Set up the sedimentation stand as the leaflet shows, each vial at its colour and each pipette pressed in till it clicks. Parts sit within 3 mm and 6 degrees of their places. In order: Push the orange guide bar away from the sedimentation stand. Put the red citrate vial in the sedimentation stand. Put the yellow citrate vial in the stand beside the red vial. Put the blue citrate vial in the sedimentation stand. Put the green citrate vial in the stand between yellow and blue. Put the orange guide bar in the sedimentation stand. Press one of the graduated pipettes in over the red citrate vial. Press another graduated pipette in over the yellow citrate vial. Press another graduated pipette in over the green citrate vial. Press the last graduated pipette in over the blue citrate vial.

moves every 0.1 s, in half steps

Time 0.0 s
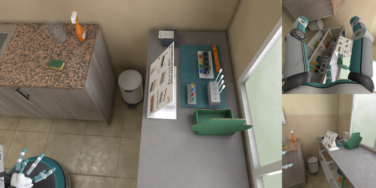C562 R353765298529541587592463487158t500410647i585472647m553573647r447573647l415472647e250696278

R499498499
E492510
E473534
R500500500 E446568
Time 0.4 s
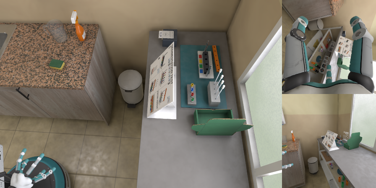C562 R353765298529541587592463487158t500410647i585472647m553573647r447573647l415472647e250696278

E420601
E403622
E398628
E408615
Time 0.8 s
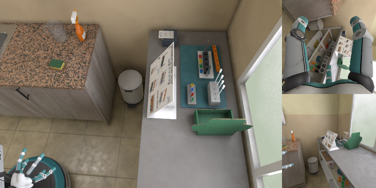C562 R354765298529541587592463487158t500410647i585472647m553573647r447573647l415472647e250696278

E430588
hold
hold
hold
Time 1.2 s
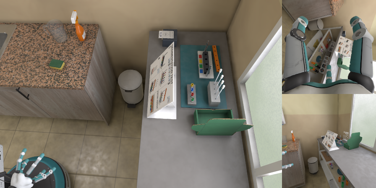C562 R353765298529541587592463487158t500410647i585472647m553573647r447573647l415472647e250696278

hold
hold
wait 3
R498492498e500494500
R498482498e500484500
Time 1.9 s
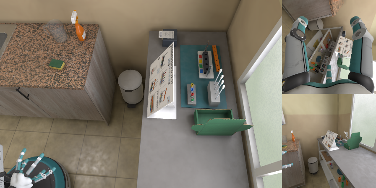C562 R353764298529541587592463487158t500410647i585472647m553573647r447573647l415472647e250695278

R500474500e500474500
R500466500e500466500
R498458500e500460500
R498450498e498456502
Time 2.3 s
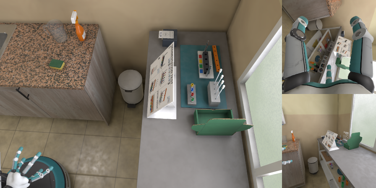C562 R353756298529541587592463487158t500410647i585472647m553573647r447573647l415472647e250689278

R498446500e496456501
R500450500e498458502
R500456500e500460500
R500458498e500460500
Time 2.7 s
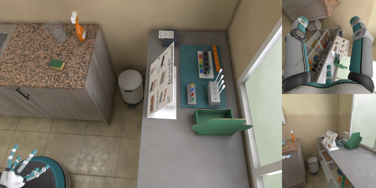C562 R354746298529541587592463487158t500410647i585472647m553573647r447573647l415472647e249679278

R498460498e500460500
R498462500e502460500
R498460500e500458500
R500456500e500458500
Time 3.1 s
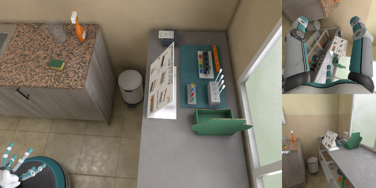C562 R353737298529541587592463487158t500410647i585472647m553573647r447573647l415472647e249671278

R500456498e500458500
R498460498e502458500
R498458500e500458500
R500460500e500458500
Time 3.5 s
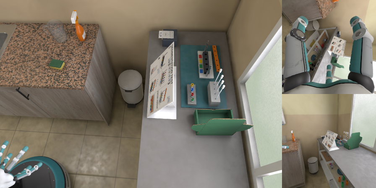C562 R353728298529541587592463487158t500410647i585472647m553573647r447573647l415472647e249662278

R500458500e500458500
R498456498e500458500
R498456498e500458500
R498458498e500458500
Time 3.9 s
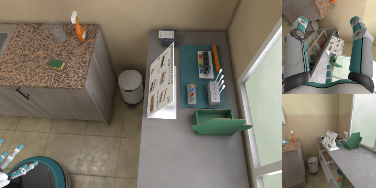C562 R353719298529541587592463487158t500410647i585472647m553573647r447573647l415472647e249653278

R500458500e500458500
R500458500e500458500
R500456500e500458500
R498458498e500458500
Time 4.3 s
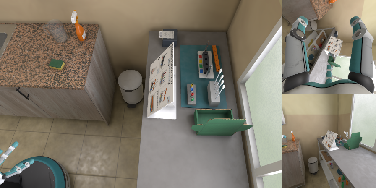C562 R354710298529541587592463487158t500410647i585472647m553573647r447573647l415472647e249644278

R498460498e500458500
R498464500e502458498
R500470500e504460499
R500480500e504472499
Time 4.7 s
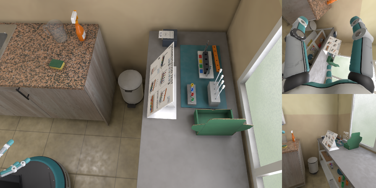C562 R354703298529541587592463487158t500410647i585472647m553573647r447573647l415472647e250635278

hold
R498496498
hold
hold
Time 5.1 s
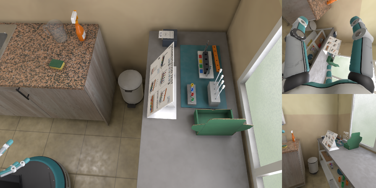C562 R353703298529541587592463487158t500410647i585472647m553573647r447573647l415472647e250633278

hold
hold
B502500500
B505500501
B509500501
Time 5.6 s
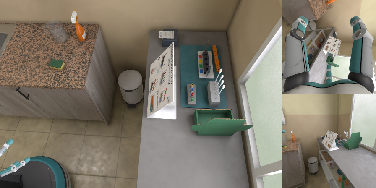C562 R354703299529541587592463487158t500410647i585472647m553573647r447573647l415472647e251633278

B513500502
B517500503
B521500503
B525499503
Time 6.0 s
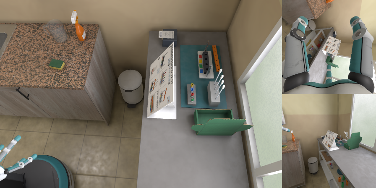C562 R362703302528541587592463487158t500410647i585472647m553573647r447573647l415472647e257633281

B529499504
B533500505
B536500505
B539500506
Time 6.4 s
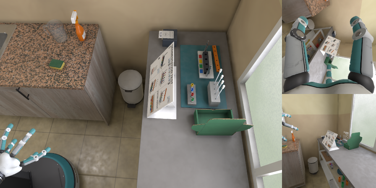C562 R375703309527541587592463489158t500410647i585472647m553573647r447573647l415472647e270633285

B542499506
B546499507
B548500507
B551500507
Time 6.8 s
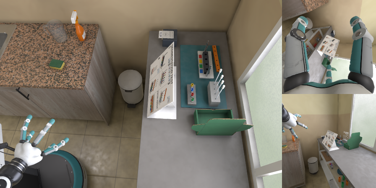C562 R393703318525541588592463491158t500410647i585472647m553573647r447573647l415472647e288633293

B553500508
B555499508
B556499508
B557500508
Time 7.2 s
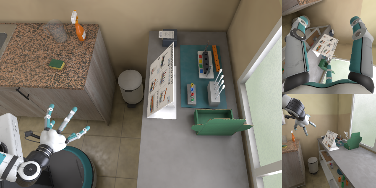C562 R414703330523541588593463493158t500410647i585472647m553573647r447573647l415472647e310633302

B559500509
B560500509
B560499509
B561499509
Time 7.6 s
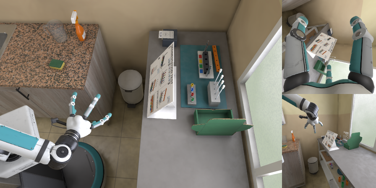C562 R437703344521541589593463495158t500410647i585472647m553573647r447573647l415472647e333633312

B561500509
B560500508
B560500508
B559499509
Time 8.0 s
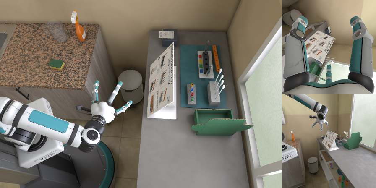C562 R460703358519541589593463498158t500410647i585472647m553573647r447573647l415472647e357633324

B558499509
B556500508
B555500508
B553500508
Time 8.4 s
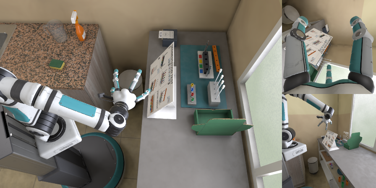C562 R480703372516541590593463500158t500410647i585472647m553573647r447573647l415472647e378633335

B551499507
B548499507
B546500507
B543500506
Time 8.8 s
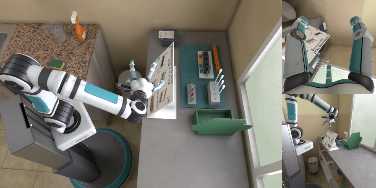C562 R498703384514541590593463502158t500410647i585472647m553573647r447573647l415472647e397633345

B540500506
B536499505
B533499505
B529500504
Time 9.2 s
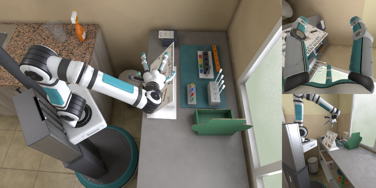C562 R510703393513541590593463503158t500410647i585472647m553573647r447573647l415472647e411633353

B526500504
B522500503
B518500503
B514500502
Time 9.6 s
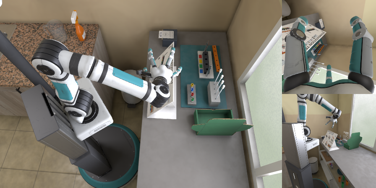C562 R518703398512541590593463504158t500410647i585472647m553573647r447573647l415472647e419633358

B510500501
B505500501
hold
hold
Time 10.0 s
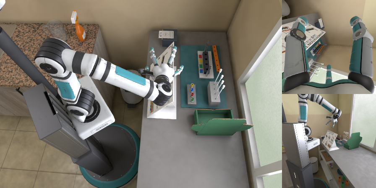C562 R519703400512541591593463505158t500410647i585472647m553573647r447573647l415472647e421633360

hold
hold
hold
B506502500
B516506500
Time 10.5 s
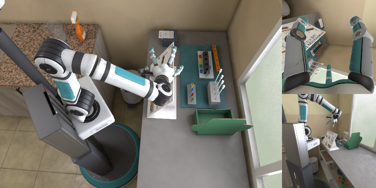C562 R519702400512541591593463504158t500410647i585472647m553573647r447573647l415472647e422633360

B525510500
B525510500
B516507500
hold
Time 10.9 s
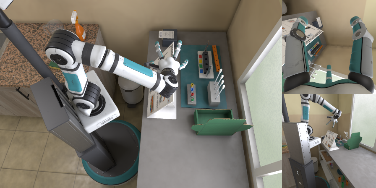C562 R527703409512541590593463505158t500410647i585472647m553573647r447573647l415472647e428633368

hold
hold
hold
hold
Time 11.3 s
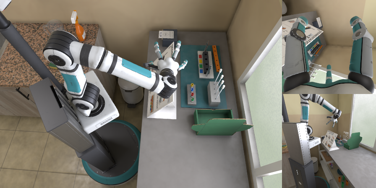C562 R525702408512541591593463504158t500410647i585472647m553573647r447573647l415472647e428633368

hold
hold
hold
R519512511492502504500
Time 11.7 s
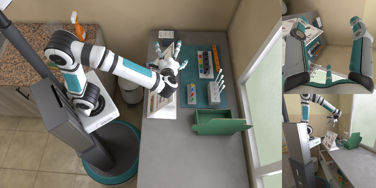C562 R525703408512541591593463505158t500410647i585472647m553573647r447573647l415472647e428633368

R543526528483506507500
R564540542476508508500
R574548548471510509500
R579552552469510510500
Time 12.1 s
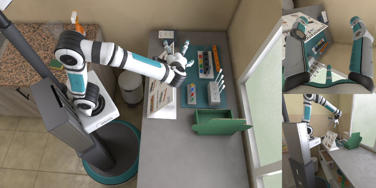C562 R538711416513556582595469506158t500410647i586472647m553573647r447573647l415472647e437634369

R579552552469510510500
R579554552469512508500
R579556552470512506500
R577558553472512507500
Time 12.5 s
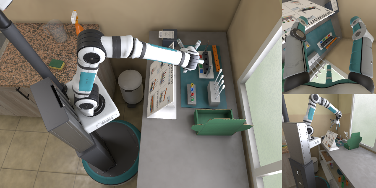C562 R555724427513574566597478505158t500410647i586472647m553573647r447573647l415472647e453639373

R575560552473512505500
R571562551473510505500
R567566551473510503500
R562572552474512501500
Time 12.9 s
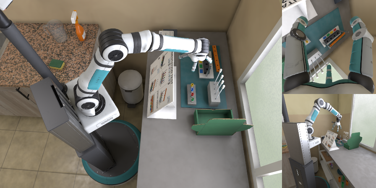C562 R571738438514586549599483502158t500410647i586472647m553573647r447573647l415472647e470648382

R558576552476512502500
R556578552476510502500
R554580551474510501500
R550582552474512501500
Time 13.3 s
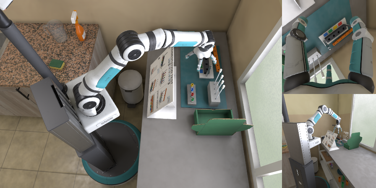C562 R583755449514594531599486498158t500410647i586472647m553573647r447573647l415472647e484664394

R547584553477512500500
R539588550478512501500
R531590549481512500500
R520584545485510499500
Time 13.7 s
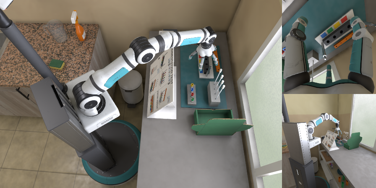C562 R592774460515598514599486492158t500410647i586472647m553573647r447573647l415472647e495687406

R510576538490506499500
R503560522494504498500
R499546510
R499536502500500500500
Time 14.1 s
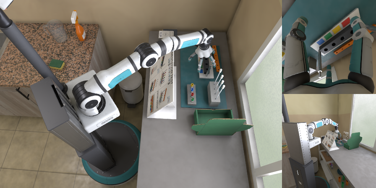C562 R594788466516598508598485489158t500410647i586472647m553573647r447573647l415472647e497703412

R499532497
R499518497
hold
hold
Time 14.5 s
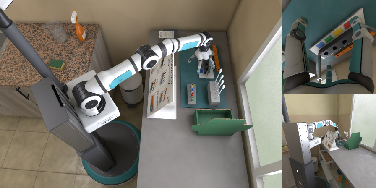C562 R594793466515599508598486489158t500410647i586472647m553573647r447573647l415472647e498706412

hold
hold
hold
R498498495
R496496492
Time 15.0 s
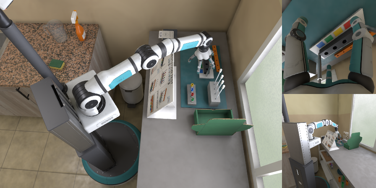C562 R594793466515599508598486489158t500410647i586472647m553573647r447573647l415472647e498706412

hold
hold
hold
hold
R497512501
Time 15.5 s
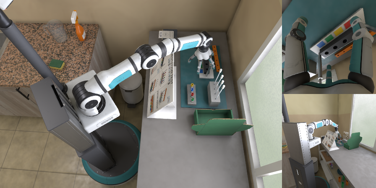C562 R594792466515599508598486489158t500410647i586472647m553573647r447573647l415472647e498705412

R499528504
R499536504
R499534504501500498500
R497532501
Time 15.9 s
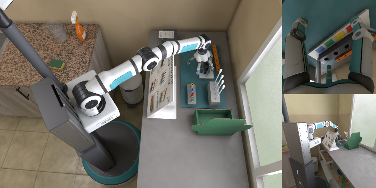C562 R594800467516598508598485489158t500410647i586472647m553573647r447573647l415472647e498711413

R494530498
R492522497
R488512498
R485504499
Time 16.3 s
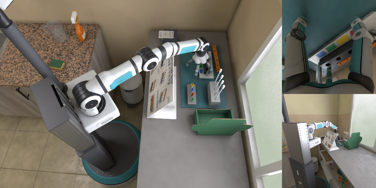C562 R592805467516598508598485489158t500410647i586472647m553573647r447574646l415472647e498712413

R484500498
R486500497
Rr500495502
Rm499497501r500493502
Rm499496502r500492503
Rm499495502r500490503
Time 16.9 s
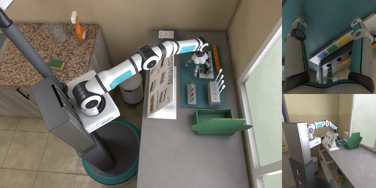C562 R591805467516598508598485490158t500410647i586472647m553576646r447578645l415472647e498709413

R490498499
R485498499m499494502r499489503
R483498500r499488504
R483500500m499493502r499486504
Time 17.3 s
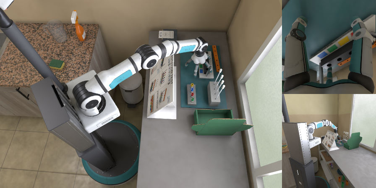C562 R591805467516598509598485490158t500410647i586472647m554576645r446579644l415472647e497707413

Rm499492502r500484505
R485502499r501482505
Rm498491503r501481506
Rr501480506
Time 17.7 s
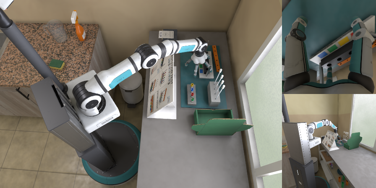C562 R590804467517598509598484491158t500410647i586472647m554573646r446579644l415472647e497705413

R489504500r501478506
R499504497r502477506
R510502497m497494503r502477506
R514492496r503478506
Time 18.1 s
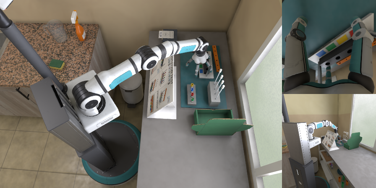C562 R593804467517598509598484491158t500410647i586472647m553569648r445570647l415472647e498709413

R510480497m497498502
R503462497m499502500
R497446497m501505498r501490502
R497444497m502505498r502496501
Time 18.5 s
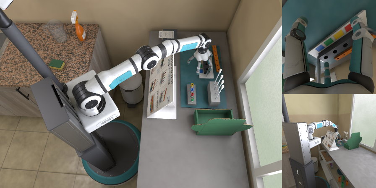C562 R594795467516598509598485490153t500410647i586472647m551570648r447556650l415472647e498708413

R499454497r501512498
R499476496m501502499r500516497
Rr499514496
hold
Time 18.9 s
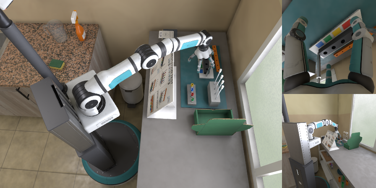C562 R594791467516598508598485489158t500410647i586472647m553573647r448571647l415472647e497706412

hold
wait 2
Ri505499498l495499498
Ri513496493l487496493
Ri519494489l481494489
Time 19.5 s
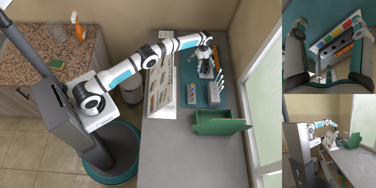C562 R594791467516598508598485489158t500410647i590471645m553573647r447573646l410471645e498706412

Ri518494489l482494489
Ri512496491l488496491
Ri510497492l490497492
Ri504498496l496498496
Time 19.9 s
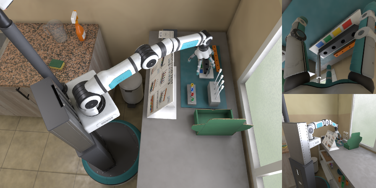C562 R594791467516598508598485489158t500410647i608465634m553573647r447573646l392465634e498706412

hold
R499496497t500502500i503499497m499499500r502498500l497499497
R503490497501502496500t500505500m497496500r504495500
R510482497505506493500t500508500i501500499m495493500r505493500l499500499
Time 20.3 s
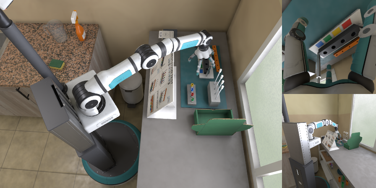C562 R594791467517598508598484489158t500413647i612463629m552571647r449570647l388463629e497705412

R514474496506510489500t500510500m494492500r506492500
R517472495508514488500t500510500m494492500r506492500
R515470493511516487500t500508500m494492500r506492500
R517470489512516485500t500506500m494491500r506491500
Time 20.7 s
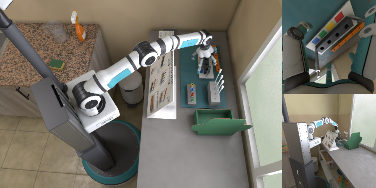C562 R598786467526596512595477478133t500425647i613463629m544561647r457560647l388463629e496697411

R514470490512516483500t500505500m494491500r506491500
R513474492514518486500t500506500m494491500r507491500
R513478494514520486500t500507500m493491500r507491500
R515482495512520485500t500508500m493491500r507491500
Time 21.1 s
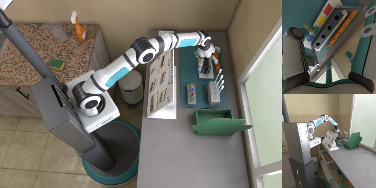C562 R602780465538591517588470463111t500432647i613463629m537550647r464549647l387463629e494688409

R514484496512518485500t500508500m493491500r507490500
R518484498513518488500t500508500m493491500r507490500
R519488500513518488500t500508500m493491500r507490500
R521488501513518488500t500508500m493490500r507490500
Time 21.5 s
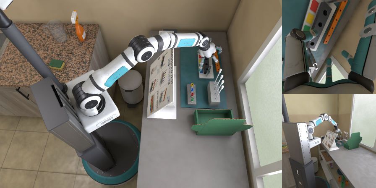C562 R606777465549585518579466449086t500443647i613463629m528539647r473538647l387463629e493685408

R520490503512518489500t500509500m493490500r507490500
R525490502512516489500t500510500m493490500r507491500
R527494503512516489500t500511500m493491500r507491500
R527494501512516489500t500511500m493491500r507491500
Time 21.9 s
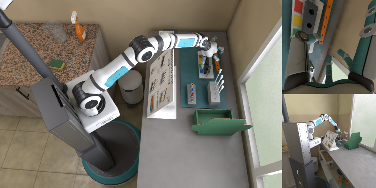C562 R612776466558579519569465436059t500455647i613463629m520528647r481527647l387463629e493687409

R527494501512514489500t500511500m493491500r503495500
R528492499512514489500t500511500m496495500r503495500
R529492496512514489500t500511499m497496499r502496499
R532494494510514489500t500511499
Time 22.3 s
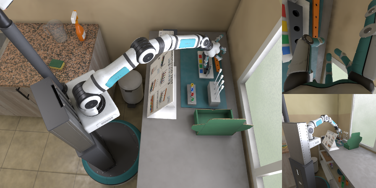C562 R619775467565573519559467426038t500469647i613463629m514520647r485520647l387463629e494690409

R532494494510512489500t500506500r501498500
R532496494512512489500t500505500
R532496492512512489500t500502499m498497499r502498499
R535496491510512489500t500506497i496501504m496494497r504495497l504501504
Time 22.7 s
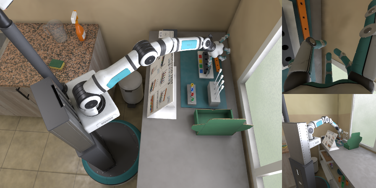C562 R626774466572566519549469418030t500476646i613463629m513519646r486518647l387463629e496695409

R535498491510512489500t500501500i501500500m501500500r500501500l499500500
R533498491510512489500m502502501r499502501
R531498490510510489500
R529500489510510489500
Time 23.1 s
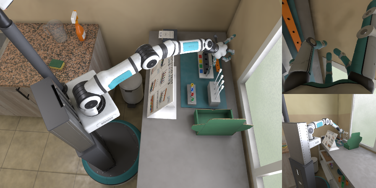C562 R634774464579559517540472413029t500477646i612464630m513518646r487518646l388464630e499703409

R527502489510508491500
R527502489510508491500
R524502487508508490500
R520504486506506489500
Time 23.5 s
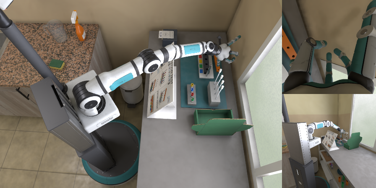C562 R640774462583553515532476408029t500477646i612464630m514519646r487518646l388464630e500711409

R514504486505504493500
R508506488503502497500
R503510491
R498514495
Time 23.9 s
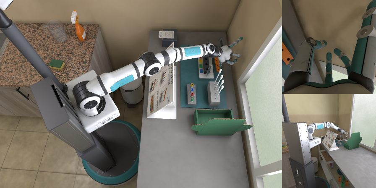C562 R643776460585550515530477407029t500477646i612464630m514519646r487518646l388464630e501716408

R497512497
R496510499
hold
hold
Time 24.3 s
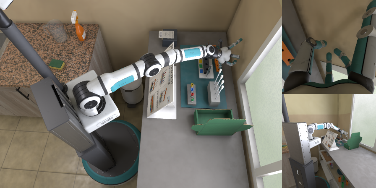C562 R643779460585550515530477407029t500477646i612464630m514519646r487518646l388464630e501718408

hold
R495498496
hold
R495504496
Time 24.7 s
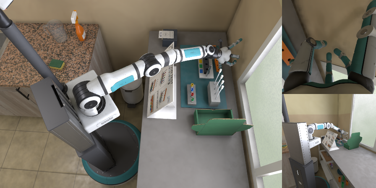C562 R643779460585550515530477407029t500477646i612464630m514519646r487518646l388464630e501717408

R494512498501500498500
R494516500
R494514500
R494510498
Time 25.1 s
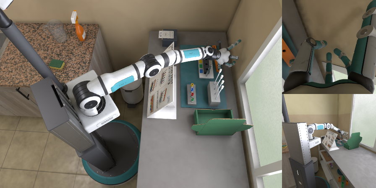C562 R642782461586549515530477407029t500477646i612464630m514519646r487518646l388464630e501719408

R495510496
R497510497
R497510497
hold
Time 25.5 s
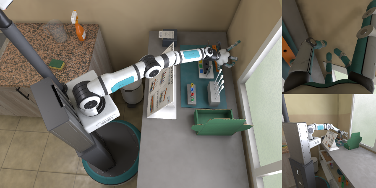C562 R642784461586549515530477407029t500477646i612464630m514519646r487518646l389464631e501721408

R497506497
hold
Rl497499497
R499504496499502497500l496498496
R499504491496502499500l496498495
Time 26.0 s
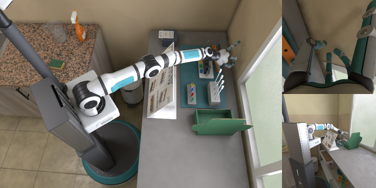C562 R642784461585550515530477407030t500477646i612464630m514519646r487518646l390464632e501721408

R498504487494502500500
R498504480489500500500l494500494
R498504476486500504500
R498504470484500503500l492501492
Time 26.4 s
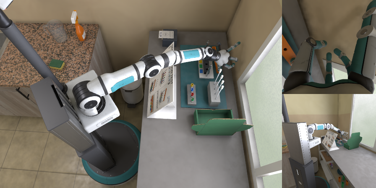C562 R642785458585552511529471409030t500477646i612464630m514519646r487518646l392463633e501721408

R497506471484498503500l492501492
R497506471486498504500l492500491
R497506471487498506500l495500495
R498500470489500507500l498499498
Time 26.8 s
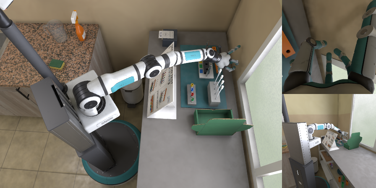C562 R642786452583556506531463412030t500477646i612464630m514519646r487518646l388465630e502719407

R498502470492500506500l499499499
R499504468494500506500
R499504466495500509500
R496504464497502509500
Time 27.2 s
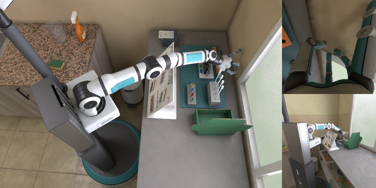C562 R642788446579561503533460414030t500477646i612464630m514519646r487518646l387464629e503719405

R492504468499502510500
R490502475499502508500
R491500482500502506500
R493500489
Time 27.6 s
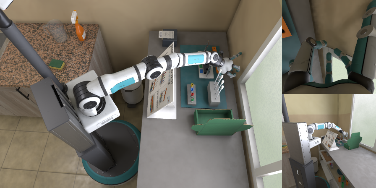C562 R641789441576565501535462414030t500477646i612464630m514519646r487518646l387464629e504716403

R496498494499500502500
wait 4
R496498499
hold
hold
hold
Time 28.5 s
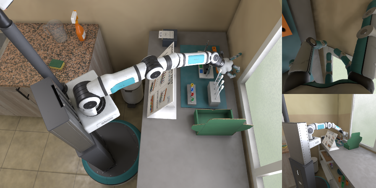C562 R641789440575566501535462415030t500477646i612464630m514519646r487518646l387464629e504716403

R497478501503500499500
R497460508505502498500
R499460527512504491500
R500476547516504485500
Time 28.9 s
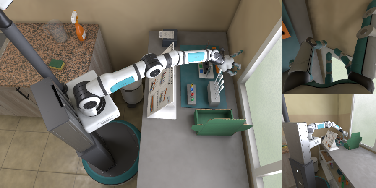C562 R641783443577564503533464412030t500477646i612464630m514519646r487519646l387464629e503712403

R503484556521504482500
R503486556521506482500
R501492545518504485500
R498498535513502488500
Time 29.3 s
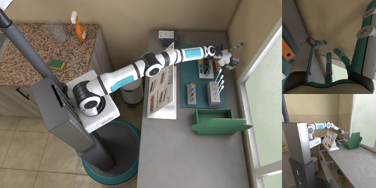C562 R642781455584553508526474407030t500477646i612464630m514519646r487518646l387464629e502716407

R498508516507502492500
R499516504
R499516497
R497514497
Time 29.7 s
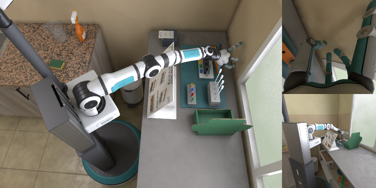C562 R643784458586550509524476406030t500477646i612464630m514519646r487518646l387464629e501722409

hold
Rl501500501
Rl501499500
Rl501499500
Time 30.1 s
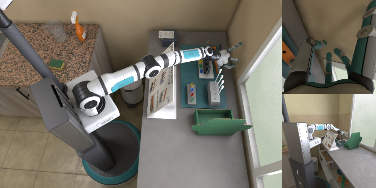C562 R642784458586550509524476406030t500477646i612464630m514519646r487518646l388464630e501722409

Rl499499498
R498504493l498499498
R498504489
R499502485501500498500
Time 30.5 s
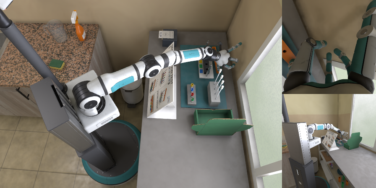C562 R642784457586551509524476406030t500477646i612464630m514519646r487518646l390463631e501720408

R499502485
R498502482
R497502480l496502497
R497502480
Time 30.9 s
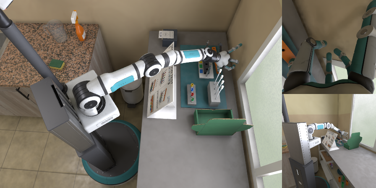C562 R642784455586550509524477406030t500477646i612464630m514519646r487519646l390461631e502717407

R498502482l495503497
hold
Rl495502497
Rl495502496
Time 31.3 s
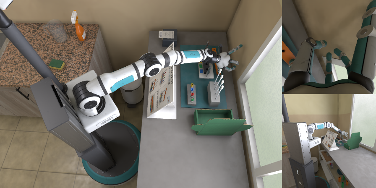C562 R642784453586550509524477406030t500477646i612464630m514519646r487519646l389463631e502715407

hold
Rl492501493
R496502492
R497504490496498501500l492502492
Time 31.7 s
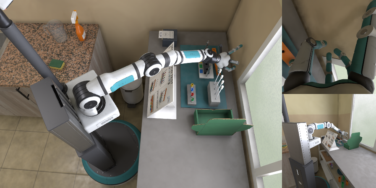C562 R642784453586550509524477406030t500477646i612464630m514519646r487519646l387463629e502715407

R498504489491498501500l494502495
R498506487490498503500l494501495
R498506487490496503500l495501495
R499508485489496502500
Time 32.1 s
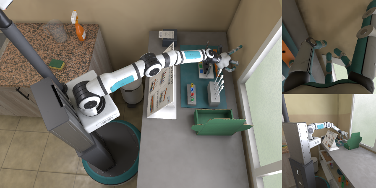C562 R642785451584553508526473407030t500477646i612464630m514519646r487519646l387464629e502715406

R499508485489496502500l495500495
R501506485488496504500
R501506485488496504500
R500508487489496502500l495500495
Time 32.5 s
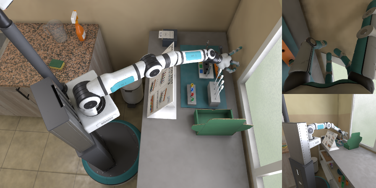C562 R642785449582556505529467410030t500477646i612464630m514519646r487519646l386465628e502716406

R500508487490496503500l496499495
R501510485490496505500
R502508484492496504500l497499496
R501508485492498504500l496498494
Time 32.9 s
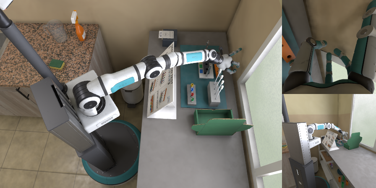C562 R642787447580560504532463413030t500477646i612464630m514519646r487519646l387465629e503719405

R500506487495498502500l496498495
R498500493497498501500l498498498
hold
Rl500499499
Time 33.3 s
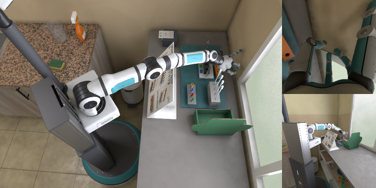C562 R643788446579561503533461414030t500477646i612464630m514519646r487519646l386463628e503720405

Rl501500501
hold
R497494497
R496480499
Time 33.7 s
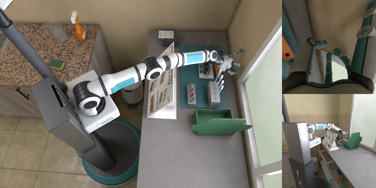C562 R643787446579561503533461414030t500477646i612464630m514519646r487519646l386463628e503720405

R495466502501502498500
R492468516505506493500
R489484526508508488500
R491504520507506492500
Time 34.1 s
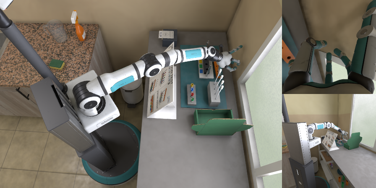C562 R642782450583556502528463411030t500477646i612464630m514519646r487519646l387463629e502716407

R494514506
R496518499
R497514497
R497508497
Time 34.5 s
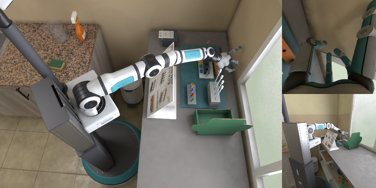C562 R641785450583556502527464411030t500477646i612464630m514519646r487519646l387463629e502718407

Rl499500499
R499504497
hold
Rl497499497
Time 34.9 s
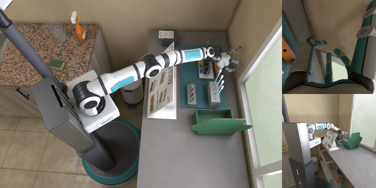C562 R641786451582557502527464411030t500477646i612464630m514519646r487519646l388464630e502719407

R498504493
R498504489l497498496
R497504484l498499498
R498504482l498500498
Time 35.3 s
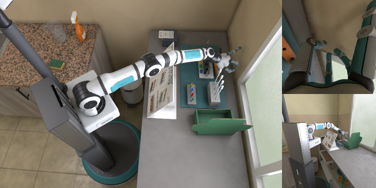C562 R641786449582557502527464411030t500477646i612464630m514519646r487519646l389462631e502717407

R498504482
R500504483l497501497
R500504483
R500504483499500497500l496501496
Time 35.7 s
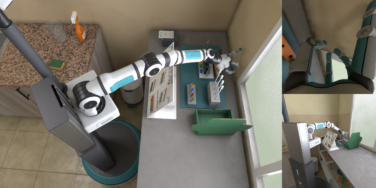C562 R641786447582557502527464411030t500477646i612464630m514519646r487519646l389463630e502714406

R500504483
R498504482l496501496
R500502483l497501498
R499496485l499499500
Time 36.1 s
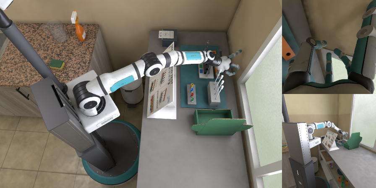C562 R641786444583556502527464411030t500477646i612464630m514519646r487519646l387464628e502712405

R496496486
R496496488
R495498490
hold
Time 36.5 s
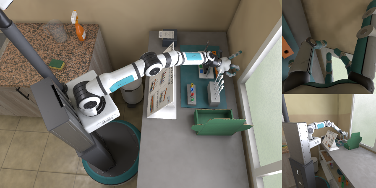C562 R641786442583556502527463411030t500477646i612464630m514519646r487519646l387463629e503710404

hold
hold
R498482499
R497470501503502499500
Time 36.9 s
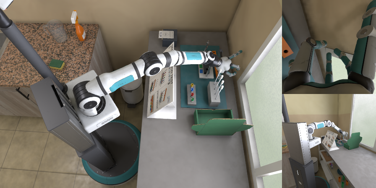C562 R641784442583556502526464411030t500477646i612464630m514519646r487519646l387463629e502709404

R500472511509504499500
R503486522515508501500
R504498525516508502500
R502508518513506500500
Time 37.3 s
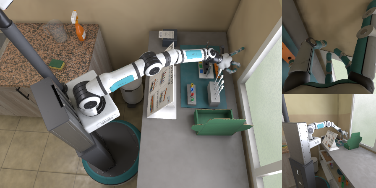C562 R642782446583556503522473406030t500477646i612464630m514519646r487519646l387463629e502711405

R500512506
R498512499
R497512497
R497512497
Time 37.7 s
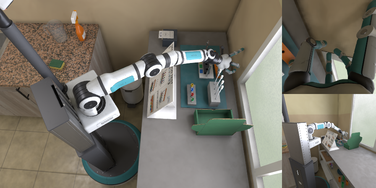C562 R642785447583556503521474406030t500477646i612464630m514519646r487519646l387463629e502715406

Rl499500499
hold
Rl499499499
Rl497499497
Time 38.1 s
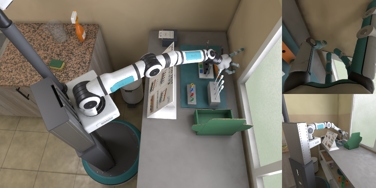C562 R642785447582556503522474406030t500477646i612464630m514519646r487519646l388464630e502715406

hold
R500504494l498499498
R498504489
R499504485501500498500
R500504483
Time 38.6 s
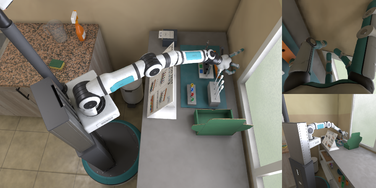C562 R641785446583556504521475406030t500477646i612464630m514519646r487519646l389462630e502713405

R497504484
R497504484l497501498
R499504485l497502497
R499504485
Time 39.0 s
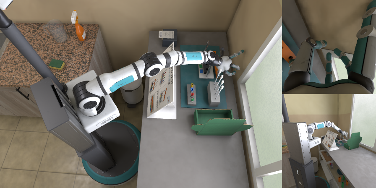C562 R641785443582556504521475405030t500477646i612464630m514519646r487519646l388463630e503711404

R499504485l496501496
R499502485l496501496
hold
Rl495499495
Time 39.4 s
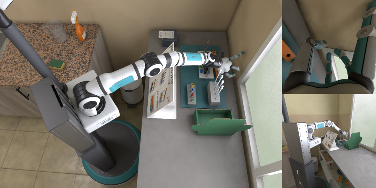C562 R641786441583556503521475406030t500477646i612464630m514519646r487519646l389465631e503710403

Rl496498496
Rl497497496
R496496499l498498497
R496484501
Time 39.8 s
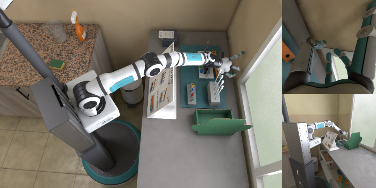C562 R641786441583556503521474406030t500477646i612464630m514519646r487519646l389464631e503710403

R495472509499498502500l497499497
R492478523496494505500
R490496535494488506500
R490506541494486506500l497499497
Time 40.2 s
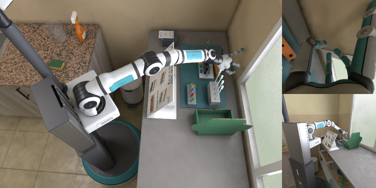C562 R640783446581558506526472408030t500477646i612464630m514519646r487519646l388464630e502709404

R490506539494488506500
R493510527496492505500
R494516511
R497516501
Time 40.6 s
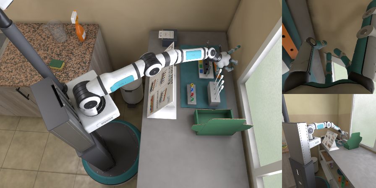C562 R639786452578561509533471410030t500477646i612464630m514519646r487519646l388464630e502714406

R496512499500500500500
R497506497l499499499
R497504497
hold
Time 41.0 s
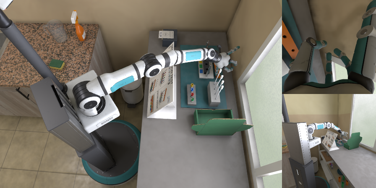C562 R639787452578562509533471410030t500477646i612464630m514519646r487519646l388464630e502716406

hold
R500502494
R504502489
R505502487l498500498
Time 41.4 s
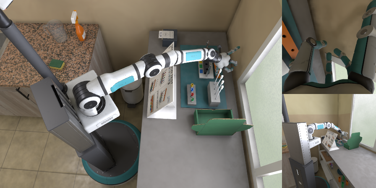C562 R639787452578562509533471410030t500477646i612464630m514519646r487519646l388462630e502716406

R505502485l498501498
R505502485l497502498
R507504486l496501496
R507502486l495501496
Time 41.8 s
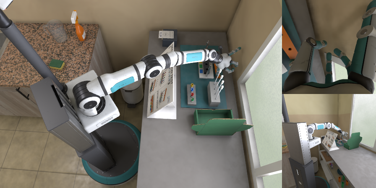C562 R641787450578562509533471410030t500477646i612464630m514519646r487519646l388462630e503718405

R506502483l495501496
R506502483l496502496
R507504486l497502497
R507504486l497503497
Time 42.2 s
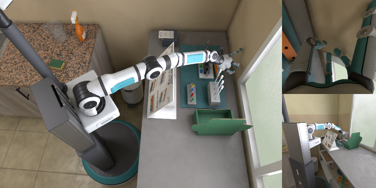C562 R642787448578562508533471410030t500477646i612464630m514519646r487519646l386463628e503719404

R505502487l498502498
R504502489l498502497
Rl498501497
Rl498500496
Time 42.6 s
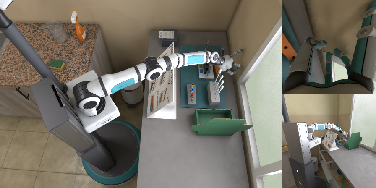C562 R643787447578563508533471410030t500477646i612464630m514519646r487519646l387464629e503719403

Rl497500496
R501500496l496499495
R500488500498500493500l496499494
R500476506495502490500l495499493
R498480512491502488500l495498493
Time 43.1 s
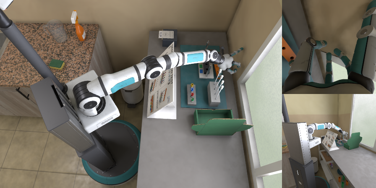C562 R643785448580560506531468411030t500477646i612464630m514519646r487519646l386464628e503718404

R497492516491504488500l498498497
R497504509l500499499
R497508501
R497504497501500498500
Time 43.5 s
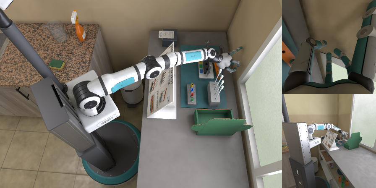C562 R643786450583556503528464411030t500477646i612464630m514519646r487519646l388464630e502721406

Rl497499497
Rl498499498
hold
R497500497
R496500492
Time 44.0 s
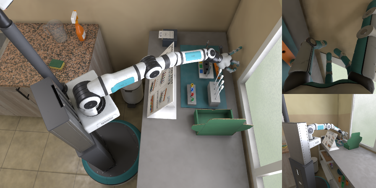C562 R643786450583556503528464411030t500477646i612464630m514519646r487519646l389464631e502720406

R498498489
R498498487l497499497
R496500488l497499496
R496500488
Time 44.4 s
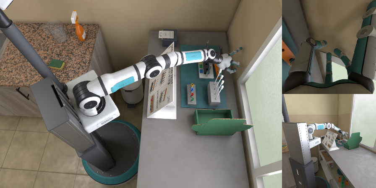C562 R643786448583556503528464411030t500477646i612464630m514519646r487519646l390463632e502718406

R496500486
R496500486l495499494
R498500487l494499494
Rl493500493
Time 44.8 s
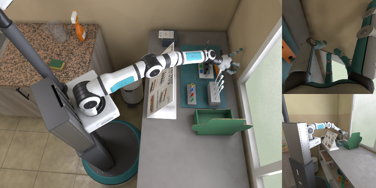C562 R642786446583556503528464411030t500477646i612464630m514519646r487519646l391463633e503715405

R498500495l493500493
Rl493500492
Rl493499492
R498498499l493498491
R499490497503502499500l492498490
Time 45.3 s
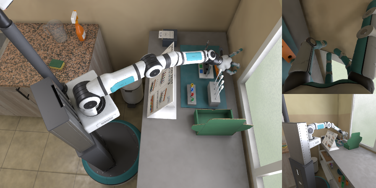C562 R642786446583556503528464411030t500477646i612464630m514519646r487519646l389465631e503715405

R501482498507504498500l492497489
R501482498511508498500l493497492
R501490498515510499500l498499498
R498500499513508500500l500499500
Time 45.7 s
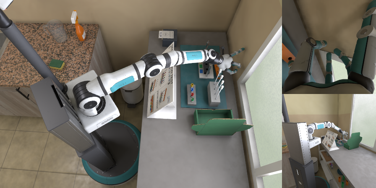C562 R643783445583556503523471407030t500477646i612464630m514519646r487519646l385463627e503714405

R499508497508504501500l502500501
R497512497l502500502
R497510497
R494508498
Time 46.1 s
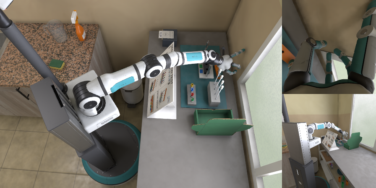C562 R643785445583556504521474406030t500477646i612464630m514519646r487519646l387463629e503715405

R492508499
R490510499
R490510499l499500499
Rl495498495
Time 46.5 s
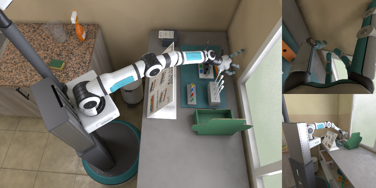C562 R641786445583556504522475406030t500477646i612464630m514519646r487519646l392465633e503713405

Rl494498494
hold
hold
R500508494l493497493
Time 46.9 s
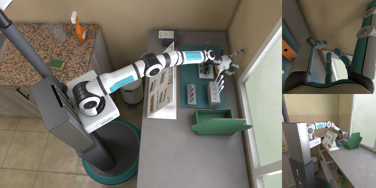C562 R641786445582557504522475406030t500477646i612464630m514519646r487519646l392465634e502713405

R499508491
R498508487l492498493
R498508487l491498492
R498508487l490499491
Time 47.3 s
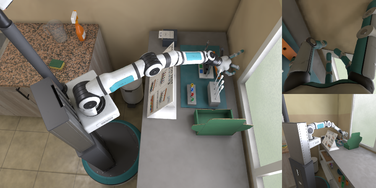C562 R641786444582556504521475405030t500477646i612464630m514519646r487519646l393463633e503711404

R498508487l490500491
R499508485l489500491
R499508485
Rl490501492
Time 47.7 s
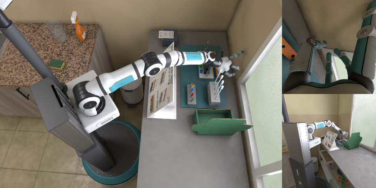C562 R641785442582556504521476405030t500477646i612464630m514519646r487519646l389462630e503709403

Rl489500490
hold
Rl493500493
hold
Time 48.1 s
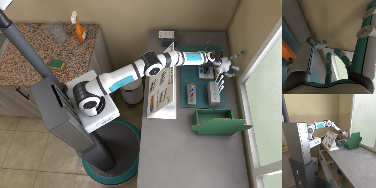C562 R640786442582557504521475405030t500477646i612464630m514519646r487519646l380462621e503709403

Rl497501497
Rl498500498
hold
R503496497l501500501
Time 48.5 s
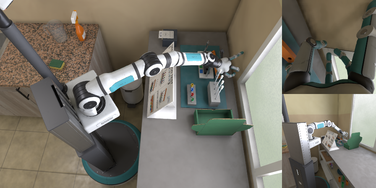C562 R640787441582557504522475406030t500477646i612464630m514519646r487519646l378463620e503709403

R503492497l502500502
R503492499l503500503
R501492498l507500507
R499490497l503499503
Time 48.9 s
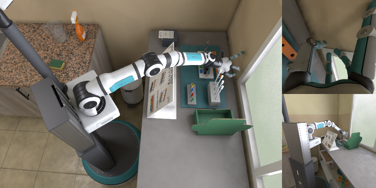C562 R641786441583556504521474406030t500477646i612464630m514519646r487519646l383463625e503709403

R499488497l504500504
R499488497l504501503
R501488498l503501502
R499488497
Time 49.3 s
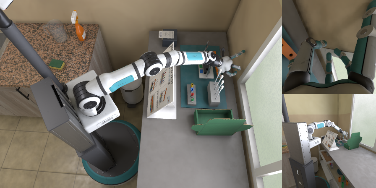C562 R642783441583556504521474406030t500477646i612464630m514519646r487519646l388464629e503708403

R499490497l499500500
R499492497l500500501
Rl500500501
R496498499
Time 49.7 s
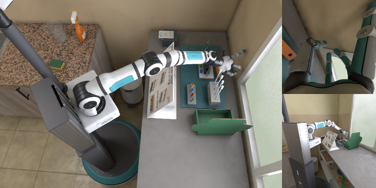C562 R642782441583556504521474406030t500477646i612464630m514519646r487519646l387463629e503708403

hold
Rl499500499
R498498506497502497500
R499498515494504494500
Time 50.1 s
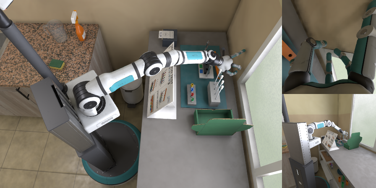C562 R642782442584555502520473406030t500477646i612464630m514519646r487519646l389464631e502709403

R499504521493504491500l498499498
R498506523493504489500
R497510514
R499508504499502497500
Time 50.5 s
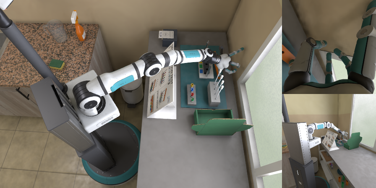C562 R642784446586550498516468407030t500477646i612464630m514519646r487519646l387463629e502715407

R499506497l499500499
hold
hold
Rl497499497
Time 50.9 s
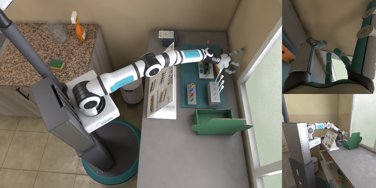C562 R642784446586551497516468407030t500477646i612464630m514519646r487519646l388464630e502716407

R499504497
R498504493
R497504490l498499498
R498504487499500497500
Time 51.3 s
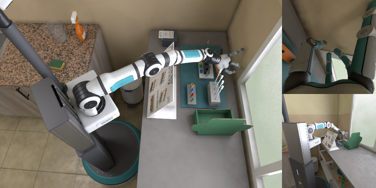C562 R642784446586551497516468406030t500477646i612464630m514519646r487519646l389462630e502715407

R499504485l498500498
R498504482l498501498
R498504482
Rl497501497
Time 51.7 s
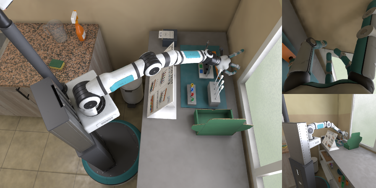C562 R641784443586551497516468407030t500477646i612464630m514519646r487519646l390463631e502712406

Rl496501496
R500504494l495502496
Rl494502496
R499502496l493501495
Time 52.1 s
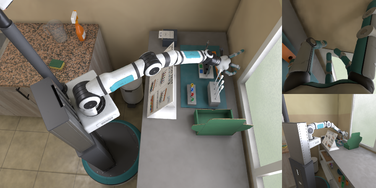C562 R642784443586551497516468407030t500477646i612464630m514519646r487519646l389464630e502712406

R500492500501498498500
R501482509503496499500l496500496
R503482522506494500500
R502490535508492503500l502499502
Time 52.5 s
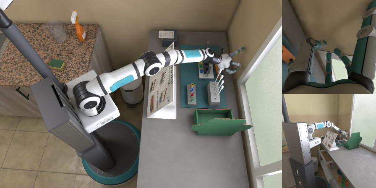C562 R642782447586551501519471406030t500477646i612464630m514519646r487519646l385465627e502712406

R501498539509492503500l502499502
R502500537509492503500
R501504528508494503500
R500508519506496502500
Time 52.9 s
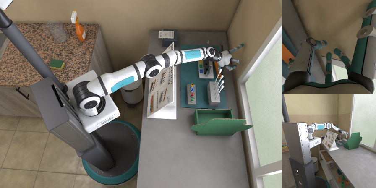C562 R643783454584553508524477406030t500477646i612464630m514519646r487519646l387464629e502719407

R497512508
R498512499
R497506497
hold
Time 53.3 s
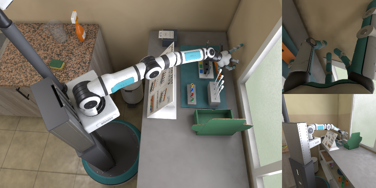C562 R643785455584553509524478406030t500477646i612464630m514519646r487519646l387464629e502722407

hold
hold
R498502493
R499502491l499499499
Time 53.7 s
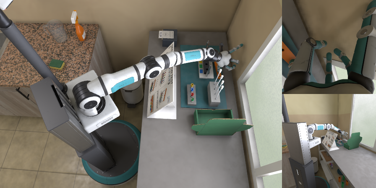C562 R643785455584554509525478406030t500477646i612464630m514519646r487519646l388463630e502722407

R500502489
R498502487
R497502484
R497502484
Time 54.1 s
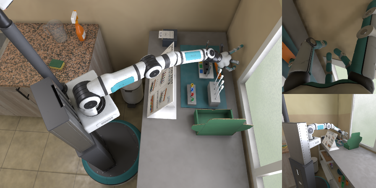C562 R643785453584554509524478405030t500477646i612464630m514519646r487519646l389462630e502719407

R497502484l497501498
R497502484
Rl496502497
Rl498502499
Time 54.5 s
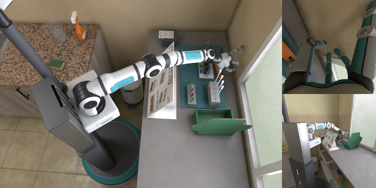C562 R643785452584554509524478405030t500477646i612464630m514519646r487519646l387463629e502716406

Rl499502499
Rl499502499
R500502494l497501497
R503492491492500497500l498501498
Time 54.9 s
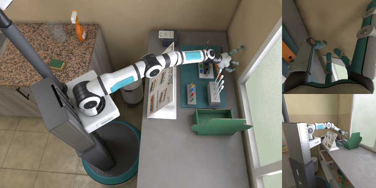C562 R643785451584554509524478406030t500477646i612464630m514519646r487519646l387464629e502716406

R505484487486498497500l499501499
R505490487482498496500l500499500
R503502486482498496500l501499501
R500512489
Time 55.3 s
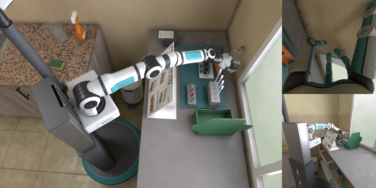C562 R644784449585553504525466409030t500477646i612464630m514519646r487519646l386464628e502719406

R500510494496500499500
hold
R497504497l501500501
R499504497500500500500l501500501
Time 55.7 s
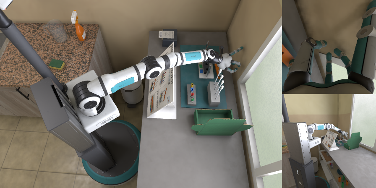C562 R644785449585553503525465410030t500477646i612464630m514519646r487519646l388464630e502721406

hold
R499502497
Rl499500499
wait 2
R499502497
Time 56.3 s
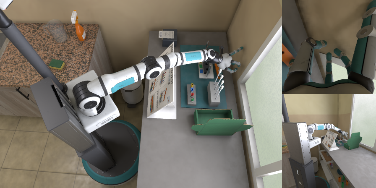C562 R644785449584554503525465410030t500477646i612464630m514519646r487519646l389464630e502721406

R497504497l499500500
R496504494
R496504492l498500499
R498504489l496499497
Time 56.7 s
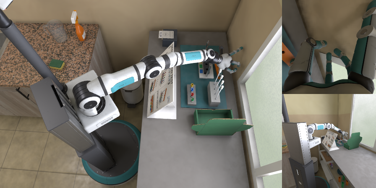C562 R643785448584554503525466410030t500477646i612464630m514519646r487519646l390464632e502719406

R499504485l497500497
R498504482
R497504480l494501495
Rl492502494
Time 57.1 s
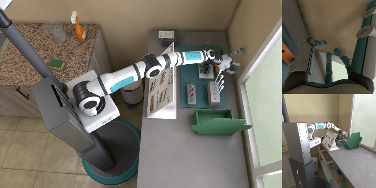C562 R643785446584554503525466409030t500477646i612464630m514519646r487519646l391462632e503716405

hold
Rl493502495
Rl493502494
hold
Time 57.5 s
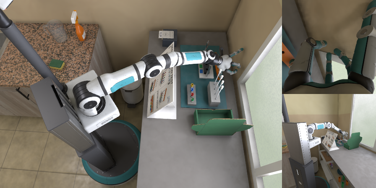C562 R643785446585553503525466409030t500477646i612464630m514519646r487519646l387464630e503716405

R498504493l494501494
R498504489l492500493
R498502487
R497504484l493500494
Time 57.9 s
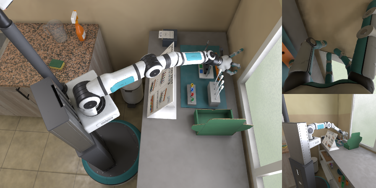C562 R643785445584553503525466409030t500477646i612464630m514519646r487519646l386464628e503715405

R497504484l495500495
R497504484
R498504487l495500495
R497504484l495500496
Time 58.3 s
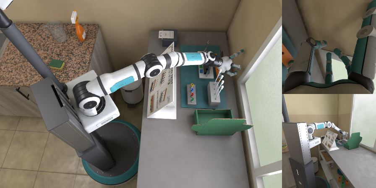C562 R643785443584553503525466409030t500477646i612464630m514519646r487519646l386463627e503713404

R498504482
R497504484
R497504484l497501497
R499504485l498502498
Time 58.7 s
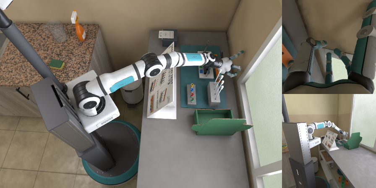C562 R642785441584553503525466409030t500477646i612464630m514519646r487519646l385462627e503711403

R500504487l497502498
hold
Rl497502499
Rl498502499
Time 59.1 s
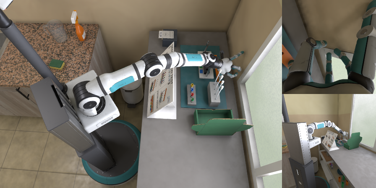C562 R643785440584554503525466409030t500477646i612464630m514519646r487519646l386463628e503710402

hold
Rl498502499
hold
R499504496496498499500
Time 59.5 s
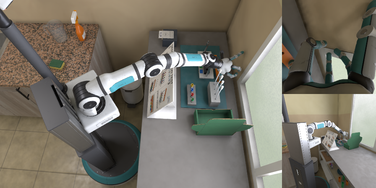C562 R642785440584554503525466409030t500477646i612464630m514519646r487519646l386463628e503710402

R499504496496496501500l497502498
R501506496492494504500
R502508494490492503500
R499508496490492505500
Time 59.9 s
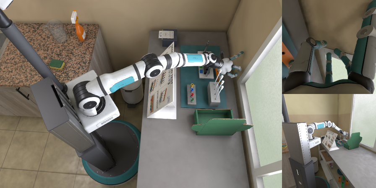C562 R643786440583556504529463412030t500477646i612464630m514519646r487519646l386464629e503711402

R498508495492492506500l498501498
R499508497492492506500
R497508497492492506500l498500499
R496508499492494506500l499501500
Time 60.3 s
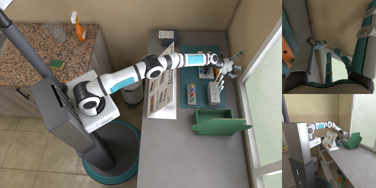C562 R642787440580560505535460415030t500477646i612464630m514519646r487519646l389464631e504713402

R495510496492494506500
R494510498492494506500l495500495
R494510498494494506500l493499494
R492508499494496504500l492499493
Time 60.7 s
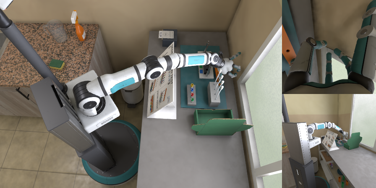C562 R642789441576565504540458419030t500477646i612464630m514519646r487519646l391465632e504715402

R490508499495498502500l492498492
R489508500497498503500l493498493
R489508500499498504500l494497493
Rl492495491
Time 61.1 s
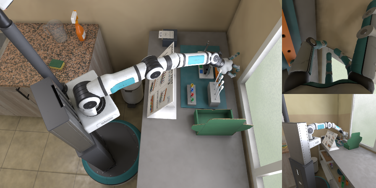C562 R640790441575567503542456421030t500477646i612464630m514519646r487519646l388466630e504715402

R494504498499500502500l492495490
Rl494495493
Rl495496493
R494502498l495496493
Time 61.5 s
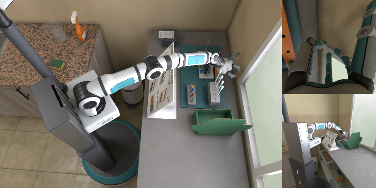C562 R640790441574567503543456421030t500477646i612464630m514519646r487519646l385464628e504716402

R492504497l497496496
R492504499502502501500l495495494
R492506499501504503500
R490506499501504503500l498496496
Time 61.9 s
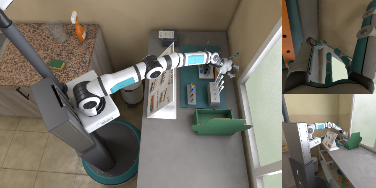C562 R640790441573568502543456421030t500477646i612464630m514519646r487519646l385463627e504715403

R488506498501504503500l499497498
R488506498503504503500
R490506499503504503500
R491506497503506503500l497497496
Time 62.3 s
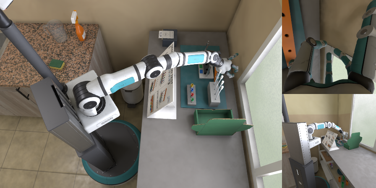C562 R638791441572570501543457420030t500477646i612464630m514519646r487519646l387464629e503714403

R491506497503506503500l497496496
R491506497504506506500
R491506495504508506500l497496496
R492506493505508504500
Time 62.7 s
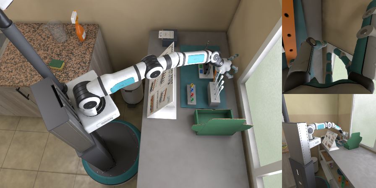C562 R637791440569573499541460418030t500477646i612464630m514519646r487519646l389464630e503715403

R489506494505508504500
R489506494505508504500l496496496
R491506495505508504500l495495495
R491506495505508504500
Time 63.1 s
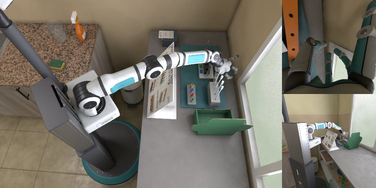C562 R636792439567575498539463416030t500477646i612464630m514519646r487519646l392466633e504715403

R491506497503506503500l493494492
Rl491493491
Rl491494491
R496502499l491495490
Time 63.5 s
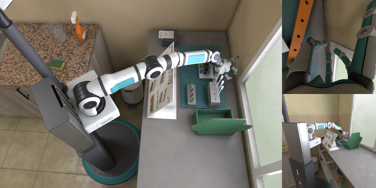C562 R635792438565576497538464415030t500477646i612464630m514519646r487519646l389463630e504716403

hold
hold
Rl492496491
Rl494496494
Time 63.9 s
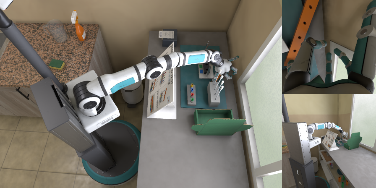C562 R635792438566575497538464415030t500477646i612464630m514519646r487519646l385462627e504716403

Rl495497494
Rl498498497
R494502498
R495502496504504501500l499499499
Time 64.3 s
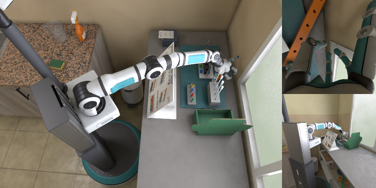C562 R635792438565576497538464415030t500477646i612464630m514519646r487519646l383461625e504716403

R494504494504506501500l500499500
R492504493506508502500l498498498
R490504492506508502500l500499499
R489506494505506504500l498498498
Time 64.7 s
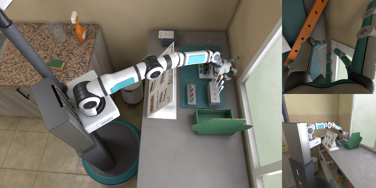C562 R634793437563577496535467412030t500477646i612464630m514519646r487519646l386463628e504715402

R491506497504504506500l497498496
R491508497504502506500l497497496
R490508499504502506500l497497496
R490508499502502505500l497498497
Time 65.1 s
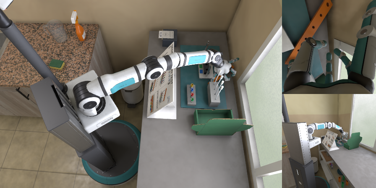C562 R633794437559580497535471411030t500477646i612464630m514519646r487519646l388463629e504716402

R492508499502502505500l498498498
R492508499504500506500
R490508499504500506500l497498496
R490508499503500503500l495497495
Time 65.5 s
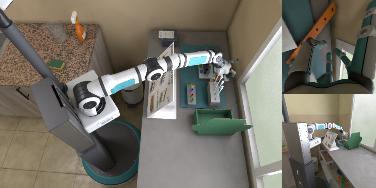C562 R632795436555583498537474411030t500477646i612464630m514519646r487519646l390464632e504718401

R492508499503500503500
R494506500l493496493
R496504501l495497494
hold
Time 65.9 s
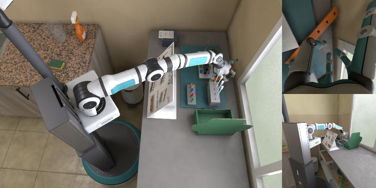C562 R631795436554584499538475411030t500477646i612464630m514519646r487519646l388464630e504719401

Rl495497494
Rl497497497
R492504499l496497496
R490506499502504501500
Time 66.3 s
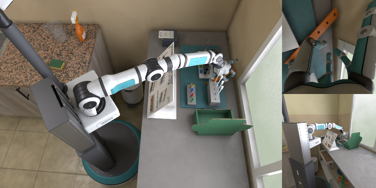C562 R631795437554584499538475411030t500477646i612464630m514519646r487519646l388464630e504718401

R488508498503504503500l495497494
R488506498503504503500l496497495
R488508498501504503500l496496495
R487506500501502503500l497496496
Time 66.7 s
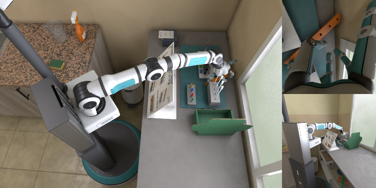C562 R629796436551586499537477410030t500477646i612464630m514519646r487519646l386463628e504717401

R487506500503502503500l497497496
R488506498503504503500l497498496
R491506497501504503500l496498497
R492506497501502503500l497499498
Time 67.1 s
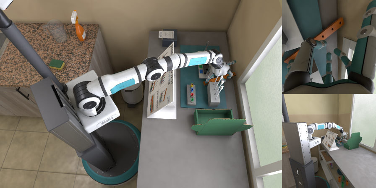C562 R627797436548588499536479409030t500477646i612464630m514519646r487519646l388463629e504717401

Rl497499498
Rl498500498
Rl500500499
Rl498500497
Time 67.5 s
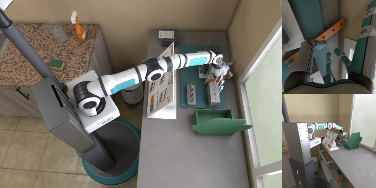C562 R626798436547588499536480409030t500477646i612464630m514519646r487519646l386462628e504718401

R498486499l498500497
R498466499l498500498
R497450509501490498500l497500497
R489448526499472502500l498500498
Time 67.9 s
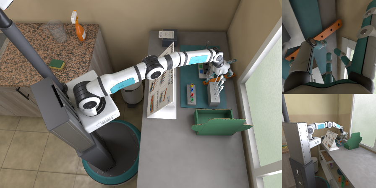C562 R626792437547588501539480410030t500477646i612464630m514519646r487519646l388463629e504712401

R480456539496458505500l498500498
R471468545494450504500
R468476544495446502500
R463484538497446501500l498499498
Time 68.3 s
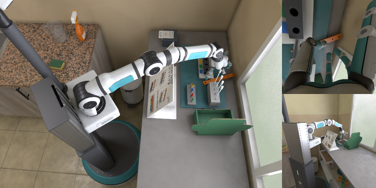C562 R621785447542590513568478430030t500477646i612464630m514519646r487519646l388464630e502704401

R460490535498446499500
R458494530496446499500
R456496527496446499500l499500499
R457500525497446497500
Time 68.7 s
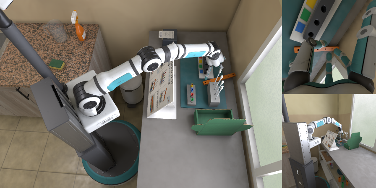C562 R612784454535590526589476462030t500477646i612464630m514519646r487519646l387463629e500696401

R458502523497446497500
R457502521497446497500
R458502517497444497500
R459502513497444497500l498499498
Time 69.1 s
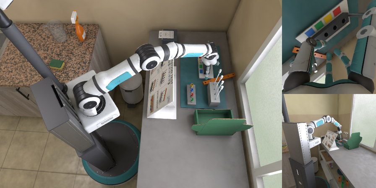C562 R603785460525590536596472501030t500477646i612464630m514519646r487519646l389464631e499692401

R459504507497444497500
R460506505499444496500
R460506500500444494500l500500499
R460508494500444494500
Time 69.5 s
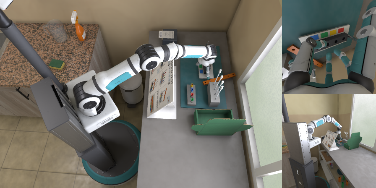C562 R595787461512590543586469540030t500477646i612464630m514519646r487519646l387463629e499691400

R455510488502446494500l500500499
R451514483504448495500l498499498
R450516478504456495500l498499498
R455518478503470497500
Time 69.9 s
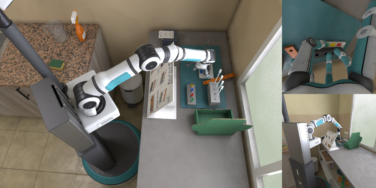C562 R584790459499588547565465568030t500477646i612464630m514519646r487519646l390464632e499689398

R468522482501484498500l496499496
R486524491500494500500l496499496
R495522496
hold
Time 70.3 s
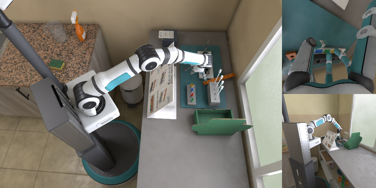C562 R580795456496588547559464572030t500477646i612464630m514519646r487519646l390464632e499689397

R498500499
hold
hold
R499506496
R500512494
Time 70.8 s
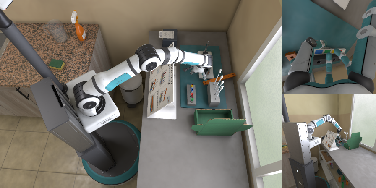C562 R580796456496588547559464572030t500477646i612464630m514519646r487519646l390464632e499689397

R500514494
R499512497
R498508499
R497506501
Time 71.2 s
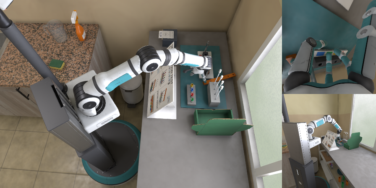C562 R581799456496588547559464572030t500477646i612464630m514519646r487519646l390464632e500691397

R496506501l498499498
R496508501l498499498
Rl498499498
Rl497499497
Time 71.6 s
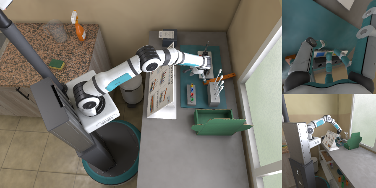C562 R580800456497589546559464572030t500477646i612464630m514519646r487519646l388464630e500691398

hold
R499504497l497498497
hold
R499502497501502503500l497498497
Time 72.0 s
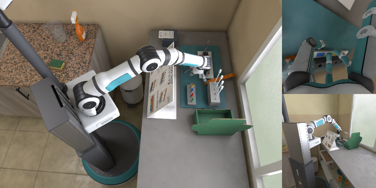C562 R580800456497589546559464572030t500477646i612464630m514519646r487519646l385463627e500691398

R498500495501506503500
R498500493503510503500
R498498493504512501500l500498498
R498500493501514503500
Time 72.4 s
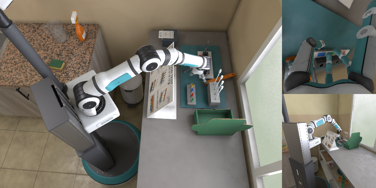C562 R581800456499589546563464569030t500477646i612464630m514519646r487519646l384464627e500690397

R498500493501514503500l500497498
R498500495501514504500l501497499
R496500494502514505500l501497499
R495500496502514505500l500496498
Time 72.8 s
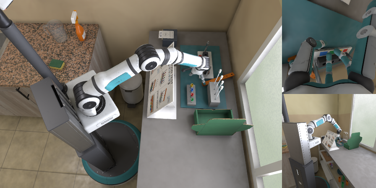C562 R581800455503589546570465563030t500477646i612464630m514519646r487519646l387465629e499688397

R494500498504514508500l500495497
R494500498504514508500l500495496
R492500497504512508500l499495496
R492500499504512508500l498495495
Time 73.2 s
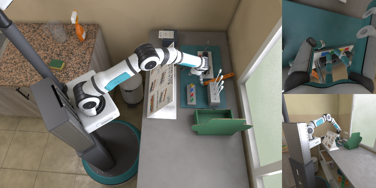C562 R580800455504589546576468556030t500477646i612464630m514519646r487519646l389462630e498687397

R496496501502512507500l496499496
R497494501502512505500l496501497
R497494503501514504500l496502498
R497496503501514504500l498502499
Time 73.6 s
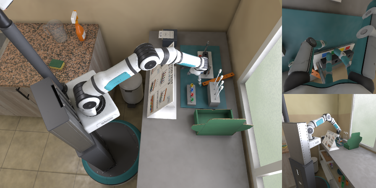C562 R580799455504588547582470548030t500477646i612464630m514519646r487519646l387462629e498686397

R499496504501514503500l500501501
R499496502501514503500
R499496502501516503500
R501496503501516503500
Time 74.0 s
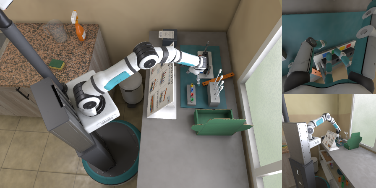C562 R580799456507588547588472539030t500477646i612464630m514519646r487519646l387463629e497685397

R501498503499514502500
R500498500499508502500
hold
hold
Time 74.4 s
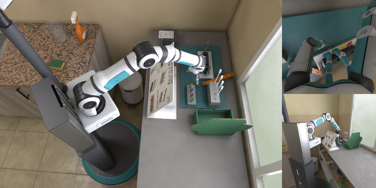C562 R580799457509588546591474533030t500477646i612464630m514519646r487519646l387463629e497684398

hold
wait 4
R499480497
R499462497503500499500
R498456493511498493500
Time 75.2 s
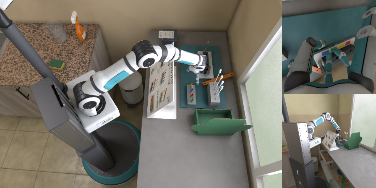C562 R580795457509588547590473533030t500477646i612464630m514519646r487519646l387463629e496682397

R498464489519494488500
R501472485522492485500
R505476487523492483500
R507478487523494483500
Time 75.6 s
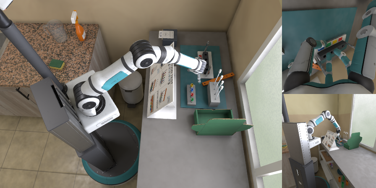C562 R581789455516579560585459532030t500477646i612464630m514519646r487519646l387463629e494676393

R507482487524494481500
R508484488524494479500
R508486488524494479500
R510488491524496479500
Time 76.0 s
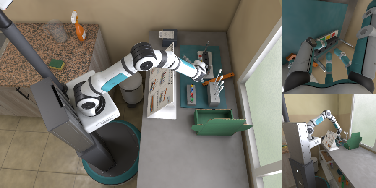C562 R583785453523564573577442527030t500477646i612464630m514519646r487519646l387463629e495676388

R511492493522498480500
R510504495515500486500
R504514495506500494500
R501510498
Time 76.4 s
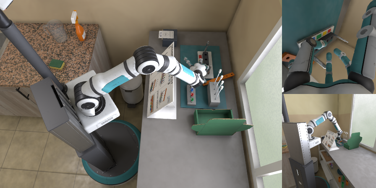C562 R585786452529553580570432521030t500477646i612464630m514519646r487519646l387463629e498679386

R498502499
hold
hold
R498504499
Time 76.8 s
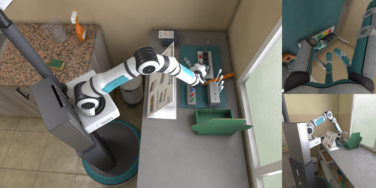C562 R585786452529553580570432521030t500477646i612464630m514519646r487519646l387463629e498680386

R498512499
R498514499
R498510499
R498508499
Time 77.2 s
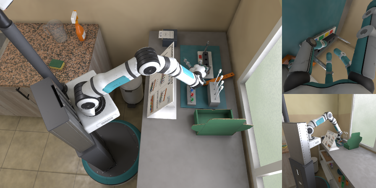C562 R585789452529553580570432521030t500477646i612464630m514519646r487519646l387463629e499681387

R498508499
R498508499
R496506499
R498506499
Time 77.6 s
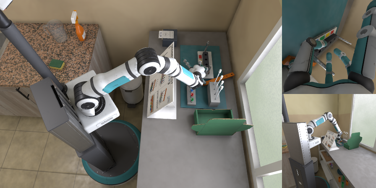C562 R585790452529554579570431521030t500477646i612464630m514519646r487519646l388465630e499682387

hold
hold
hold
R500502500505502504500l499498498
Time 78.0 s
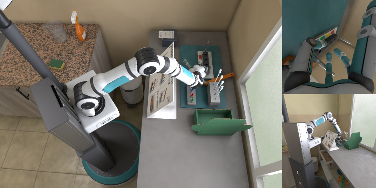C562 R585791452530554579570432521030t500477646i612464630m514519646r487519646l388465630e499682387

R500500500507506505500
R502500501506510506500l499497499
R503498499506512508500l498496498
R503498499506514508500
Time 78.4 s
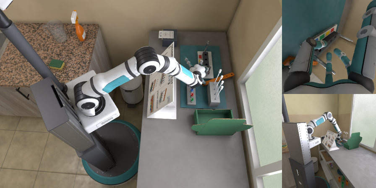C562 R587790453533554578574434514030t500477646i612464630m514519646r487519646l387466630e498681388

R501498498506514508500l499495498
R499498497505514510500
R499498497505514510500l499494497
R499500497506512508500
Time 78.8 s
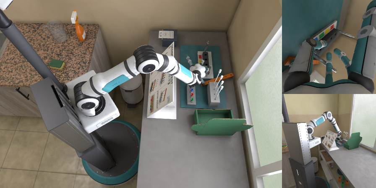C562 R588789453538554575577437506030t500477646i612464630m514519646r487519646l388465630e498680388

R497500497506510506500
R497502497504508506500l499494497
Rl499493497
hold
hold
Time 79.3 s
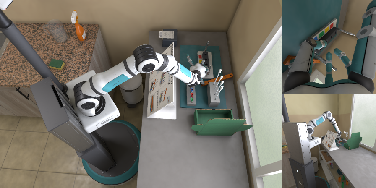C562 R588789452540553575578437503030t500477646i612464630m514519646r487519646l388465630e497679388

R494502498504506506500
R494502498506508508500
R495502496505512510500
R497502497505512510500l498494496
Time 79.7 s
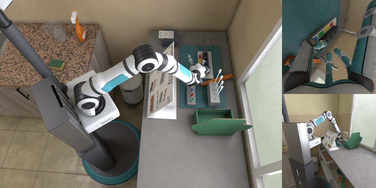C562 R589788452542554573580440498030t500477646i612464630m514519646r487519646l389464630e497679389

R497502497505512510500l497494495
R498502495504512512500l497494496
R496502494504512512500l498494497
R495502496505512510500l498495497
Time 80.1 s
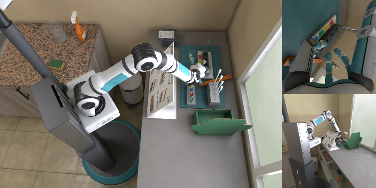C562 R589788451544555571583445492030t500477646i612464630m514519646r487519646l389463631e496677389

R495504496503512510500l496495494
R495506496503512510500l495495494
R494506498501512509500
R496506499501512509500l496495495
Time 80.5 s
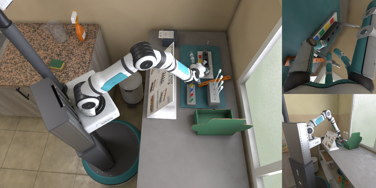C562 R589788451546558567584448486030t500477646i612464630m514519646r487519646l389464630e495676390

R497506497501512509500l495494493
R495506496501512509500l495494493
R494506498501512509500
R496506499501514509500l494494493
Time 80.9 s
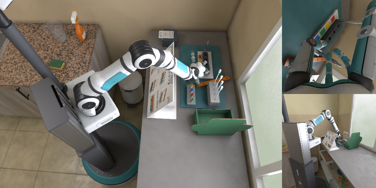C562 R589788451548561563585452481030t500477646i612464630m514519646r487519646l388463629e494675391

R497506497501514509500l494494493
R497508497501512509500
R496508499501512509500l496495495
R496508501499512508500
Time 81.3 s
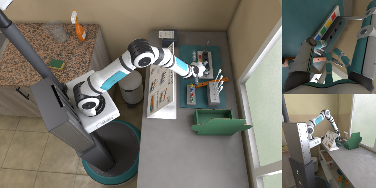C562 R590789451550564558586455475030t500477646i612464630m514519646r487519646l386463628e493674392

R494510500499512508500l498496496
R494508500500510506500
Rl498495496
Rl498494497
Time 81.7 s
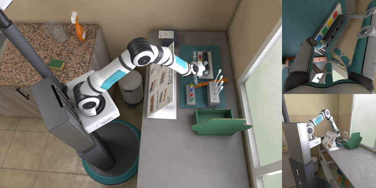C562 R590790451551567554586457473030t500477646i612464630m514519646r487519646l387464628e492673394

R494504498l499495499
Rl498494497
Rl498494496
R494506500505504504500
R494506500502506505500
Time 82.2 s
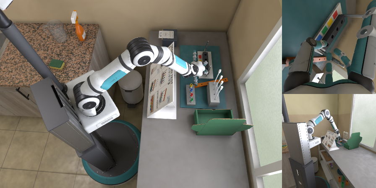C562 R590790451551567554586457473030t500477646i612464630m514519646r487519646l387465629e492673394

R491506501502506507500
R490506503502506507500
R490508503502506507500l498493496
R490508503502506507500
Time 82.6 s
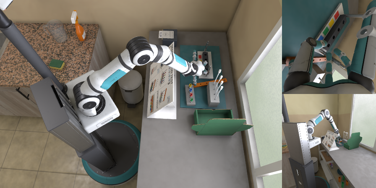C562 R589791452550570552587459472030t500477646i612464630m514519646r487519646l387464629e491673395

R489506500504506508500l498494496
R489506500504506508500l499494497
R489506500502506507500
R489506500502506507500
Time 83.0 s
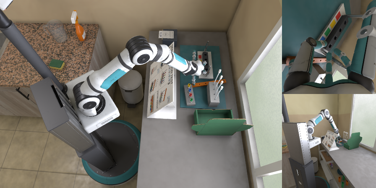C562 R587791452548572550588462471030t500477646i612464630m514519646r487519646l389464630e491673395

R489506500504506508500
R489506500504506508500l499494497
R491506501502506505500l499494498
R491508501502506505500l499494498
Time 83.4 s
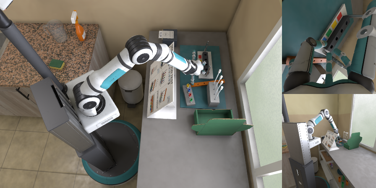C562 R586792452547574548588464469030t500477646i612464630m514519646r487519646l389464631e490672396

R489508502502504507500l500495499
R488508504502504507500l501495499
R488508504501504504500
R487508506501504504500l499493497
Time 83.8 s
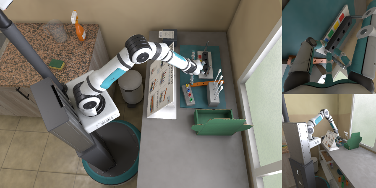C562 R585793452545577546589466470030t500477646i612464630m514519646r487519646l391466633e490672397

R487508508502504507500
R488508509502504507500
R489508507501504504500
R491508507501504504500
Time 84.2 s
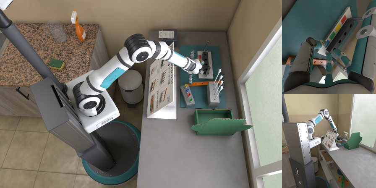C562 R583794454543579543590467470030t500477646i612464630m514519646r487519646l391465632e489672398

R490510509502504507500l499493497
R490510511502504507500
R490510511502504505500l500493498
R491508514502504505500
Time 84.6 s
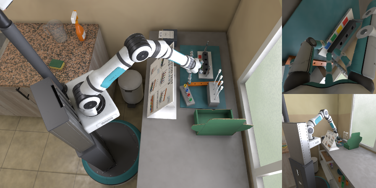C562 R582795455541581541591469471030t500477646i612464630m514519646r487519646l390465631e489673399

R493508514502504505500l501493499
R495508515502504505500
R493508513l503494500
R493508513503504503500l504494501
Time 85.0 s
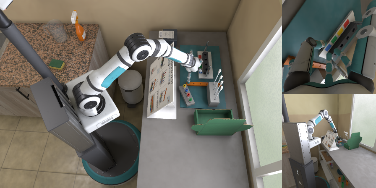C562 R582795457539583539591470472030t500477646i612464630m514519646r487519646l388464630e489674401

hold
R497504508l503495501
hold
Rl504496502
R496500505t500501500m499499500r500499500l503499503
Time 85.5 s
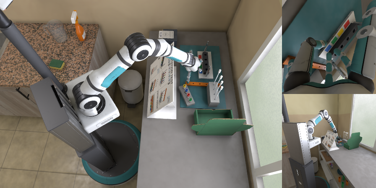C562 R581796458539584539591471472030t500477646i612464630m514519646r487519646l388462629e489674401

R497482503t500503499i500500499m498498499r501498499l501501501
R497462501508506503500t500506497i498500502m496495497r503495497l502502502
R500450489513518511500t500500501i502499498m500500501r501500500l498501499
R499452474516530521500m501501501r499501501l498500499
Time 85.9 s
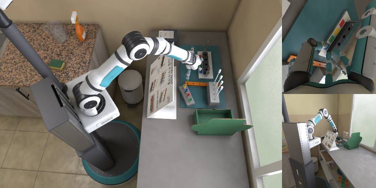C562 R581788457537584540590478462024t500480646i611464631m512516646r488516645l388463629e487670400

R496464463518538528500t500497502i503499497l498500499
R496476458519542530500r499501501
R496482458519542530500
R496484458518542532500
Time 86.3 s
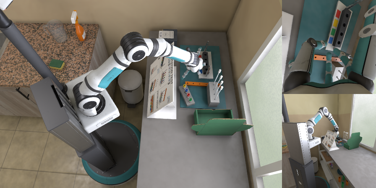C562 R580783449531586542576504435027t500478647i613463629m513517647r487518647l387463629e486666395

R496484458518542532500
R496484458518544532500
R493486459518544534500
R493488459516542533500
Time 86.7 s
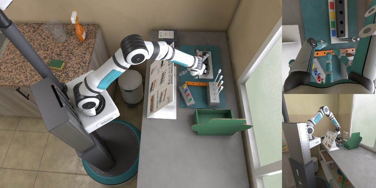C562 R579781440524587544547529417027t500478647i613463629m513517647r487518647l387464629e486664389

R493490461516542533500
R493490461516544533500
R486494461514544533500
R482496462513542534500
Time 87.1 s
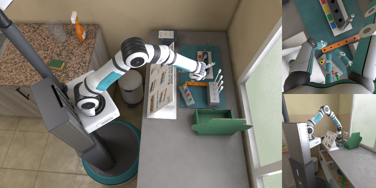C562 R577779432517587547509546412027t500478647i613463629m513517647r487518647l387464629e486663385

R475502462513542534500
R471506462511544534500
R467510463511544534500
R467512463511544536500
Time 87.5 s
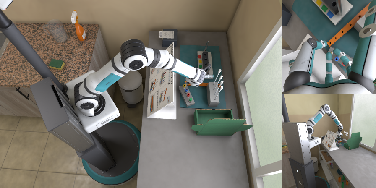C562 R570781425511586550468551420027t500478647i613463629m513517647r487518647l387464629e486662381

R472516460511542536500
R479518458509542535500
R484520456509542535500
R486522455509542535500
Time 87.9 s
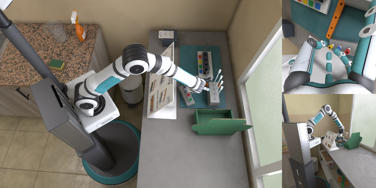C562 R566785416505584554433543440027t500478647i613463629m513517647r487518647l387464629e488663376

R488524451507540534500
R488526449506536532500
R493524455505524523500
R493522466502514513500
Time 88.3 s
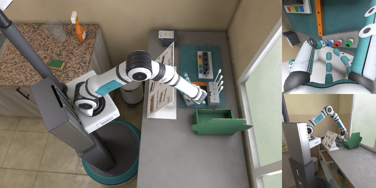C562 R564791406501582557414529459027t500478647i613463629m513517647r487518647l387464629e491667370

R496512482501506504500
hold
R498498499
hold
R498500499
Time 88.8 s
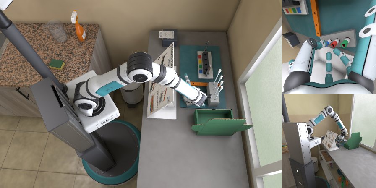C562 R564792405501582557413529460027t500478647i613463629m513517647r487518647l387464629e492668369

R500514500
R501530498
R501536498
R499530497
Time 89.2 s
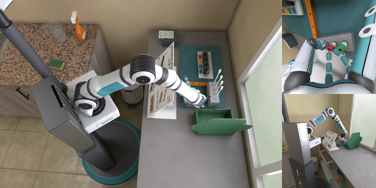C562 R564798404501582557413528460027t500478647i613463629m513517647r487518647l387464629e494671369

R498518499
hold
hold
Rt500502500m499499500r501499500
Rt500506500m497496500r503496500
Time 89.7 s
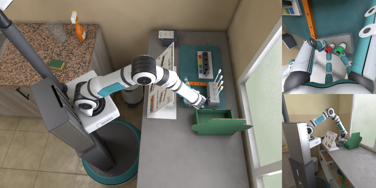C562 R564800404501582557413529460027t500479647i613463629m513517647r487518647l387464629e495673369

hold
Rt500506500m497496500r503496500
Rt500506500m497496500r503496500
Rt500506500m497496500r503496500
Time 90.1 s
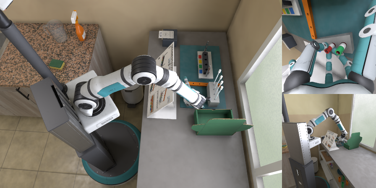C562 R564800404501582557413529460016t500485647i613463629m510513647r490514647l387464629e495672369

Rt500502499m499499499r501499499
Rt500505496i498501502m498497497r503496497l501500501
Rt500508494i495502505m496494495r505494495l504501503
Rt500509494i494502505m495493495r505493495l507502506
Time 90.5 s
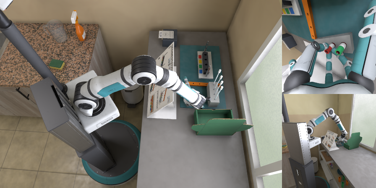C562 R564800404501582557413529460013t500487646i611464630m509512646r491513647l388464630e495673369

Ri494502505m495494496
Rt500508496i494502505l506502505
Ri494502505l506502505
Ri494502505l506502505
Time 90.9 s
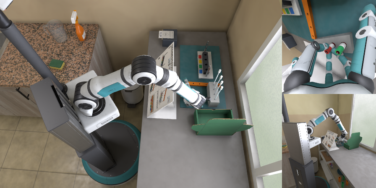C562 R564800404501582557413529460013t500487646i604466637m509512646r491513646l396466637e495672369

Ri494502504l506502504
Ri497501502
hold
Ri497501502l504501502
R497498501l505501503
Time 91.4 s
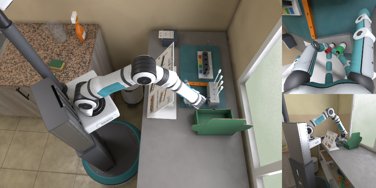C562 R564800404501582557413529460013t500487646i599468641m509512646r491513646l403468641e495672369

hold
Rr505493496l504501502
hold
hold
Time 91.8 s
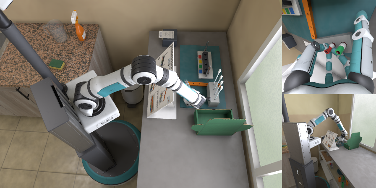C562 R564800405501582557413529460013t500487646i596469642m509512646r491513646l408470644e495672369

R498474499m496495497l502501501
R498450499500498500500
R494436500498488499500
R493434502499474497500
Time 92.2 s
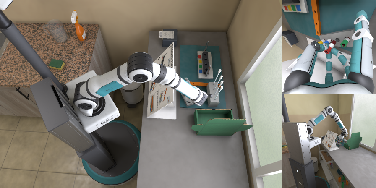C562 R564790405498583556416529455012t500487646i596469642m508511645r491513647l410471645e492668369

R499438510498452493500
R504450518500434489500r505491495l501500500
R511464523498426487500
R517474523498426482500
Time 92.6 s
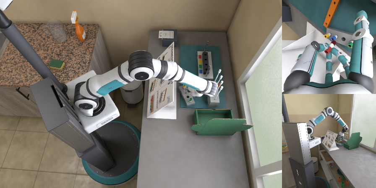C562 R565780408480585549449534421012t500487646i596469642m508511645r491513647l411471645e493669372

R524478523497426478500
R526480522496428475500
R528484523495428473500
R527486526495428473500m497497498
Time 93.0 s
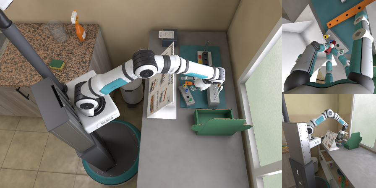C562 R571777413474591533504535407012t500487646i596469642m508511645r491513647l411471645e496675379

R524490528494428475500
R521490531492430474500
R516494533490428475500
R511494534487428476500
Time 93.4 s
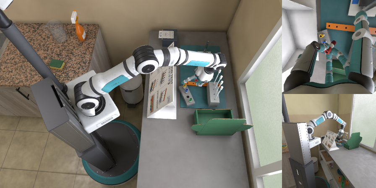C562 R575776419478597513558524422012t500487646i596469642m508511646r491513647l411471645e497678387

R509498535484428479500
R506498538483428481500
R504498542483428483500r504490495
R506498543482426485500
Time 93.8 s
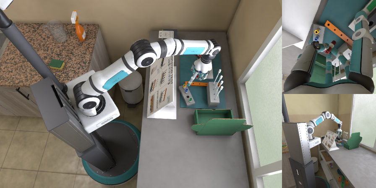C562 R578776427490599492592507462012t500487646i596469642m508511645r490513647l411471645e495679396

R509498546481426487500
R513498547482426490500
R516496550484426492500
R519498554484426492500
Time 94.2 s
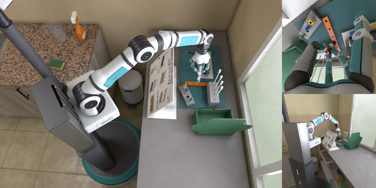C562 R582776437505597478599499517012t500487646i596469642m508511645r490512647l411471645e492682405

R522500557485426495500
R524502557484424497500m498498499r506491494
R525504556486424497500
R527506556488424498500
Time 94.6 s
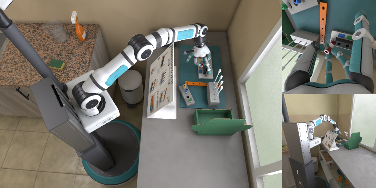C562 R588777450521594475574501567012t500487646i596469642m508512646r490513646l411471645e491688413

R527506554487424500500
R527508556487424500500
R529510555490424499500
R529512555491424497500
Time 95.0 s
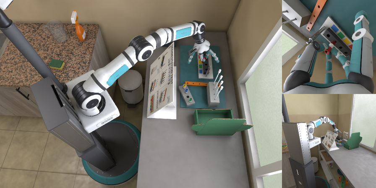C562 R594779463534592482526509596012t500487646i596469642m508512646r490513646l411471645e491695417

R526514552492426497500
R524514551492428497500
R525516549493430495500
R522518550495432496500
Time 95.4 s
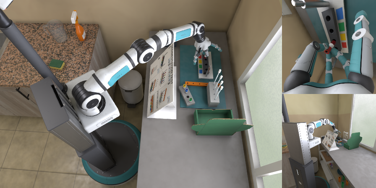C562 R600783475542591497474515595012t500487646i596469642m508512646r490513646l411471645e492703419

R519518549498436495500
R518518545498442493500
R514516537501454492500
R511514529503464492500
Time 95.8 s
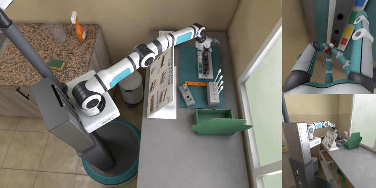C562 R604787486544589512441519578012t500487646i596469642m508512646r490513646l411471645e494712420

R506508519504476495500t499508496m499498499r506490494
R503504510503486497500
R501500503t499507496r506491494
Rt499505497m500500501r505492495
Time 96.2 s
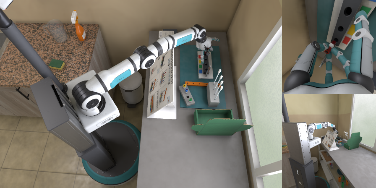C562 R605788488544588517434519573012t500487646i596469642m508512646r491513646l411471645e494716420

R497498497t499505497i501500499l499500500
Rt499506497
Rt499506497m499499499
Rt499506497i498500501
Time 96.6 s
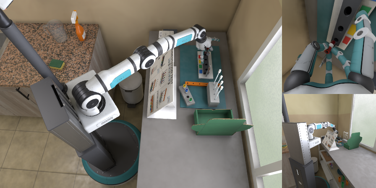C562 R605788488544588517434519573012t500487646i597469642m508512647r491513646l410470645e494716420

R496498494
R496498492
R496496492
hold
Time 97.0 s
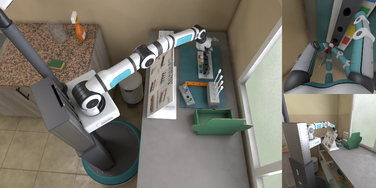C562 R605788488544588517434519573012t500487646i595469643m508512646r491513646l410470645e494714420

hold
hold
R496504494
R493510491
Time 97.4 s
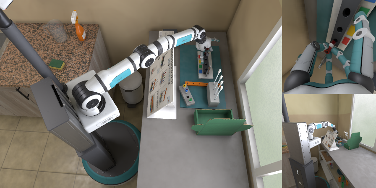C562 R605789488544588517434519573012t500487646i595469643m508512646r491513646l410470645e494714420

R493512491
R496512494
R497514497
R497520497
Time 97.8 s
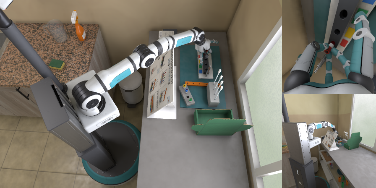C562 R604792487544588517434519573012t500487646i595469643m508512646r491513646l410470645e494713419

R497522497
R498522495
R499510496
hold
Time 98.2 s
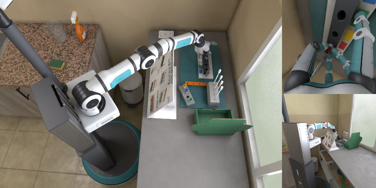C562 R604796487544588517434519573012t500487646i595469643m508512646r491513646l410470645e495716420

R497498497
hold
Rt499504498r503494497
Rt500501499r501498499
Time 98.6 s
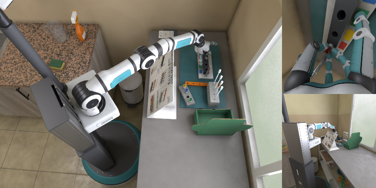C562 R604796487544588517434519573013t500487647i595469643m508512646r491513646l410470645e495717420

Rt500499500m500501500r500501500
Rm501501500r500501500
Rt500499500r500501500
Rm501501500r499501500
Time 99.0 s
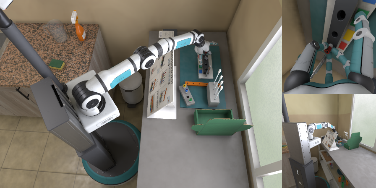C562 R604796487544588517434519573016t500485647i595469643m509512646r490514647l410470645e495717420

Rt500497499m502503500r498502499
Rt500496500m502504500r497503500
Rt500496500i507498496m502503500r498502500l492497495
Rt500497500i511496492l487496492
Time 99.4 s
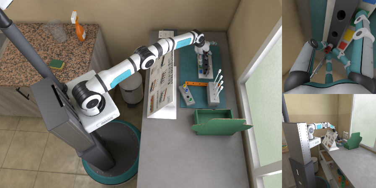C562 R604796487544588517434519573023t500481646i599468641m511516646r488517647l406469643e495717420

Ri513496490l485495491
Rt500499500i509497493l486496490
Ri509497493l490497492
Ri507498494l493498494
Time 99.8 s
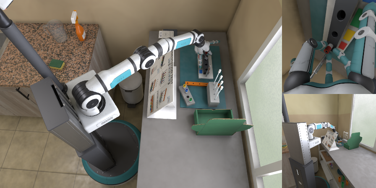C562 R604796487544588517434519573024t500480646i608464633m511516646r488517647l390464632e495717420

hold
R498494495i503499497
R498478495
R498458495
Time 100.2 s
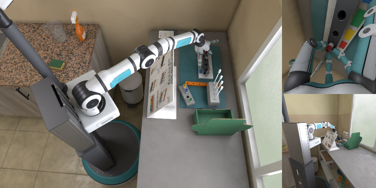C562 R604794487544588517434519573024t500480646i612463630m511516646r488517647l387463629e494715419

R493452489496500494500i501500499
R486456480492498487500t500498500m501502500r499501500
R477460470488496481500
R470464460485494478500
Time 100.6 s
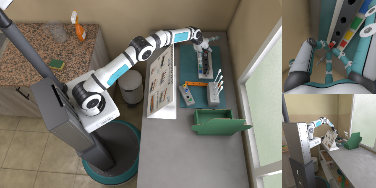C562 R601785482553584512435531570027t500478646i613464629m512518646r487518647l387463629e491698419

R467470454483490477500
R467472450483486477500
R466474446484484479500
R466474441487480483500
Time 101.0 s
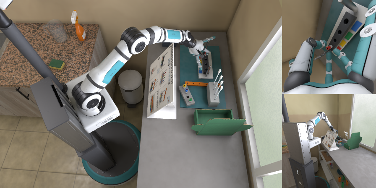C562 R594779472565575510435549558028t500478646i613464629m512518646r487518647l387463629e484679415

R463476432491470488500
R460478422494462494500
R467486433498468499500
R476496455501478503500
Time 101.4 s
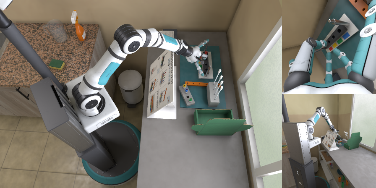C562 R587775459564573523425553540028t500478646i613463629m512518646r487518647l387463629e480665405

R483502471503484503500
R482504472503486503500
R482502468503486503500
R485498469504484501500
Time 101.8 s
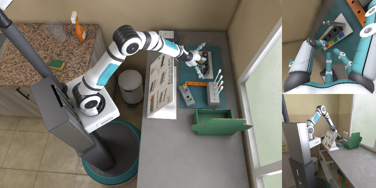C562 R584776453560574531420551533028t500478646i613463629m512518646r487518647l387463629e479661399

R482500466504482499500
R470508447508470501500
R458510426512456502500
R452518421506450506500
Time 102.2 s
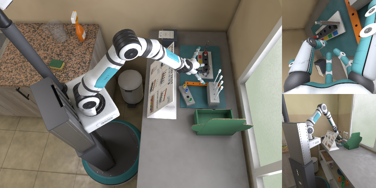C562 R577777442549572549414549514028t500478646i613463629m512518646r487518647l387463629e480658390

R451526429500450511500
R450536438495452513500
R452540438492454516500
R453542441489456519500
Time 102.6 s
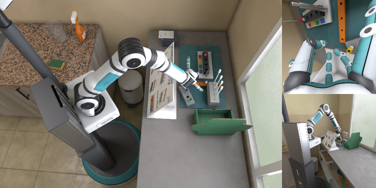C562 R566785429522578559410540482028t500478646i613463629m512518646r487518647l387463629e484660381

R456542444489462519500
R467534454492472516500
R477524469493484513500
R487512483495492507500
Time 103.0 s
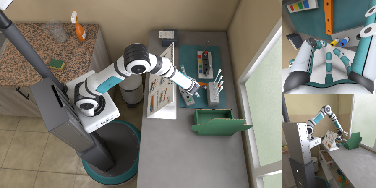C562 R559792421504582557411529464028t500478646i613463629m512518646r487518647l387463629e489664377

hold
R498498499
hold
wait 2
R499498502
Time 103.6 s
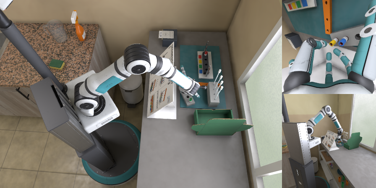C562 R559792421503582557411528463028t500478646i613463629m512518646r487518647l387463629e489665377

hold
R499498502
hold
hold
hold
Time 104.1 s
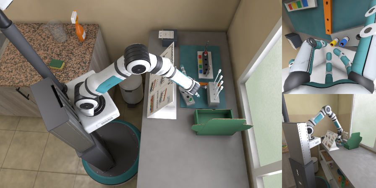C562 R559792421503582557411528463028t500478646i613463629m512518646r487518647l387463629e489665377

R501504503
R504510506
R504520506
R501526503
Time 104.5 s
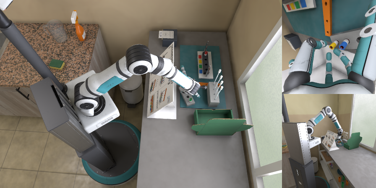C562 R560795423503582557411528463028t500478646i613463629m512518646r487518647l387463629e491667378

R500528500
R498526499
R498514499
hold
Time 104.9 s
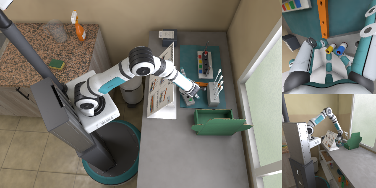C562 R560800423503582557411528463028t500478646i613463629m512518646r487518647l387463629e493670378

hold
Rt500501500m500499500r501499500
Rt500505500m498496500r503496500
hold
Rt500505500m497496500r503496500
Rt500505500m497496500r503496500
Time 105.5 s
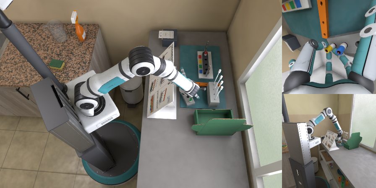C562 R560800423503582557411528463019t500483646i613463629m511515647r489514647l387463629e493670378

Rt500505500m497496500r503496500
Rt500499500m501500500r503495500
Rt500502499m499497499r502498499
Rt500506497i498501502m497495497r503496497l501500501
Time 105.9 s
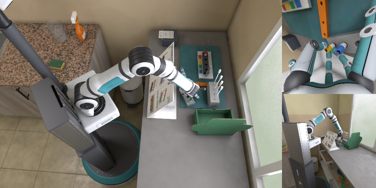C562 R560800423503582557411528463016t500483647i613463629m510514647r491511648l387463629e493670378

Rt500509496i494502505m496495497l505502504
Rr503496497l507502506
Rt500506497i494502505
Ri494502505r503494496l506502505
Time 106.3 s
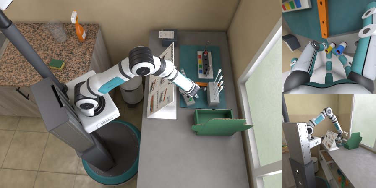C562 R560800423503582557411528463014t500486646i607465634m509513647r491512647l393465634e493670378

Ri494502505l506502505
Ri494502504l506502505
R499494497i494502504
R499476497i493502504l501500501
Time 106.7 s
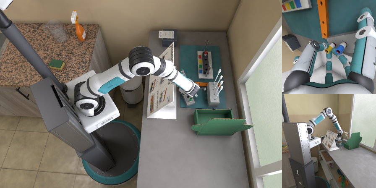C562 R560800423503582557411528463014t500486646i600468639m509513647r491512647l400467640e493670378

R498456499i493502504
R501442504503508497500
R507438511506518494500i495501503
R517438523510532491500
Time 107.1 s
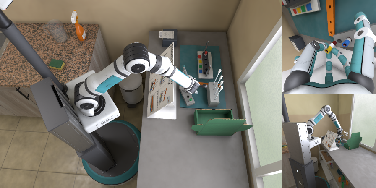C562 R561789424509581558410531470013t500486646i593470643m509512646r491512647l400467640e487663378

R526442535511544487500
R531452543512550485500
R534462548509548486500
R540474555505546487500t500506496m497496497r504494496
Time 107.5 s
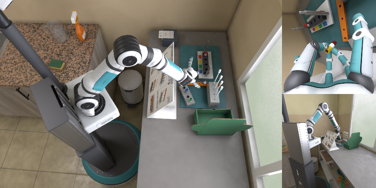C562 R569778433536574557409541504013t500486646i591470645m509512646r491512647l400467640e480656382

R546480561500544489500t500507496m496495497r504493496l500501500
R554490570492544493500t500508496r504492496
R559498574489544494500i499501500
R545502558491536497500r504492495l498499499
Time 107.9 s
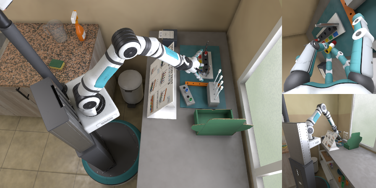C562 R581776447556574538417547531013t500486646i590470645m508512646r491512647l403469642e479659394

R526504535492524499500t500507496r505492495
R520500520494518498500t500506497i499500500m497496498r504493496
R519500517497516497500t500504497m498497498r503494496
R519500519497516497500i501500500
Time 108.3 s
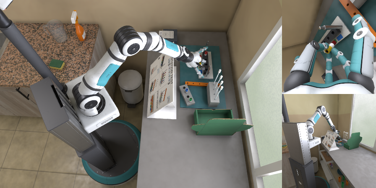C562 R586778453561575526423549541013t500486646i589471645m508512646r491512647l401468640e480663400

R520502520497518497500
R525506532498526499500t500505498r503494497
R532510547505538504500
R534516554510542508500
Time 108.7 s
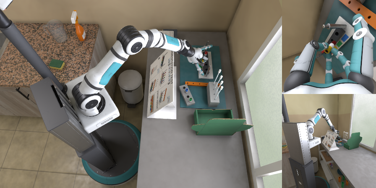C562 R592779460565575513433548556013t500485646i590471645m508512646r491512646l400468640e483670408

R531518549514538514500t500507496i499500500r504493496
R530518540515530518500t500508496m497496498
R530518536515524522500r505492496l501500500
R528518535515518524500r505492495
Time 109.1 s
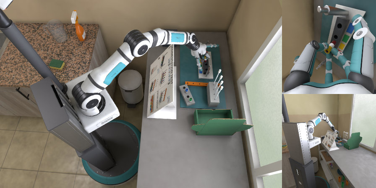C562 R598784469556582506443533575013t500486646i589471645m508512646r491512647l401468640e488684414

R526516535515512522500m497495497l502500501
R520512528513506517500l504501502
R513508517509502512500t500506497m497497498r504492496l505502503
R506502506504500506500t500505498m498498499r503493497
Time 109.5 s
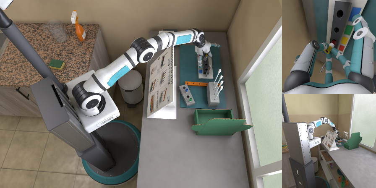C562 R602788476545589510444519581012t500486646i589471645m508512646r491512647l405469642e493699416

Rl503501502
Ri501500500r503493496l502501501
hold
hold
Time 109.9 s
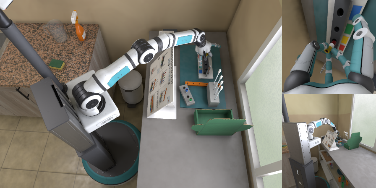C562 R603788476544589511444518581013t500486647i590471645m508512646r491512647l408470644e494700416

hold
hold
R499498496
hold
R499498496
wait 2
R498504499495500496500
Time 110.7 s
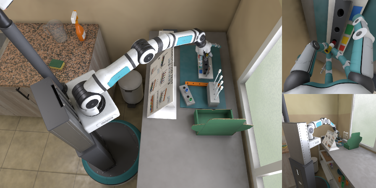C562 R603788476544589511444518581013t500486647i590471645m508512646r491512647l408470644e494700416

R499508502490500492500
R497512501492500493500
R498512499
R499516497499500497500
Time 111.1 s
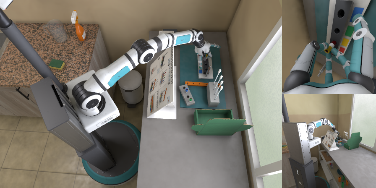C562 R603791477548588506445525580013t500486647i590471645m508512646r491512647l408470644e493702418

R499518497t499506497m500498499r504494496l501500500
R497522497
R499522497
R499514497
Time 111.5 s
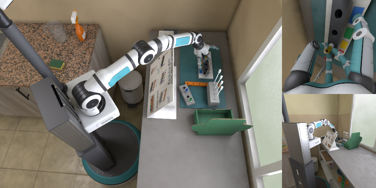C562 R603795477549587506445525580013t500486647i590471645m509512646r491512647l409470644e494705419

hold
hold
Rt499504498r503495497
Rt500501499m500499500r501498499
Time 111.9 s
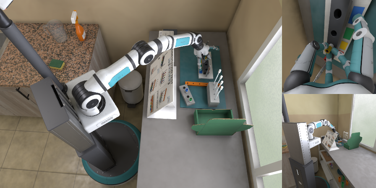C562 R603796477549587506445525580013t500486647i590471645m509512646r491512647l409470644e494706419

Rt500499500m500501500r499500500
Rr499501500
Rt500499500m501501500
Rm501501500r500501500
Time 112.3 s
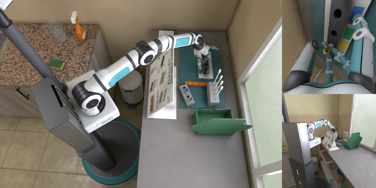C562 R603796477549587506445525580016t500484647i590471645m509513647r490513647l409470644e494706419

Rt500497500m502503500r498502500
Rt500496500m502503500r498503500
Ri506498497l494498497
Ri513496492l487496492
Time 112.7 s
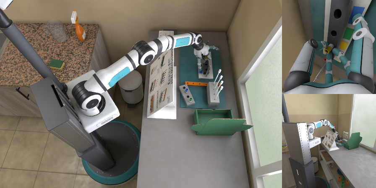C562 R603796477549587506445525580022t500480647i592471644m511516646r488516647l408470644e494706419

Ri513496492m501501500l487496492
Ri513496491l487496491
Ri511496491l490497492
Ri508497493l492497494
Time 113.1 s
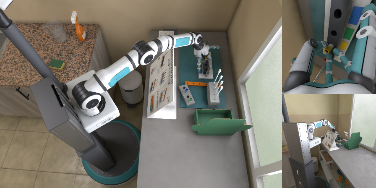C562 R603796477549587506445525580024t500480647i607465634m512517646r488516647l392465634e494706419

hold
R499494497
R499476497i502499499
R498456495l499500499
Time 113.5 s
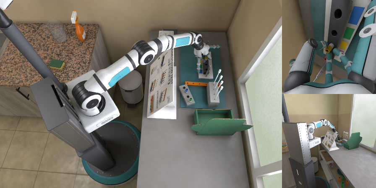C562 R603795477549587506445525580024t500480647i612463629m512517647r488516647l389464631e493705419

R489446483492494493500
R480448467482486485500t500499500m501501500r499501500
R468450453473478480500t500498500r499502500l498499498
R464454440466472477500
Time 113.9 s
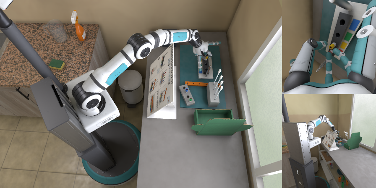C562 R600784471556583501441540570026t500479647i612463630m512517646r487517647l389464631e489688417

R463458436465466479500
R466464435467464480500l499500499
R470470436471464481500
R473472439474466484500
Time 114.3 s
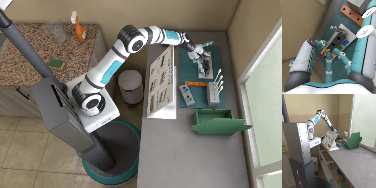C562 R593776458569573499434563541028t500478647i612463630m513518647r487518647l388464630e481671411

R476474441475466487500
R478476441476464489500l498499498
R475482438479460495500
R468488434481458500500
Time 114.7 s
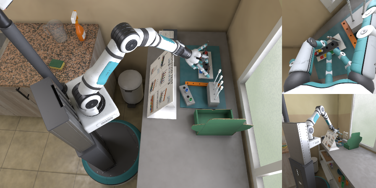C562 R588771446573568506432573510028t500478647i612463630m513518647r487518647l388463630e476660402

R455504424487456512500l499500499
R444522419493456525500
R443536420504458536500
R448546431515462541500
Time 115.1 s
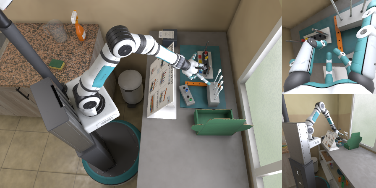C562 R576775431557578524423561484028t500478647i612464630m513518647r487518647l388464630e474653389

R456550440523464542500
R460550445526466541500l498499498
R465546449525468538500
R469544451521472537500
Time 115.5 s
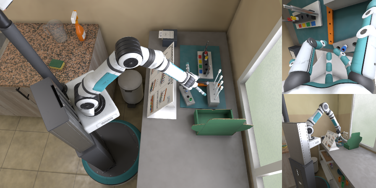C562 R566786420523584548413541472028t500478647i612464630m513518647r487518647l388463630e483658379

R476536460515478531500
R484526469510484520500
R491512484505492510500
hold
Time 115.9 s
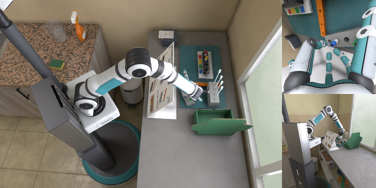C562 R562792413503582557411529464028t500478647i612464630m513518647r487518647l387463629e490666373

hold
hold
hold
R499500502
R499500504
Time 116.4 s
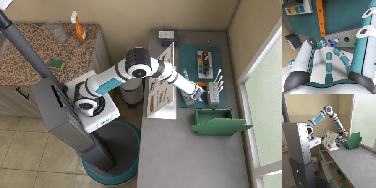C562 R562792413503582557411528464028t500478647i612464630m513518647r487518647l387463629e490666373

hold
hold
hold
R499504502500498500500
R501512504
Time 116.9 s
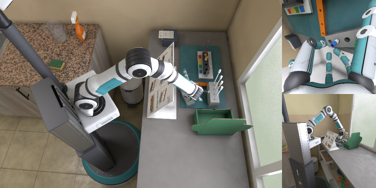C562 R562793414503582556412528463028t500478647i612464630m513518647r487518647l387463629e491666374

R501520504
R500524500502500501500
R498526499
R499524497
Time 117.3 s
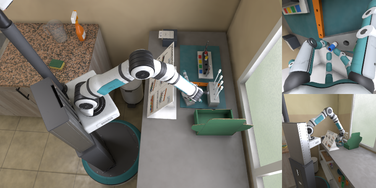C562 R563798414502582557412528463028t500478647i612464630m513518647r487518647l387463629e494670374

R498514499
hold
hold
Rt500502500m499499500r501498500
Rt500506500m497496500r503495500
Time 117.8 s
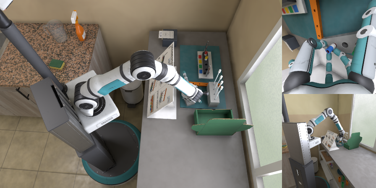C562 R563800414502582557412528463027t500478647i612464630m513518647r487518647l387463629e494671374

hold
Rt500506500m497496500r504495500
Rt500506500m497495500r504495500
Rt500501499m500499499r504495499
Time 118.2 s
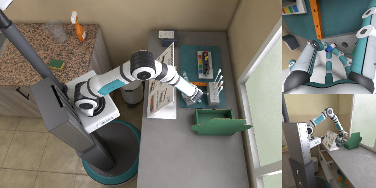C562 R563800414502582557412528463016t500484648i612464630m510515648r491513648l387463629e494671374

Rt500502499m499498499r502498499
Rt500506497i500500499m497495497r503496497l501501501
Rt500510496i497501502m495494497r503495497l504502504
Rt500509496i494502505r503495497l507502506
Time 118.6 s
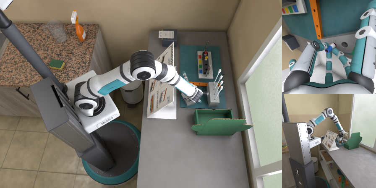C562 R563800414502582557412528463014t500486647i609464633m510514647r492512647l388464630e494671374

Rt500507496i495502504r504494496
Ri497501503m496493496l506502505
Ri499501501l506502505
Rl506502505
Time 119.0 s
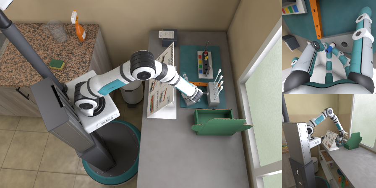C562 R563800414502582557412528463014t500486647i602467639m509513647r492512647l395466636e494671374

Ri499500500m496494497
hold
R498494499i498500501l501500500
R498476499i495502503
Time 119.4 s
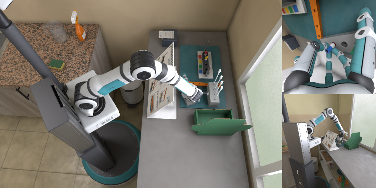C562 R563799414502582557412528463013t500486647i600467639m509513647r492512647l400467640e494671374

R500456500500502500500
R502448505503510499500
R508450513506522496500i496501502m496495497r503494497
R518458521508538496500
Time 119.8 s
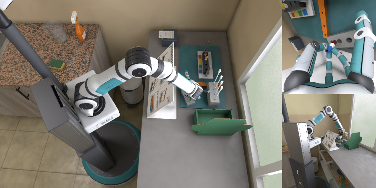C562 R564790416508581558409530471013t500486647i595469642m509513647r492512647l404469643e489665374

R524466528510550497500i497501502
R527474533511554498500i497501502r503493496
R528478535513556500500t500508496i497501501m496494496r504492495l496499497
R528480533510556501500i499500500
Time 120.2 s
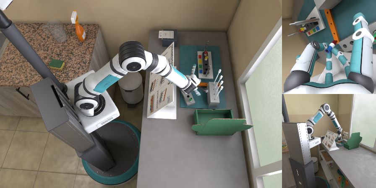C562 R571784423531576557406531510013t500486647i591470644m509513647r492512647l404469643e484660378

R528480533510556501500t500509496i499500500m495493496r505492495
R530482536509556503500i499501501
R529484538506556506500t500509495i498501501
R528486540504554508500r504492495
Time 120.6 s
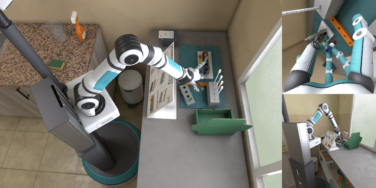C562 R578781430550575544417527549012t500486647i590471645m509513647r492511647l405469643e481658385

R525492543499556508500
R523496542497556508500
R521498542495554502500
R524498540496554499500
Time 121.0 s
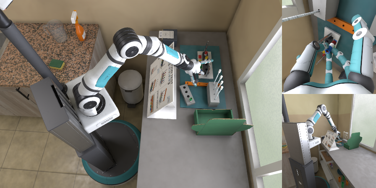C562 R583780438560578520442524578012t500486647i589471645m508513647r492512647l405469643e480660395

R528498542499556497500
R528502540501556498500
R525508538501556503500
R525514537504554508500t500507497m496495497r504492496
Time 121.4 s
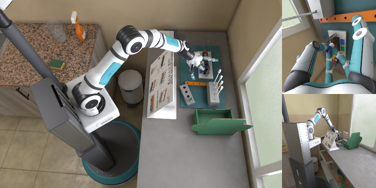C562 R589781447562578494479524595012t500486646i589471645m508513647r492512647l405469643e482669407

R526518535504554512500t500506497m497495497r503493496
R528518529504548514500t500507497m496495497r504492496
R530514523504542514500t500509495m496494496r505491495
R530510517504534512500
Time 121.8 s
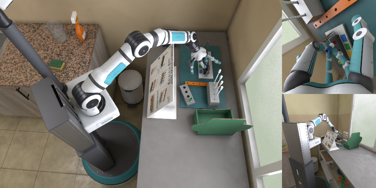C562 R595786453549584476513520597013t500486647i589471645m508513647r491511647l405469643e489688416

R529510513505526510500
R526506505506518508500t500506497m497496497r503493496
R518504502504512506500i501500499
R511500500
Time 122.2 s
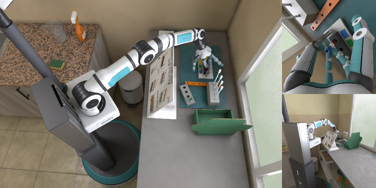C562 R600788455538588472526519595013t500486647i589471645m508513646r491511647l405469643e494705418

Rm498496498
hold
hold
hold
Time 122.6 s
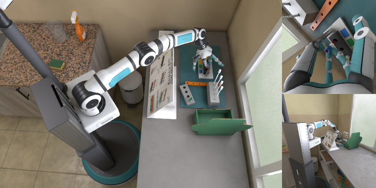C562 R601788456538588472526519595013t500486647i590471644m508513646r491511647l405469643e494707418

hold
R498498495
R498498493
hold
hold
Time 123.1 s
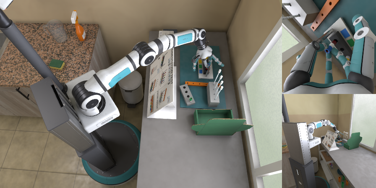C562 R601788455539588472526519595013t500486647i590471644m508513646r491511647l405469643e494706418

hold
R499502497497496503500
R500506500492490506500
R500510500492490506500
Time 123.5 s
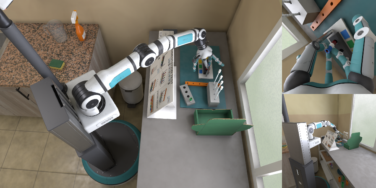C562 R601789455537588470521523595013t500486647i590471644m508513646r491511647l405469643e495710418

R498512499495494502500
R499516497
R499518497
R498524495
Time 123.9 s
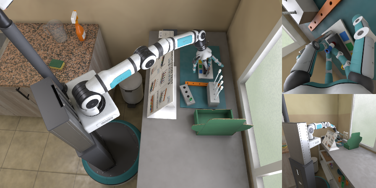C562 R601793456537588470520524595013t500486647i590471644m508513646r491511647l405469643e495715419

R497522497
R497516497
hold
hold
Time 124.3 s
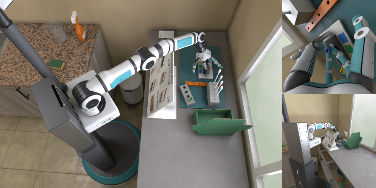C562 R601796456537588470520524595013t500486647i590471644m508513646r491511647l405469643e495718419

R498496495
hold
Rt500505497m499498499r503495497l496499497
Rt500502499m500499500r501498499l498499499
Rt500499500m500501500r500501500l499500500
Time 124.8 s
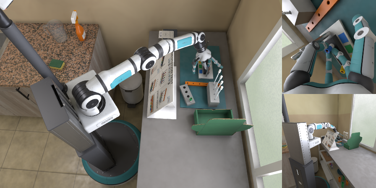C562 R601796456537588470520524595014t500485647i590471644m509513647r491512647l405469644e495718419

hold
Rt500499500m501501500r499500500
Rr499501500
Rt500497500i504499498m502502500r498503500l497499498
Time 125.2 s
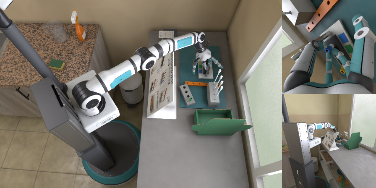C562 R601796456537588470520524595017t500484647i590471644m509514647r490513647l405469643e495718419

Rt500495499i510497495m503504499r497504499l492497495
Ri513496493m503503500l488496491
Ri513495492m502501500l489496492
Ri512496491r500501500l494498495
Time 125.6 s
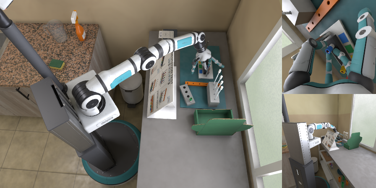C562 R601796456537588470520524595025t500479646i602467638m512517646r488516646l395466636e495718419

Ri510496492l496499496
Rt500501500l494498495
hold
Ri501500499
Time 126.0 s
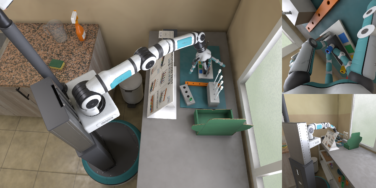C562 R601796456537588470520524595025t500480646i612463630m512517646r488517646l389464631e495718419

R497494497
R497478497
R497460497500502500500i502499498
R486458491498506499500
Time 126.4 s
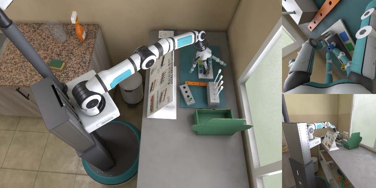C562 R601792456537588470520524595025t500480646i611464631m512517646r488517646l388464630e495715419

R472466484499514497500
R449478469498530495500i501500499
R434490453496542494500t500498500m501501500r499501500
R429498437494548494500
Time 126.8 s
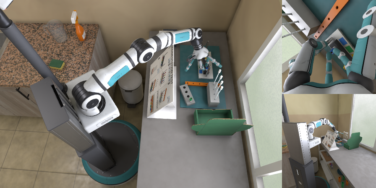C562 R592788450533586461539525588025t500480646i612464630m512517646r488517646l388463630e492699419

R434502422496550494500
R445504410499552497500i502499498
R458506402502550501500
R468506399504550501500
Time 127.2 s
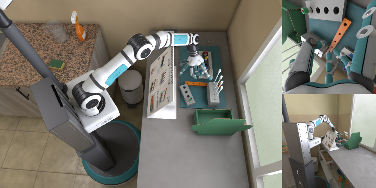C562 R579788432520584450569524568028t500478646i612463630m513518646r487518646l388463630e491689414

R471506396506548502500
R470504398505546504500
R469506402505542504500
R469508413503536503500
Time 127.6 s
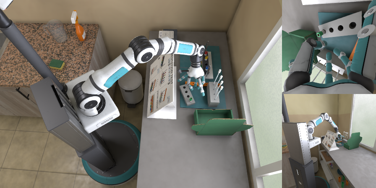C562 R573790411501587450588523542028t500478646i613463629m513518646r487518646l388463630e493683404

R469508425501528503500
R475506444501518503500
R482502462501510503500
R490500480
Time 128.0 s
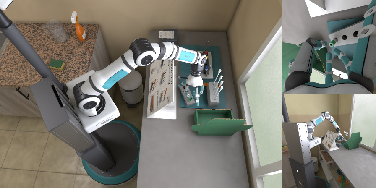C562 R567792398492587452593524529028t500478646i613463629m513518646r487518646l388463630e494679398

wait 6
R498498499
hold
hold
hold
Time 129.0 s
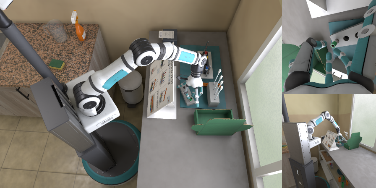C562 R567792398492587452593525529028t500478646i613463629m513518646r487518646l388463630e494679398

R499504502498498499500
R501512504498496499500
R501522504
R502526501
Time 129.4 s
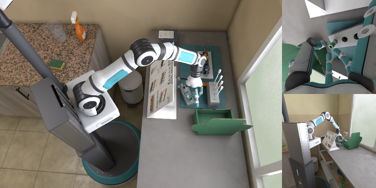C562 R567795399493587451592525530028t500478646i613463629m513518646r487518646l388463630e495681399

R501526498
R499524497
R498514499
hold
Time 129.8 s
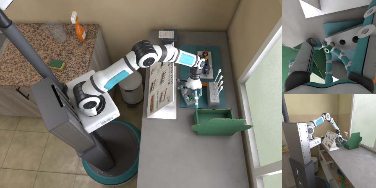C562 R567800399493587451592525530028t500478646i613463629m513518646r487518646l388463630e496684399

hold
Rt500501500m499499500r501499500
Rt500504500m497496500r503496500
Rt500504500
Rt500504500m497496500r503496500
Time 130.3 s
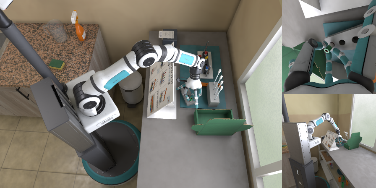C562 R567800399493587451592525530021t500481646i613463629m511515647r489515647l388463630e496684399

Rt500504500m497496500r503496500
Rt500504500m497496500r503496500
Rt500505500m497496500r503496500
Rt500499500m497496500r500499500
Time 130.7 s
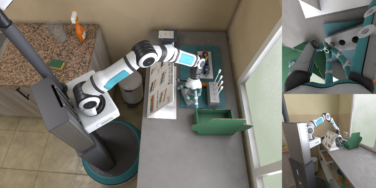C562 R567800399493587451592525530014t500484647i613463629m509511647r491512648l388463630e496684399

Rt500502498i499500500m499498498r502497498
Rt500506496i498501502m497497497r504495496l502501501
Rt500508496i495502505m497497497r505495496l505502505
Ri494502505r504495497l506502505
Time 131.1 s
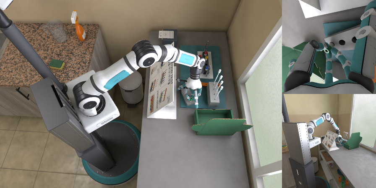C562 R567800399493587451592525530012t500485646i609464632m508510646r492511647l390464631e496684399

Ri494502505r503495497l506502505
Ri495502504l507502506
Ri497501502l503501502
R499494497
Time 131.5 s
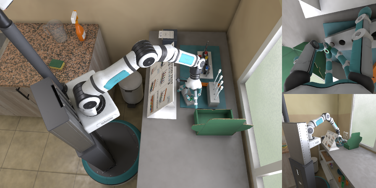C562 R567800399493587451592525530012t500485646i601467639m508511646r492512647l399467639e496684399

R499478497
R498458499r503494497l504501502
R502452505501496498500i503499498l505502503
R509456516499490497500m498496498l506502503
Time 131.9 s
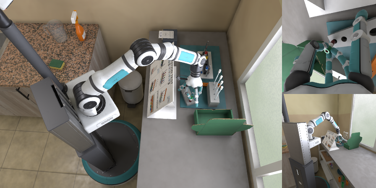C562 R568793399494587451592524531012t500485646i598468642m508510646r491512647l402468640e494680399

R521464543497474497500l506502503
R531470568496460494500r504494496l505502503
R531478581496450494500m497496497l505501502
R526482583495446496500t500507497i499500500m496496497r504493496l504501502
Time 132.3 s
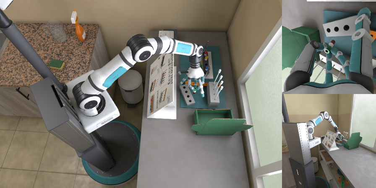C562 R574787412510585449581523554012t500485646i600467640m508510646r492512647l408470644e491679405

R519484583497446497500
R516486580496446499500t500508496m496495497r504492496
R513486577497446501500
R514486575499444504500r505492495
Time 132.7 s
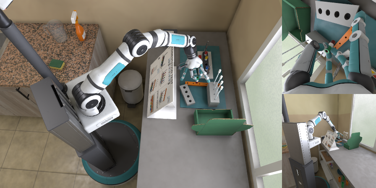C562 R578784430530584454554525581011t500486646i595469643m507510646r491511647l411471645e486678411

R518488568501444504500
R523490561502446507500
R526492558501446509500
R529494555503446510500
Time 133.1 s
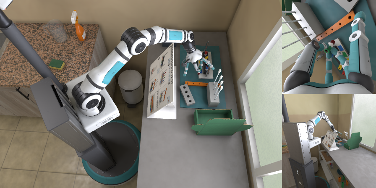C562 R584782445541586469516527595011t500486646i595469643m507510646r492511647l411471645e485678413

R531496551503448510500
R528500548504448512500
R526506545505450510500
R530506542504452508500
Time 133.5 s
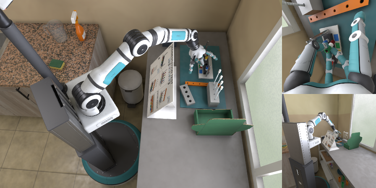C562 R590783457542590487477524594011t500486646i595469643m507510646r492511647l411471645e487682413

R532510535504454506500
R535512527504456506500
R534514516505462504500
R530514511506470502500
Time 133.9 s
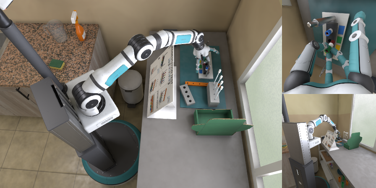C562 R597786464540592503447521583011t500486646i595469643m507510646r492511647l411471645e492689413

R524510504504480499500
R516506502504488499500
R506502500
hold
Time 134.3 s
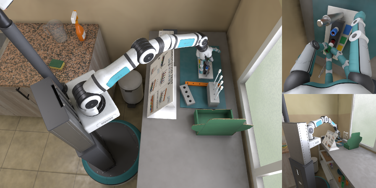C562 R601788466539592509439518577011t500486646i595469643m507510646r492511647l411471645e494694412

hold
hold
R501504498503500499500m496496497r504491495
R503510499505500498500
R503514499
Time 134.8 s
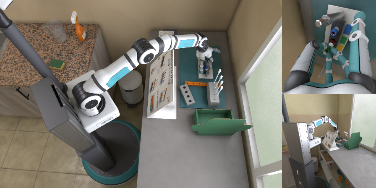C562 R602789466540591511439518577011t500486646i595469643m507510646r491511647l411471645e495694411

R501514498503500499500
R499516497
R499518496
R499520497
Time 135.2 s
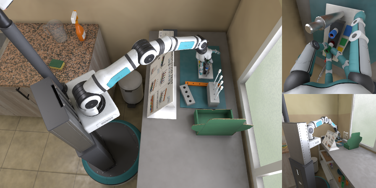C562 R602793466540591511439517578011t500486646i595469643m507510646r491511647l411471645e495696412

R499520497
R499514497
hold
hold
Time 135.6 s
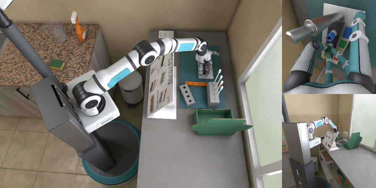C562 R602796466540591511439517578011t500486646i595469643m507510646r491511647l411471645e496698412

hold
Rt499506497i504499497m498497498r504493496
Rt500502499i501500499m499499499r501498499
Rt500499500i501500500m500501500r500501500
hold
Rt500499500m501501500r499500500
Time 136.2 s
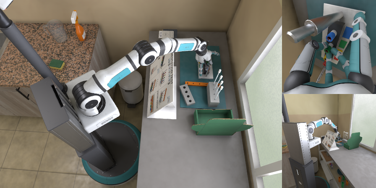C562 R602796466540591511439517578014t500484647i594469644m508511646r491513647l411471645e496698412

Rr499500500
Rt500497500i504499498m503503500r498503500l496499498
Rt500495499i508497495m503505500r497505499l489497494
Rt500496500i511496491m503504500r498504499l485495491
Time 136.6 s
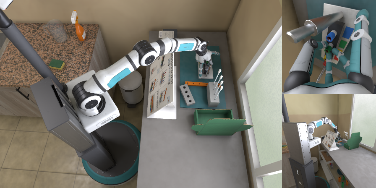C562 R602796466540591511439517578021t500480646i600468640m510514646r488515647l404469642e496698412

Rt500498500i508497494l485495490
Ri508497493l488496491
Ri508498493m501501500l491497493
Ri504499496
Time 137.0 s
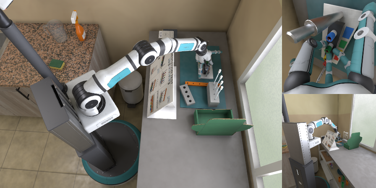C562 R602796466540591511439517578025t500479647i607465634m512516646r488517646l389464631e496698412

Ri505498495l497499497
Ri505498495
R499494497
R499474497l497499497
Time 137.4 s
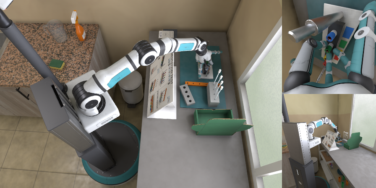C562 R602796466540591511439517578025t500479647i608465633m512517646r488517646l390464632e496698412

R496454499500504500500
R494444500500520500500i502500498
R490446503502538501500
R487458502506550500500i505499496
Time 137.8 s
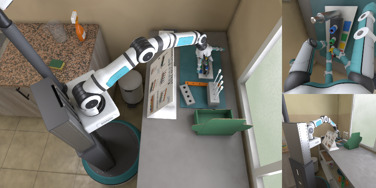C562 R601785467542591505455516588025t500479647i607466635m512517646r488517646l389464631e493693413

R486466497509558499500t500498500m502502500r499502500
R484476490513562500500t500495500m504505500r497505500
R482478490515564501500t500494500
R482482485515566501500t500496500r497503500
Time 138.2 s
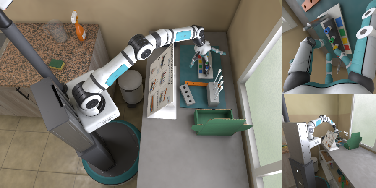C562 R598780465541591494499507600035t500474646i611464631m515521646r485521646l389464630e491690415

R482482485515568499500i502499498
R480486484518570498500
R480486484520570498500
R479488486520572498500
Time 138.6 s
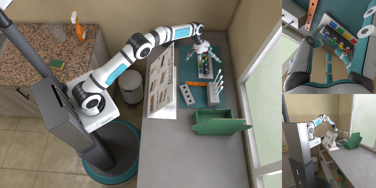C562 R594777462537592486549494587037t500473647i613463629m516521646r484521646l388464630e490689416

R481490489522574499500
R480492491522574499500
R482490490522574497500
R484490490520576497500
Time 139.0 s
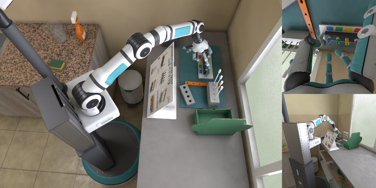C562 R590775460530594482587481546037t500473647i613463629m516521646r484522646l388464630e490689416

R485492488520576497500
R488494487522574497500
R489492488522574497500
R492490487522574497500
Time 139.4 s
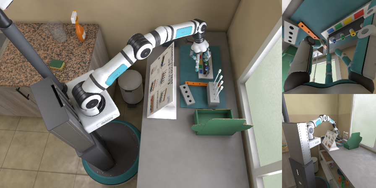C562 R587774459522596483597476489037t500473647i613463629m516521646r484522646l388464630e490689415

R494490487523574495500
R495488485523574495500
R498488482523574495500
R501494473524574498500
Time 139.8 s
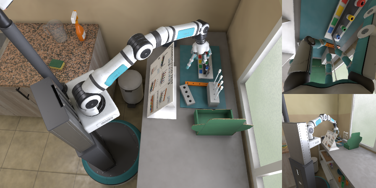C562 R586773456517598489575480437037t500473647i613463629m516521646r484522646l388464630e491686412

R503502461524574498500
R505510444520574498500
R501520430517574500500
R496536422515574501500
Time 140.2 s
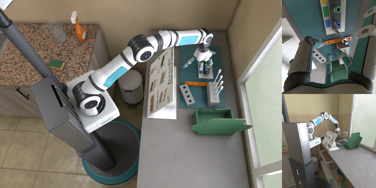C562 R587776444513599495529491405037t500473647i613463629m516521646r484522646l388464630e492681405

R490550420508572503500
R481570434497560508500
R476582453492544512500
R476578477487526512500
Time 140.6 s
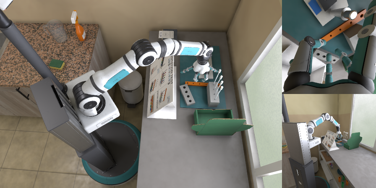C562 R583792431504599489490489401037t500473646i613463629m516521646r484522646l388464630e495684401

R479560493486512510500
R482542502489502507500
R487526502492500506500
R492510499
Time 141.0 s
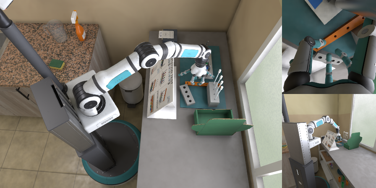C562 R580801431498598481488481403037t500473646i613463629m516521646r484522646l388464630e498693404

R496502499
hold
hold
R500514500
R501530503502500501500
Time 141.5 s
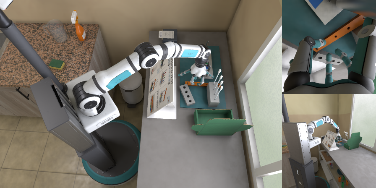C562 R580802432498598481488481403037t500473646i613463629m516521646r484522646l388464630e498694405

R499536502
R501530498
R499518497
hold
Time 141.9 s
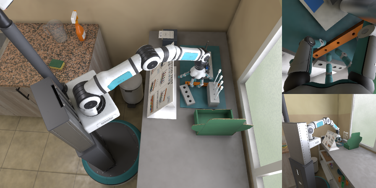C562 R580808432498598482488481402037t500473646i613463629m516521646r484522646l388464630e499699405

hold
Rt500501500m499499500r501499500l499500499
Rt500504500m497497500r503497500
hold
Rt500504500m497496500r503496500l498499498
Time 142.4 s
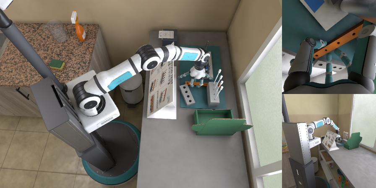C562 R580808432498598482488481402031t500476646i613463629m514519646r486520646l389464631e499699405

Rt500504500m498496500r503496500
Rt500504500m498496500r503496500
Rt500499500m500499500r500499500
Rt500507496i498500501m496494496r504494496l500500499
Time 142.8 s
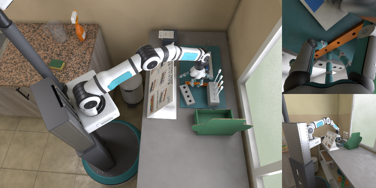C562 R580808432498598482488481402026t500478647i613463629m512517647r488517647l388464630e499699405

Rt500515491i496501504m492489492r508489492l503501503
Rt500521488i494502505m489485490r511485490l506502505
Rt500518490i494502505m493488493r507488493l506502505
Ri494502505m494486492r506487492l506502505
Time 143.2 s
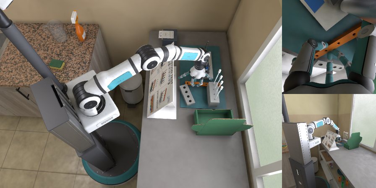C562 R580808432498598481488481402020t500482645i606465635m509516645r492516645l395466636e499699405

Rt500516490i494502505r506485491l506502505
Ri494502504m495485491r505485491
Ri494502504
Ri494502504m495484491
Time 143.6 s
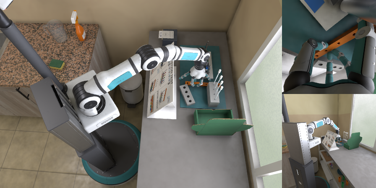C562 R580808432498598481488481403020t500482644i599467640m509516645r491516645l400467640e499699405

R497492501i493502504r505484491
R496480505
R498464506
R499452502t500515491i496502502m496483491r504483491
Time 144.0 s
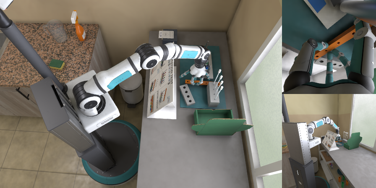C562 R580803433498598482488481402019t500483644i593469643m509516645r492516645l400468640e499697406

R504440495501496498500
R508430490503490497500
R515422488505480493500i498501501r503483490
R523418489503472491500
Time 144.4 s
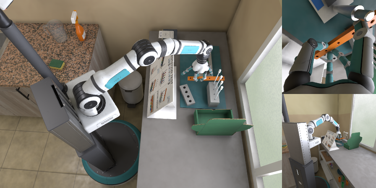C562 R582789432503599484498484401019t500483644i590471645m509516646r492516645l400468640e496687403

R525416496500460487500
R525420502498452487500m497483490r502482491
R524428511498448489500
R522442516494448492500
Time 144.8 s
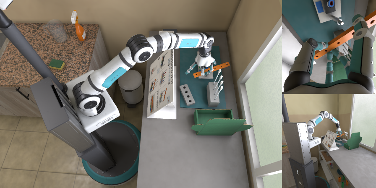C562 R588773433517598486531481407019t500483644i590471645m508516645r491516645l400468640e491677401

R520458526494446494500
R518470532493446495500i499500500m498482490r501482491
R517480536492446497500
R516488538492446497500
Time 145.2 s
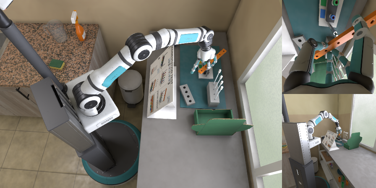C562 R593767441524596489565475428019t500482644i589471645m508516645r491516645l400468640e490677403

R516494538492446499500
R518496540490446499500m499482490r500482491
R518498538490448499500
R517500536492450499500
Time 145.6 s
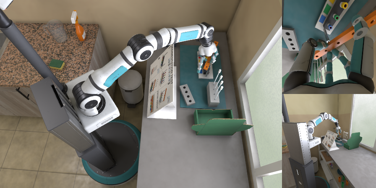C562 R597767450528596492587471460019t500482644i589471645m508515645r491515645l400468640e492682407

R516502531494456500500
R513504528494464498500m500482491r499482492
R511504523496472499500
R509504518498480499500
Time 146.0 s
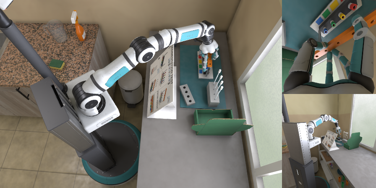C562 R600768456530595496594470485019t500482644i589471645m509515645r491515645l400468640e493688409

R508502513500486500500
R506502508501490498500t500515492m501482491r498482492
R503500503
R499502497
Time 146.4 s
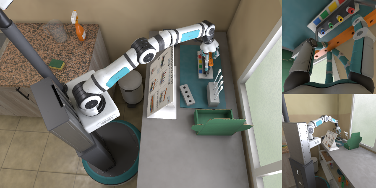C562 R602769458531595497595469490019t500481645i589471645m509515645r491515645l400468640e494691410

R499502497500500500500t500517491m501482491r497482492
hold
R499500497
hold
hold
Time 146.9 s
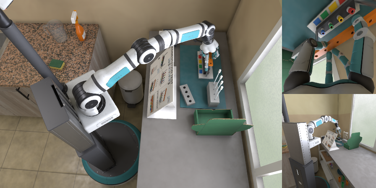C562 R602770458531595497595469490020t500480646i589471645m510514645r490514645l400468640e495692410

Rm502482491
hold
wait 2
R498496495
Rt501521488m489489492r503481490
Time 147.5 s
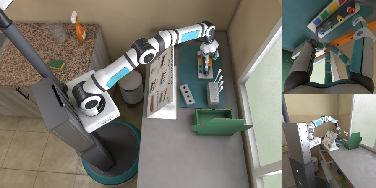C562 R602770458531595497595469490015t500487643i589471645m512501639r481512647l400468640e494692410

Rt500512492m489501498r519489489
Rm491502500r519494492
Rt500506497r511500498
Rt500488508i524492484m502512508r499512507l487496489
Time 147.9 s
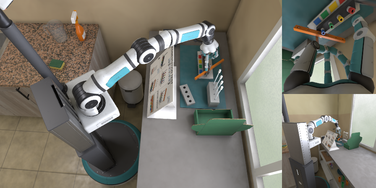C562 R602770458531595497595469490000t500494639i589471645m508502639r491502640l400468640e494692410

Rt500492507m500509507r501509506
Rt500497506m500506506r501506505
Rt500505502m498499502r501500502
Rt500507500m497497500r502497500
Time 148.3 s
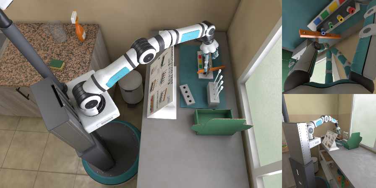C562 R602770458531595497595469490009t500489647i612464630m508510647r492510647l388464630e494692410

Rt500507499m496495499r503496500
Rm496495500r503496500
Rm496495502r504496500
R497498497t500497500r504496502
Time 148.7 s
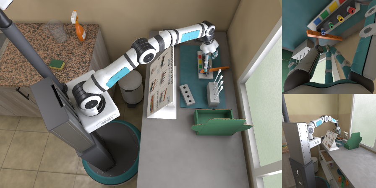C562 R602770458531595497595469490001t500494647i612463629m506507649r493507648l387463629e494692410

R490500492503510503500t500494500m500502498r500502499
R481500487508526507500t500491499m503506496r498505497
R473500482511538510500t500490500m505511499r494511499
R465500479513546511500t500489500m507513500r494511499
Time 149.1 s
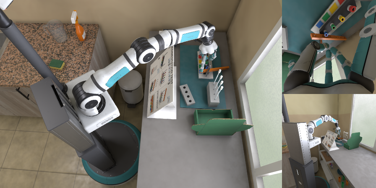C562 R598770456526597497593474473011t500485646i612463629m508510647r492510647l387464629e494689409

R464504477515550512500m505507500
R466506475514552514500
R469510474514552514500m501501499
R473512474514550514500
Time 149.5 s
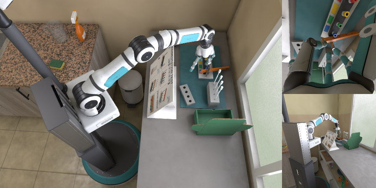C562 R591772451517599499577487438027t500478647i612463629m513517647r487518647l387464629e493684406

R478516471515550516500
R485518471515550516500
R496526475514548515500
R507530479514546514500
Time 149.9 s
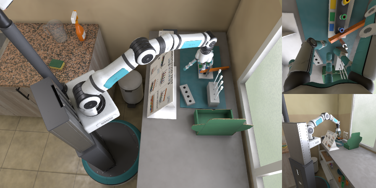C562 R588777446506600506550502414028t500478647i612463629m513518647r487518647l387464629e495684402

R514532484512538513500
R517528489509528510500
R513522494507518505500
R508516494504510501500
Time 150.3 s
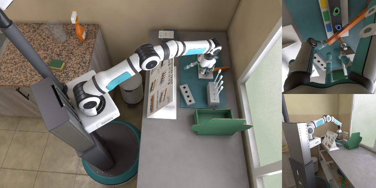C562 R591783444501599512529511405028t500478647i613463629m513518647r487518647l387464629e499691400

R503506497502504501500
R501502498
hold
hold
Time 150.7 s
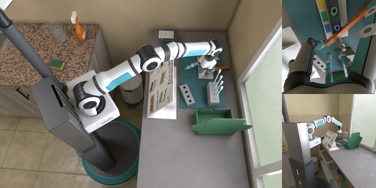C562 R592784444501599513527512405028t500478647i613463629m513518647r487518647l387464629e500693400

hold
hold
R498498499
R497498501
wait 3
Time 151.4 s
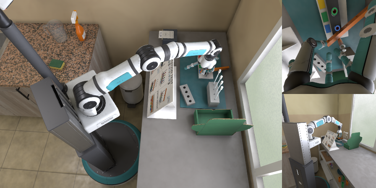C562 R592784445501599513527512405028t500478647i613463629m513518647r487518647l387464629e500693400

R502506501501502496500
R504516506502502494500
R504524506
R502528505499500496500
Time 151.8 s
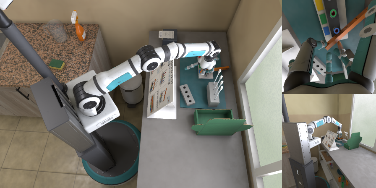C562 R593788446504599514527512404028t500478647i613463629m513518647r487518647l387464629e500694401

R501528503
R499524502
R500514500
hold
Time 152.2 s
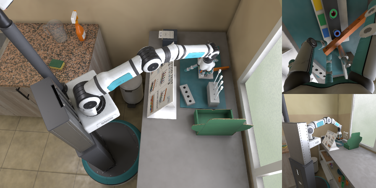C562 R593793447505599513527511404028t500478647i613463629m513518647r487518647l387464629e501697401

hold
Rt500502500m499499500r501499500
Rt500505500m497496500r503496500
Rt500505500
Rt500505500m497496500r503496500
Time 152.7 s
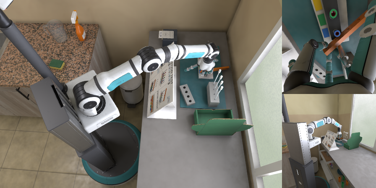C562 R593793447505599513527511404020t500483647i613463629m511515647r489515647l387464629e501697401

Rt500505500m497496500r503496500
Rt500505500m497496500r503496500
Rt500505500m496495500r503495500
Rt500505500m496495500r503495500
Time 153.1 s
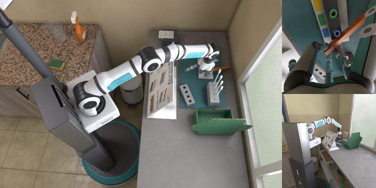C562 R593793446505599513527511404011t500487647i613463629m508511648r492511648l387464629e501697401

Rt500504498m497496498r502497498
Rt500513492i496501504m494490493r507491493l504501504
Rt500520485i494502505m489485487r511485487l506502505
Rt500523483i494502505m488483485r512484486l506502505
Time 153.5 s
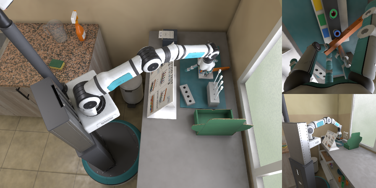C562 R593793447505599513527511404006t500489646i608465633m507510646r494509646l391465633e501697401

Rt500517488i494502505m491487489r508487490l506502505
Ri494502505r507488491l506502505
Rt500516489i494502505l506502505
Ri494502504l506502504
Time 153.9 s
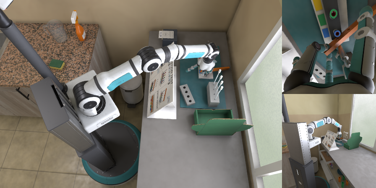C562 R593793447505599513527511404006t500490646i602467638m507510646r494509645l398467638e501697402

Ri495502503m492486491r507488492l505502504
hold
R496490499i495502503l504501502
R494482498i494502503m492486490l500499500
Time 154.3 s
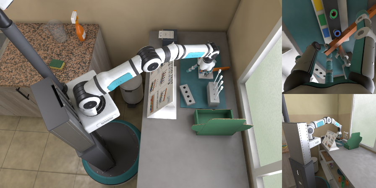C562 R593792447505599513527511404006t500490646i596469642m507510646r494509646l404469642e500697401

R494476498
R494476498
R494478498i496501502
R494480498
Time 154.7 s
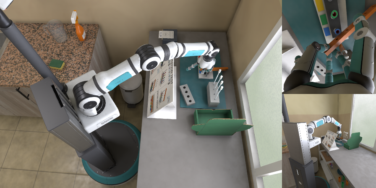C562 R592788446505599513527511404006t500490645i591471644m507510646r494509645l401467641e499693401

R496486499
Rt500519487m491483488r508486490
Rt500521485m490481486r509484488
Rt500523483m489480484r510482487
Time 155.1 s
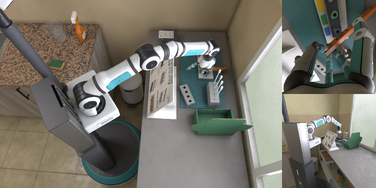C562 R592787447505599513527511404005t500490645i589471645m506510646r495509645l401467641e499692401

R499494497r510483487
R498482499499500497500m489480484
R497470501497502497500r509483488
R497464503497502497500
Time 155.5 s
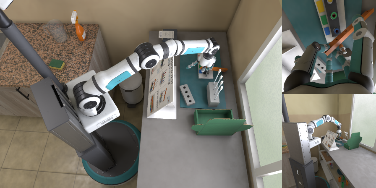C562 R592783447506599512526510404004t500490645i589471645m506510646r495508645l401467641e498690401

R497462503495502496500
R497462503496502494500m490479484r507484489
R496462505496504494500t500522484r511484486
R497460508494506494500
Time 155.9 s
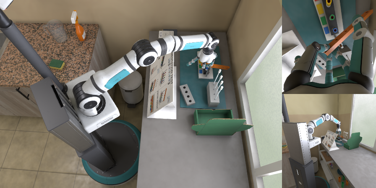C562 R591775448510599508524506403004t500490645i589471645m506510646r496508644l401467641e496686402

R497460508493506495500
R499462508493506495500
R498466506496506494500
R497480503
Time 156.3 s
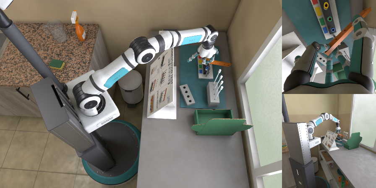C562 R591768450514599504520501402004t500490645i589471645m507510646r496508644l401467641e494683404

hold
R499498497498500499500
hold
R499496497500500500500
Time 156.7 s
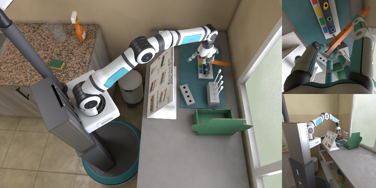C562 R591768450514599503520500402004t500490645i589471645m507509646r497508644l401467641e493683404

hold
R497494497500498500500
R491482497501490498500
R482468496501480498500
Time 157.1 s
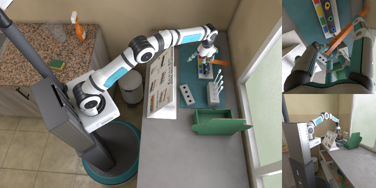C562 R590766450514599503525500403004t500490645i589471645m507509646r497508644l401467641e493681404

R477456494501474498500
R475454493500470500500
R476452491498470499500
R477454492499470497500
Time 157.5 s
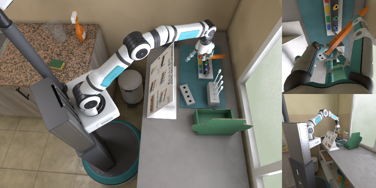C562 R585757449514599506545499411004t500490645i589471645m508509646r497508644l401467641e488673402

R477456494501470498500
R475458493501470498500
R474462495501470498500
R475466498502468501500t500521485m487479483r509484487
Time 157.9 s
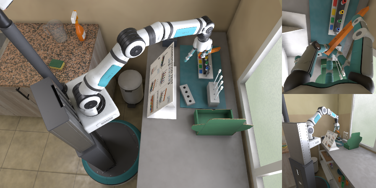C562 R580748448513599509564498424004t500490645i589471645m508509646r497508644l401467641e483665399

R477476498502468501500
R479484499502470501500
R480496502499470502500
R481508506499470502500
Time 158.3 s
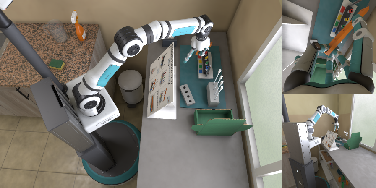C562 R576746449510599512580499440004t500490645i589471645m508509646r497508644l401467641e480662398

R484522509499470502500
R488530511499470504500
R492538512497470503500
R493544514495472502500
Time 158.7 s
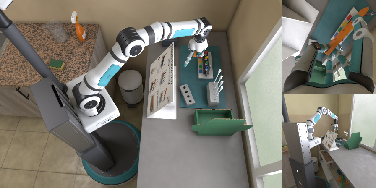C562 R574754452505599511592500460004t500490645i589471645m508509646r497508644l401467641e482664400

R494548517495472502500
R496550518496470501500
R496550518496472501500
R497548516496474501500
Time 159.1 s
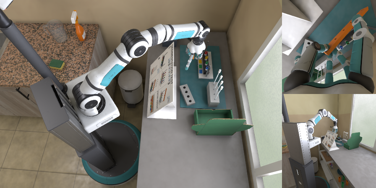C562 R573765456501600508598500480004t500490645i589471645m508509646r497508644l401467641e486671404

R497544514496478501500
R498538512497484501500
R499528510498488499500t501521485m486480482
R498522506500492500500
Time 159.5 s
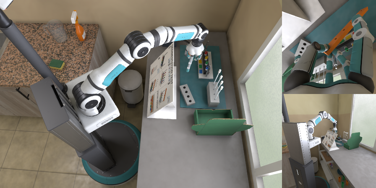C562 R573773459500600505600500492004t500490645i589471645m507509646r497508644l401467641e488677407

R497520501
R499522497500500500500
R499524497
R499524497
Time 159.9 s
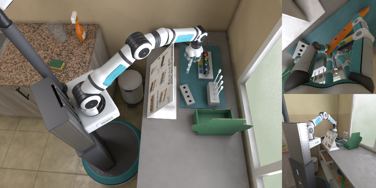C562 R573779459500600505600501492004t500490645i589471645m507509646r497508644l401467641e490680408

R499524497
R499524497
R499524497t501521486m487482485
R499522497498500499500t501519488m488484487r508485489
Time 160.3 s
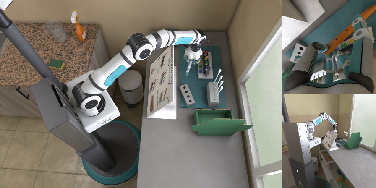C562 R573784459500600505600501492004t500490645i589471645m507510646r496508644l401467641e491682409

R499512497t501514491i499500500m490487490r506489492l500501500
Rt501514491
Rt501514491
Rt501514491i501500500l501500500
R499500497t501514491l502500501
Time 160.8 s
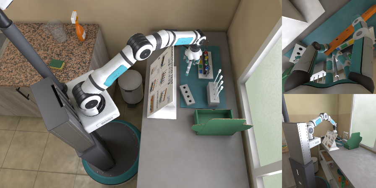C562 R573785459500600504600500492005t500490645i589471645m507510646r496508644l402468641e491683409

R501512498t501514491l503501501
R500526500498500499500t501514491l504501502
R500536500
R497536501t501514491l504502502
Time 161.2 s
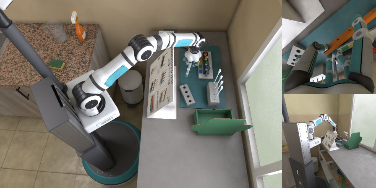C562 R573791460500600504600500492005t500490645i589471645m507510646r496508644l406469643e492686410

R497536501498500499500
R497534501
R500534500498502499500t501514491l503501501
R500536500
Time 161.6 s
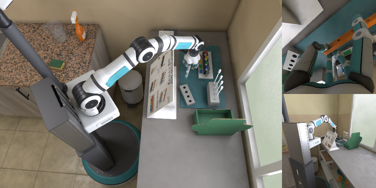C562 R573799460500600503600500492005t500490645i589471645m507510646r496508644l410471645e493691411

R499536502497500501500
R497532501
R498526499
R499520497
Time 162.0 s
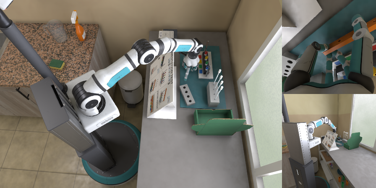C562 R573806461500600502600501492005t500490645i589471645m507510646r496508644l411472645e495696413

R499516497
R499514497
hold
R501500498
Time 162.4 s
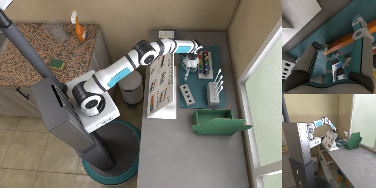C562 R573809461500600502600500492005t500489645i589471645m507510646r496508644l411472645e495698413

Rt501514492m491486490
Rt501515491m490485489r507488491
Rt501513493m492488491r506490493
Rt500504498m497496498r502497498
Rt500500499m500501500r500501500
Rt500499500
Rm500500499r500501499
Rt500499499m500500499r499501499
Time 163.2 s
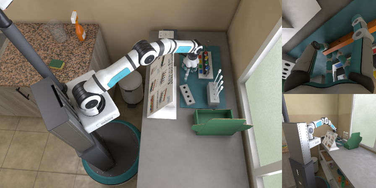C562 R573809461500600502600500492009t500487646i589471645m508512646r495510645l411472645e495699413

Rt500497499m501502499r498502499
Rt500492500i508497496m503505500r495505501l492497496
Rt500489501i513496492m504506500r494507502l484495491
Ri516495489m504505501r494506502l484495491
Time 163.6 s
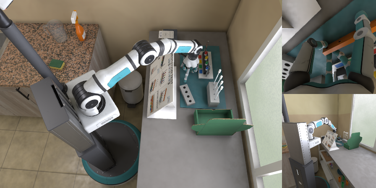C562 R573809461500600502600500492024t500478646i598468641m511516646r490515645l400468640e495699413

Rt500497501i515495489l486495490
Rr498502501l491497492
Ri507498494m501501500l496498496
hold
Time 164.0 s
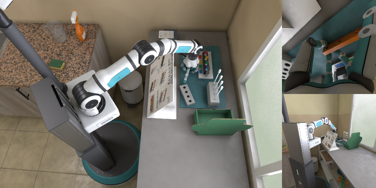C562 R573809461500600502600500492029t500477647i611464631m513518647r487518647l392465634e495699413

Rr499501500l498499498
Ri502499499
hold
R498496499t500498500m501501500r499502500
R500486513501500498500t500496500m502503500r498503500
R503476529499502496500r498503500
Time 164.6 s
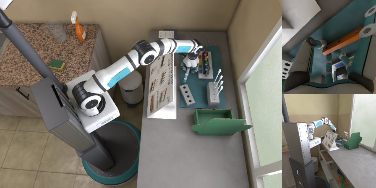C562 R573808462500600502600500492032t500475647i613463629m514519646r486520646l393465634e495699414

R504478542497504490500
R507486547497504484500
R505492551496506482500
R506494549497508480500
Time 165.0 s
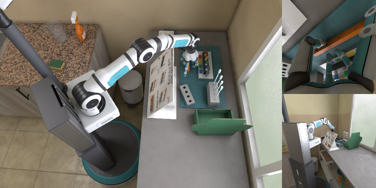C562 R575805472510599499599490488037t500473647i613463629m515521646r484522646l393465634e492701419

R506496543498506482500
R509494533500502489500
R514496520500502494500
R514496509
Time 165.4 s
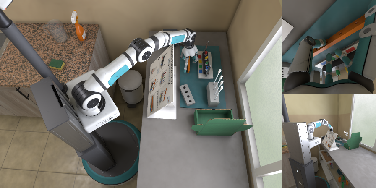C562 R577804480519598497597481486037t500473647i613463629m515521646r484522646l393465634e490705423

R515494501
R516492497
R515492495
R513490494
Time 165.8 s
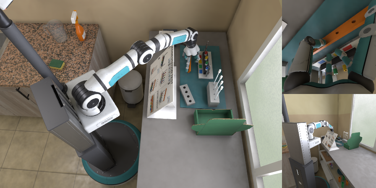C562 R581803480519598497597481485037t500473647i613463629m515521646r484522646l393465634e492710423

R501488496
R491490497
R490492499
R494494498
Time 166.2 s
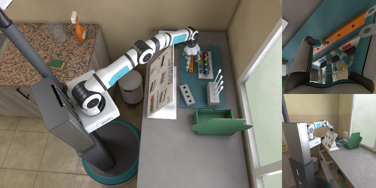C562 R580802480519598497597480485037t500473647i613463629m515521646r484522646l393465634e491708423

hold
hold
R500512500500498500500
R499524502
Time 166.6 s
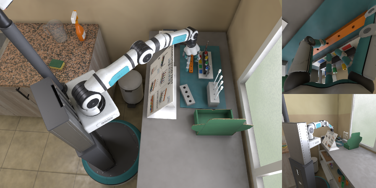C562 R580804481519598497597481486037t500473647i613463629m515521646r484522646l393465634e491709423

R497530501
R499524497500500500500
R499516496
hold
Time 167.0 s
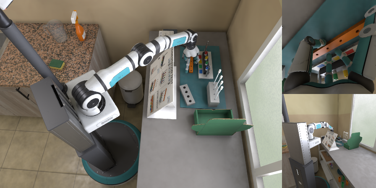C562 R581808481519598497597481486037t500473647i613463629m515521646r484522646l393465634e492715423

hold
Rt500502500m499499500r501499500l494498495
Rt500505500m497496500r503496500
hold
R499498497t500505500m497496500r503496500
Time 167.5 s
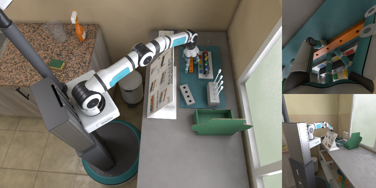C562 R580808481519598497597481486030t500477647i613463629m513519647r486519647l389464631e492715423

Rt500501500m497496500r503496500
Rt500499500m497496500r503496500
Rm500499500r503496500
Rt500505498m498497498r502498498
Rt500511496i495502504m496494496r504494496l501500501
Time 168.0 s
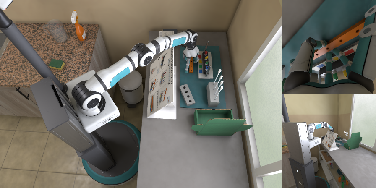C562 R581808481519598497597481486024t500478647i613463629m511516647r489516647l389464631e492715423

Rt500508497i494502505m496495497r503496497l503501502
Ri494502505r502495497l503501503
Ri496502504m499497499r501497499
Rt500506497i496502504m499496498r501496498l504502503
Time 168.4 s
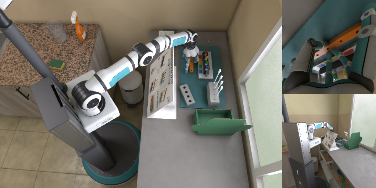C562 R581808481519598497597481486021t500480646i606466635m509515646r490515646l392465633e492715423

Rt500507497i495502504m498495498r502496498l503501502
Rt500508496i498500502m498494497r502495497l503501502
R497498497t500509496m497494497r503494497l505501503
R497486497i499500501m497493496r503493496l506502504
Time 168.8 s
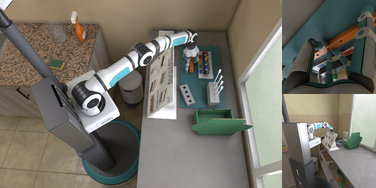C562 R580808481519598497597481486020t500481646i604466637m509515646r491515646l397467637e492714423

R499470497t500510495i499500500m496492496l506502504
R499460496t500510495m496491495r504491495l505502503
R499462496t500511494m495490494l504502503
R499476497t500512494i502500499m495489494r504490495l504501502
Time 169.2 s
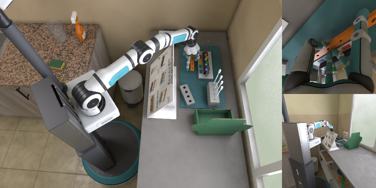C562 R581801481519598497597481486020t500481646i599468641m509515646r491515646l403469641e491709423

R499490497i503499498r505489494l504501502
Rt500513493i502499498m495488493r505488493l504501502
Rt500513493i501500499m494487492r506487493l503501502
Ri499500500l503501502
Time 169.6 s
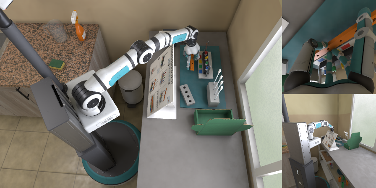C562 R580801481519598497597481486020t500482646i600467639m509515646r491515646l408470643e491709423

Ri496502503l503501502
Ri494502503
R499496496
hold
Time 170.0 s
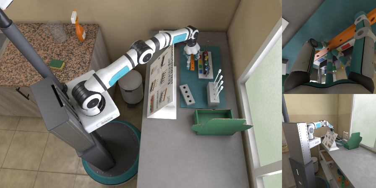C562 R581801481519598497597481486019t500482646i594469643m508515646r493515646l410471645e491709423

Ri495501502r503487493l501500500
Ri495502503m496486493
hold
R499488497
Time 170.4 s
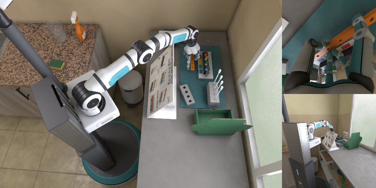C562 R581801481519598497597481486018t500482646i590471645m508515646r493515646l411471645e491709423

R499470496
R505450491501500498500
R514440484503500497500m497486492r502486493
R523438476505498493500
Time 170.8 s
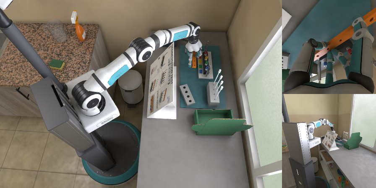C562 R583790479521598498597479486018t500481646i589471645m507515646r492515646l411471645e491703421

R529438472503498492500
R532436471503498492500
R533434472505498491500
R533436472503498491500
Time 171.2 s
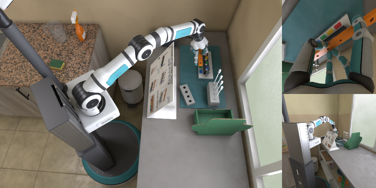C562 R590777474527596502595473487018t500481646i589471645m507515646r492515646l411471645e491694417

R533440473503498492500m498485492r501486493
R532450475502498494500
R532466475502500494500
R531482479502500494500
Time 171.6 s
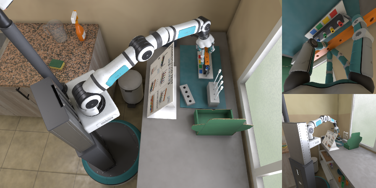C562 R598768469531595503594469488018t500481646i589471645m507515646r492515646l411471645e492692414

R527496484
R522502487499500496500
R515504488m499484492r500485493
R507500492
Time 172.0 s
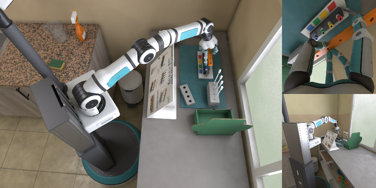C562 R602769467533594503594467488018t500481646i589471645m507515646r492515646l411471645e494695413

hold
hold
hold
R499502496503500499500m500484492r499485493
R501506496503498499500
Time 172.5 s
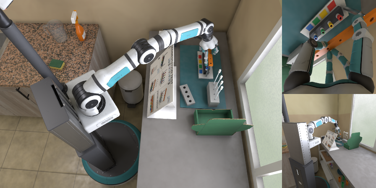C562 R603770467534594503594467488018t500481646i589471645m507514646r492514646l411471645e494696413

R502506494504498499500
R501506496504498499500
hold
Rm501484492r498486494
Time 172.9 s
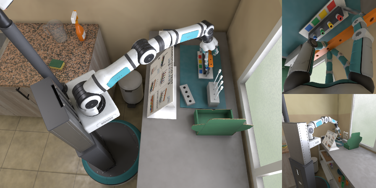C562 R603771467534594506594467488018t500480646i589471645m507514646r492514645l411471645e495695412

hold
hold
R499500497500498500500
R497506497
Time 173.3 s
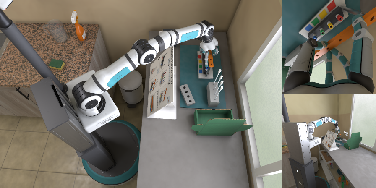C562 R603772467534594506594467489018t500480646i589471645m508514646r492514646l411471645e495695412

R497508497m502484492
R499508497
R499510497
R497512497m493496496r501484491
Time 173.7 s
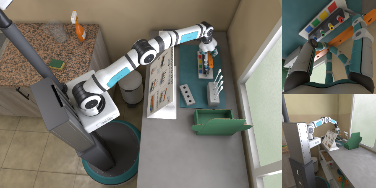C562 R603774467534594506594467489014t500484644i589471645m510500639r490516647l411471645e495696412

R499514496m494505501r503481490
R500518494
R502512494t500510495m501502502r503481489
Rm500501501
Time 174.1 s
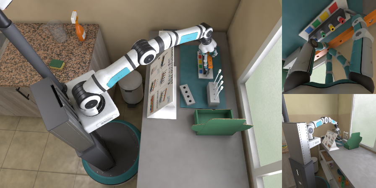C562 R603776467534594506594467490012t500483645i589471645m505505640r490516647l411471645e495697412

hold
Rm498500500r504482490
Rt500509496m499500500r503487493
Rt500503499r501495498
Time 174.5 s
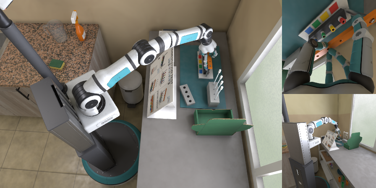C562 R603777467534594506594467490012t500482646i589471645m504505640r490515646l411471645e495697412

Rt500500499m501500500r499500500
R501498496t500500499m502501500r499501500
Rt500500499
Rt500500499m502502500r499502500
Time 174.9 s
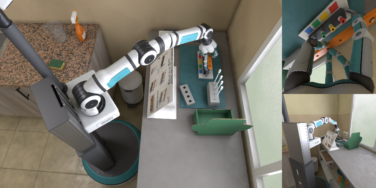C562 R603777467534594506594467489015t500479646i589471645m505506640r489516646l411471645e495697412

Rt500498499m502503500r498503500
Rt500494500i508497496m506509503r496506500l492498496
Rt500493501i513496492m508512505l485495491
Rt500495501i513496492m507511505r497504500l484495490
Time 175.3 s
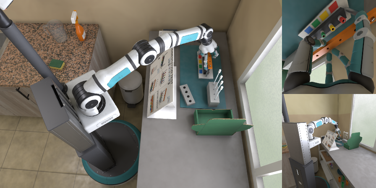C562 R603777467534594506594467489031t500473646i598468641m511515644r486521646l401468640e495697412

Rt500499501i512496491m505508504l486495490
Ri512496491m503505502l490497493
Ri509497492l493498494
hold
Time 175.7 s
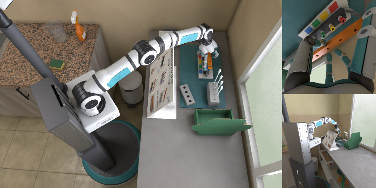C562 R603777467534594506594467489037t500473647i611464631m515521646r485522646l390464631e495697412

Rl498499498
Ri504498496l498499498
R497490497i504498496l496499496e502498501
R497474497l498499498e502484501
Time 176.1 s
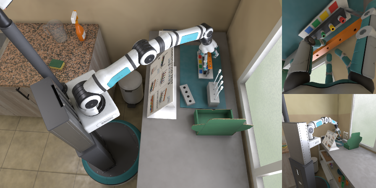C562 R603776467534594506594467489037t500473647i611464631m515521646r485522646l389464631e495697412

R499458497i503499497l497499497e502472501
R499448497e502464501
R499446497l498500498e502460501
R497450497e502460501
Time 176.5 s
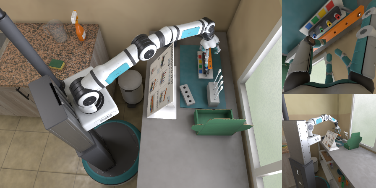C562 R603765467534594506594467489037t500473647i612464630m515521646r485522646l389464630e495688412

R498458495e502464501
R499458496e502466501
R499454497l497499497e502464501
R499454497e502464501
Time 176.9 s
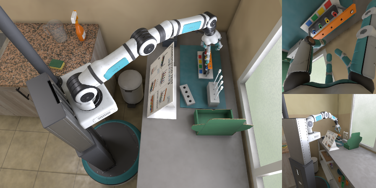C562 R603756467534594506594467489037t500473647i612463630m515521646r485522646l389464631e495678412

R497462497e502466501
R497476497e504478501
hold
hold
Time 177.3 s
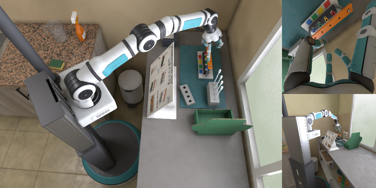C562 R603752467534594506594467489037t500473647i612463630m515521646r485522646l388464630e495672412

hold
hold
hold
R498494480489488500500t500503500i501500499m499498500r501498500l499499499
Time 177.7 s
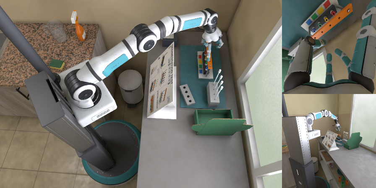C562 R603752466534594505594467490037t500473647i612463630m515521646r485522646l388464630e495672412

R500492464476476502500t500505500m497496500r502496500
R502492452467468503500t500505500
R500492445463462504500t500505500m497496500r502496500l499500499
R499490442460460505500t500501500m500499500r499500500
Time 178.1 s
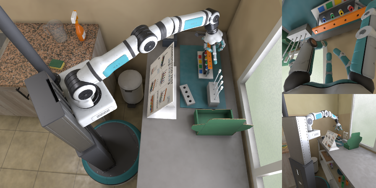C562 R604751456532594490593471523027t500479647i611464631m512517646r487518646l388463630e496674412

R500488441460460505500t500505498i501500499m498497499r502497499l501500500
R500490441460460505500t500501500i502499498m499499500r501500500l499500499
R500490441460460505500t500501500m499499500r501500500
R499492442460460505500t500505498i501500499m497496498r502497498l499500499
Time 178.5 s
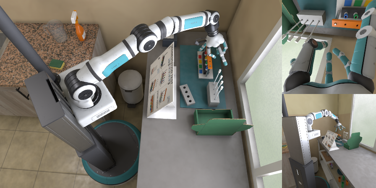C562 R604749443534590473582486556024t500481646i611464631m512516646r488518646l390464632e496672411

R502492441460460505500t500499500i502499498m500500501r501499500l496499496
R502490441459460507500m501501501r500499501
R501492439459460507500i503499497l496499496
R503490437462462506500
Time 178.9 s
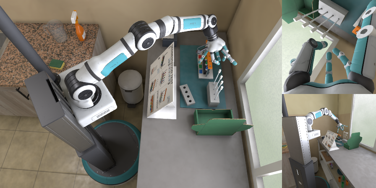C562 R605747431541581459561510579024t500480646i612463630m512516647r488517647l390465632e494666410

R503490437468466508500l496498496
R502492446476476506500
R502494458486486504500
R500500475494494500500l499500499
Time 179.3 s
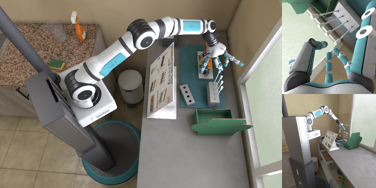C562 R606746420545576453547524585024t500480646i611464631m512516647r488516647l387463629e494660406

R499504491
R498508499
R498506499
hold
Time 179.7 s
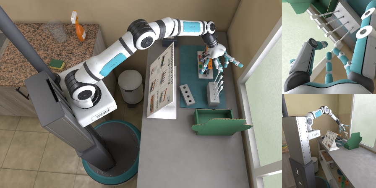C562 R606748420545576453547525585024t500480646i611464631m512516647r488516647l389464631e494661406

Rl498499498
hold
hold
R495506502
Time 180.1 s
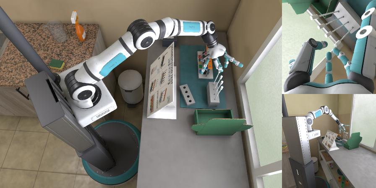C562 R606748420545576453547524585024t500480646i611464631m512516647r488516647l387463629e494661406

R492514506
R492522506
R495528502
R498532499
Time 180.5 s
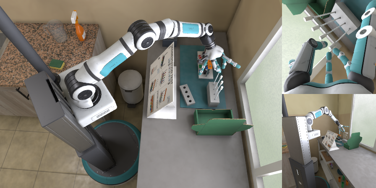C562 R605753422545576453547525585024t500480646i611464631m512516647r488516647l387463629e494663407

R499530497
R499518497
R497506497
hold
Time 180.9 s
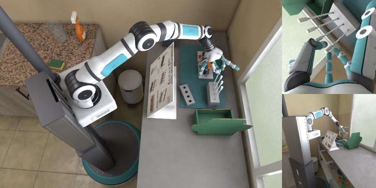C562 R605757422545576453547525585024t500480646i611464631m512516647r488516647l387463629e495665408

Rt500501500m498498500r501499500
Rt500504500m497496500r503496500
Rm496495500
Rt500504501m496495500r503496500
Rt500504500r503496499
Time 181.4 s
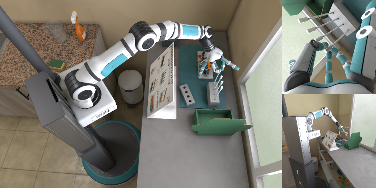C562 R605757422545576453547525585015t500484647i611464631m509512647r490513647l387463629e495665408

Rt500502499m498497498r502498499l501500500
Rt500509495i499500500m495492495r505493496l503501502
Rt500509495i496502504m494492495r505493496l506502505
Rt500508496i493502505m495493496r504495497l506502505
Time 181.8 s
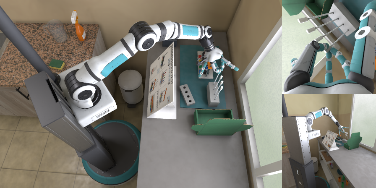C562 R605757422545576453547524585008t500487646i608465634m507509646r493510646l393465634e495665408

Rt500509495i494502505m495493495r505494496l505502504
Ri495502504l503501502
Ri494502504l501501501
Ri497501502
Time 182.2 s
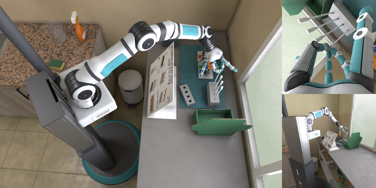C562 R605757422545576453547524585008t500487646i601467639m506509646r493509646l402468641e495665408

R499496497i498501501r506494495l499500499
R500484494i497501502m495493495r506493495
R501468492
R501456492t500510494i496501503m494492495l503501501
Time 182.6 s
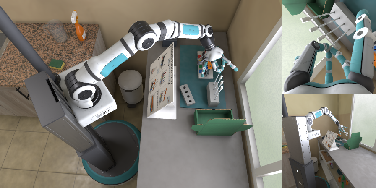C562 R605754421545576453547524585007t500487646i598469641m506509646r493509645l401468640e494663407

R500450494i497501501l504501502
R499444496t500511494i499500500r507492495l505501503
R499440497i501499499r507492494l506502503
R499442497i498501501
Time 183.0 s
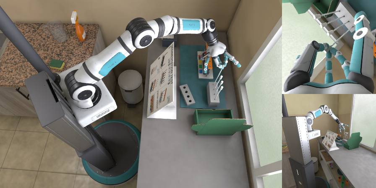C562 R605742421545576453547524585007t500487646i595469642m506509646r493509646l406470643e492658406

R499454497
R499474497t500510494i497501501l502501501
Ri498501501
Rt500509495i497501501m494493495r506492495
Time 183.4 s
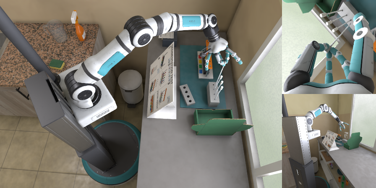C562 R605736420545576453547524585007t500487646i592470644m507509646r493509646l410471645e491655405

hold
R497496501500498500500
R500490517502490501500
R502482537502482501500t500508495i499500500m494494495r505492494
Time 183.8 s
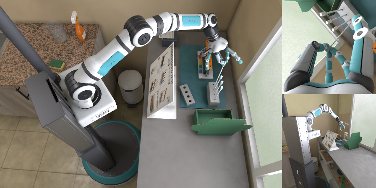C562 R606736422546576455544524586007t500487646i590471645m507509646r493510646l410471645e491655405

R501476558504474501500t500508496m494494496
R502470573504468501500t500507496r505493495
R503464586504462499500t500508496r506493495
R503462594504456499500
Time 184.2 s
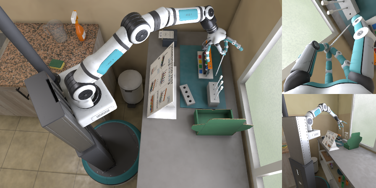C562 R607730438554578468523522595007t500487646i589471645m506509647r493509646l410471645e488653408

R502462596504456499500
R500462596504456499500
R497464597504456499500
R494468595504458501500t500507496m495495496r505493495
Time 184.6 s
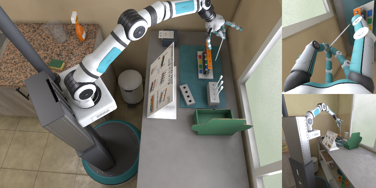C562 R607722460562578489491520598007t500487646i589471645m506509647r493510646l410471645e485652411

R490474588504464501500
R489482579503470503500
R487488566503476503500
R489496554503482503500
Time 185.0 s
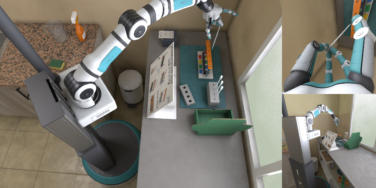C562 R605719479561579504469518593007t500487646i589471645m506509647r493509646l410471645e485656416

R492498542501488503500
R493502531501492503500
R495502521
R496500511
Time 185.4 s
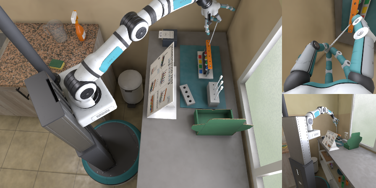C562 R604719487559580509463517591007t500487646i589471645m506509647r493509646l410471645e486661419

R497504503
R498506499
R499508497
R498506495
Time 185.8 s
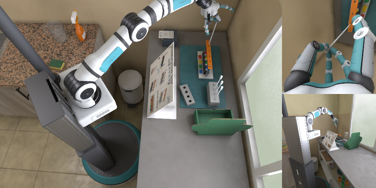C562 R604721488559580509463517591007t500487646i589471645m506509647r493509646l410471645e486663420

R498502495
hold
hold
hold
R499504496
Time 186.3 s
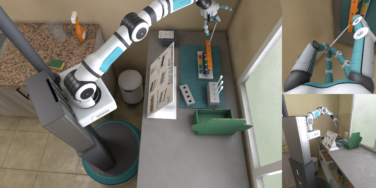C562 R604721488559580509463517591007t500487646i589471645m506509647r493509646l410471645e486663419

R499510496
R499514496
R499514496
hold
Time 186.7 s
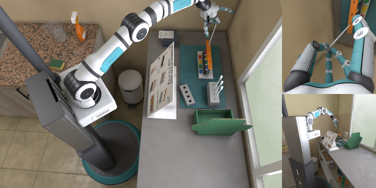C562 R604724488559580509463517591007t500487646i589471645m506509647r493509646l410471645e487664420

R498502495
hold
hold
R499520497
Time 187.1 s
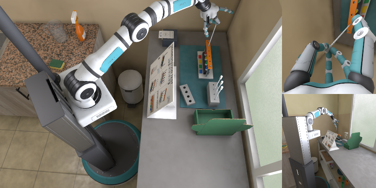C562 R604725488559580509463517591007t500487646i589471645m506509647r493509646l410471645e487663420

R500544500
R499556502498500499500r505492494
R500552500
R499546497
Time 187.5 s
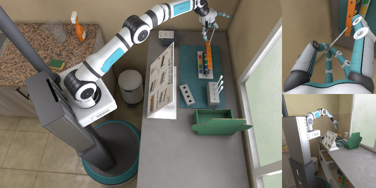C562 R604736489559580508463518591007t500487646i589471645m506509646r493509645l410471645e488668421

R498538495
R497536497
R499540497t500508496m494495496r506491494
R499540497
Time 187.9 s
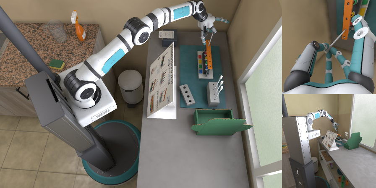C562 R604745489559580508463518591007t500487646i589471645m506509646r493509645l410471645e489672422

R499536496
R498528495
R498522495
R497518497
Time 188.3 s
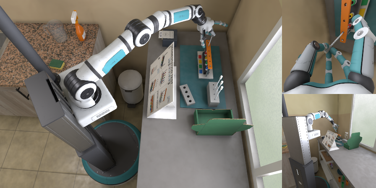C562 R604751489559580508463518591007t500487646i589471645m506508646r492509645l410471645e489674422

R497524497t500507496m496496497r507492494
R499522496
Rm499498499
R498510493499500504500t500510495m499498499r510494494
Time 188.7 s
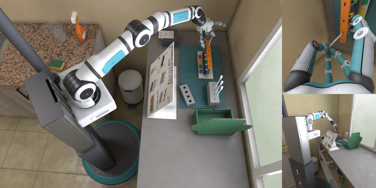C562 R604752489560580509463518591006t500486646i589471645m504507645r491507645l410471645e489675422

R498502495t500511494m498497498r511493493
R499494496
R498488495
R498482495
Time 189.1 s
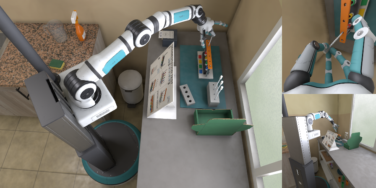C562 R604751489559581508463518591006t500487646i589471645m505507645r492508645l410471645e489675422

R498478495
R498484495
hold
hold
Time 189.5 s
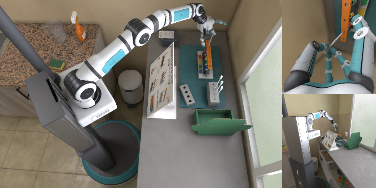C562 R604748488559581508463518591006t500487646i589471645m505507645r492508645l410471645e489673422

R499482497
R499466497
R499456497
R498460495
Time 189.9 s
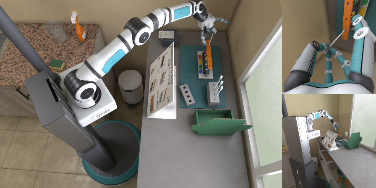C562 R604743489559581508463518591006t500487646i589471645m505507645r493508645l410471645e489671422

R498462495
R499468496
R499480496
hold
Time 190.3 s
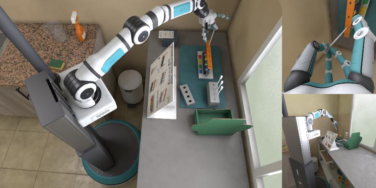C562 R604737489559581508463518591006t500487646i589471645m505507645r493508645l410471645e488669421

hold
R497498497
R497500497
R497512497t499511494m497497498
R499524496
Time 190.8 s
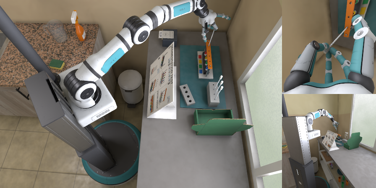C562 R604738489559581508463518591006t500487646i589471645m505507645r493508645l410471645e488669421

R499534496
R499536496
R497538497
R497536497
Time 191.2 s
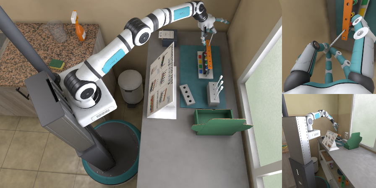C562 R604746489559581508463518591006t500487646i589471645m506508646r493509645l410471645e489672422

R497532497t499510494m498498499r508492494
R499524496t499510494
R499518496t499510494
R499516496t499508495m499499499r507493494l501500500
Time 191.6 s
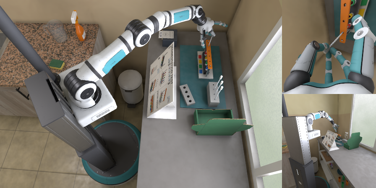C562 R604751489559580508463518591006t500487646i589471645m505508646r492508645l410471645e489675422

R498522495t499509495m499499499r508493494
R498528495t499510494m499499499
Rt499512493m498497499r511492493
Rt499513493m494491494r511490492
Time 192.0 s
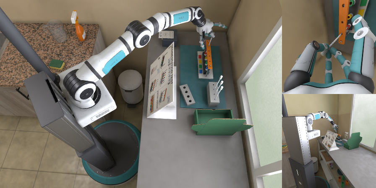C562 R604754488559580508463518591005t500489645i589471645m506507645r493509644l412471645e490677422

R499500497t499511493m492491493r510489491
R499492497t499511494r510488491
R499482497t499510494m494495495
R499474497t499510494m494496495r509489491
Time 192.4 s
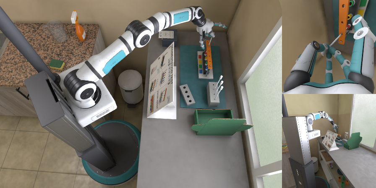C562 R604753488558581508463518591002t500489645i589471645m505503644r494509645l412471645e489676422

R499468497t499510494r508489492
R499472497t499509494m494497496
R499482496t499509495m494498497
Rt499505498m497501500r506492495
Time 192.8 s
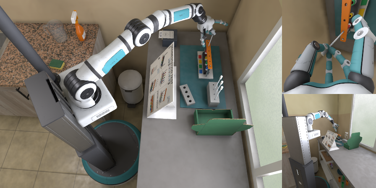C562 R604748489559581508463518591002t500489645i589471645m505502643r494509645l412471645e489673422

Rt499505497
Rt499505497
R499496497t499505498m497501500r505492495
R499482497t499504498r505493495
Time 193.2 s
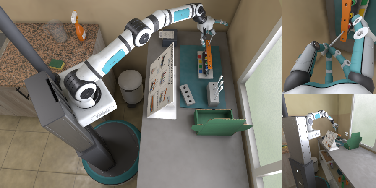C562 R604748489559581508463518591003t500488646i589471645m505503644r494509645l412471645e489673422

R499468497t499504498m498502500
R499458497t499504498r504494496
R498462495t499503498
R498462495t499503498i501500500r504495496l499499500
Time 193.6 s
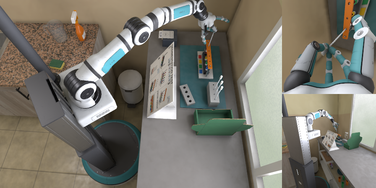C562 R604741489559581508463518591003t500488646i589471645m505503644r494509645l412471645e488670421

R498466495t499503498
R497480497t499504498r504494496
R499492497t499505498m497500500r504493496
Rt499505497m497500499
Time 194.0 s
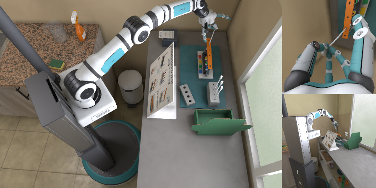C562 R604737489559581508463518591004t500488646i590471645m505503644r494510645l410471645e488669421

Rt499505497
R498496495t499504498
Rt499504498i499500500m499501500
Rt499504498m498501500
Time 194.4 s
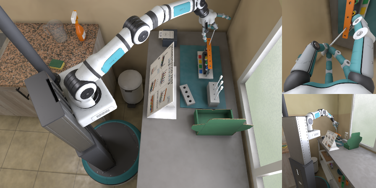C562 R604736489559581508463518591003t500488646i589471645m505503644r493509645l410471645e488669421

Rt499504498
R499500496t499504498
R498514495t499504498i501500500
R498528495t499503498r504494496
R497536497t499503498l499500499
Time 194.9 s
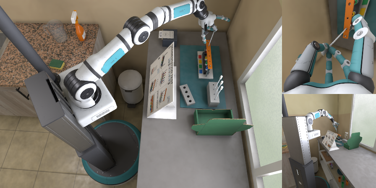C562 R604741488559581508463518591003t500488646i590471645m505503644r493509645l410471645e488670421

R499538497
R499540497t499505498r504493496
R499538496t499506497m497500499r505492495l500501500
R498532495t499506497
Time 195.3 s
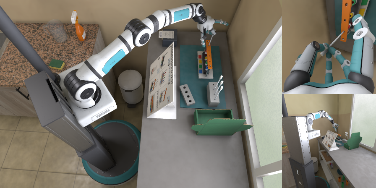C562 R604748489559580508463518591002t500488646i590471645m505502643r493509645l410471644e489674422

R498526495t499505497l501500501
R499532497t499505497
R501518498t499505497
R499516497t499505498i499500500r504493496
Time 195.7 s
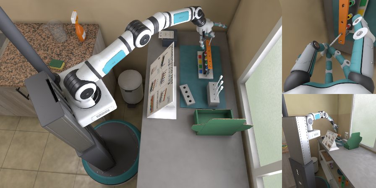C562 R604754489559581508463518591002t500488646i590471645m504502643r494508645l410471645e490676422

R501520496t499506497m498500499
R499516496t499506497m498499499
R501514496t499506497
R501500496t499506497m498500500r505493496
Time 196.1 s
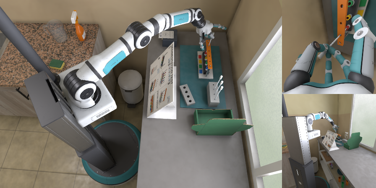C562 R604757489558581508463518591000t500490645i589471645m505501643r494507644l411471645e490678423

R499476496t500503498m498503501r502499499
R497464497t500501500i503499499m499503502r500500501l498500499
R497466497i504499498r501500500l497499498
R497470497t500499501i507498497m500503502r501500500l494498497
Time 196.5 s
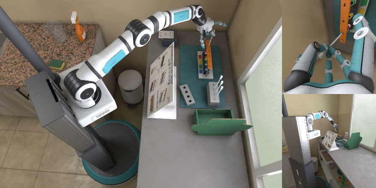C562 R604750489559581508463518591001t500490645i591470644m505503644r493508646l409470644e489675422

R499476497i507498496m499502501l493498496
R499484497t500501500i507498496m500504501l493498496
Ri505498497l494498496
Rt500500499i505498497l495498496
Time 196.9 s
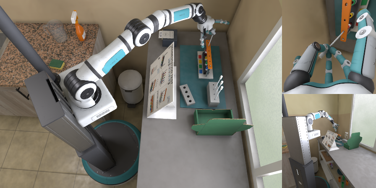C562 R604748489559581508463518591003t500491645i599468640m506506645r493509646l401468640e489673422

Rt500499500i505498497m500503500l495498496
Ri505498496r501500500l494498496
Ri505498497
Rt500501500i502499499m498500500r502498499l498499499
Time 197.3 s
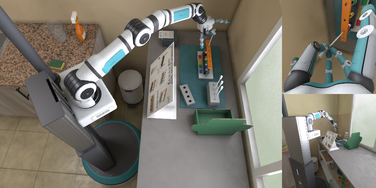C562 R604748489559581508463518591006t500489645i606465635m507508645r493509647l395466635e489673422

Ri499500501l502501501
R498494495i499500500l503501502
R498482495i501500499
R499468496i500501500
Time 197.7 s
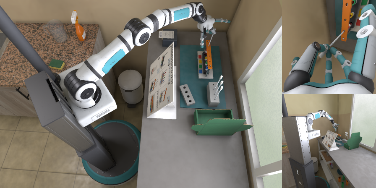C562 R604746489559581508463518591004t500490645i605466636m506507646r493509646l397467637e489672422

R499460496i498501501m499501500r501499499
R499460496t500499500i499500501r501500499l499500499
R497462497i501499499m500501500l497499498
R497466497t500499501i503499498r501500500l496499497
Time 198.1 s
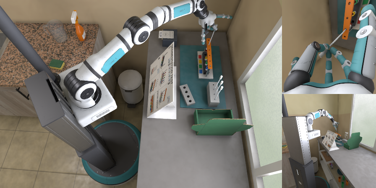C562 R604738489559581508463518591005t500489645i605466636m507508646r493509646l396466636e488669421

R497480497i503499498
Rt500502499i501500499m498500499r502498499l499500500
Rt500502499i499501501l502500502
R499498496t500499501i506498495m500502501r500501500l494498495
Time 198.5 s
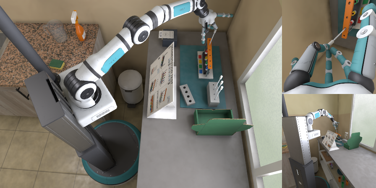C562 R604737489559581508463518591004t500490645i606466635m507507645r493508646l394465635e488669421

R499500496
R498510495t500498501
R497524497
R499534497
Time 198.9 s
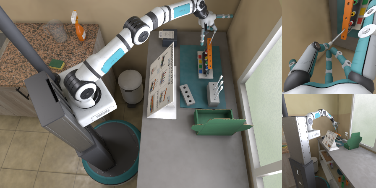C562 R604740489559581508463518591008t500488647i612463630m507509647r492510647l388464630e488670421

R499536497
R499536496
R498538495
R498532495
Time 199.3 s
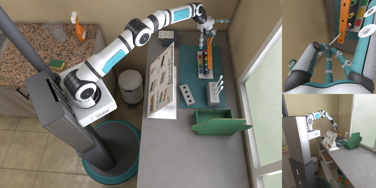C562 R604749488558581508463518591008t500488647i612463629m507509647r492510647l387463629e489673422

R499522497
R499516497
R497518497
R498518495
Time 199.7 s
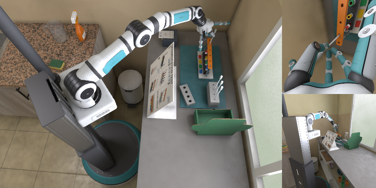C562 R604753489559581508463518591008t500488647i612463629m507509647r492510647l387463629e490676422

R498516495
R499514496
R499514497
R499508497
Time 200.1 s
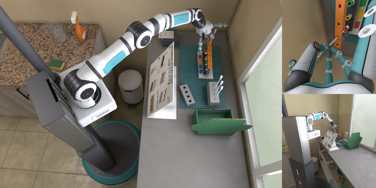C562 R604757489559581508463518591008t500488647i612463629m507509647r492510647l387463629e490678423

hold
R498488495
R498480495
R499476496
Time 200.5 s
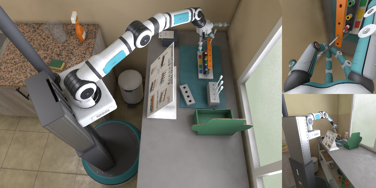C562 R604755488559581508463518591008t500488647i612463629m507509647r492510647l387463629e490677422

R499476497
R499474497
R497474497
R498476495
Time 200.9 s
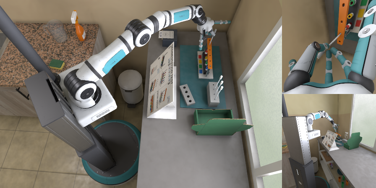C562 R604750489559581508463518591008t500488647i612463629m507509647r492510647l387463629e489674422

R499480496
R499486497
hold
hold
hold
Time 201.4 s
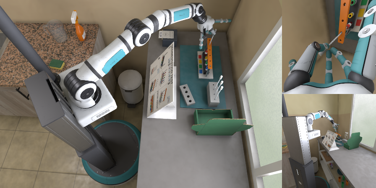C562 R604748489559581508463518591008t500488647i612463629m507509647r492510647l387463629e489673422

Rt500497500m502503500r499502500
Rt500493500m504506500r497505500
Rt500493500m504506500r496506500
Rt500495500
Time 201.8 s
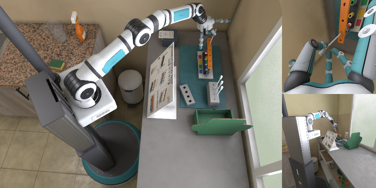C562 R604748489559581508463518591020t500481647i612463629m511514646r489515647l387463629e489673422

hold
hold
R501494496
R506488496499500504500
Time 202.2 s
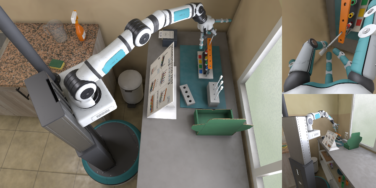C562 R605747489558581508463518591023t500480647i612463629m512516647r488516647l387463629e489674422

R510486497496500505500
R509486499496500505500
R509486499499500504500
R508484496499500504500
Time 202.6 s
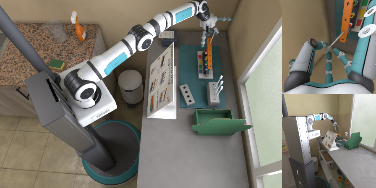C562 R607745489555583506462519591023t500480647i612463629m512516647r488516647l387463629e491683423

R502488494499500504500e506584500
Re504548501
hold
hold
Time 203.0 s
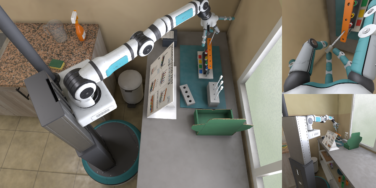C562 R607744489554584506462519590023t500480647i612463629m512516647r488516647l387463629e492694423

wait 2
Rt500502500m499499500r501498500
Rt500505500m497496500r503496500
Rt500505500r503496500
Rt500505500m497496500r503495500
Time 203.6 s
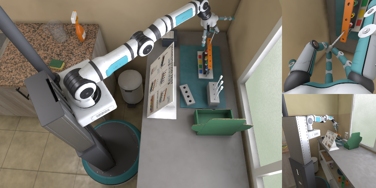C562 R607744489554584506462519590015t500485647i612463629m509513647r490513647l387463629e492694423

Rt500505500m497496500r503495500
Rt500503498m498497498r502497498
Rt500511493i497501502m494492494r506492494l502501502
Rt500517489i494502505m491487490r510487490l505502505
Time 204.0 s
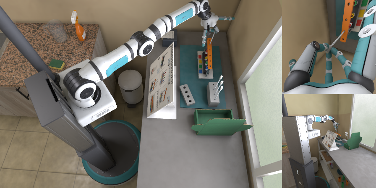C562 R607744489554584506462519590008t500488646i611464631m507510646r492510646l388464630e492694423

Rt500519488i494502505m490486490r510486489l506502505
Rt500521486i494502505m489484488r512484487l506502505
Ri494502505l506502505
Ri494502504m489485488l506502505
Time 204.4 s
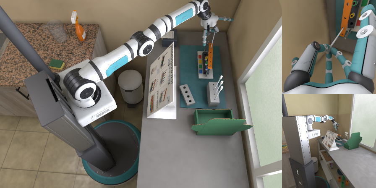C562 R607744489554584506462519590006t500490645i604466637m507509645r493510646l395466636e492694423

Ri494502504l506502505
Ri494502504l504501503
Rt500519486i493502504
Rt500519487i493502504
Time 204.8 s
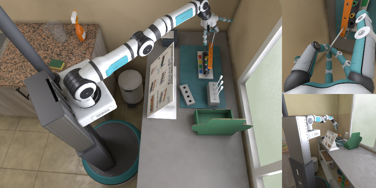C562 R607744489554584506462519590006t500490645i596469642m507509645r493510646l400468640e492694423

R498494495500498500500i494502504m489486489
R496488492502492501500i494502503m489486488e502442494
R495482490502490501500e501418492
R494476487502490501500i499501500r511483487
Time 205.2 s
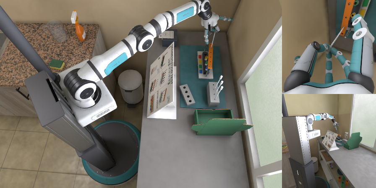C562 R607742489554584509457518588006t500490645i589471645m507509645r493510646l400468640e492683422

R495480490502488501500i500501500
R499482491502488501500
R499480491502490501500
R498482493503490503500
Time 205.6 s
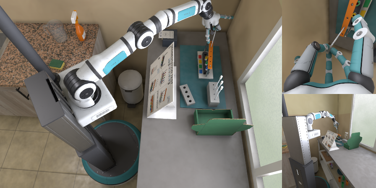C562 R607738488552584515450516585006t500490645i589472645m506509645r493510646l400468640e492675420

R497480490503490503500
R498480489502492501500
R498480489503492499500
R497482490504492501500
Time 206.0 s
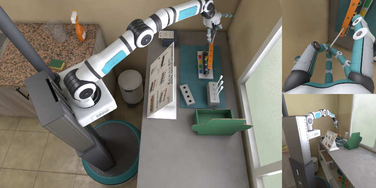C562 R607735487550584520444514582006t500490645i589472645m506509645r493510646l400468640e492670417

R496484492504494501500
R494486494503496503500
R491490495501496503500
R489492496501498503500
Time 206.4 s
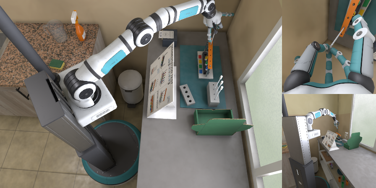C562 R606733486548585523441512580006t500490645i589472645m506509645r493510646l400468640e492667416

R488494498501500504500
R488498498501500504500
R491500497501500504500
hold
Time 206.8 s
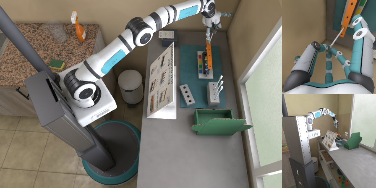C562 R604733487546586523441510580006t500490645i589472645m506509645r493510646l400468640e491666416

R497496497
hold
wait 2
R501498496
R504500495
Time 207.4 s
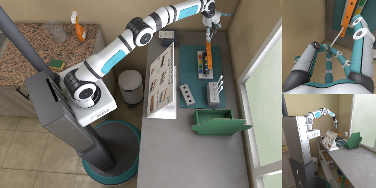C562 R604733487546586523441510580006t500490645i589472645m506509645r493510646l400468640e491667416

R502502494
R499502496
R497504497
R497506497
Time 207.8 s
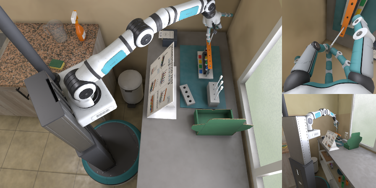C562 R605734487546586523441510580006t500490645i589472645m506509645r493510646l400468640e492668416

R499508497
R499506497
R499508497498500499500
R496510499
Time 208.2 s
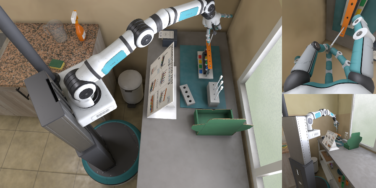C562 R605736487546586522441511580006t500490645i589472645m506509645r493510646l400468640e492669416

R496514499
R496514499
R496516499498500499500
R496516499m488486489r511482486
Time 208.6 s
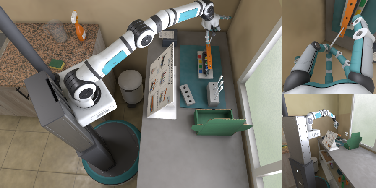C562 R605739488546586521441511580006t500490645i589472645m506509645r493510646l400468640e492671417

R496516499
R496516499498500499500
hold
R499500497
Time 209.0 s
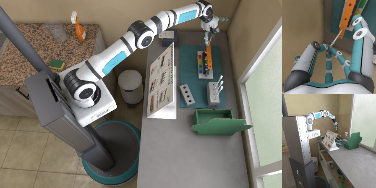C562 R604743488546586520441513580006t500489645i589472645m506509645r492510646l400468640e492673418

Rt499518488m489487489
hold
hold
R497502497t499518488r511483487
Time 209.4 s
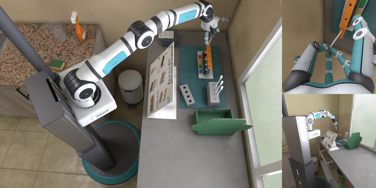C562 R605743488546586520441513580006t500489645i589472645m506509645r492510646l400468640e492673418

R497506497
R498508495
R499506496
R499508496
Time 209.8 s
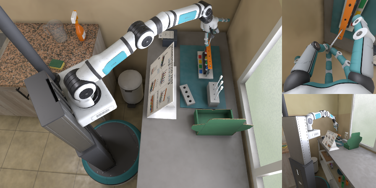C562 R605745488546586520441513580006t500489645i589472645m506509645r492510646l400468640e492673418

R497512497
R497514497
R497516497
R498516495
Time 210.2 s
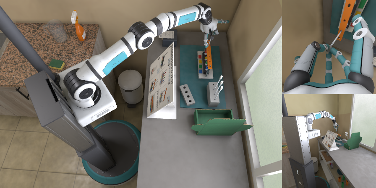C562 R605748488546586520441513580006t500489645i589472645m506509645r492510646l400468640e493675418

R499514496t499513492m492490493r509487491
R499506496t500505497m497497497r503495497
Rt500499500m500501500r500501500
hold
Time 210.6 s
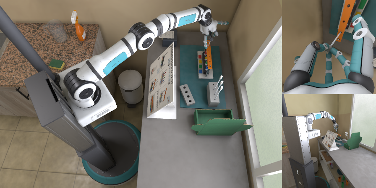C562 R605750488546586520441513580009t500488646i589472645m507510646r492511646l400468640e493676418

Rm500501500r500500499
Rt500500499m501501499r499500499
Rt500497499m502502499r498502499
Rt500494500i508497496m504505500r497504500l496499497
Rt500493501i513495492r497505501l492497493
Rt500496501i515494490m503503501r498503501
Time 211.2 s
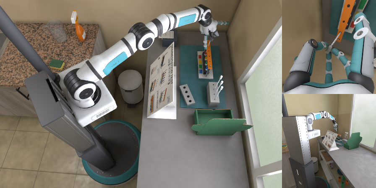C562 R605750488546586520441513580020t500482646i596469642m510514645r489515646l398467639e493676418

Ri513496491l494498495
Ri510497493m501501501
Ri508498494l495499496
Rl490497491
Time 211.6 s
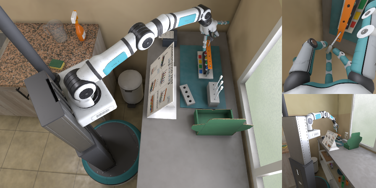C562 R605750488546586520441513580023t500480646i610464632m512516646r488516646l395466636e493676418

Ri502499498l491497492
R497494497
R497476497
R498456495i501500499l499500499
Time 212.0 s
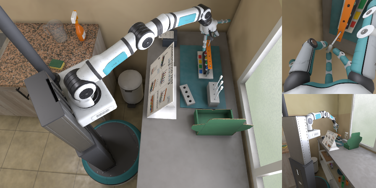C562 R605749488546586520441513580023t500480646i612464630m512516647r488516646l387463629e493675418

R498450493
R498456487500504500500
R497466471501514498500l498499498
R498476451499522497500i502499498
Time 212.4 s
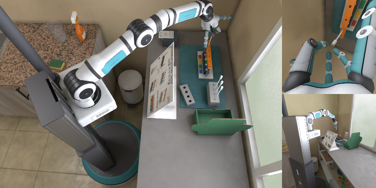C562 R605740485548586518445513582023t500480646i611464631m512516647r488516646l389464631e491668417

R499488425496534499500l498499498
R500498404494544498500
R500506392493548495500
R501508390493550495500
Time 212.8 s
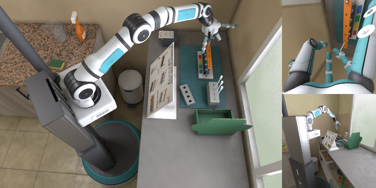C562 R605739467552585501471517594023t500480646i613463629m512516647r488516646l387463629e489658413

R501510390493550495500
R501512390493550495500
R499514389492550493500
R499514389493550491500
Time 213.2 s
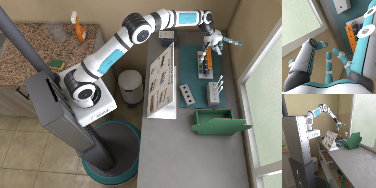C562 R605742443552583478508521597023t500480646i613463629m512516647r488516646l387463629e490654409

R498514391493548491500
R498514391493546491500
R495516401494536492500
R495512411494526492500
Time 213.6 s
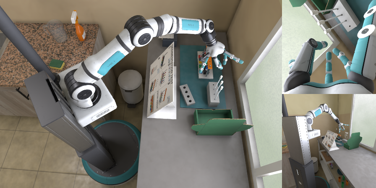C562 R605745420547578459539524589023t500480646i613463629m512516647r488516646l387463629e492654404

R494508432496516494500
R495506454498508499500
R497508478500504500500
R499510491
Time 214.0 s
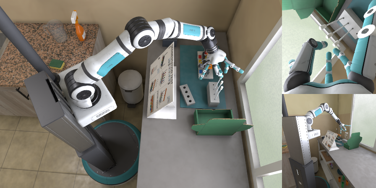C562 R604747410545576454547524585023t500480646i613463629m512516647r488516646l387463629e493653401

R499508497
R498504499
hold
R499500497
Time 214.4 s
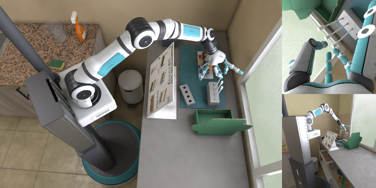C562 R604749410545576453547524585023t500480646i613463629m512516647r488516646l387463629e493654402

R499498497
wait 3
R500504500
R503510503
R501520503500498500500
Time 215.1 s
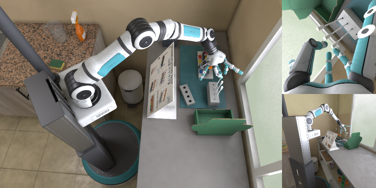C562 R605750410545576453547524585023t500480646i613463629m512516647r488516646l387463629e494655402

R500526500
R499526497500500500500
R499522497
R499512497
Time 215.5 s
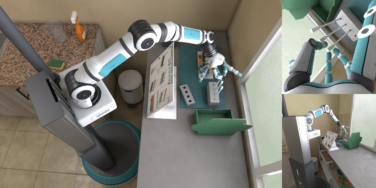C562 R605756411545576453547524585023t500480646i613463629m512516647r488516646l387463629e495658403

hold
hold
Rt500501500m499499500r501499500
Rt500504500m497496500r503497500
hold
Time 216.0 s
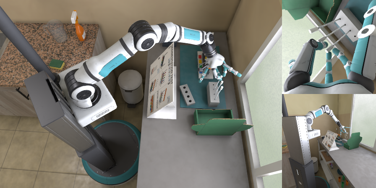C562 R605756411545576453547524585019t500483646i613463629m510514647r489514646l387463629e495659403

Rt500504500m497496500r503496500
Rt500504500m497496500r503496500
Rt500502499i499500500m498498499r501498499
Rt500510494i497501502m494491494r506492494l502501502
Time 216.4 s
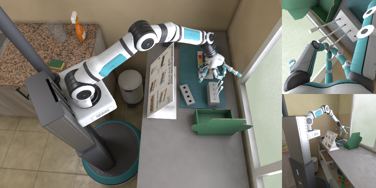C562 R605756411545576453547524585011t500486646i612464630m508511647r492511646l387463629e495659403

Rt500514491i494502505m492488491r507490492l506502505
Rt500510494i494502505m494491494r505493495l507502506
Rt500513493i495502504m493489493r507491494l506502505
Rt500514492i497501502m492488492l506502505
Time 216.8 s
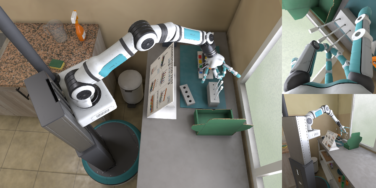C562 R605756411545576454547524585008t500488645i601467639m507510646r493509645l394466635e495659403

Rt500515491r508490493l506502505
Rt500514491i500500499m492487491l506502504
R497496497l505502504
R497484501i503499498
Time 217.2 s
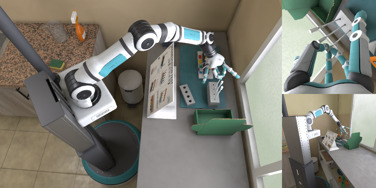C562 R605756411545576454547524585008t500488645i596469643m507511646r493509645l400468640e495658402

R497468503l503501502
R497456503l500500499
R497450501
R498442499r509489492l501500501
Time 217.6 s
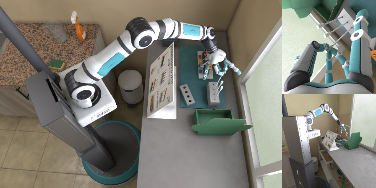C562 R604747412545576454546524585008t500488645i598468641m507510646r493510645l402468640e493654402

R498438499t500514491m492486490l506502503
R499444497t500515491l506502503
R499456497l501500501
R499474497m490486490r508488491l503501501
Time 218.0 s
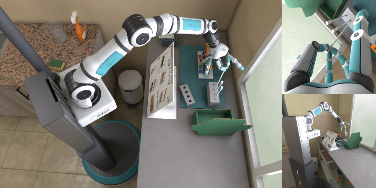C562 R604736411545576454546524585007t500489645i598468641m508509646r494511645l405469643e490650401

Rt500514491r508487491l502501501
Rl500500499
Rm490487490l501500500
Rm490488490r507487491l502501501
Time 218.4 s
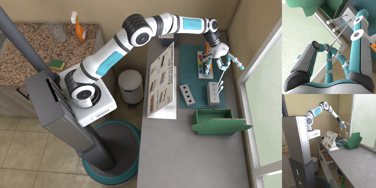C562 R604736412545576453547524585007t500489645i598468641m507509646r494510645l408470644e490649401

hold
R499494508500496500500t500513492l503501501
R500486525502490501500
R500478547504482499500
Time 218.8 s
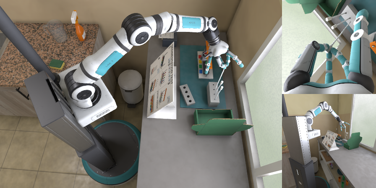C562 R605734416547577456542524588007t500489645i598468641m507509646r494510645l411471645e490649401

R503472565505476498500
R502466577505470498500
R503460586507466498500
R501460592507464498500
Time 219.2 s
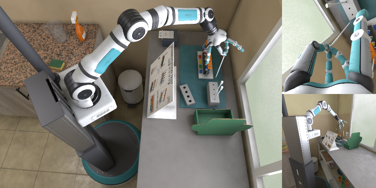C562 R606727434557577471522520596007t500489645i598468641m507509646r494510645l411471645e486646404

R501462594507464498500
R497464597507466498500
R494466595508466501500
R489474590508468503500
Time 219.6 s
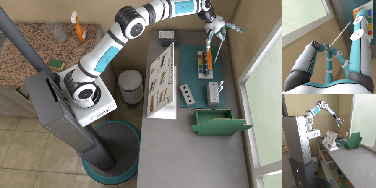C562 R606720455561578490497515599007t500489645i598468641m507509646r493510645l411471645e484645408

R489480579506472502500
R488488570506478502500t500512492m490489491r507487491
R489496560505484504500
R491500548503488503500
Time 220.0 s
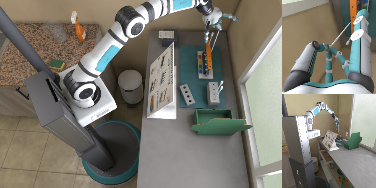C562 R603718471560580502482512598007t500488645i598468641m507509646r493510645l411471645e483648412

R492500533
R495500521502496501500t500514491m490488490r508487490
R497498516
R497504509
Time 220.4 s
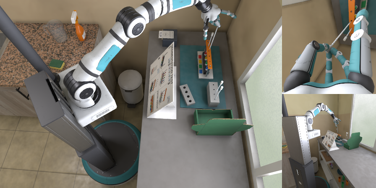C562 R603719476560580504479511597007t500489645i598468641m507509646r493510645l411471645e484651414

R497506503
R499506497m489488489r508486490
R499506496
R499504496
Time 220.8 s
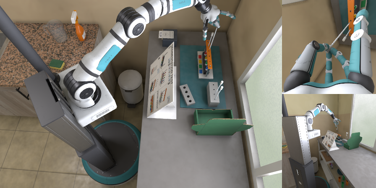C562 R603721477560580504479511597007t500488645i598468641m506509645r493509645l411471645e484652415

hold
Rt500515490r509486489
hold
Rm490488490r509485489
R496498492
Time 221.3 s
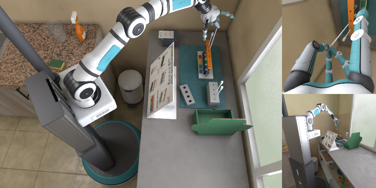C562 R603721477560580504479511597007t500489644i598468641m506509645r493509645l411471645e484652415

R493500489
R494502487
R493504489
R494506492
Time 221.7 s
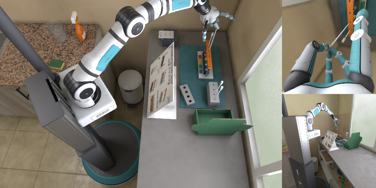C562 R602722475560580504479511597007t500489644i598468641m506509645r493509645l411471645e483650414

R498508495
R499508496
R499508496
R499504496
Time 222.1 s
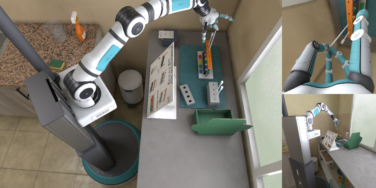C562 R601724475560580504479511597007t500489644i598468641m506509645r493509645l411471645e483650414

hold
hold
R500518500499496502500r510485488
R503538503497492503500
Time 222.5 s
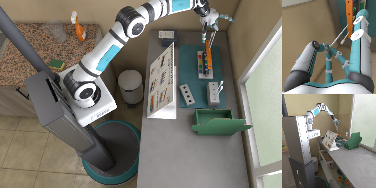C562 R602726475559580504478511597006t500489644i598468641m506509645r493509645l411471645e484651414

R507550505497490503500
R506546506497490503500
R503542503497492503500
R500536500
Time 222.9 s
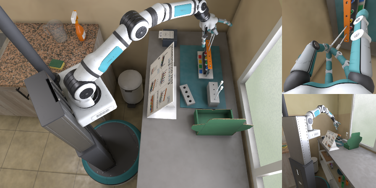C562 R603736477557582506471513595006t500489644i598468641m506509645r493509645l411471645e487658416

R499534496500498500500
R498536495
R499538496
R499542497
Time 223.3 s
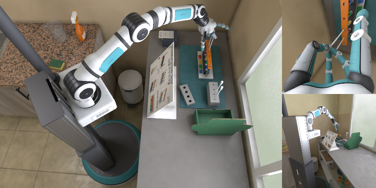C562 R603744477557582506470514595006t500489644i598468641m506509645r493509645l411471645e488661417

R499536497
R499524497
R498518495
R498518495
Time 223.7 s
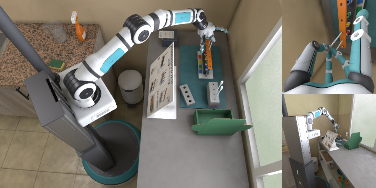C562 R603750477557582506470513595006t500489644i598468641m506509645r493509645l411471645e489664417

R498526495t499516490r511484487
R499530496
R499530496t499517489m491488490r513484486
R498526495t500519487m492486489r513486488
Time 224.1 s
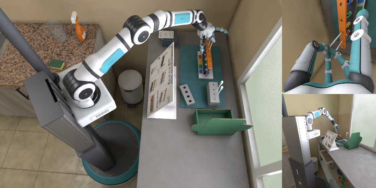C562 R603751477558581507470513595005t500488644i598468641m503508643r490508645l411471645e489665418

R496516494m493486490
R496506494t500520486
R498496493m492485489r515486488
R498488493
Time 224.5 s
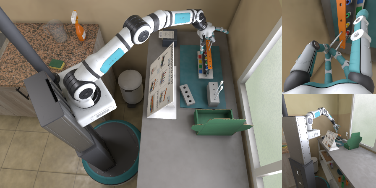C562 R603751477557582506470514595005t500489644i598468641m503508644r490508645l411471645e489664417

R498480495
R497474497
R497482497
Rt500519487m491486489r512485488
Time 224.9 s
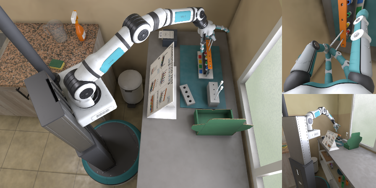C562 R603748477557582506470513595005t500489644i598468641m504508644r491509645l411471645e489662417

hold
hold
R499502496t500518488m491487489
R499508496
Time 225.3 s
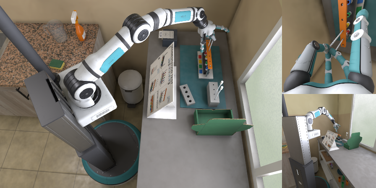C562 R603748477557582506470513595005t500489644i598468641m504508644r490509645l411471645e489663417

R499512496
R499512497t500514491i501500499m493490492r509489491
Rt500505498m498497498r503496498
Rt500499500i501500500m500501500r500501500
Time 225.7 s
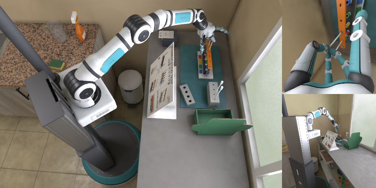C562 R603751477557582506470513595006t500488645i596469642m504508644r490509645l411471645e489664417

hold
Rt500500499m501501500r500500499
Rt500500499m501501500r500500499
R499498496t500497499m503503500r499502499l498499499
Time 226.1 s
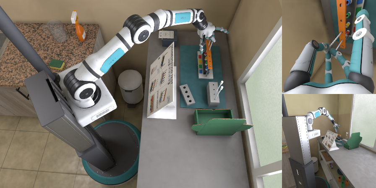C562 R603750477557582506470514595010t500486645i598468641m505509644r489510645l411471645e489664417

Rr498503500
Rt500497500
Rt500498501i507497495m503504501r499503501l490497495
Rt500498502i510496492m504504502r500502501l487496492
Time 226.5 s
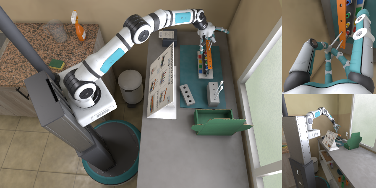C562 R603750477557582506470514595017t500483644i600468640m507512644r487513645l408470643e489664417

Rt500498502i511496491r501502501l487496492
Rt500498501i508498493m503502502r501502501l488496491
Ri507498494
Ri504499497l493498494
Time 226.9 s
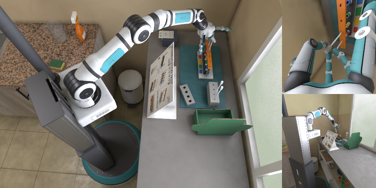C562 R603750477557582506470514595022t500481646i609465633m511515646r488516647l393465634e489664417

R499494497i504499496
R499476497i502499498m500501500
R498456495l498499499
R498450493
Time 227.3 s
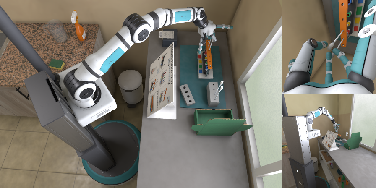C562 R603746477557582506470514595023t500480646i613463629m511516647r488516647l388464630e488662417

R498456489500504500500l499500499
R499468474498508499500
R499478455498514499500
R501488426496524499500l498499498
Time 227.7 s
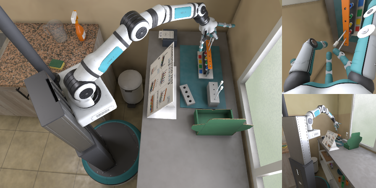C562 R603739472557582502476514596023t500480646i613463629m511516647r488516647l390465632e487657415

R502496405496532501500l498499498
R501504396496534501500
R501508394494536498500l496499496
R502512393494536498500l496499496
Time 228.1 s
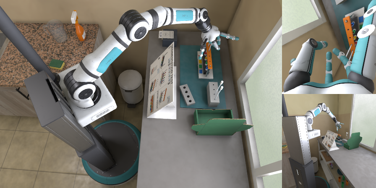C562 R603740451556581485500518598023t500480646i613463629m511516647r488516647l390465632e487651410

R502512393494536498500
R500514392492536497500
R498514391492536497500
R500514394492536497500
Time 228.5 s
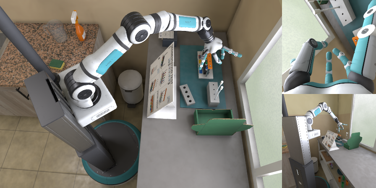C562 R603743428551579468526522594023t500480646i613463629m511516647r488516647l390465632e489650405

R500512394493532495500
R498512404495526496500
R497510414497520497500
R497508435497512497500
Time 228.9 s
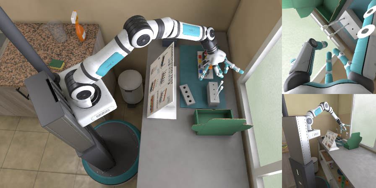C562 R603746407546577455545524586023t500480646i613463629m511516647r488516647l390465632e491650399

R498506457
R499506478500502500500
R497508490
R497508497
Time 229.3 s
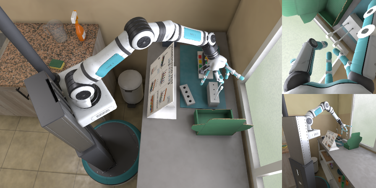C562 R603748401545576454547524585023t500480646i613463629m511516647r488516647l390465632e492650397

R498506499
hold
hold
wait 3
R498500499
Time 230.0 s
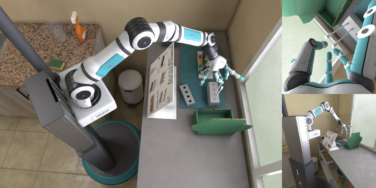C562 R603749401545576454547524585023t500480646i613463629m511516647r488516647l390465632e492650397

hold
hold
hold
R498512499
R499528502
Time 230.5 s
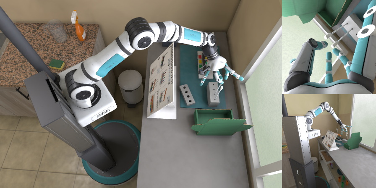C562 R603750401545576454547524585023t500480646i613463629m511516647r488516647l390465632e493651398

R499534502
R500528500
R498516499
hold
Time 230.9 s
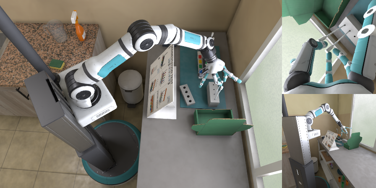C562 R603756402545576453547524585023t500480646i613463629m511516647r488516647l390465632e495655398

hold
R499498497t500501500m499498500r501499500l497499497
Rt500504500m497496500r503496500
Rm497496500
Rt500504501m497495500r503496500
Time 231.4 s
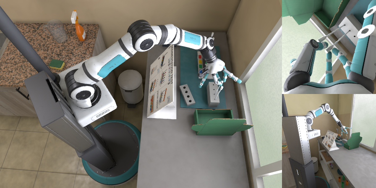C562 R603756402545576454547524585017t500483646i613463629m509514647r490513647l390465632e495655398

Rt500504501r503496500
Rt500503498m498497498r502497498
Rt500510494i497501502m494492495r506492495l500499500
Rt500512493i494502506m493490494r507490494l504501503
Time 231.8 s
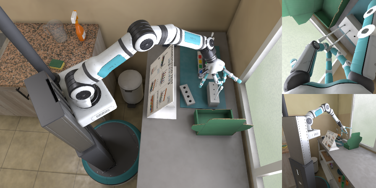C562 R603756402545576454547524585009t500487646i612463630m507510646r493510646l390464632e495655398

Rt500512493i494502505m493490494r507490494l506502505
Rt500514492i494502505m492490493r508489492l507502505
Rt500511494i494502505m494492494r507492494l506502505
Rt500507496i494502505m496494496r505494496l506502504
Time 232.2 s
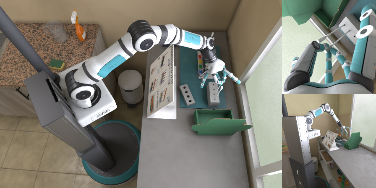C562 R603756402545576454547524585007t500488646i605466636m506509646r493509646l397466637e495655398

Ri494502504r505495496l506502504
R498496499t500506497i495502503m497495497
R497482501m497496497r505495497l505502503
R497466503i495502503
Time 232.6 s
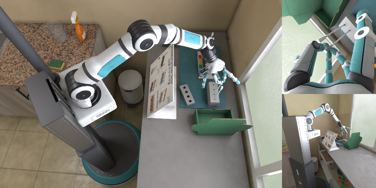C562 R603755402545576454547524585008t500487646i598468641m507509646r493509646l403468641e494654398

R497456503i494502503r504495497l504501502
R497452501t500506497l503501501
R500444500i496501502m497497498l503501501
R499440497i496501502l503501501
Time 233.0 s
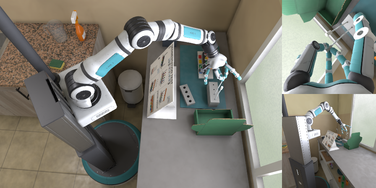C562 R603745403545576454547524585008t500487646i592470644m507509646r493510647l408470644e491649398

R499444497l503501501
R499454497
R499474497
R498490499
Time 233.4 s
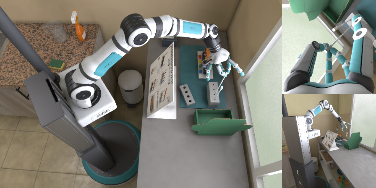C562 R603736403545576454547524585008t500487646i589471645m507509646r493510647l411471645e489645397

R499498497498500499500
hold
hold
R498490516502490501500
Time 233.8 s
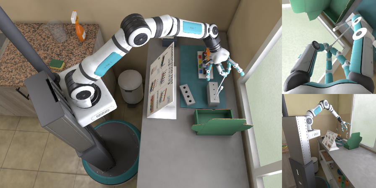C562 R603736403545576453547525585008t500487646i589471645m507509646r493510647l411471645e489645397

R500480536502480501500
R500470555502472501500
R499468568502466501500m496497498r504494496
R501462581503460499500
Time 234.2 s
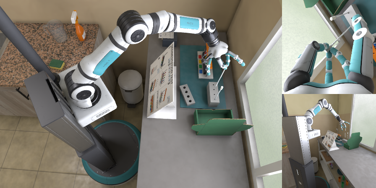C562 R604731414553577463529524593008t500487646i589471645m507509646r493510647l411471645e486642398

R501458587503456499500r504493496
R499458591503454499500
R498460590501454498500
R495466592501454496500
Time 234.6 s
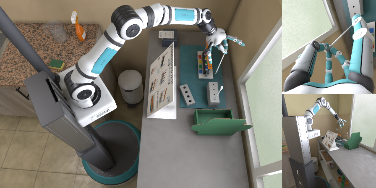C562 R605722435562576483498523597008t500487646i589471645m507509646r493509647l411471645e481638400

R491472590503456497500
R488482583504462501500
R487488574504468501500t500505497m497498498r504494496
R489494562502476501500
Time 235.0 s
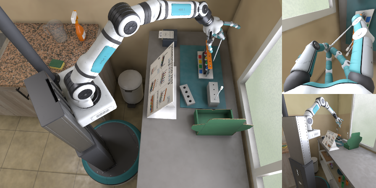C562 R603718454565576503470522593008t500487646i589471645m507509646r493509647l411471645e479637403

R488498551501482503500
R490502539501488503500
R494500528502494501500t500507496m496497497r505493495
R495500520
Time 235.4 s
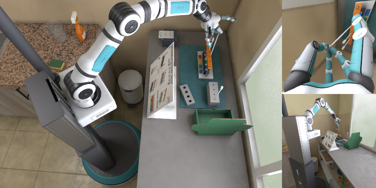C562 R601719464563577509462521590008t500487646i589471645m507509646r493509646l411471645e479639406

R495500513502498501500m496496497r505492495
R496504505t500508496m495496497r505492494
R499508497t500509496m495495497r506491494
R499508496
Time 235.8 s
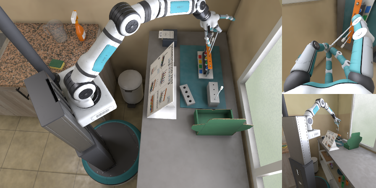C562 R601720466563577510461520590007t500487646i589471645m506508646r493509646l411471645e479640407

R499506496
Rt500507496m496496497r505492495
Rt500506496m496497497r505493495
Rt500505497m497498498r504493496
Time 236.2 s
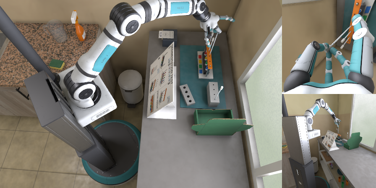C562 R601721466563577510461520590007t500487646i589471645m506508646r493509646l411471645e480640407

Rt500504498m497499498r504494496
Rt500505497m497498498
R499498497t500506497r505493495
R498500495
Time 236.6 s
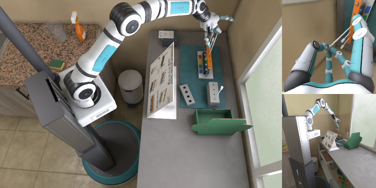C562 R601721466563577510461520590008t500487646i589471645m506509646r493509646l411471645e480640407

R496504492t500507497m496497498r505492495
R497508490t500507496
R498508493
R499508496t499506497
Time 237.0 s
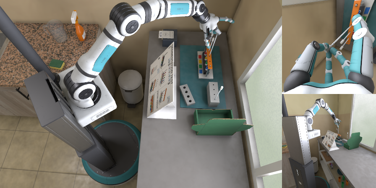C562 R600723465563577510461520590007t500487646i589471645m506509646r492509646l411471645e480640406

R499510497m497497498
R497508497r505493495
Rm497498498
Rt499505497
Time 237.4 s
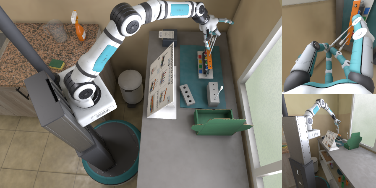C562 R600725465563577510461520590007t500487646i589471645m506509646r493509646l411471645e480640407

Rm498498499r504494496
Rr504493496
Rm497498498
hold
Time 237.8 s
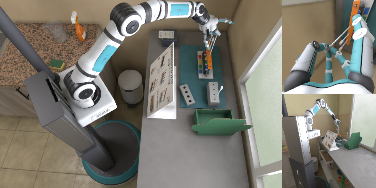C562 R600725465563577510461520590008t500487646i589471645m506508646r492509646l411471645e480640407

R499498496
Rt499506497r505493495
Rt499506497r505492495
Rt499507497m497497498
Rt499507497
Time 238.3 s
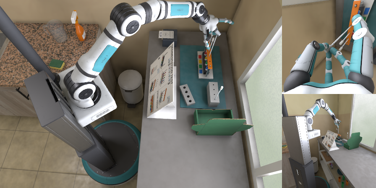C562 R600725465563577510461520590007t500487646i589471645m506508646r492509646l411471645e480640407

R501500498t499507497
R503518499497500501500
R504538501t499505497m498498498r505493495
R505550504497500503500t499504498m498499499r504494496
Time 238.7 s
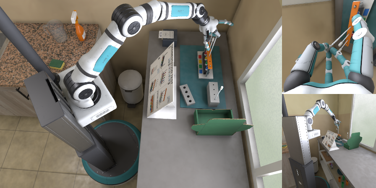C562 R601729465562578509461521589007t500487647i589471645m506509646r493509646l411471645e482643408

R505548504497500503500i502500499m499499499l498499499
R502544501497500501500t499504498i503499498r504494496l497499499
R498536499m497497498l497499499
R497532497i502499499m498497498l498499499
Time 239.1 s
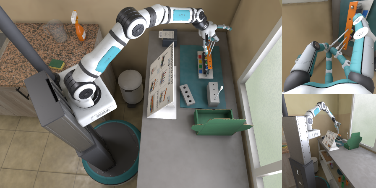C562 R602739466561579507460522589008t500487647i591470644m507509646r493509646l408470644e484648410

R499534497
R499538496
R499540496
R499534496
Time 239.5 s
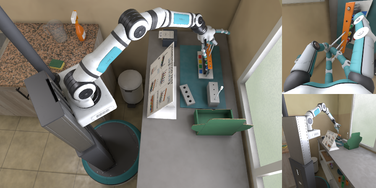C562 R602747466561579507460523589008t500486647i593470643m507508646r493509646l408470643e486652411

R499522497t499505497m497498498
R499516497t499505497
R497518497t499505497i499500500l501501501
R497524497t499507496i498501501m497497498r504494496
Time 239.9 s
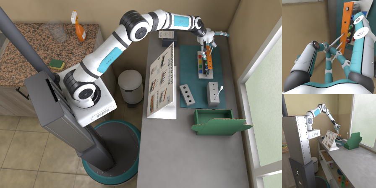C562 R602751466562578508460522589007t500486647i592470644m506507645r492508646l408470643e487654412

R499524497t499509495i498501501m496496497r506494495l502501501
Rt499509496i498501501m496495497r507493495l502501501
Rt499509495m496495497r508493495
R499500496t499509495m496496497l501500501
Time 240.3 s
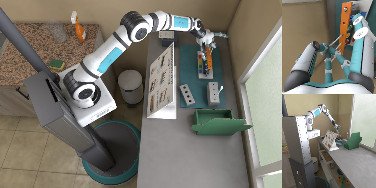C562 R602753466562578508460522589002t500488646i590471644m504503643r492508645l410471645e488655412

R499492496t499508495m497499498
R499484496t499507496m498500499r508493495
R499476496t499506497r507493495
R499470497t499502499i499500501m500503502r506495496
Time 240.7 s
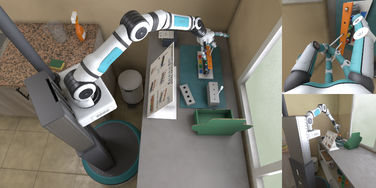C562 R602750466561579508460522589002t500489645i590471645m504502642r493509646l410471645e487654412

R497474497t499501500m501504503r505496497l500500499
Rt499501500i504499498m501505503r504497498l496499498
Ri507498496m501504502r503497498l493498496
Ri508497495r502497499l492497495
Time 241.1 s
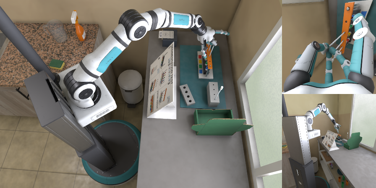C562 R602747466561579508460522589005t500487647i593470643m506505645r493510646l407470644e486652411

Ri507498496l493498496
Ri505498497m499501500r503497498l495498497
R499502497i504499498l496499498
R499508497i504499498r503498498l497499498
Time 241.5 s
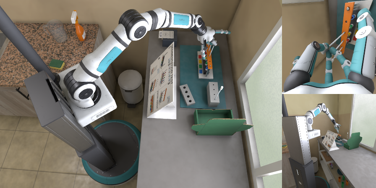C562 R602748466561579508460522589006t500487647i600467639m506506645r493509647l400467639e486652411

R499512497t500501499i504499497m499502501r502498499l496499497
R497510497r502499499l497499498
R498506495t500501500i499500500m500501500r501499500l500500501
Rt500500501i498501502m500499499r500500499l502501502
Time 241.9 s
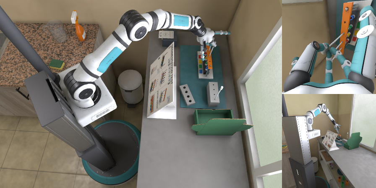C562 R601750466561579508460522589007t500487646i603467637m506507646r493510647l396466637e487653412

Rt500499500m500500499l503501502
R499498497m501501500r499501500
Rt500498499r499501500
Rt500496500m502503500r498503500
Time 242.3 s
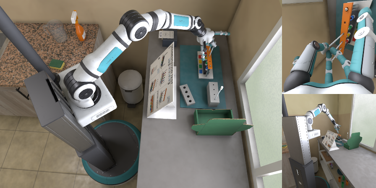C562 R601750466561579508460522589009t500486646i601468639m507507645r492511647l399467639e487653412

Rt500494500i504498497m504506500r497505500l496499497
Rt500496500i508497494m504507501l492497494
Ri508497494l491497493
Ri506498495m501504501l493497494
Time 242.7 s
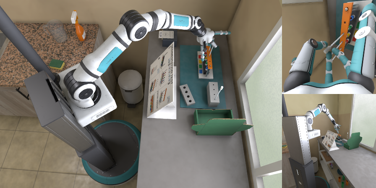C562 R601750466561579508460522589020t500481646i607465634m511514646r489515647l393465634e487653412

R501494496i504499496l495498496
R505492498i504499496
R508490496l498500498
R506492496i502499498
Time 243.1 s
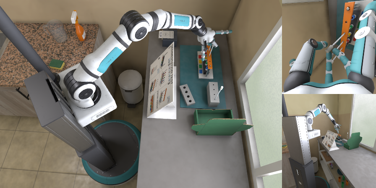C562 R603749466561579508460522589022t500481646i609465633m511515646r489515647l389464631e487654412

R503494497
Rl496499497
R499498497500500500500i504499496
Rl498499498
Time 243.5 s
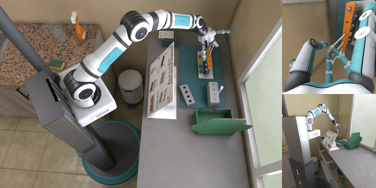C562 R603749466561579507460523589022t500481646i608465633m511516646r489515647l388464630e487654412

hold
R496500499
R494502498t500501500m500499500r501499500
R494502498t500505500m498497500r503496500
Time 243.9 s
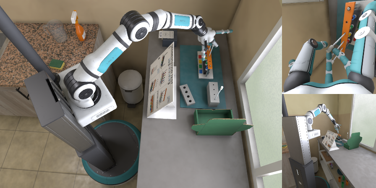C562 R603749466561579507460523589022t500481646i609465633m511515646r489515647l387463629e487654412

hold
Rt500505500m497497500r503496500
Rt500505500m497497500r503496500
Rm497496500
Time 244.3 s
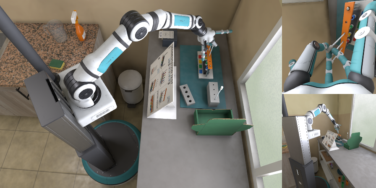C562 R602750466561579507460523589012t500487647i609465633m509513647r492511647l387463629e487654412

Rt500504498m498497498r503496498
Rt500513491i501499499m494490493r508490492l503501502
Rt500519487i498500502m491486489r511485488l506502505
R499498497499500504500t500516490i495501504m492489492r509488491l506502505
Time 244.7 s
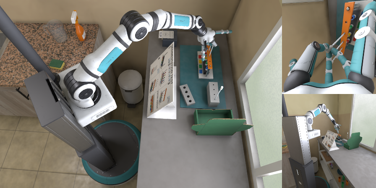C562 R602750466561579507460523589008t500489646i608465634m508511646r493509646l391464632e487654412

R501500498500500506500t500515490i494502504m492489492l506502505
R501504496500500506500t500516490i495502504r509488491l506502505
R499508496i495502504l506502505
R497514497499500502500t500516489i494502504m492488491r509488490l506502504
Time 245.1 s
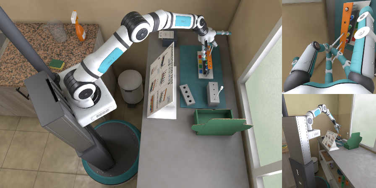C562 R603750466558581507459521589007t500489646i602467638m507511645r493509646l397467638e488655412

R499518497i497501502r510488490l506502504
R499524497m493488492
R499528496t500519487i498501501m492487491r512487489l505502503
R498526495t500521486m492486490r513486488
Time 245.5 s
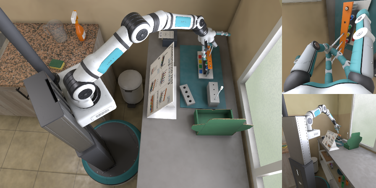C562 R603751467559581507459521589006t500489645i598468641m506510644r492508645l403469642e489657412

Rt500522484m490484488r514484486l504501502
R496516494i497501501l503501501
R496506494i497501501l503501501
R498496495t500523484i497501502l503501501
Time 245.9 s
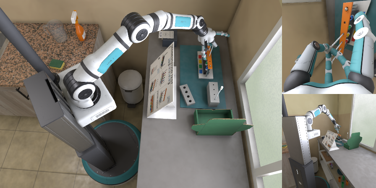C562 R602751466558581507459521589006t500489645i593470643m506510644r492508645l408470644e489656412

R499488496i496501502m489483486r514483485l503501501
R497482497
R497478497i498500500
R497484497t500522484i499501500m488483486r513483486
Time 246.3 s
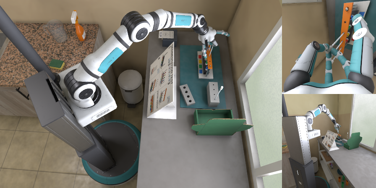C562 R602748466558581507459521589006t500489645i590471645m506510645r493508645l411471645e488655412

hold
hold
hold
hold
R499502497
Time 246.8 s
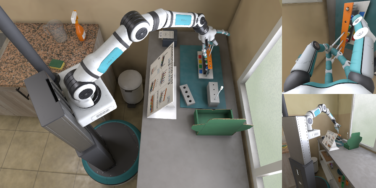C562 R602748466558581507459521589007t500489645i589471645m506510645r493508645l411471645e488654412

R499508497
R499512497
R499512496t500517489m491487490r509487490
Rt500506497m497495497r503495497
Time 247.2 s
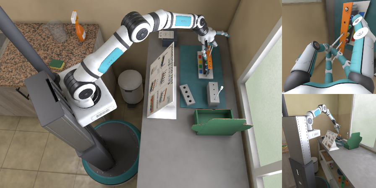C562 R603750466558581507459521589007t500489645i589471645m506511645r492508646l411471645e488656412

Rt500499500m500501500r500501500
R499498497
Rt500500499m501501499r500500499
Rt500500499m501501499r500500499
Rt500498499i502499499m502502500r498503499l498499499
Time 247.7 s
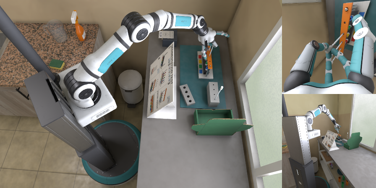C562 R603750466558581507459521589011t500486645i589471645m507512645r491510646l411471645e488656412

Rt500496500m503504501r497504500
Rm502503501
Rt500497501i510497494r498503501l490497495
Rt500498501i513496492m501501501r499502501l487496492
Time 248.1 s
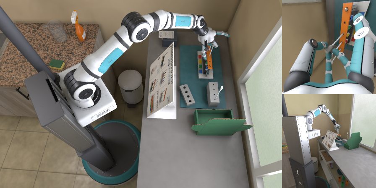C562 R603750466558581507459521589019t500483645i593470643m510515645r489514646l408470643e488656412

Rt500498501i513496492m502500501r500502501l487496492
Ri510496493l488496492
Ri508497494m501500500l491497494
Ri507497494l493498494
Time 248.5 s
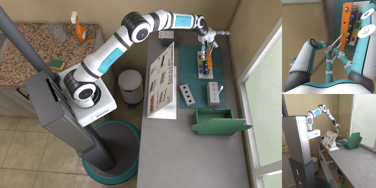C562 R603750466558581507459521589022t500481646i607465634m512515646r489515647l391465633e488656412

R497494497m500501500
R497478497i503499497l497499497
R499458497
R499450496i501500499
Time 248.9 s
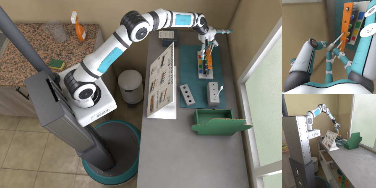C562 R602746466558581507459521589022t500481646i612463630m511516646r489515647l390464632e487654411

R500454489l496499496
R499468474501504498500l497499497
R499478455499508497500
R496490428499514497500
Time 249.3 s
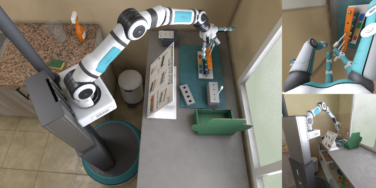C562 R602739462559581505462522590023t500481646i612464629m511516646r489515647l389464631e485648409

R497498408499516496500
R497504395499518496500
R498508393499518497500
R498512393501518498500
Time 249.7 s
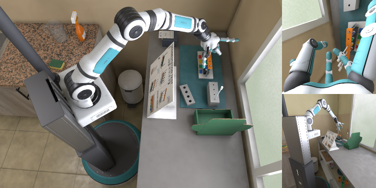C562 R602740441561579497474523594023t500481646i612464629m511516646r489515647l389464631e484641401

R498512393501518498500
R498512393499518497500
R498512393499518497500
R497512395499516497500
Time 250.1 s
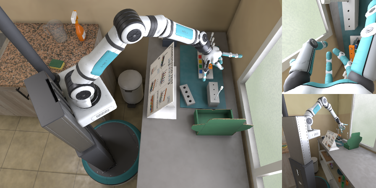C562 R602743418562578489487523596023t500481646i612464629m511516646r489515647l389464631e484637394

R496512397499516497500
R496512403499514497500
R496510416499510497500
R495508437
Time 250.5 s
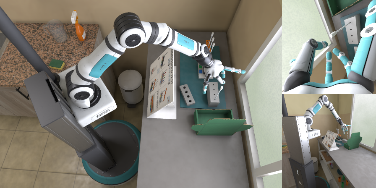C562 R601746397562577483497524597023t500481646i612464629m511516646r489515647l389464631e484635386

R496506458
R497506478500502500500
R498508493
R498508499
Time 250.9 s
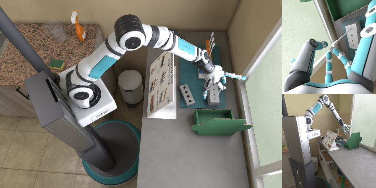C562 R601748392562577482498524597023t500481646i612464629m511516646r489515647l389464631e485635384

R498506499
hold
hold
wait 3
R497498501
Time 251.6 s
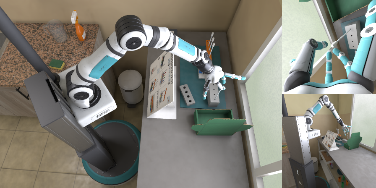C562 R601749392562577482498524597023t500481646i612464629m511516646r489515647l389464631e485636384

hold
hold
hold
R503504499499500497500
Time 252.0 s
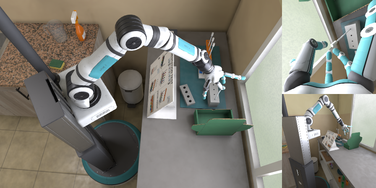C562 R601749392562577482498524597023t500481646i612464629m511516646r489515647l389464631e485636385

R506510500
R504520499
R501526498
R499526497
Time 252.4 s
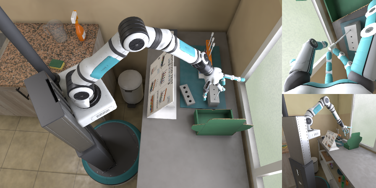C562 R602754392562576482498525597023t500481646i612464629m511516646r489515647l389464631e488639385

R498522499
R496514499
hold
hold
Rt500501500m500499500r501499500l498499498
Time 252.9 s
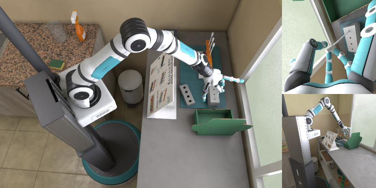C562 R602756392562576482498525597023t500481646i612464629m511516646r489515647l389464631e489640386

Rt500505500m498496500r503496500
hold
Rt500505500m497496500r503496500l499500499
Rt500504500m497496500r502497500
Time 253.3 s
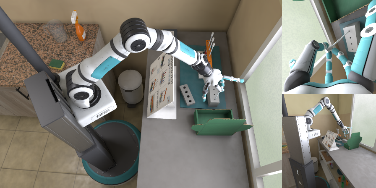C562 R602756392562576482498525597014t500486646i612464629m510513646r491512647l387463630e489640386

Rt500502499m498498499r502498499
Rt500509494i498501502m495493495r506492494l501500501
Rt500515490i495502504m492489492r509488491l504501504
Ri494502505m493491493r508489492l507502506
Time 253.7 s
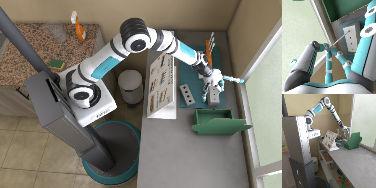C562 R602756392562576482498525597009t500488645i610464631m508511646r493510646l390464632e489640386

Rt500515491i494502505m492489492r508489492l507502506
Rt500515490i494502505r509488491l507502505
Ri494502504l505502504
Ri494502504m492488492
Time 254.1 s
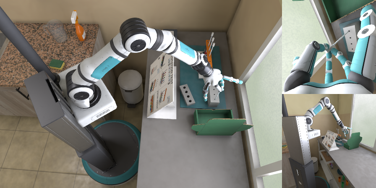C562 R602756392562576482498525597008t500489645i603467637m507511645r493510646l398467639e489640386

R498496499i493502504l504501503
R499482502i494502504m492488491l502500501
R501466504i495502503
R501456504i495501503
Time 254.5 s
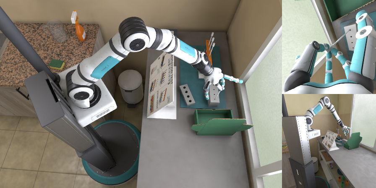C562 R602753393562576482498525597008t500489645i596469641m507511645r493510646l403468642e488639386

R499454504i495501503
R497444501t500515490m492488491r510487490
R498438499i496501502
R498442499
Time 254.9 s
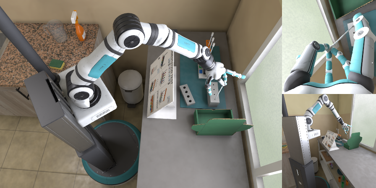C562 R602742394562576482498525597008t500489645i591470644m508510645r493510646l404469643e483634385

R498456499
R499476497
Rt500515491m490488491r509485490
hold
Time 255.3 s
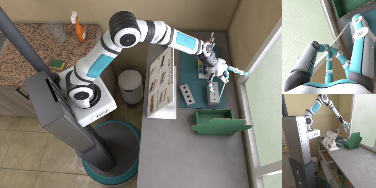C562 R602736393562576482498525597007t500489644i590471645m508510645r494511646l404469643e481631384

R498498499
R497496501500498500500
R498492516502496501500t500514491m491489491r508485490
R498486535502494501500t500513492r507486490
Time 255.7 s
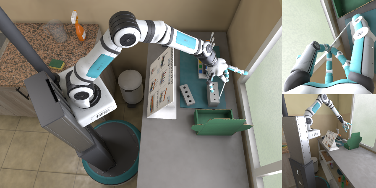C562 R602735395562576483497524597007t500489645i590471645m508510645r494511646l404468643e480631384

R498478554502492501500m491490492
R499472570504490501500t500512493r507486491
R500468583506488500500m492491493r507487491
R500466589506486502500
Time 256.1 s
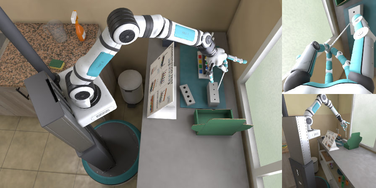C562 R603730410563577489490522597007t500489645i590471645m508510645r493510646l404468643e479631388

R499464593506484502500
R499464593506484502500
R499464591506484502500
R498466589505484504500
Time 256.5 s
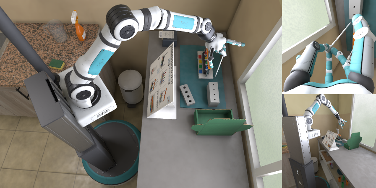C562 R603723430562578499478518596007t500489645i590471645m508510645r493510646l404468643e478632394

R497472580505486504500
R496478571503488503500t500511493m492492493r506487491
R494486559502490505500
R493492549502492505500
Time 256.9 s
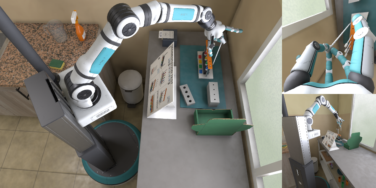C562 R602719447559580506469515594007t500489645i590471645m507510645r493510646l404468643e479635399

R491498537502494505500
R491500526t500513492m492491493r507487491
R494500517501498503500
R496500511r508486490
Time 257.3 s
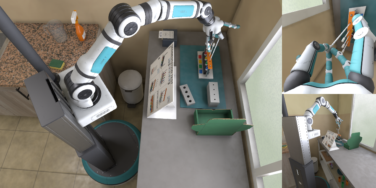C562 R601719454557582509466514593007t500489645i590471645m507510645r493510646l404468643e480637401

R496504505
R498508499
R499508497
R499506497
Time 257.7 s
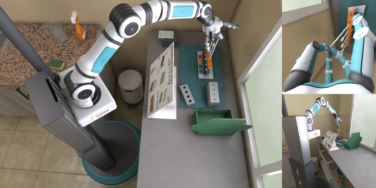C562 R601720455556582509466513593007t500489645i590471645m507510645r493510646l404468643e480637402

hold
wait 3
R499498496
hold
R499498496
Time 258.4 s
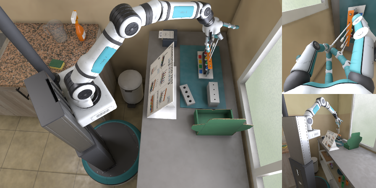C562 R601721455556582509466513593007t500489645i590471645m507510645r493510646l404468643e480638402

hold
hold
R502502494
R507506492
R505508491
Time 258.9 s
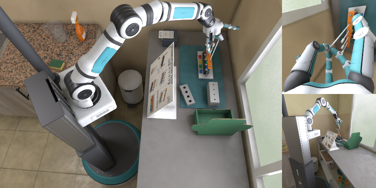C562 R602722454556582509466513593007t500489645i590471645m507510645r493510646l404468643e481638402

R502508494
R497510497
R497510497
hold
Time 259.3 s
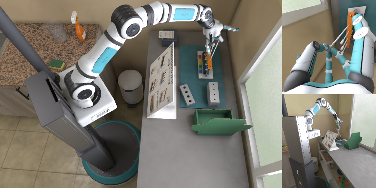C562 R602725454556582509466513593007t500489645i590471645m507510645r493510646l404468643e481639402

hold
hold
R497518501498500499500
R497540503
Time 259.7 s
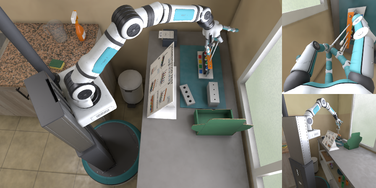C562 R601727454557582508466514593007t500489645i590471645m507510645r493510646l404468643e482640402

R498554506496500499500m493491493r507485490
R498550506
R497544501
R497534497
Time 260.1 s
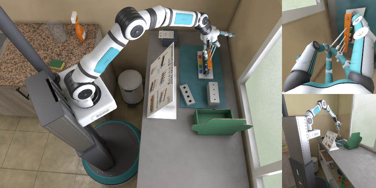C562 R601738455557582507466516593007t500489645i590471645m507510645r493510646l404468643e484644405

R498534495
R499534497
R499538497
R499540497
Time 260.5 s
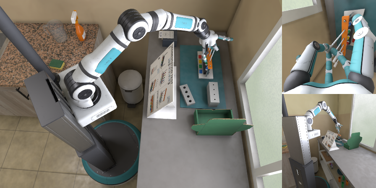C562 R601746455557582507466516593007t500489645i590471645m507510645r493510646l404468643e486647406

R499532497
R497524497
R497518497
R497520497
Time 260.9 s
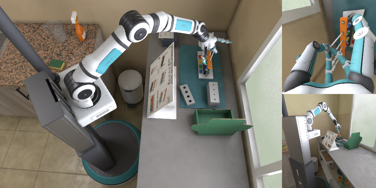C562 R601750455558581507466515593007t500489645i590471645m506509644r492509646l404468643e488650407

R498526495t499513492m494492494r509485489
R499530496
R499528496t499515491m496493496r511486489
R498524495t500517489m495490494r512489491
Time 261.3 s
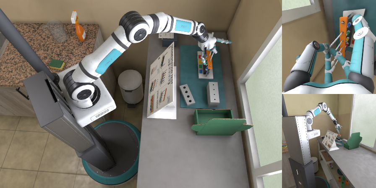C562 R601751456558581508466515593006t500488645i590471645m504508643r490508645l404468643e488651407

R498516493t500518488r513488490
R500506494m495490493
R499498496
R499490496
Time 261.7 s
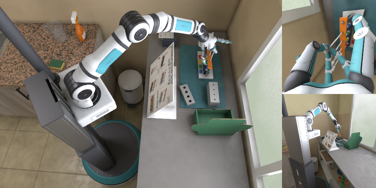C562 R601751456557582507466516593006t500489645i590471645m505509644r491509646l404468643e488650407

R498482495
R498476495
R498480495
Rt500517489m493490492r511487490
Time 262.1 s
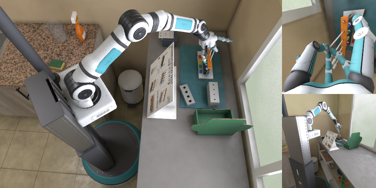C562 R601747455557582507466515593006t500489645i590471645m505508644r491509646l404468643e487648406

hold
hold
hold
R499506497
R499512497
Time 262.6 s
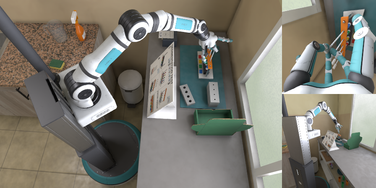C562 R601748455557582507466515593006t500489645i590471645m505509644r491509646l404468643e487648406

R499514497
R499510497t500512493m494492494r508490493l497499498
R499506497t500504498m498497498r503496498l499500499
Rt500499500m500501500r500501500l499500500
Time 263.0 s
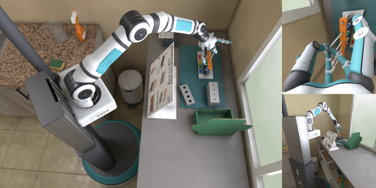C562 R601751455557582507466515593007t500488645i590471645m505508643r491509646l404468643e488650406

Rm501501500
Rt500500499m501501500r500501499
Rt500500499m501501500
Rt500497500i503499499m503503501r498503500l498499499
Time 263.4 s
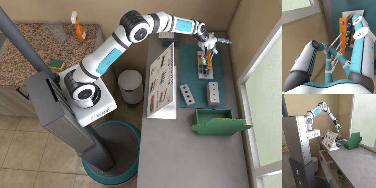C562 R601751455557582507466516593010t500486645i590471645m506510644r490511646l403468642e488650407

Rt500496500m503504501r498504500
Rt500496500m502503500r498504500
Rt500497500i510497494m502502501l493498495
Rt500498501i513496492m503502502r500502501l491497493
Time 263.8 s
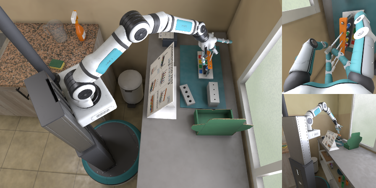C562 R601751455557582507466516593019t500482645i597468641m509513644r488515646l400467640e488650407

Ri513496491m503502502l493498495
Rt500499501i512496491m502502502l491498493
hold
Ri506498495l493498494
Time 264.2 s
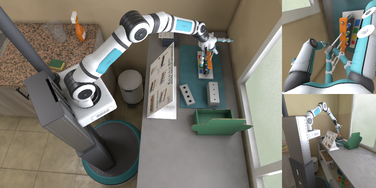C562 R601751455557582507466516593023t500481646i611464631m511515647r488516647l391465633e488650407

R499494497
R499478497l497499497
R497458497l498499498
R493450495
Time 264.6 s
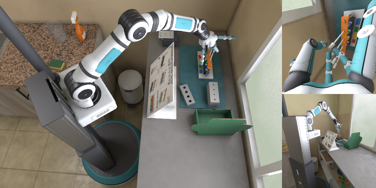C562 R601745455557582507466516593023t500481646i612463630m511516647r488516647l389464631e486648406

R484452490l498499498
R461458480
R436462466t500498500m501502500r500502500
R419466459t500495500m503504500r498504500
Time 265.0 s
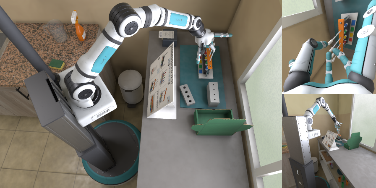C562 R591737450557582507466515593024t500479646i612463630m512516647r488516647l387463629e479637402

R414468455t500492500m505507500r495507500
R419474459t500490500m507509500r494509500
R432478465t500489500m507510500r493510500
R450484474t500489500m507509500r493509500
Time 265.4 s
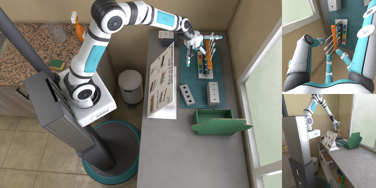C562 R575732443558581507466515593048t500467646i612463629m519526647r481526646l387463629e467624396

R465490479t500493500
R481496489
R493498495
R499498497
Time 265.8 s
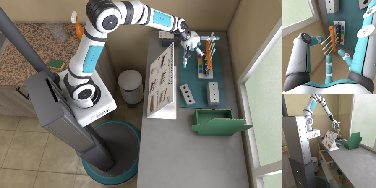C562 R572731441557582507466515593059t500462646i612463629m522531647r478531647l387463629e464622394

hold
hold
hold
hold
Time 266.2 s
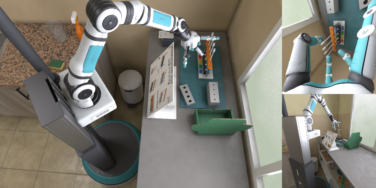C562 R572731441557582507466516593060t500462646i612463629m522531647r478531647l387463629e464622394

hold
hold
hold
hold
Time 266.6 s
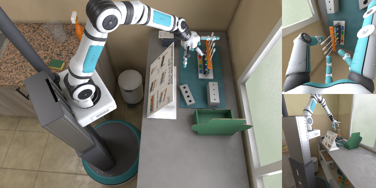C562 R572731441557582507466516593060t500462646i612463629m522531647r478531647l387463629e464622394

done
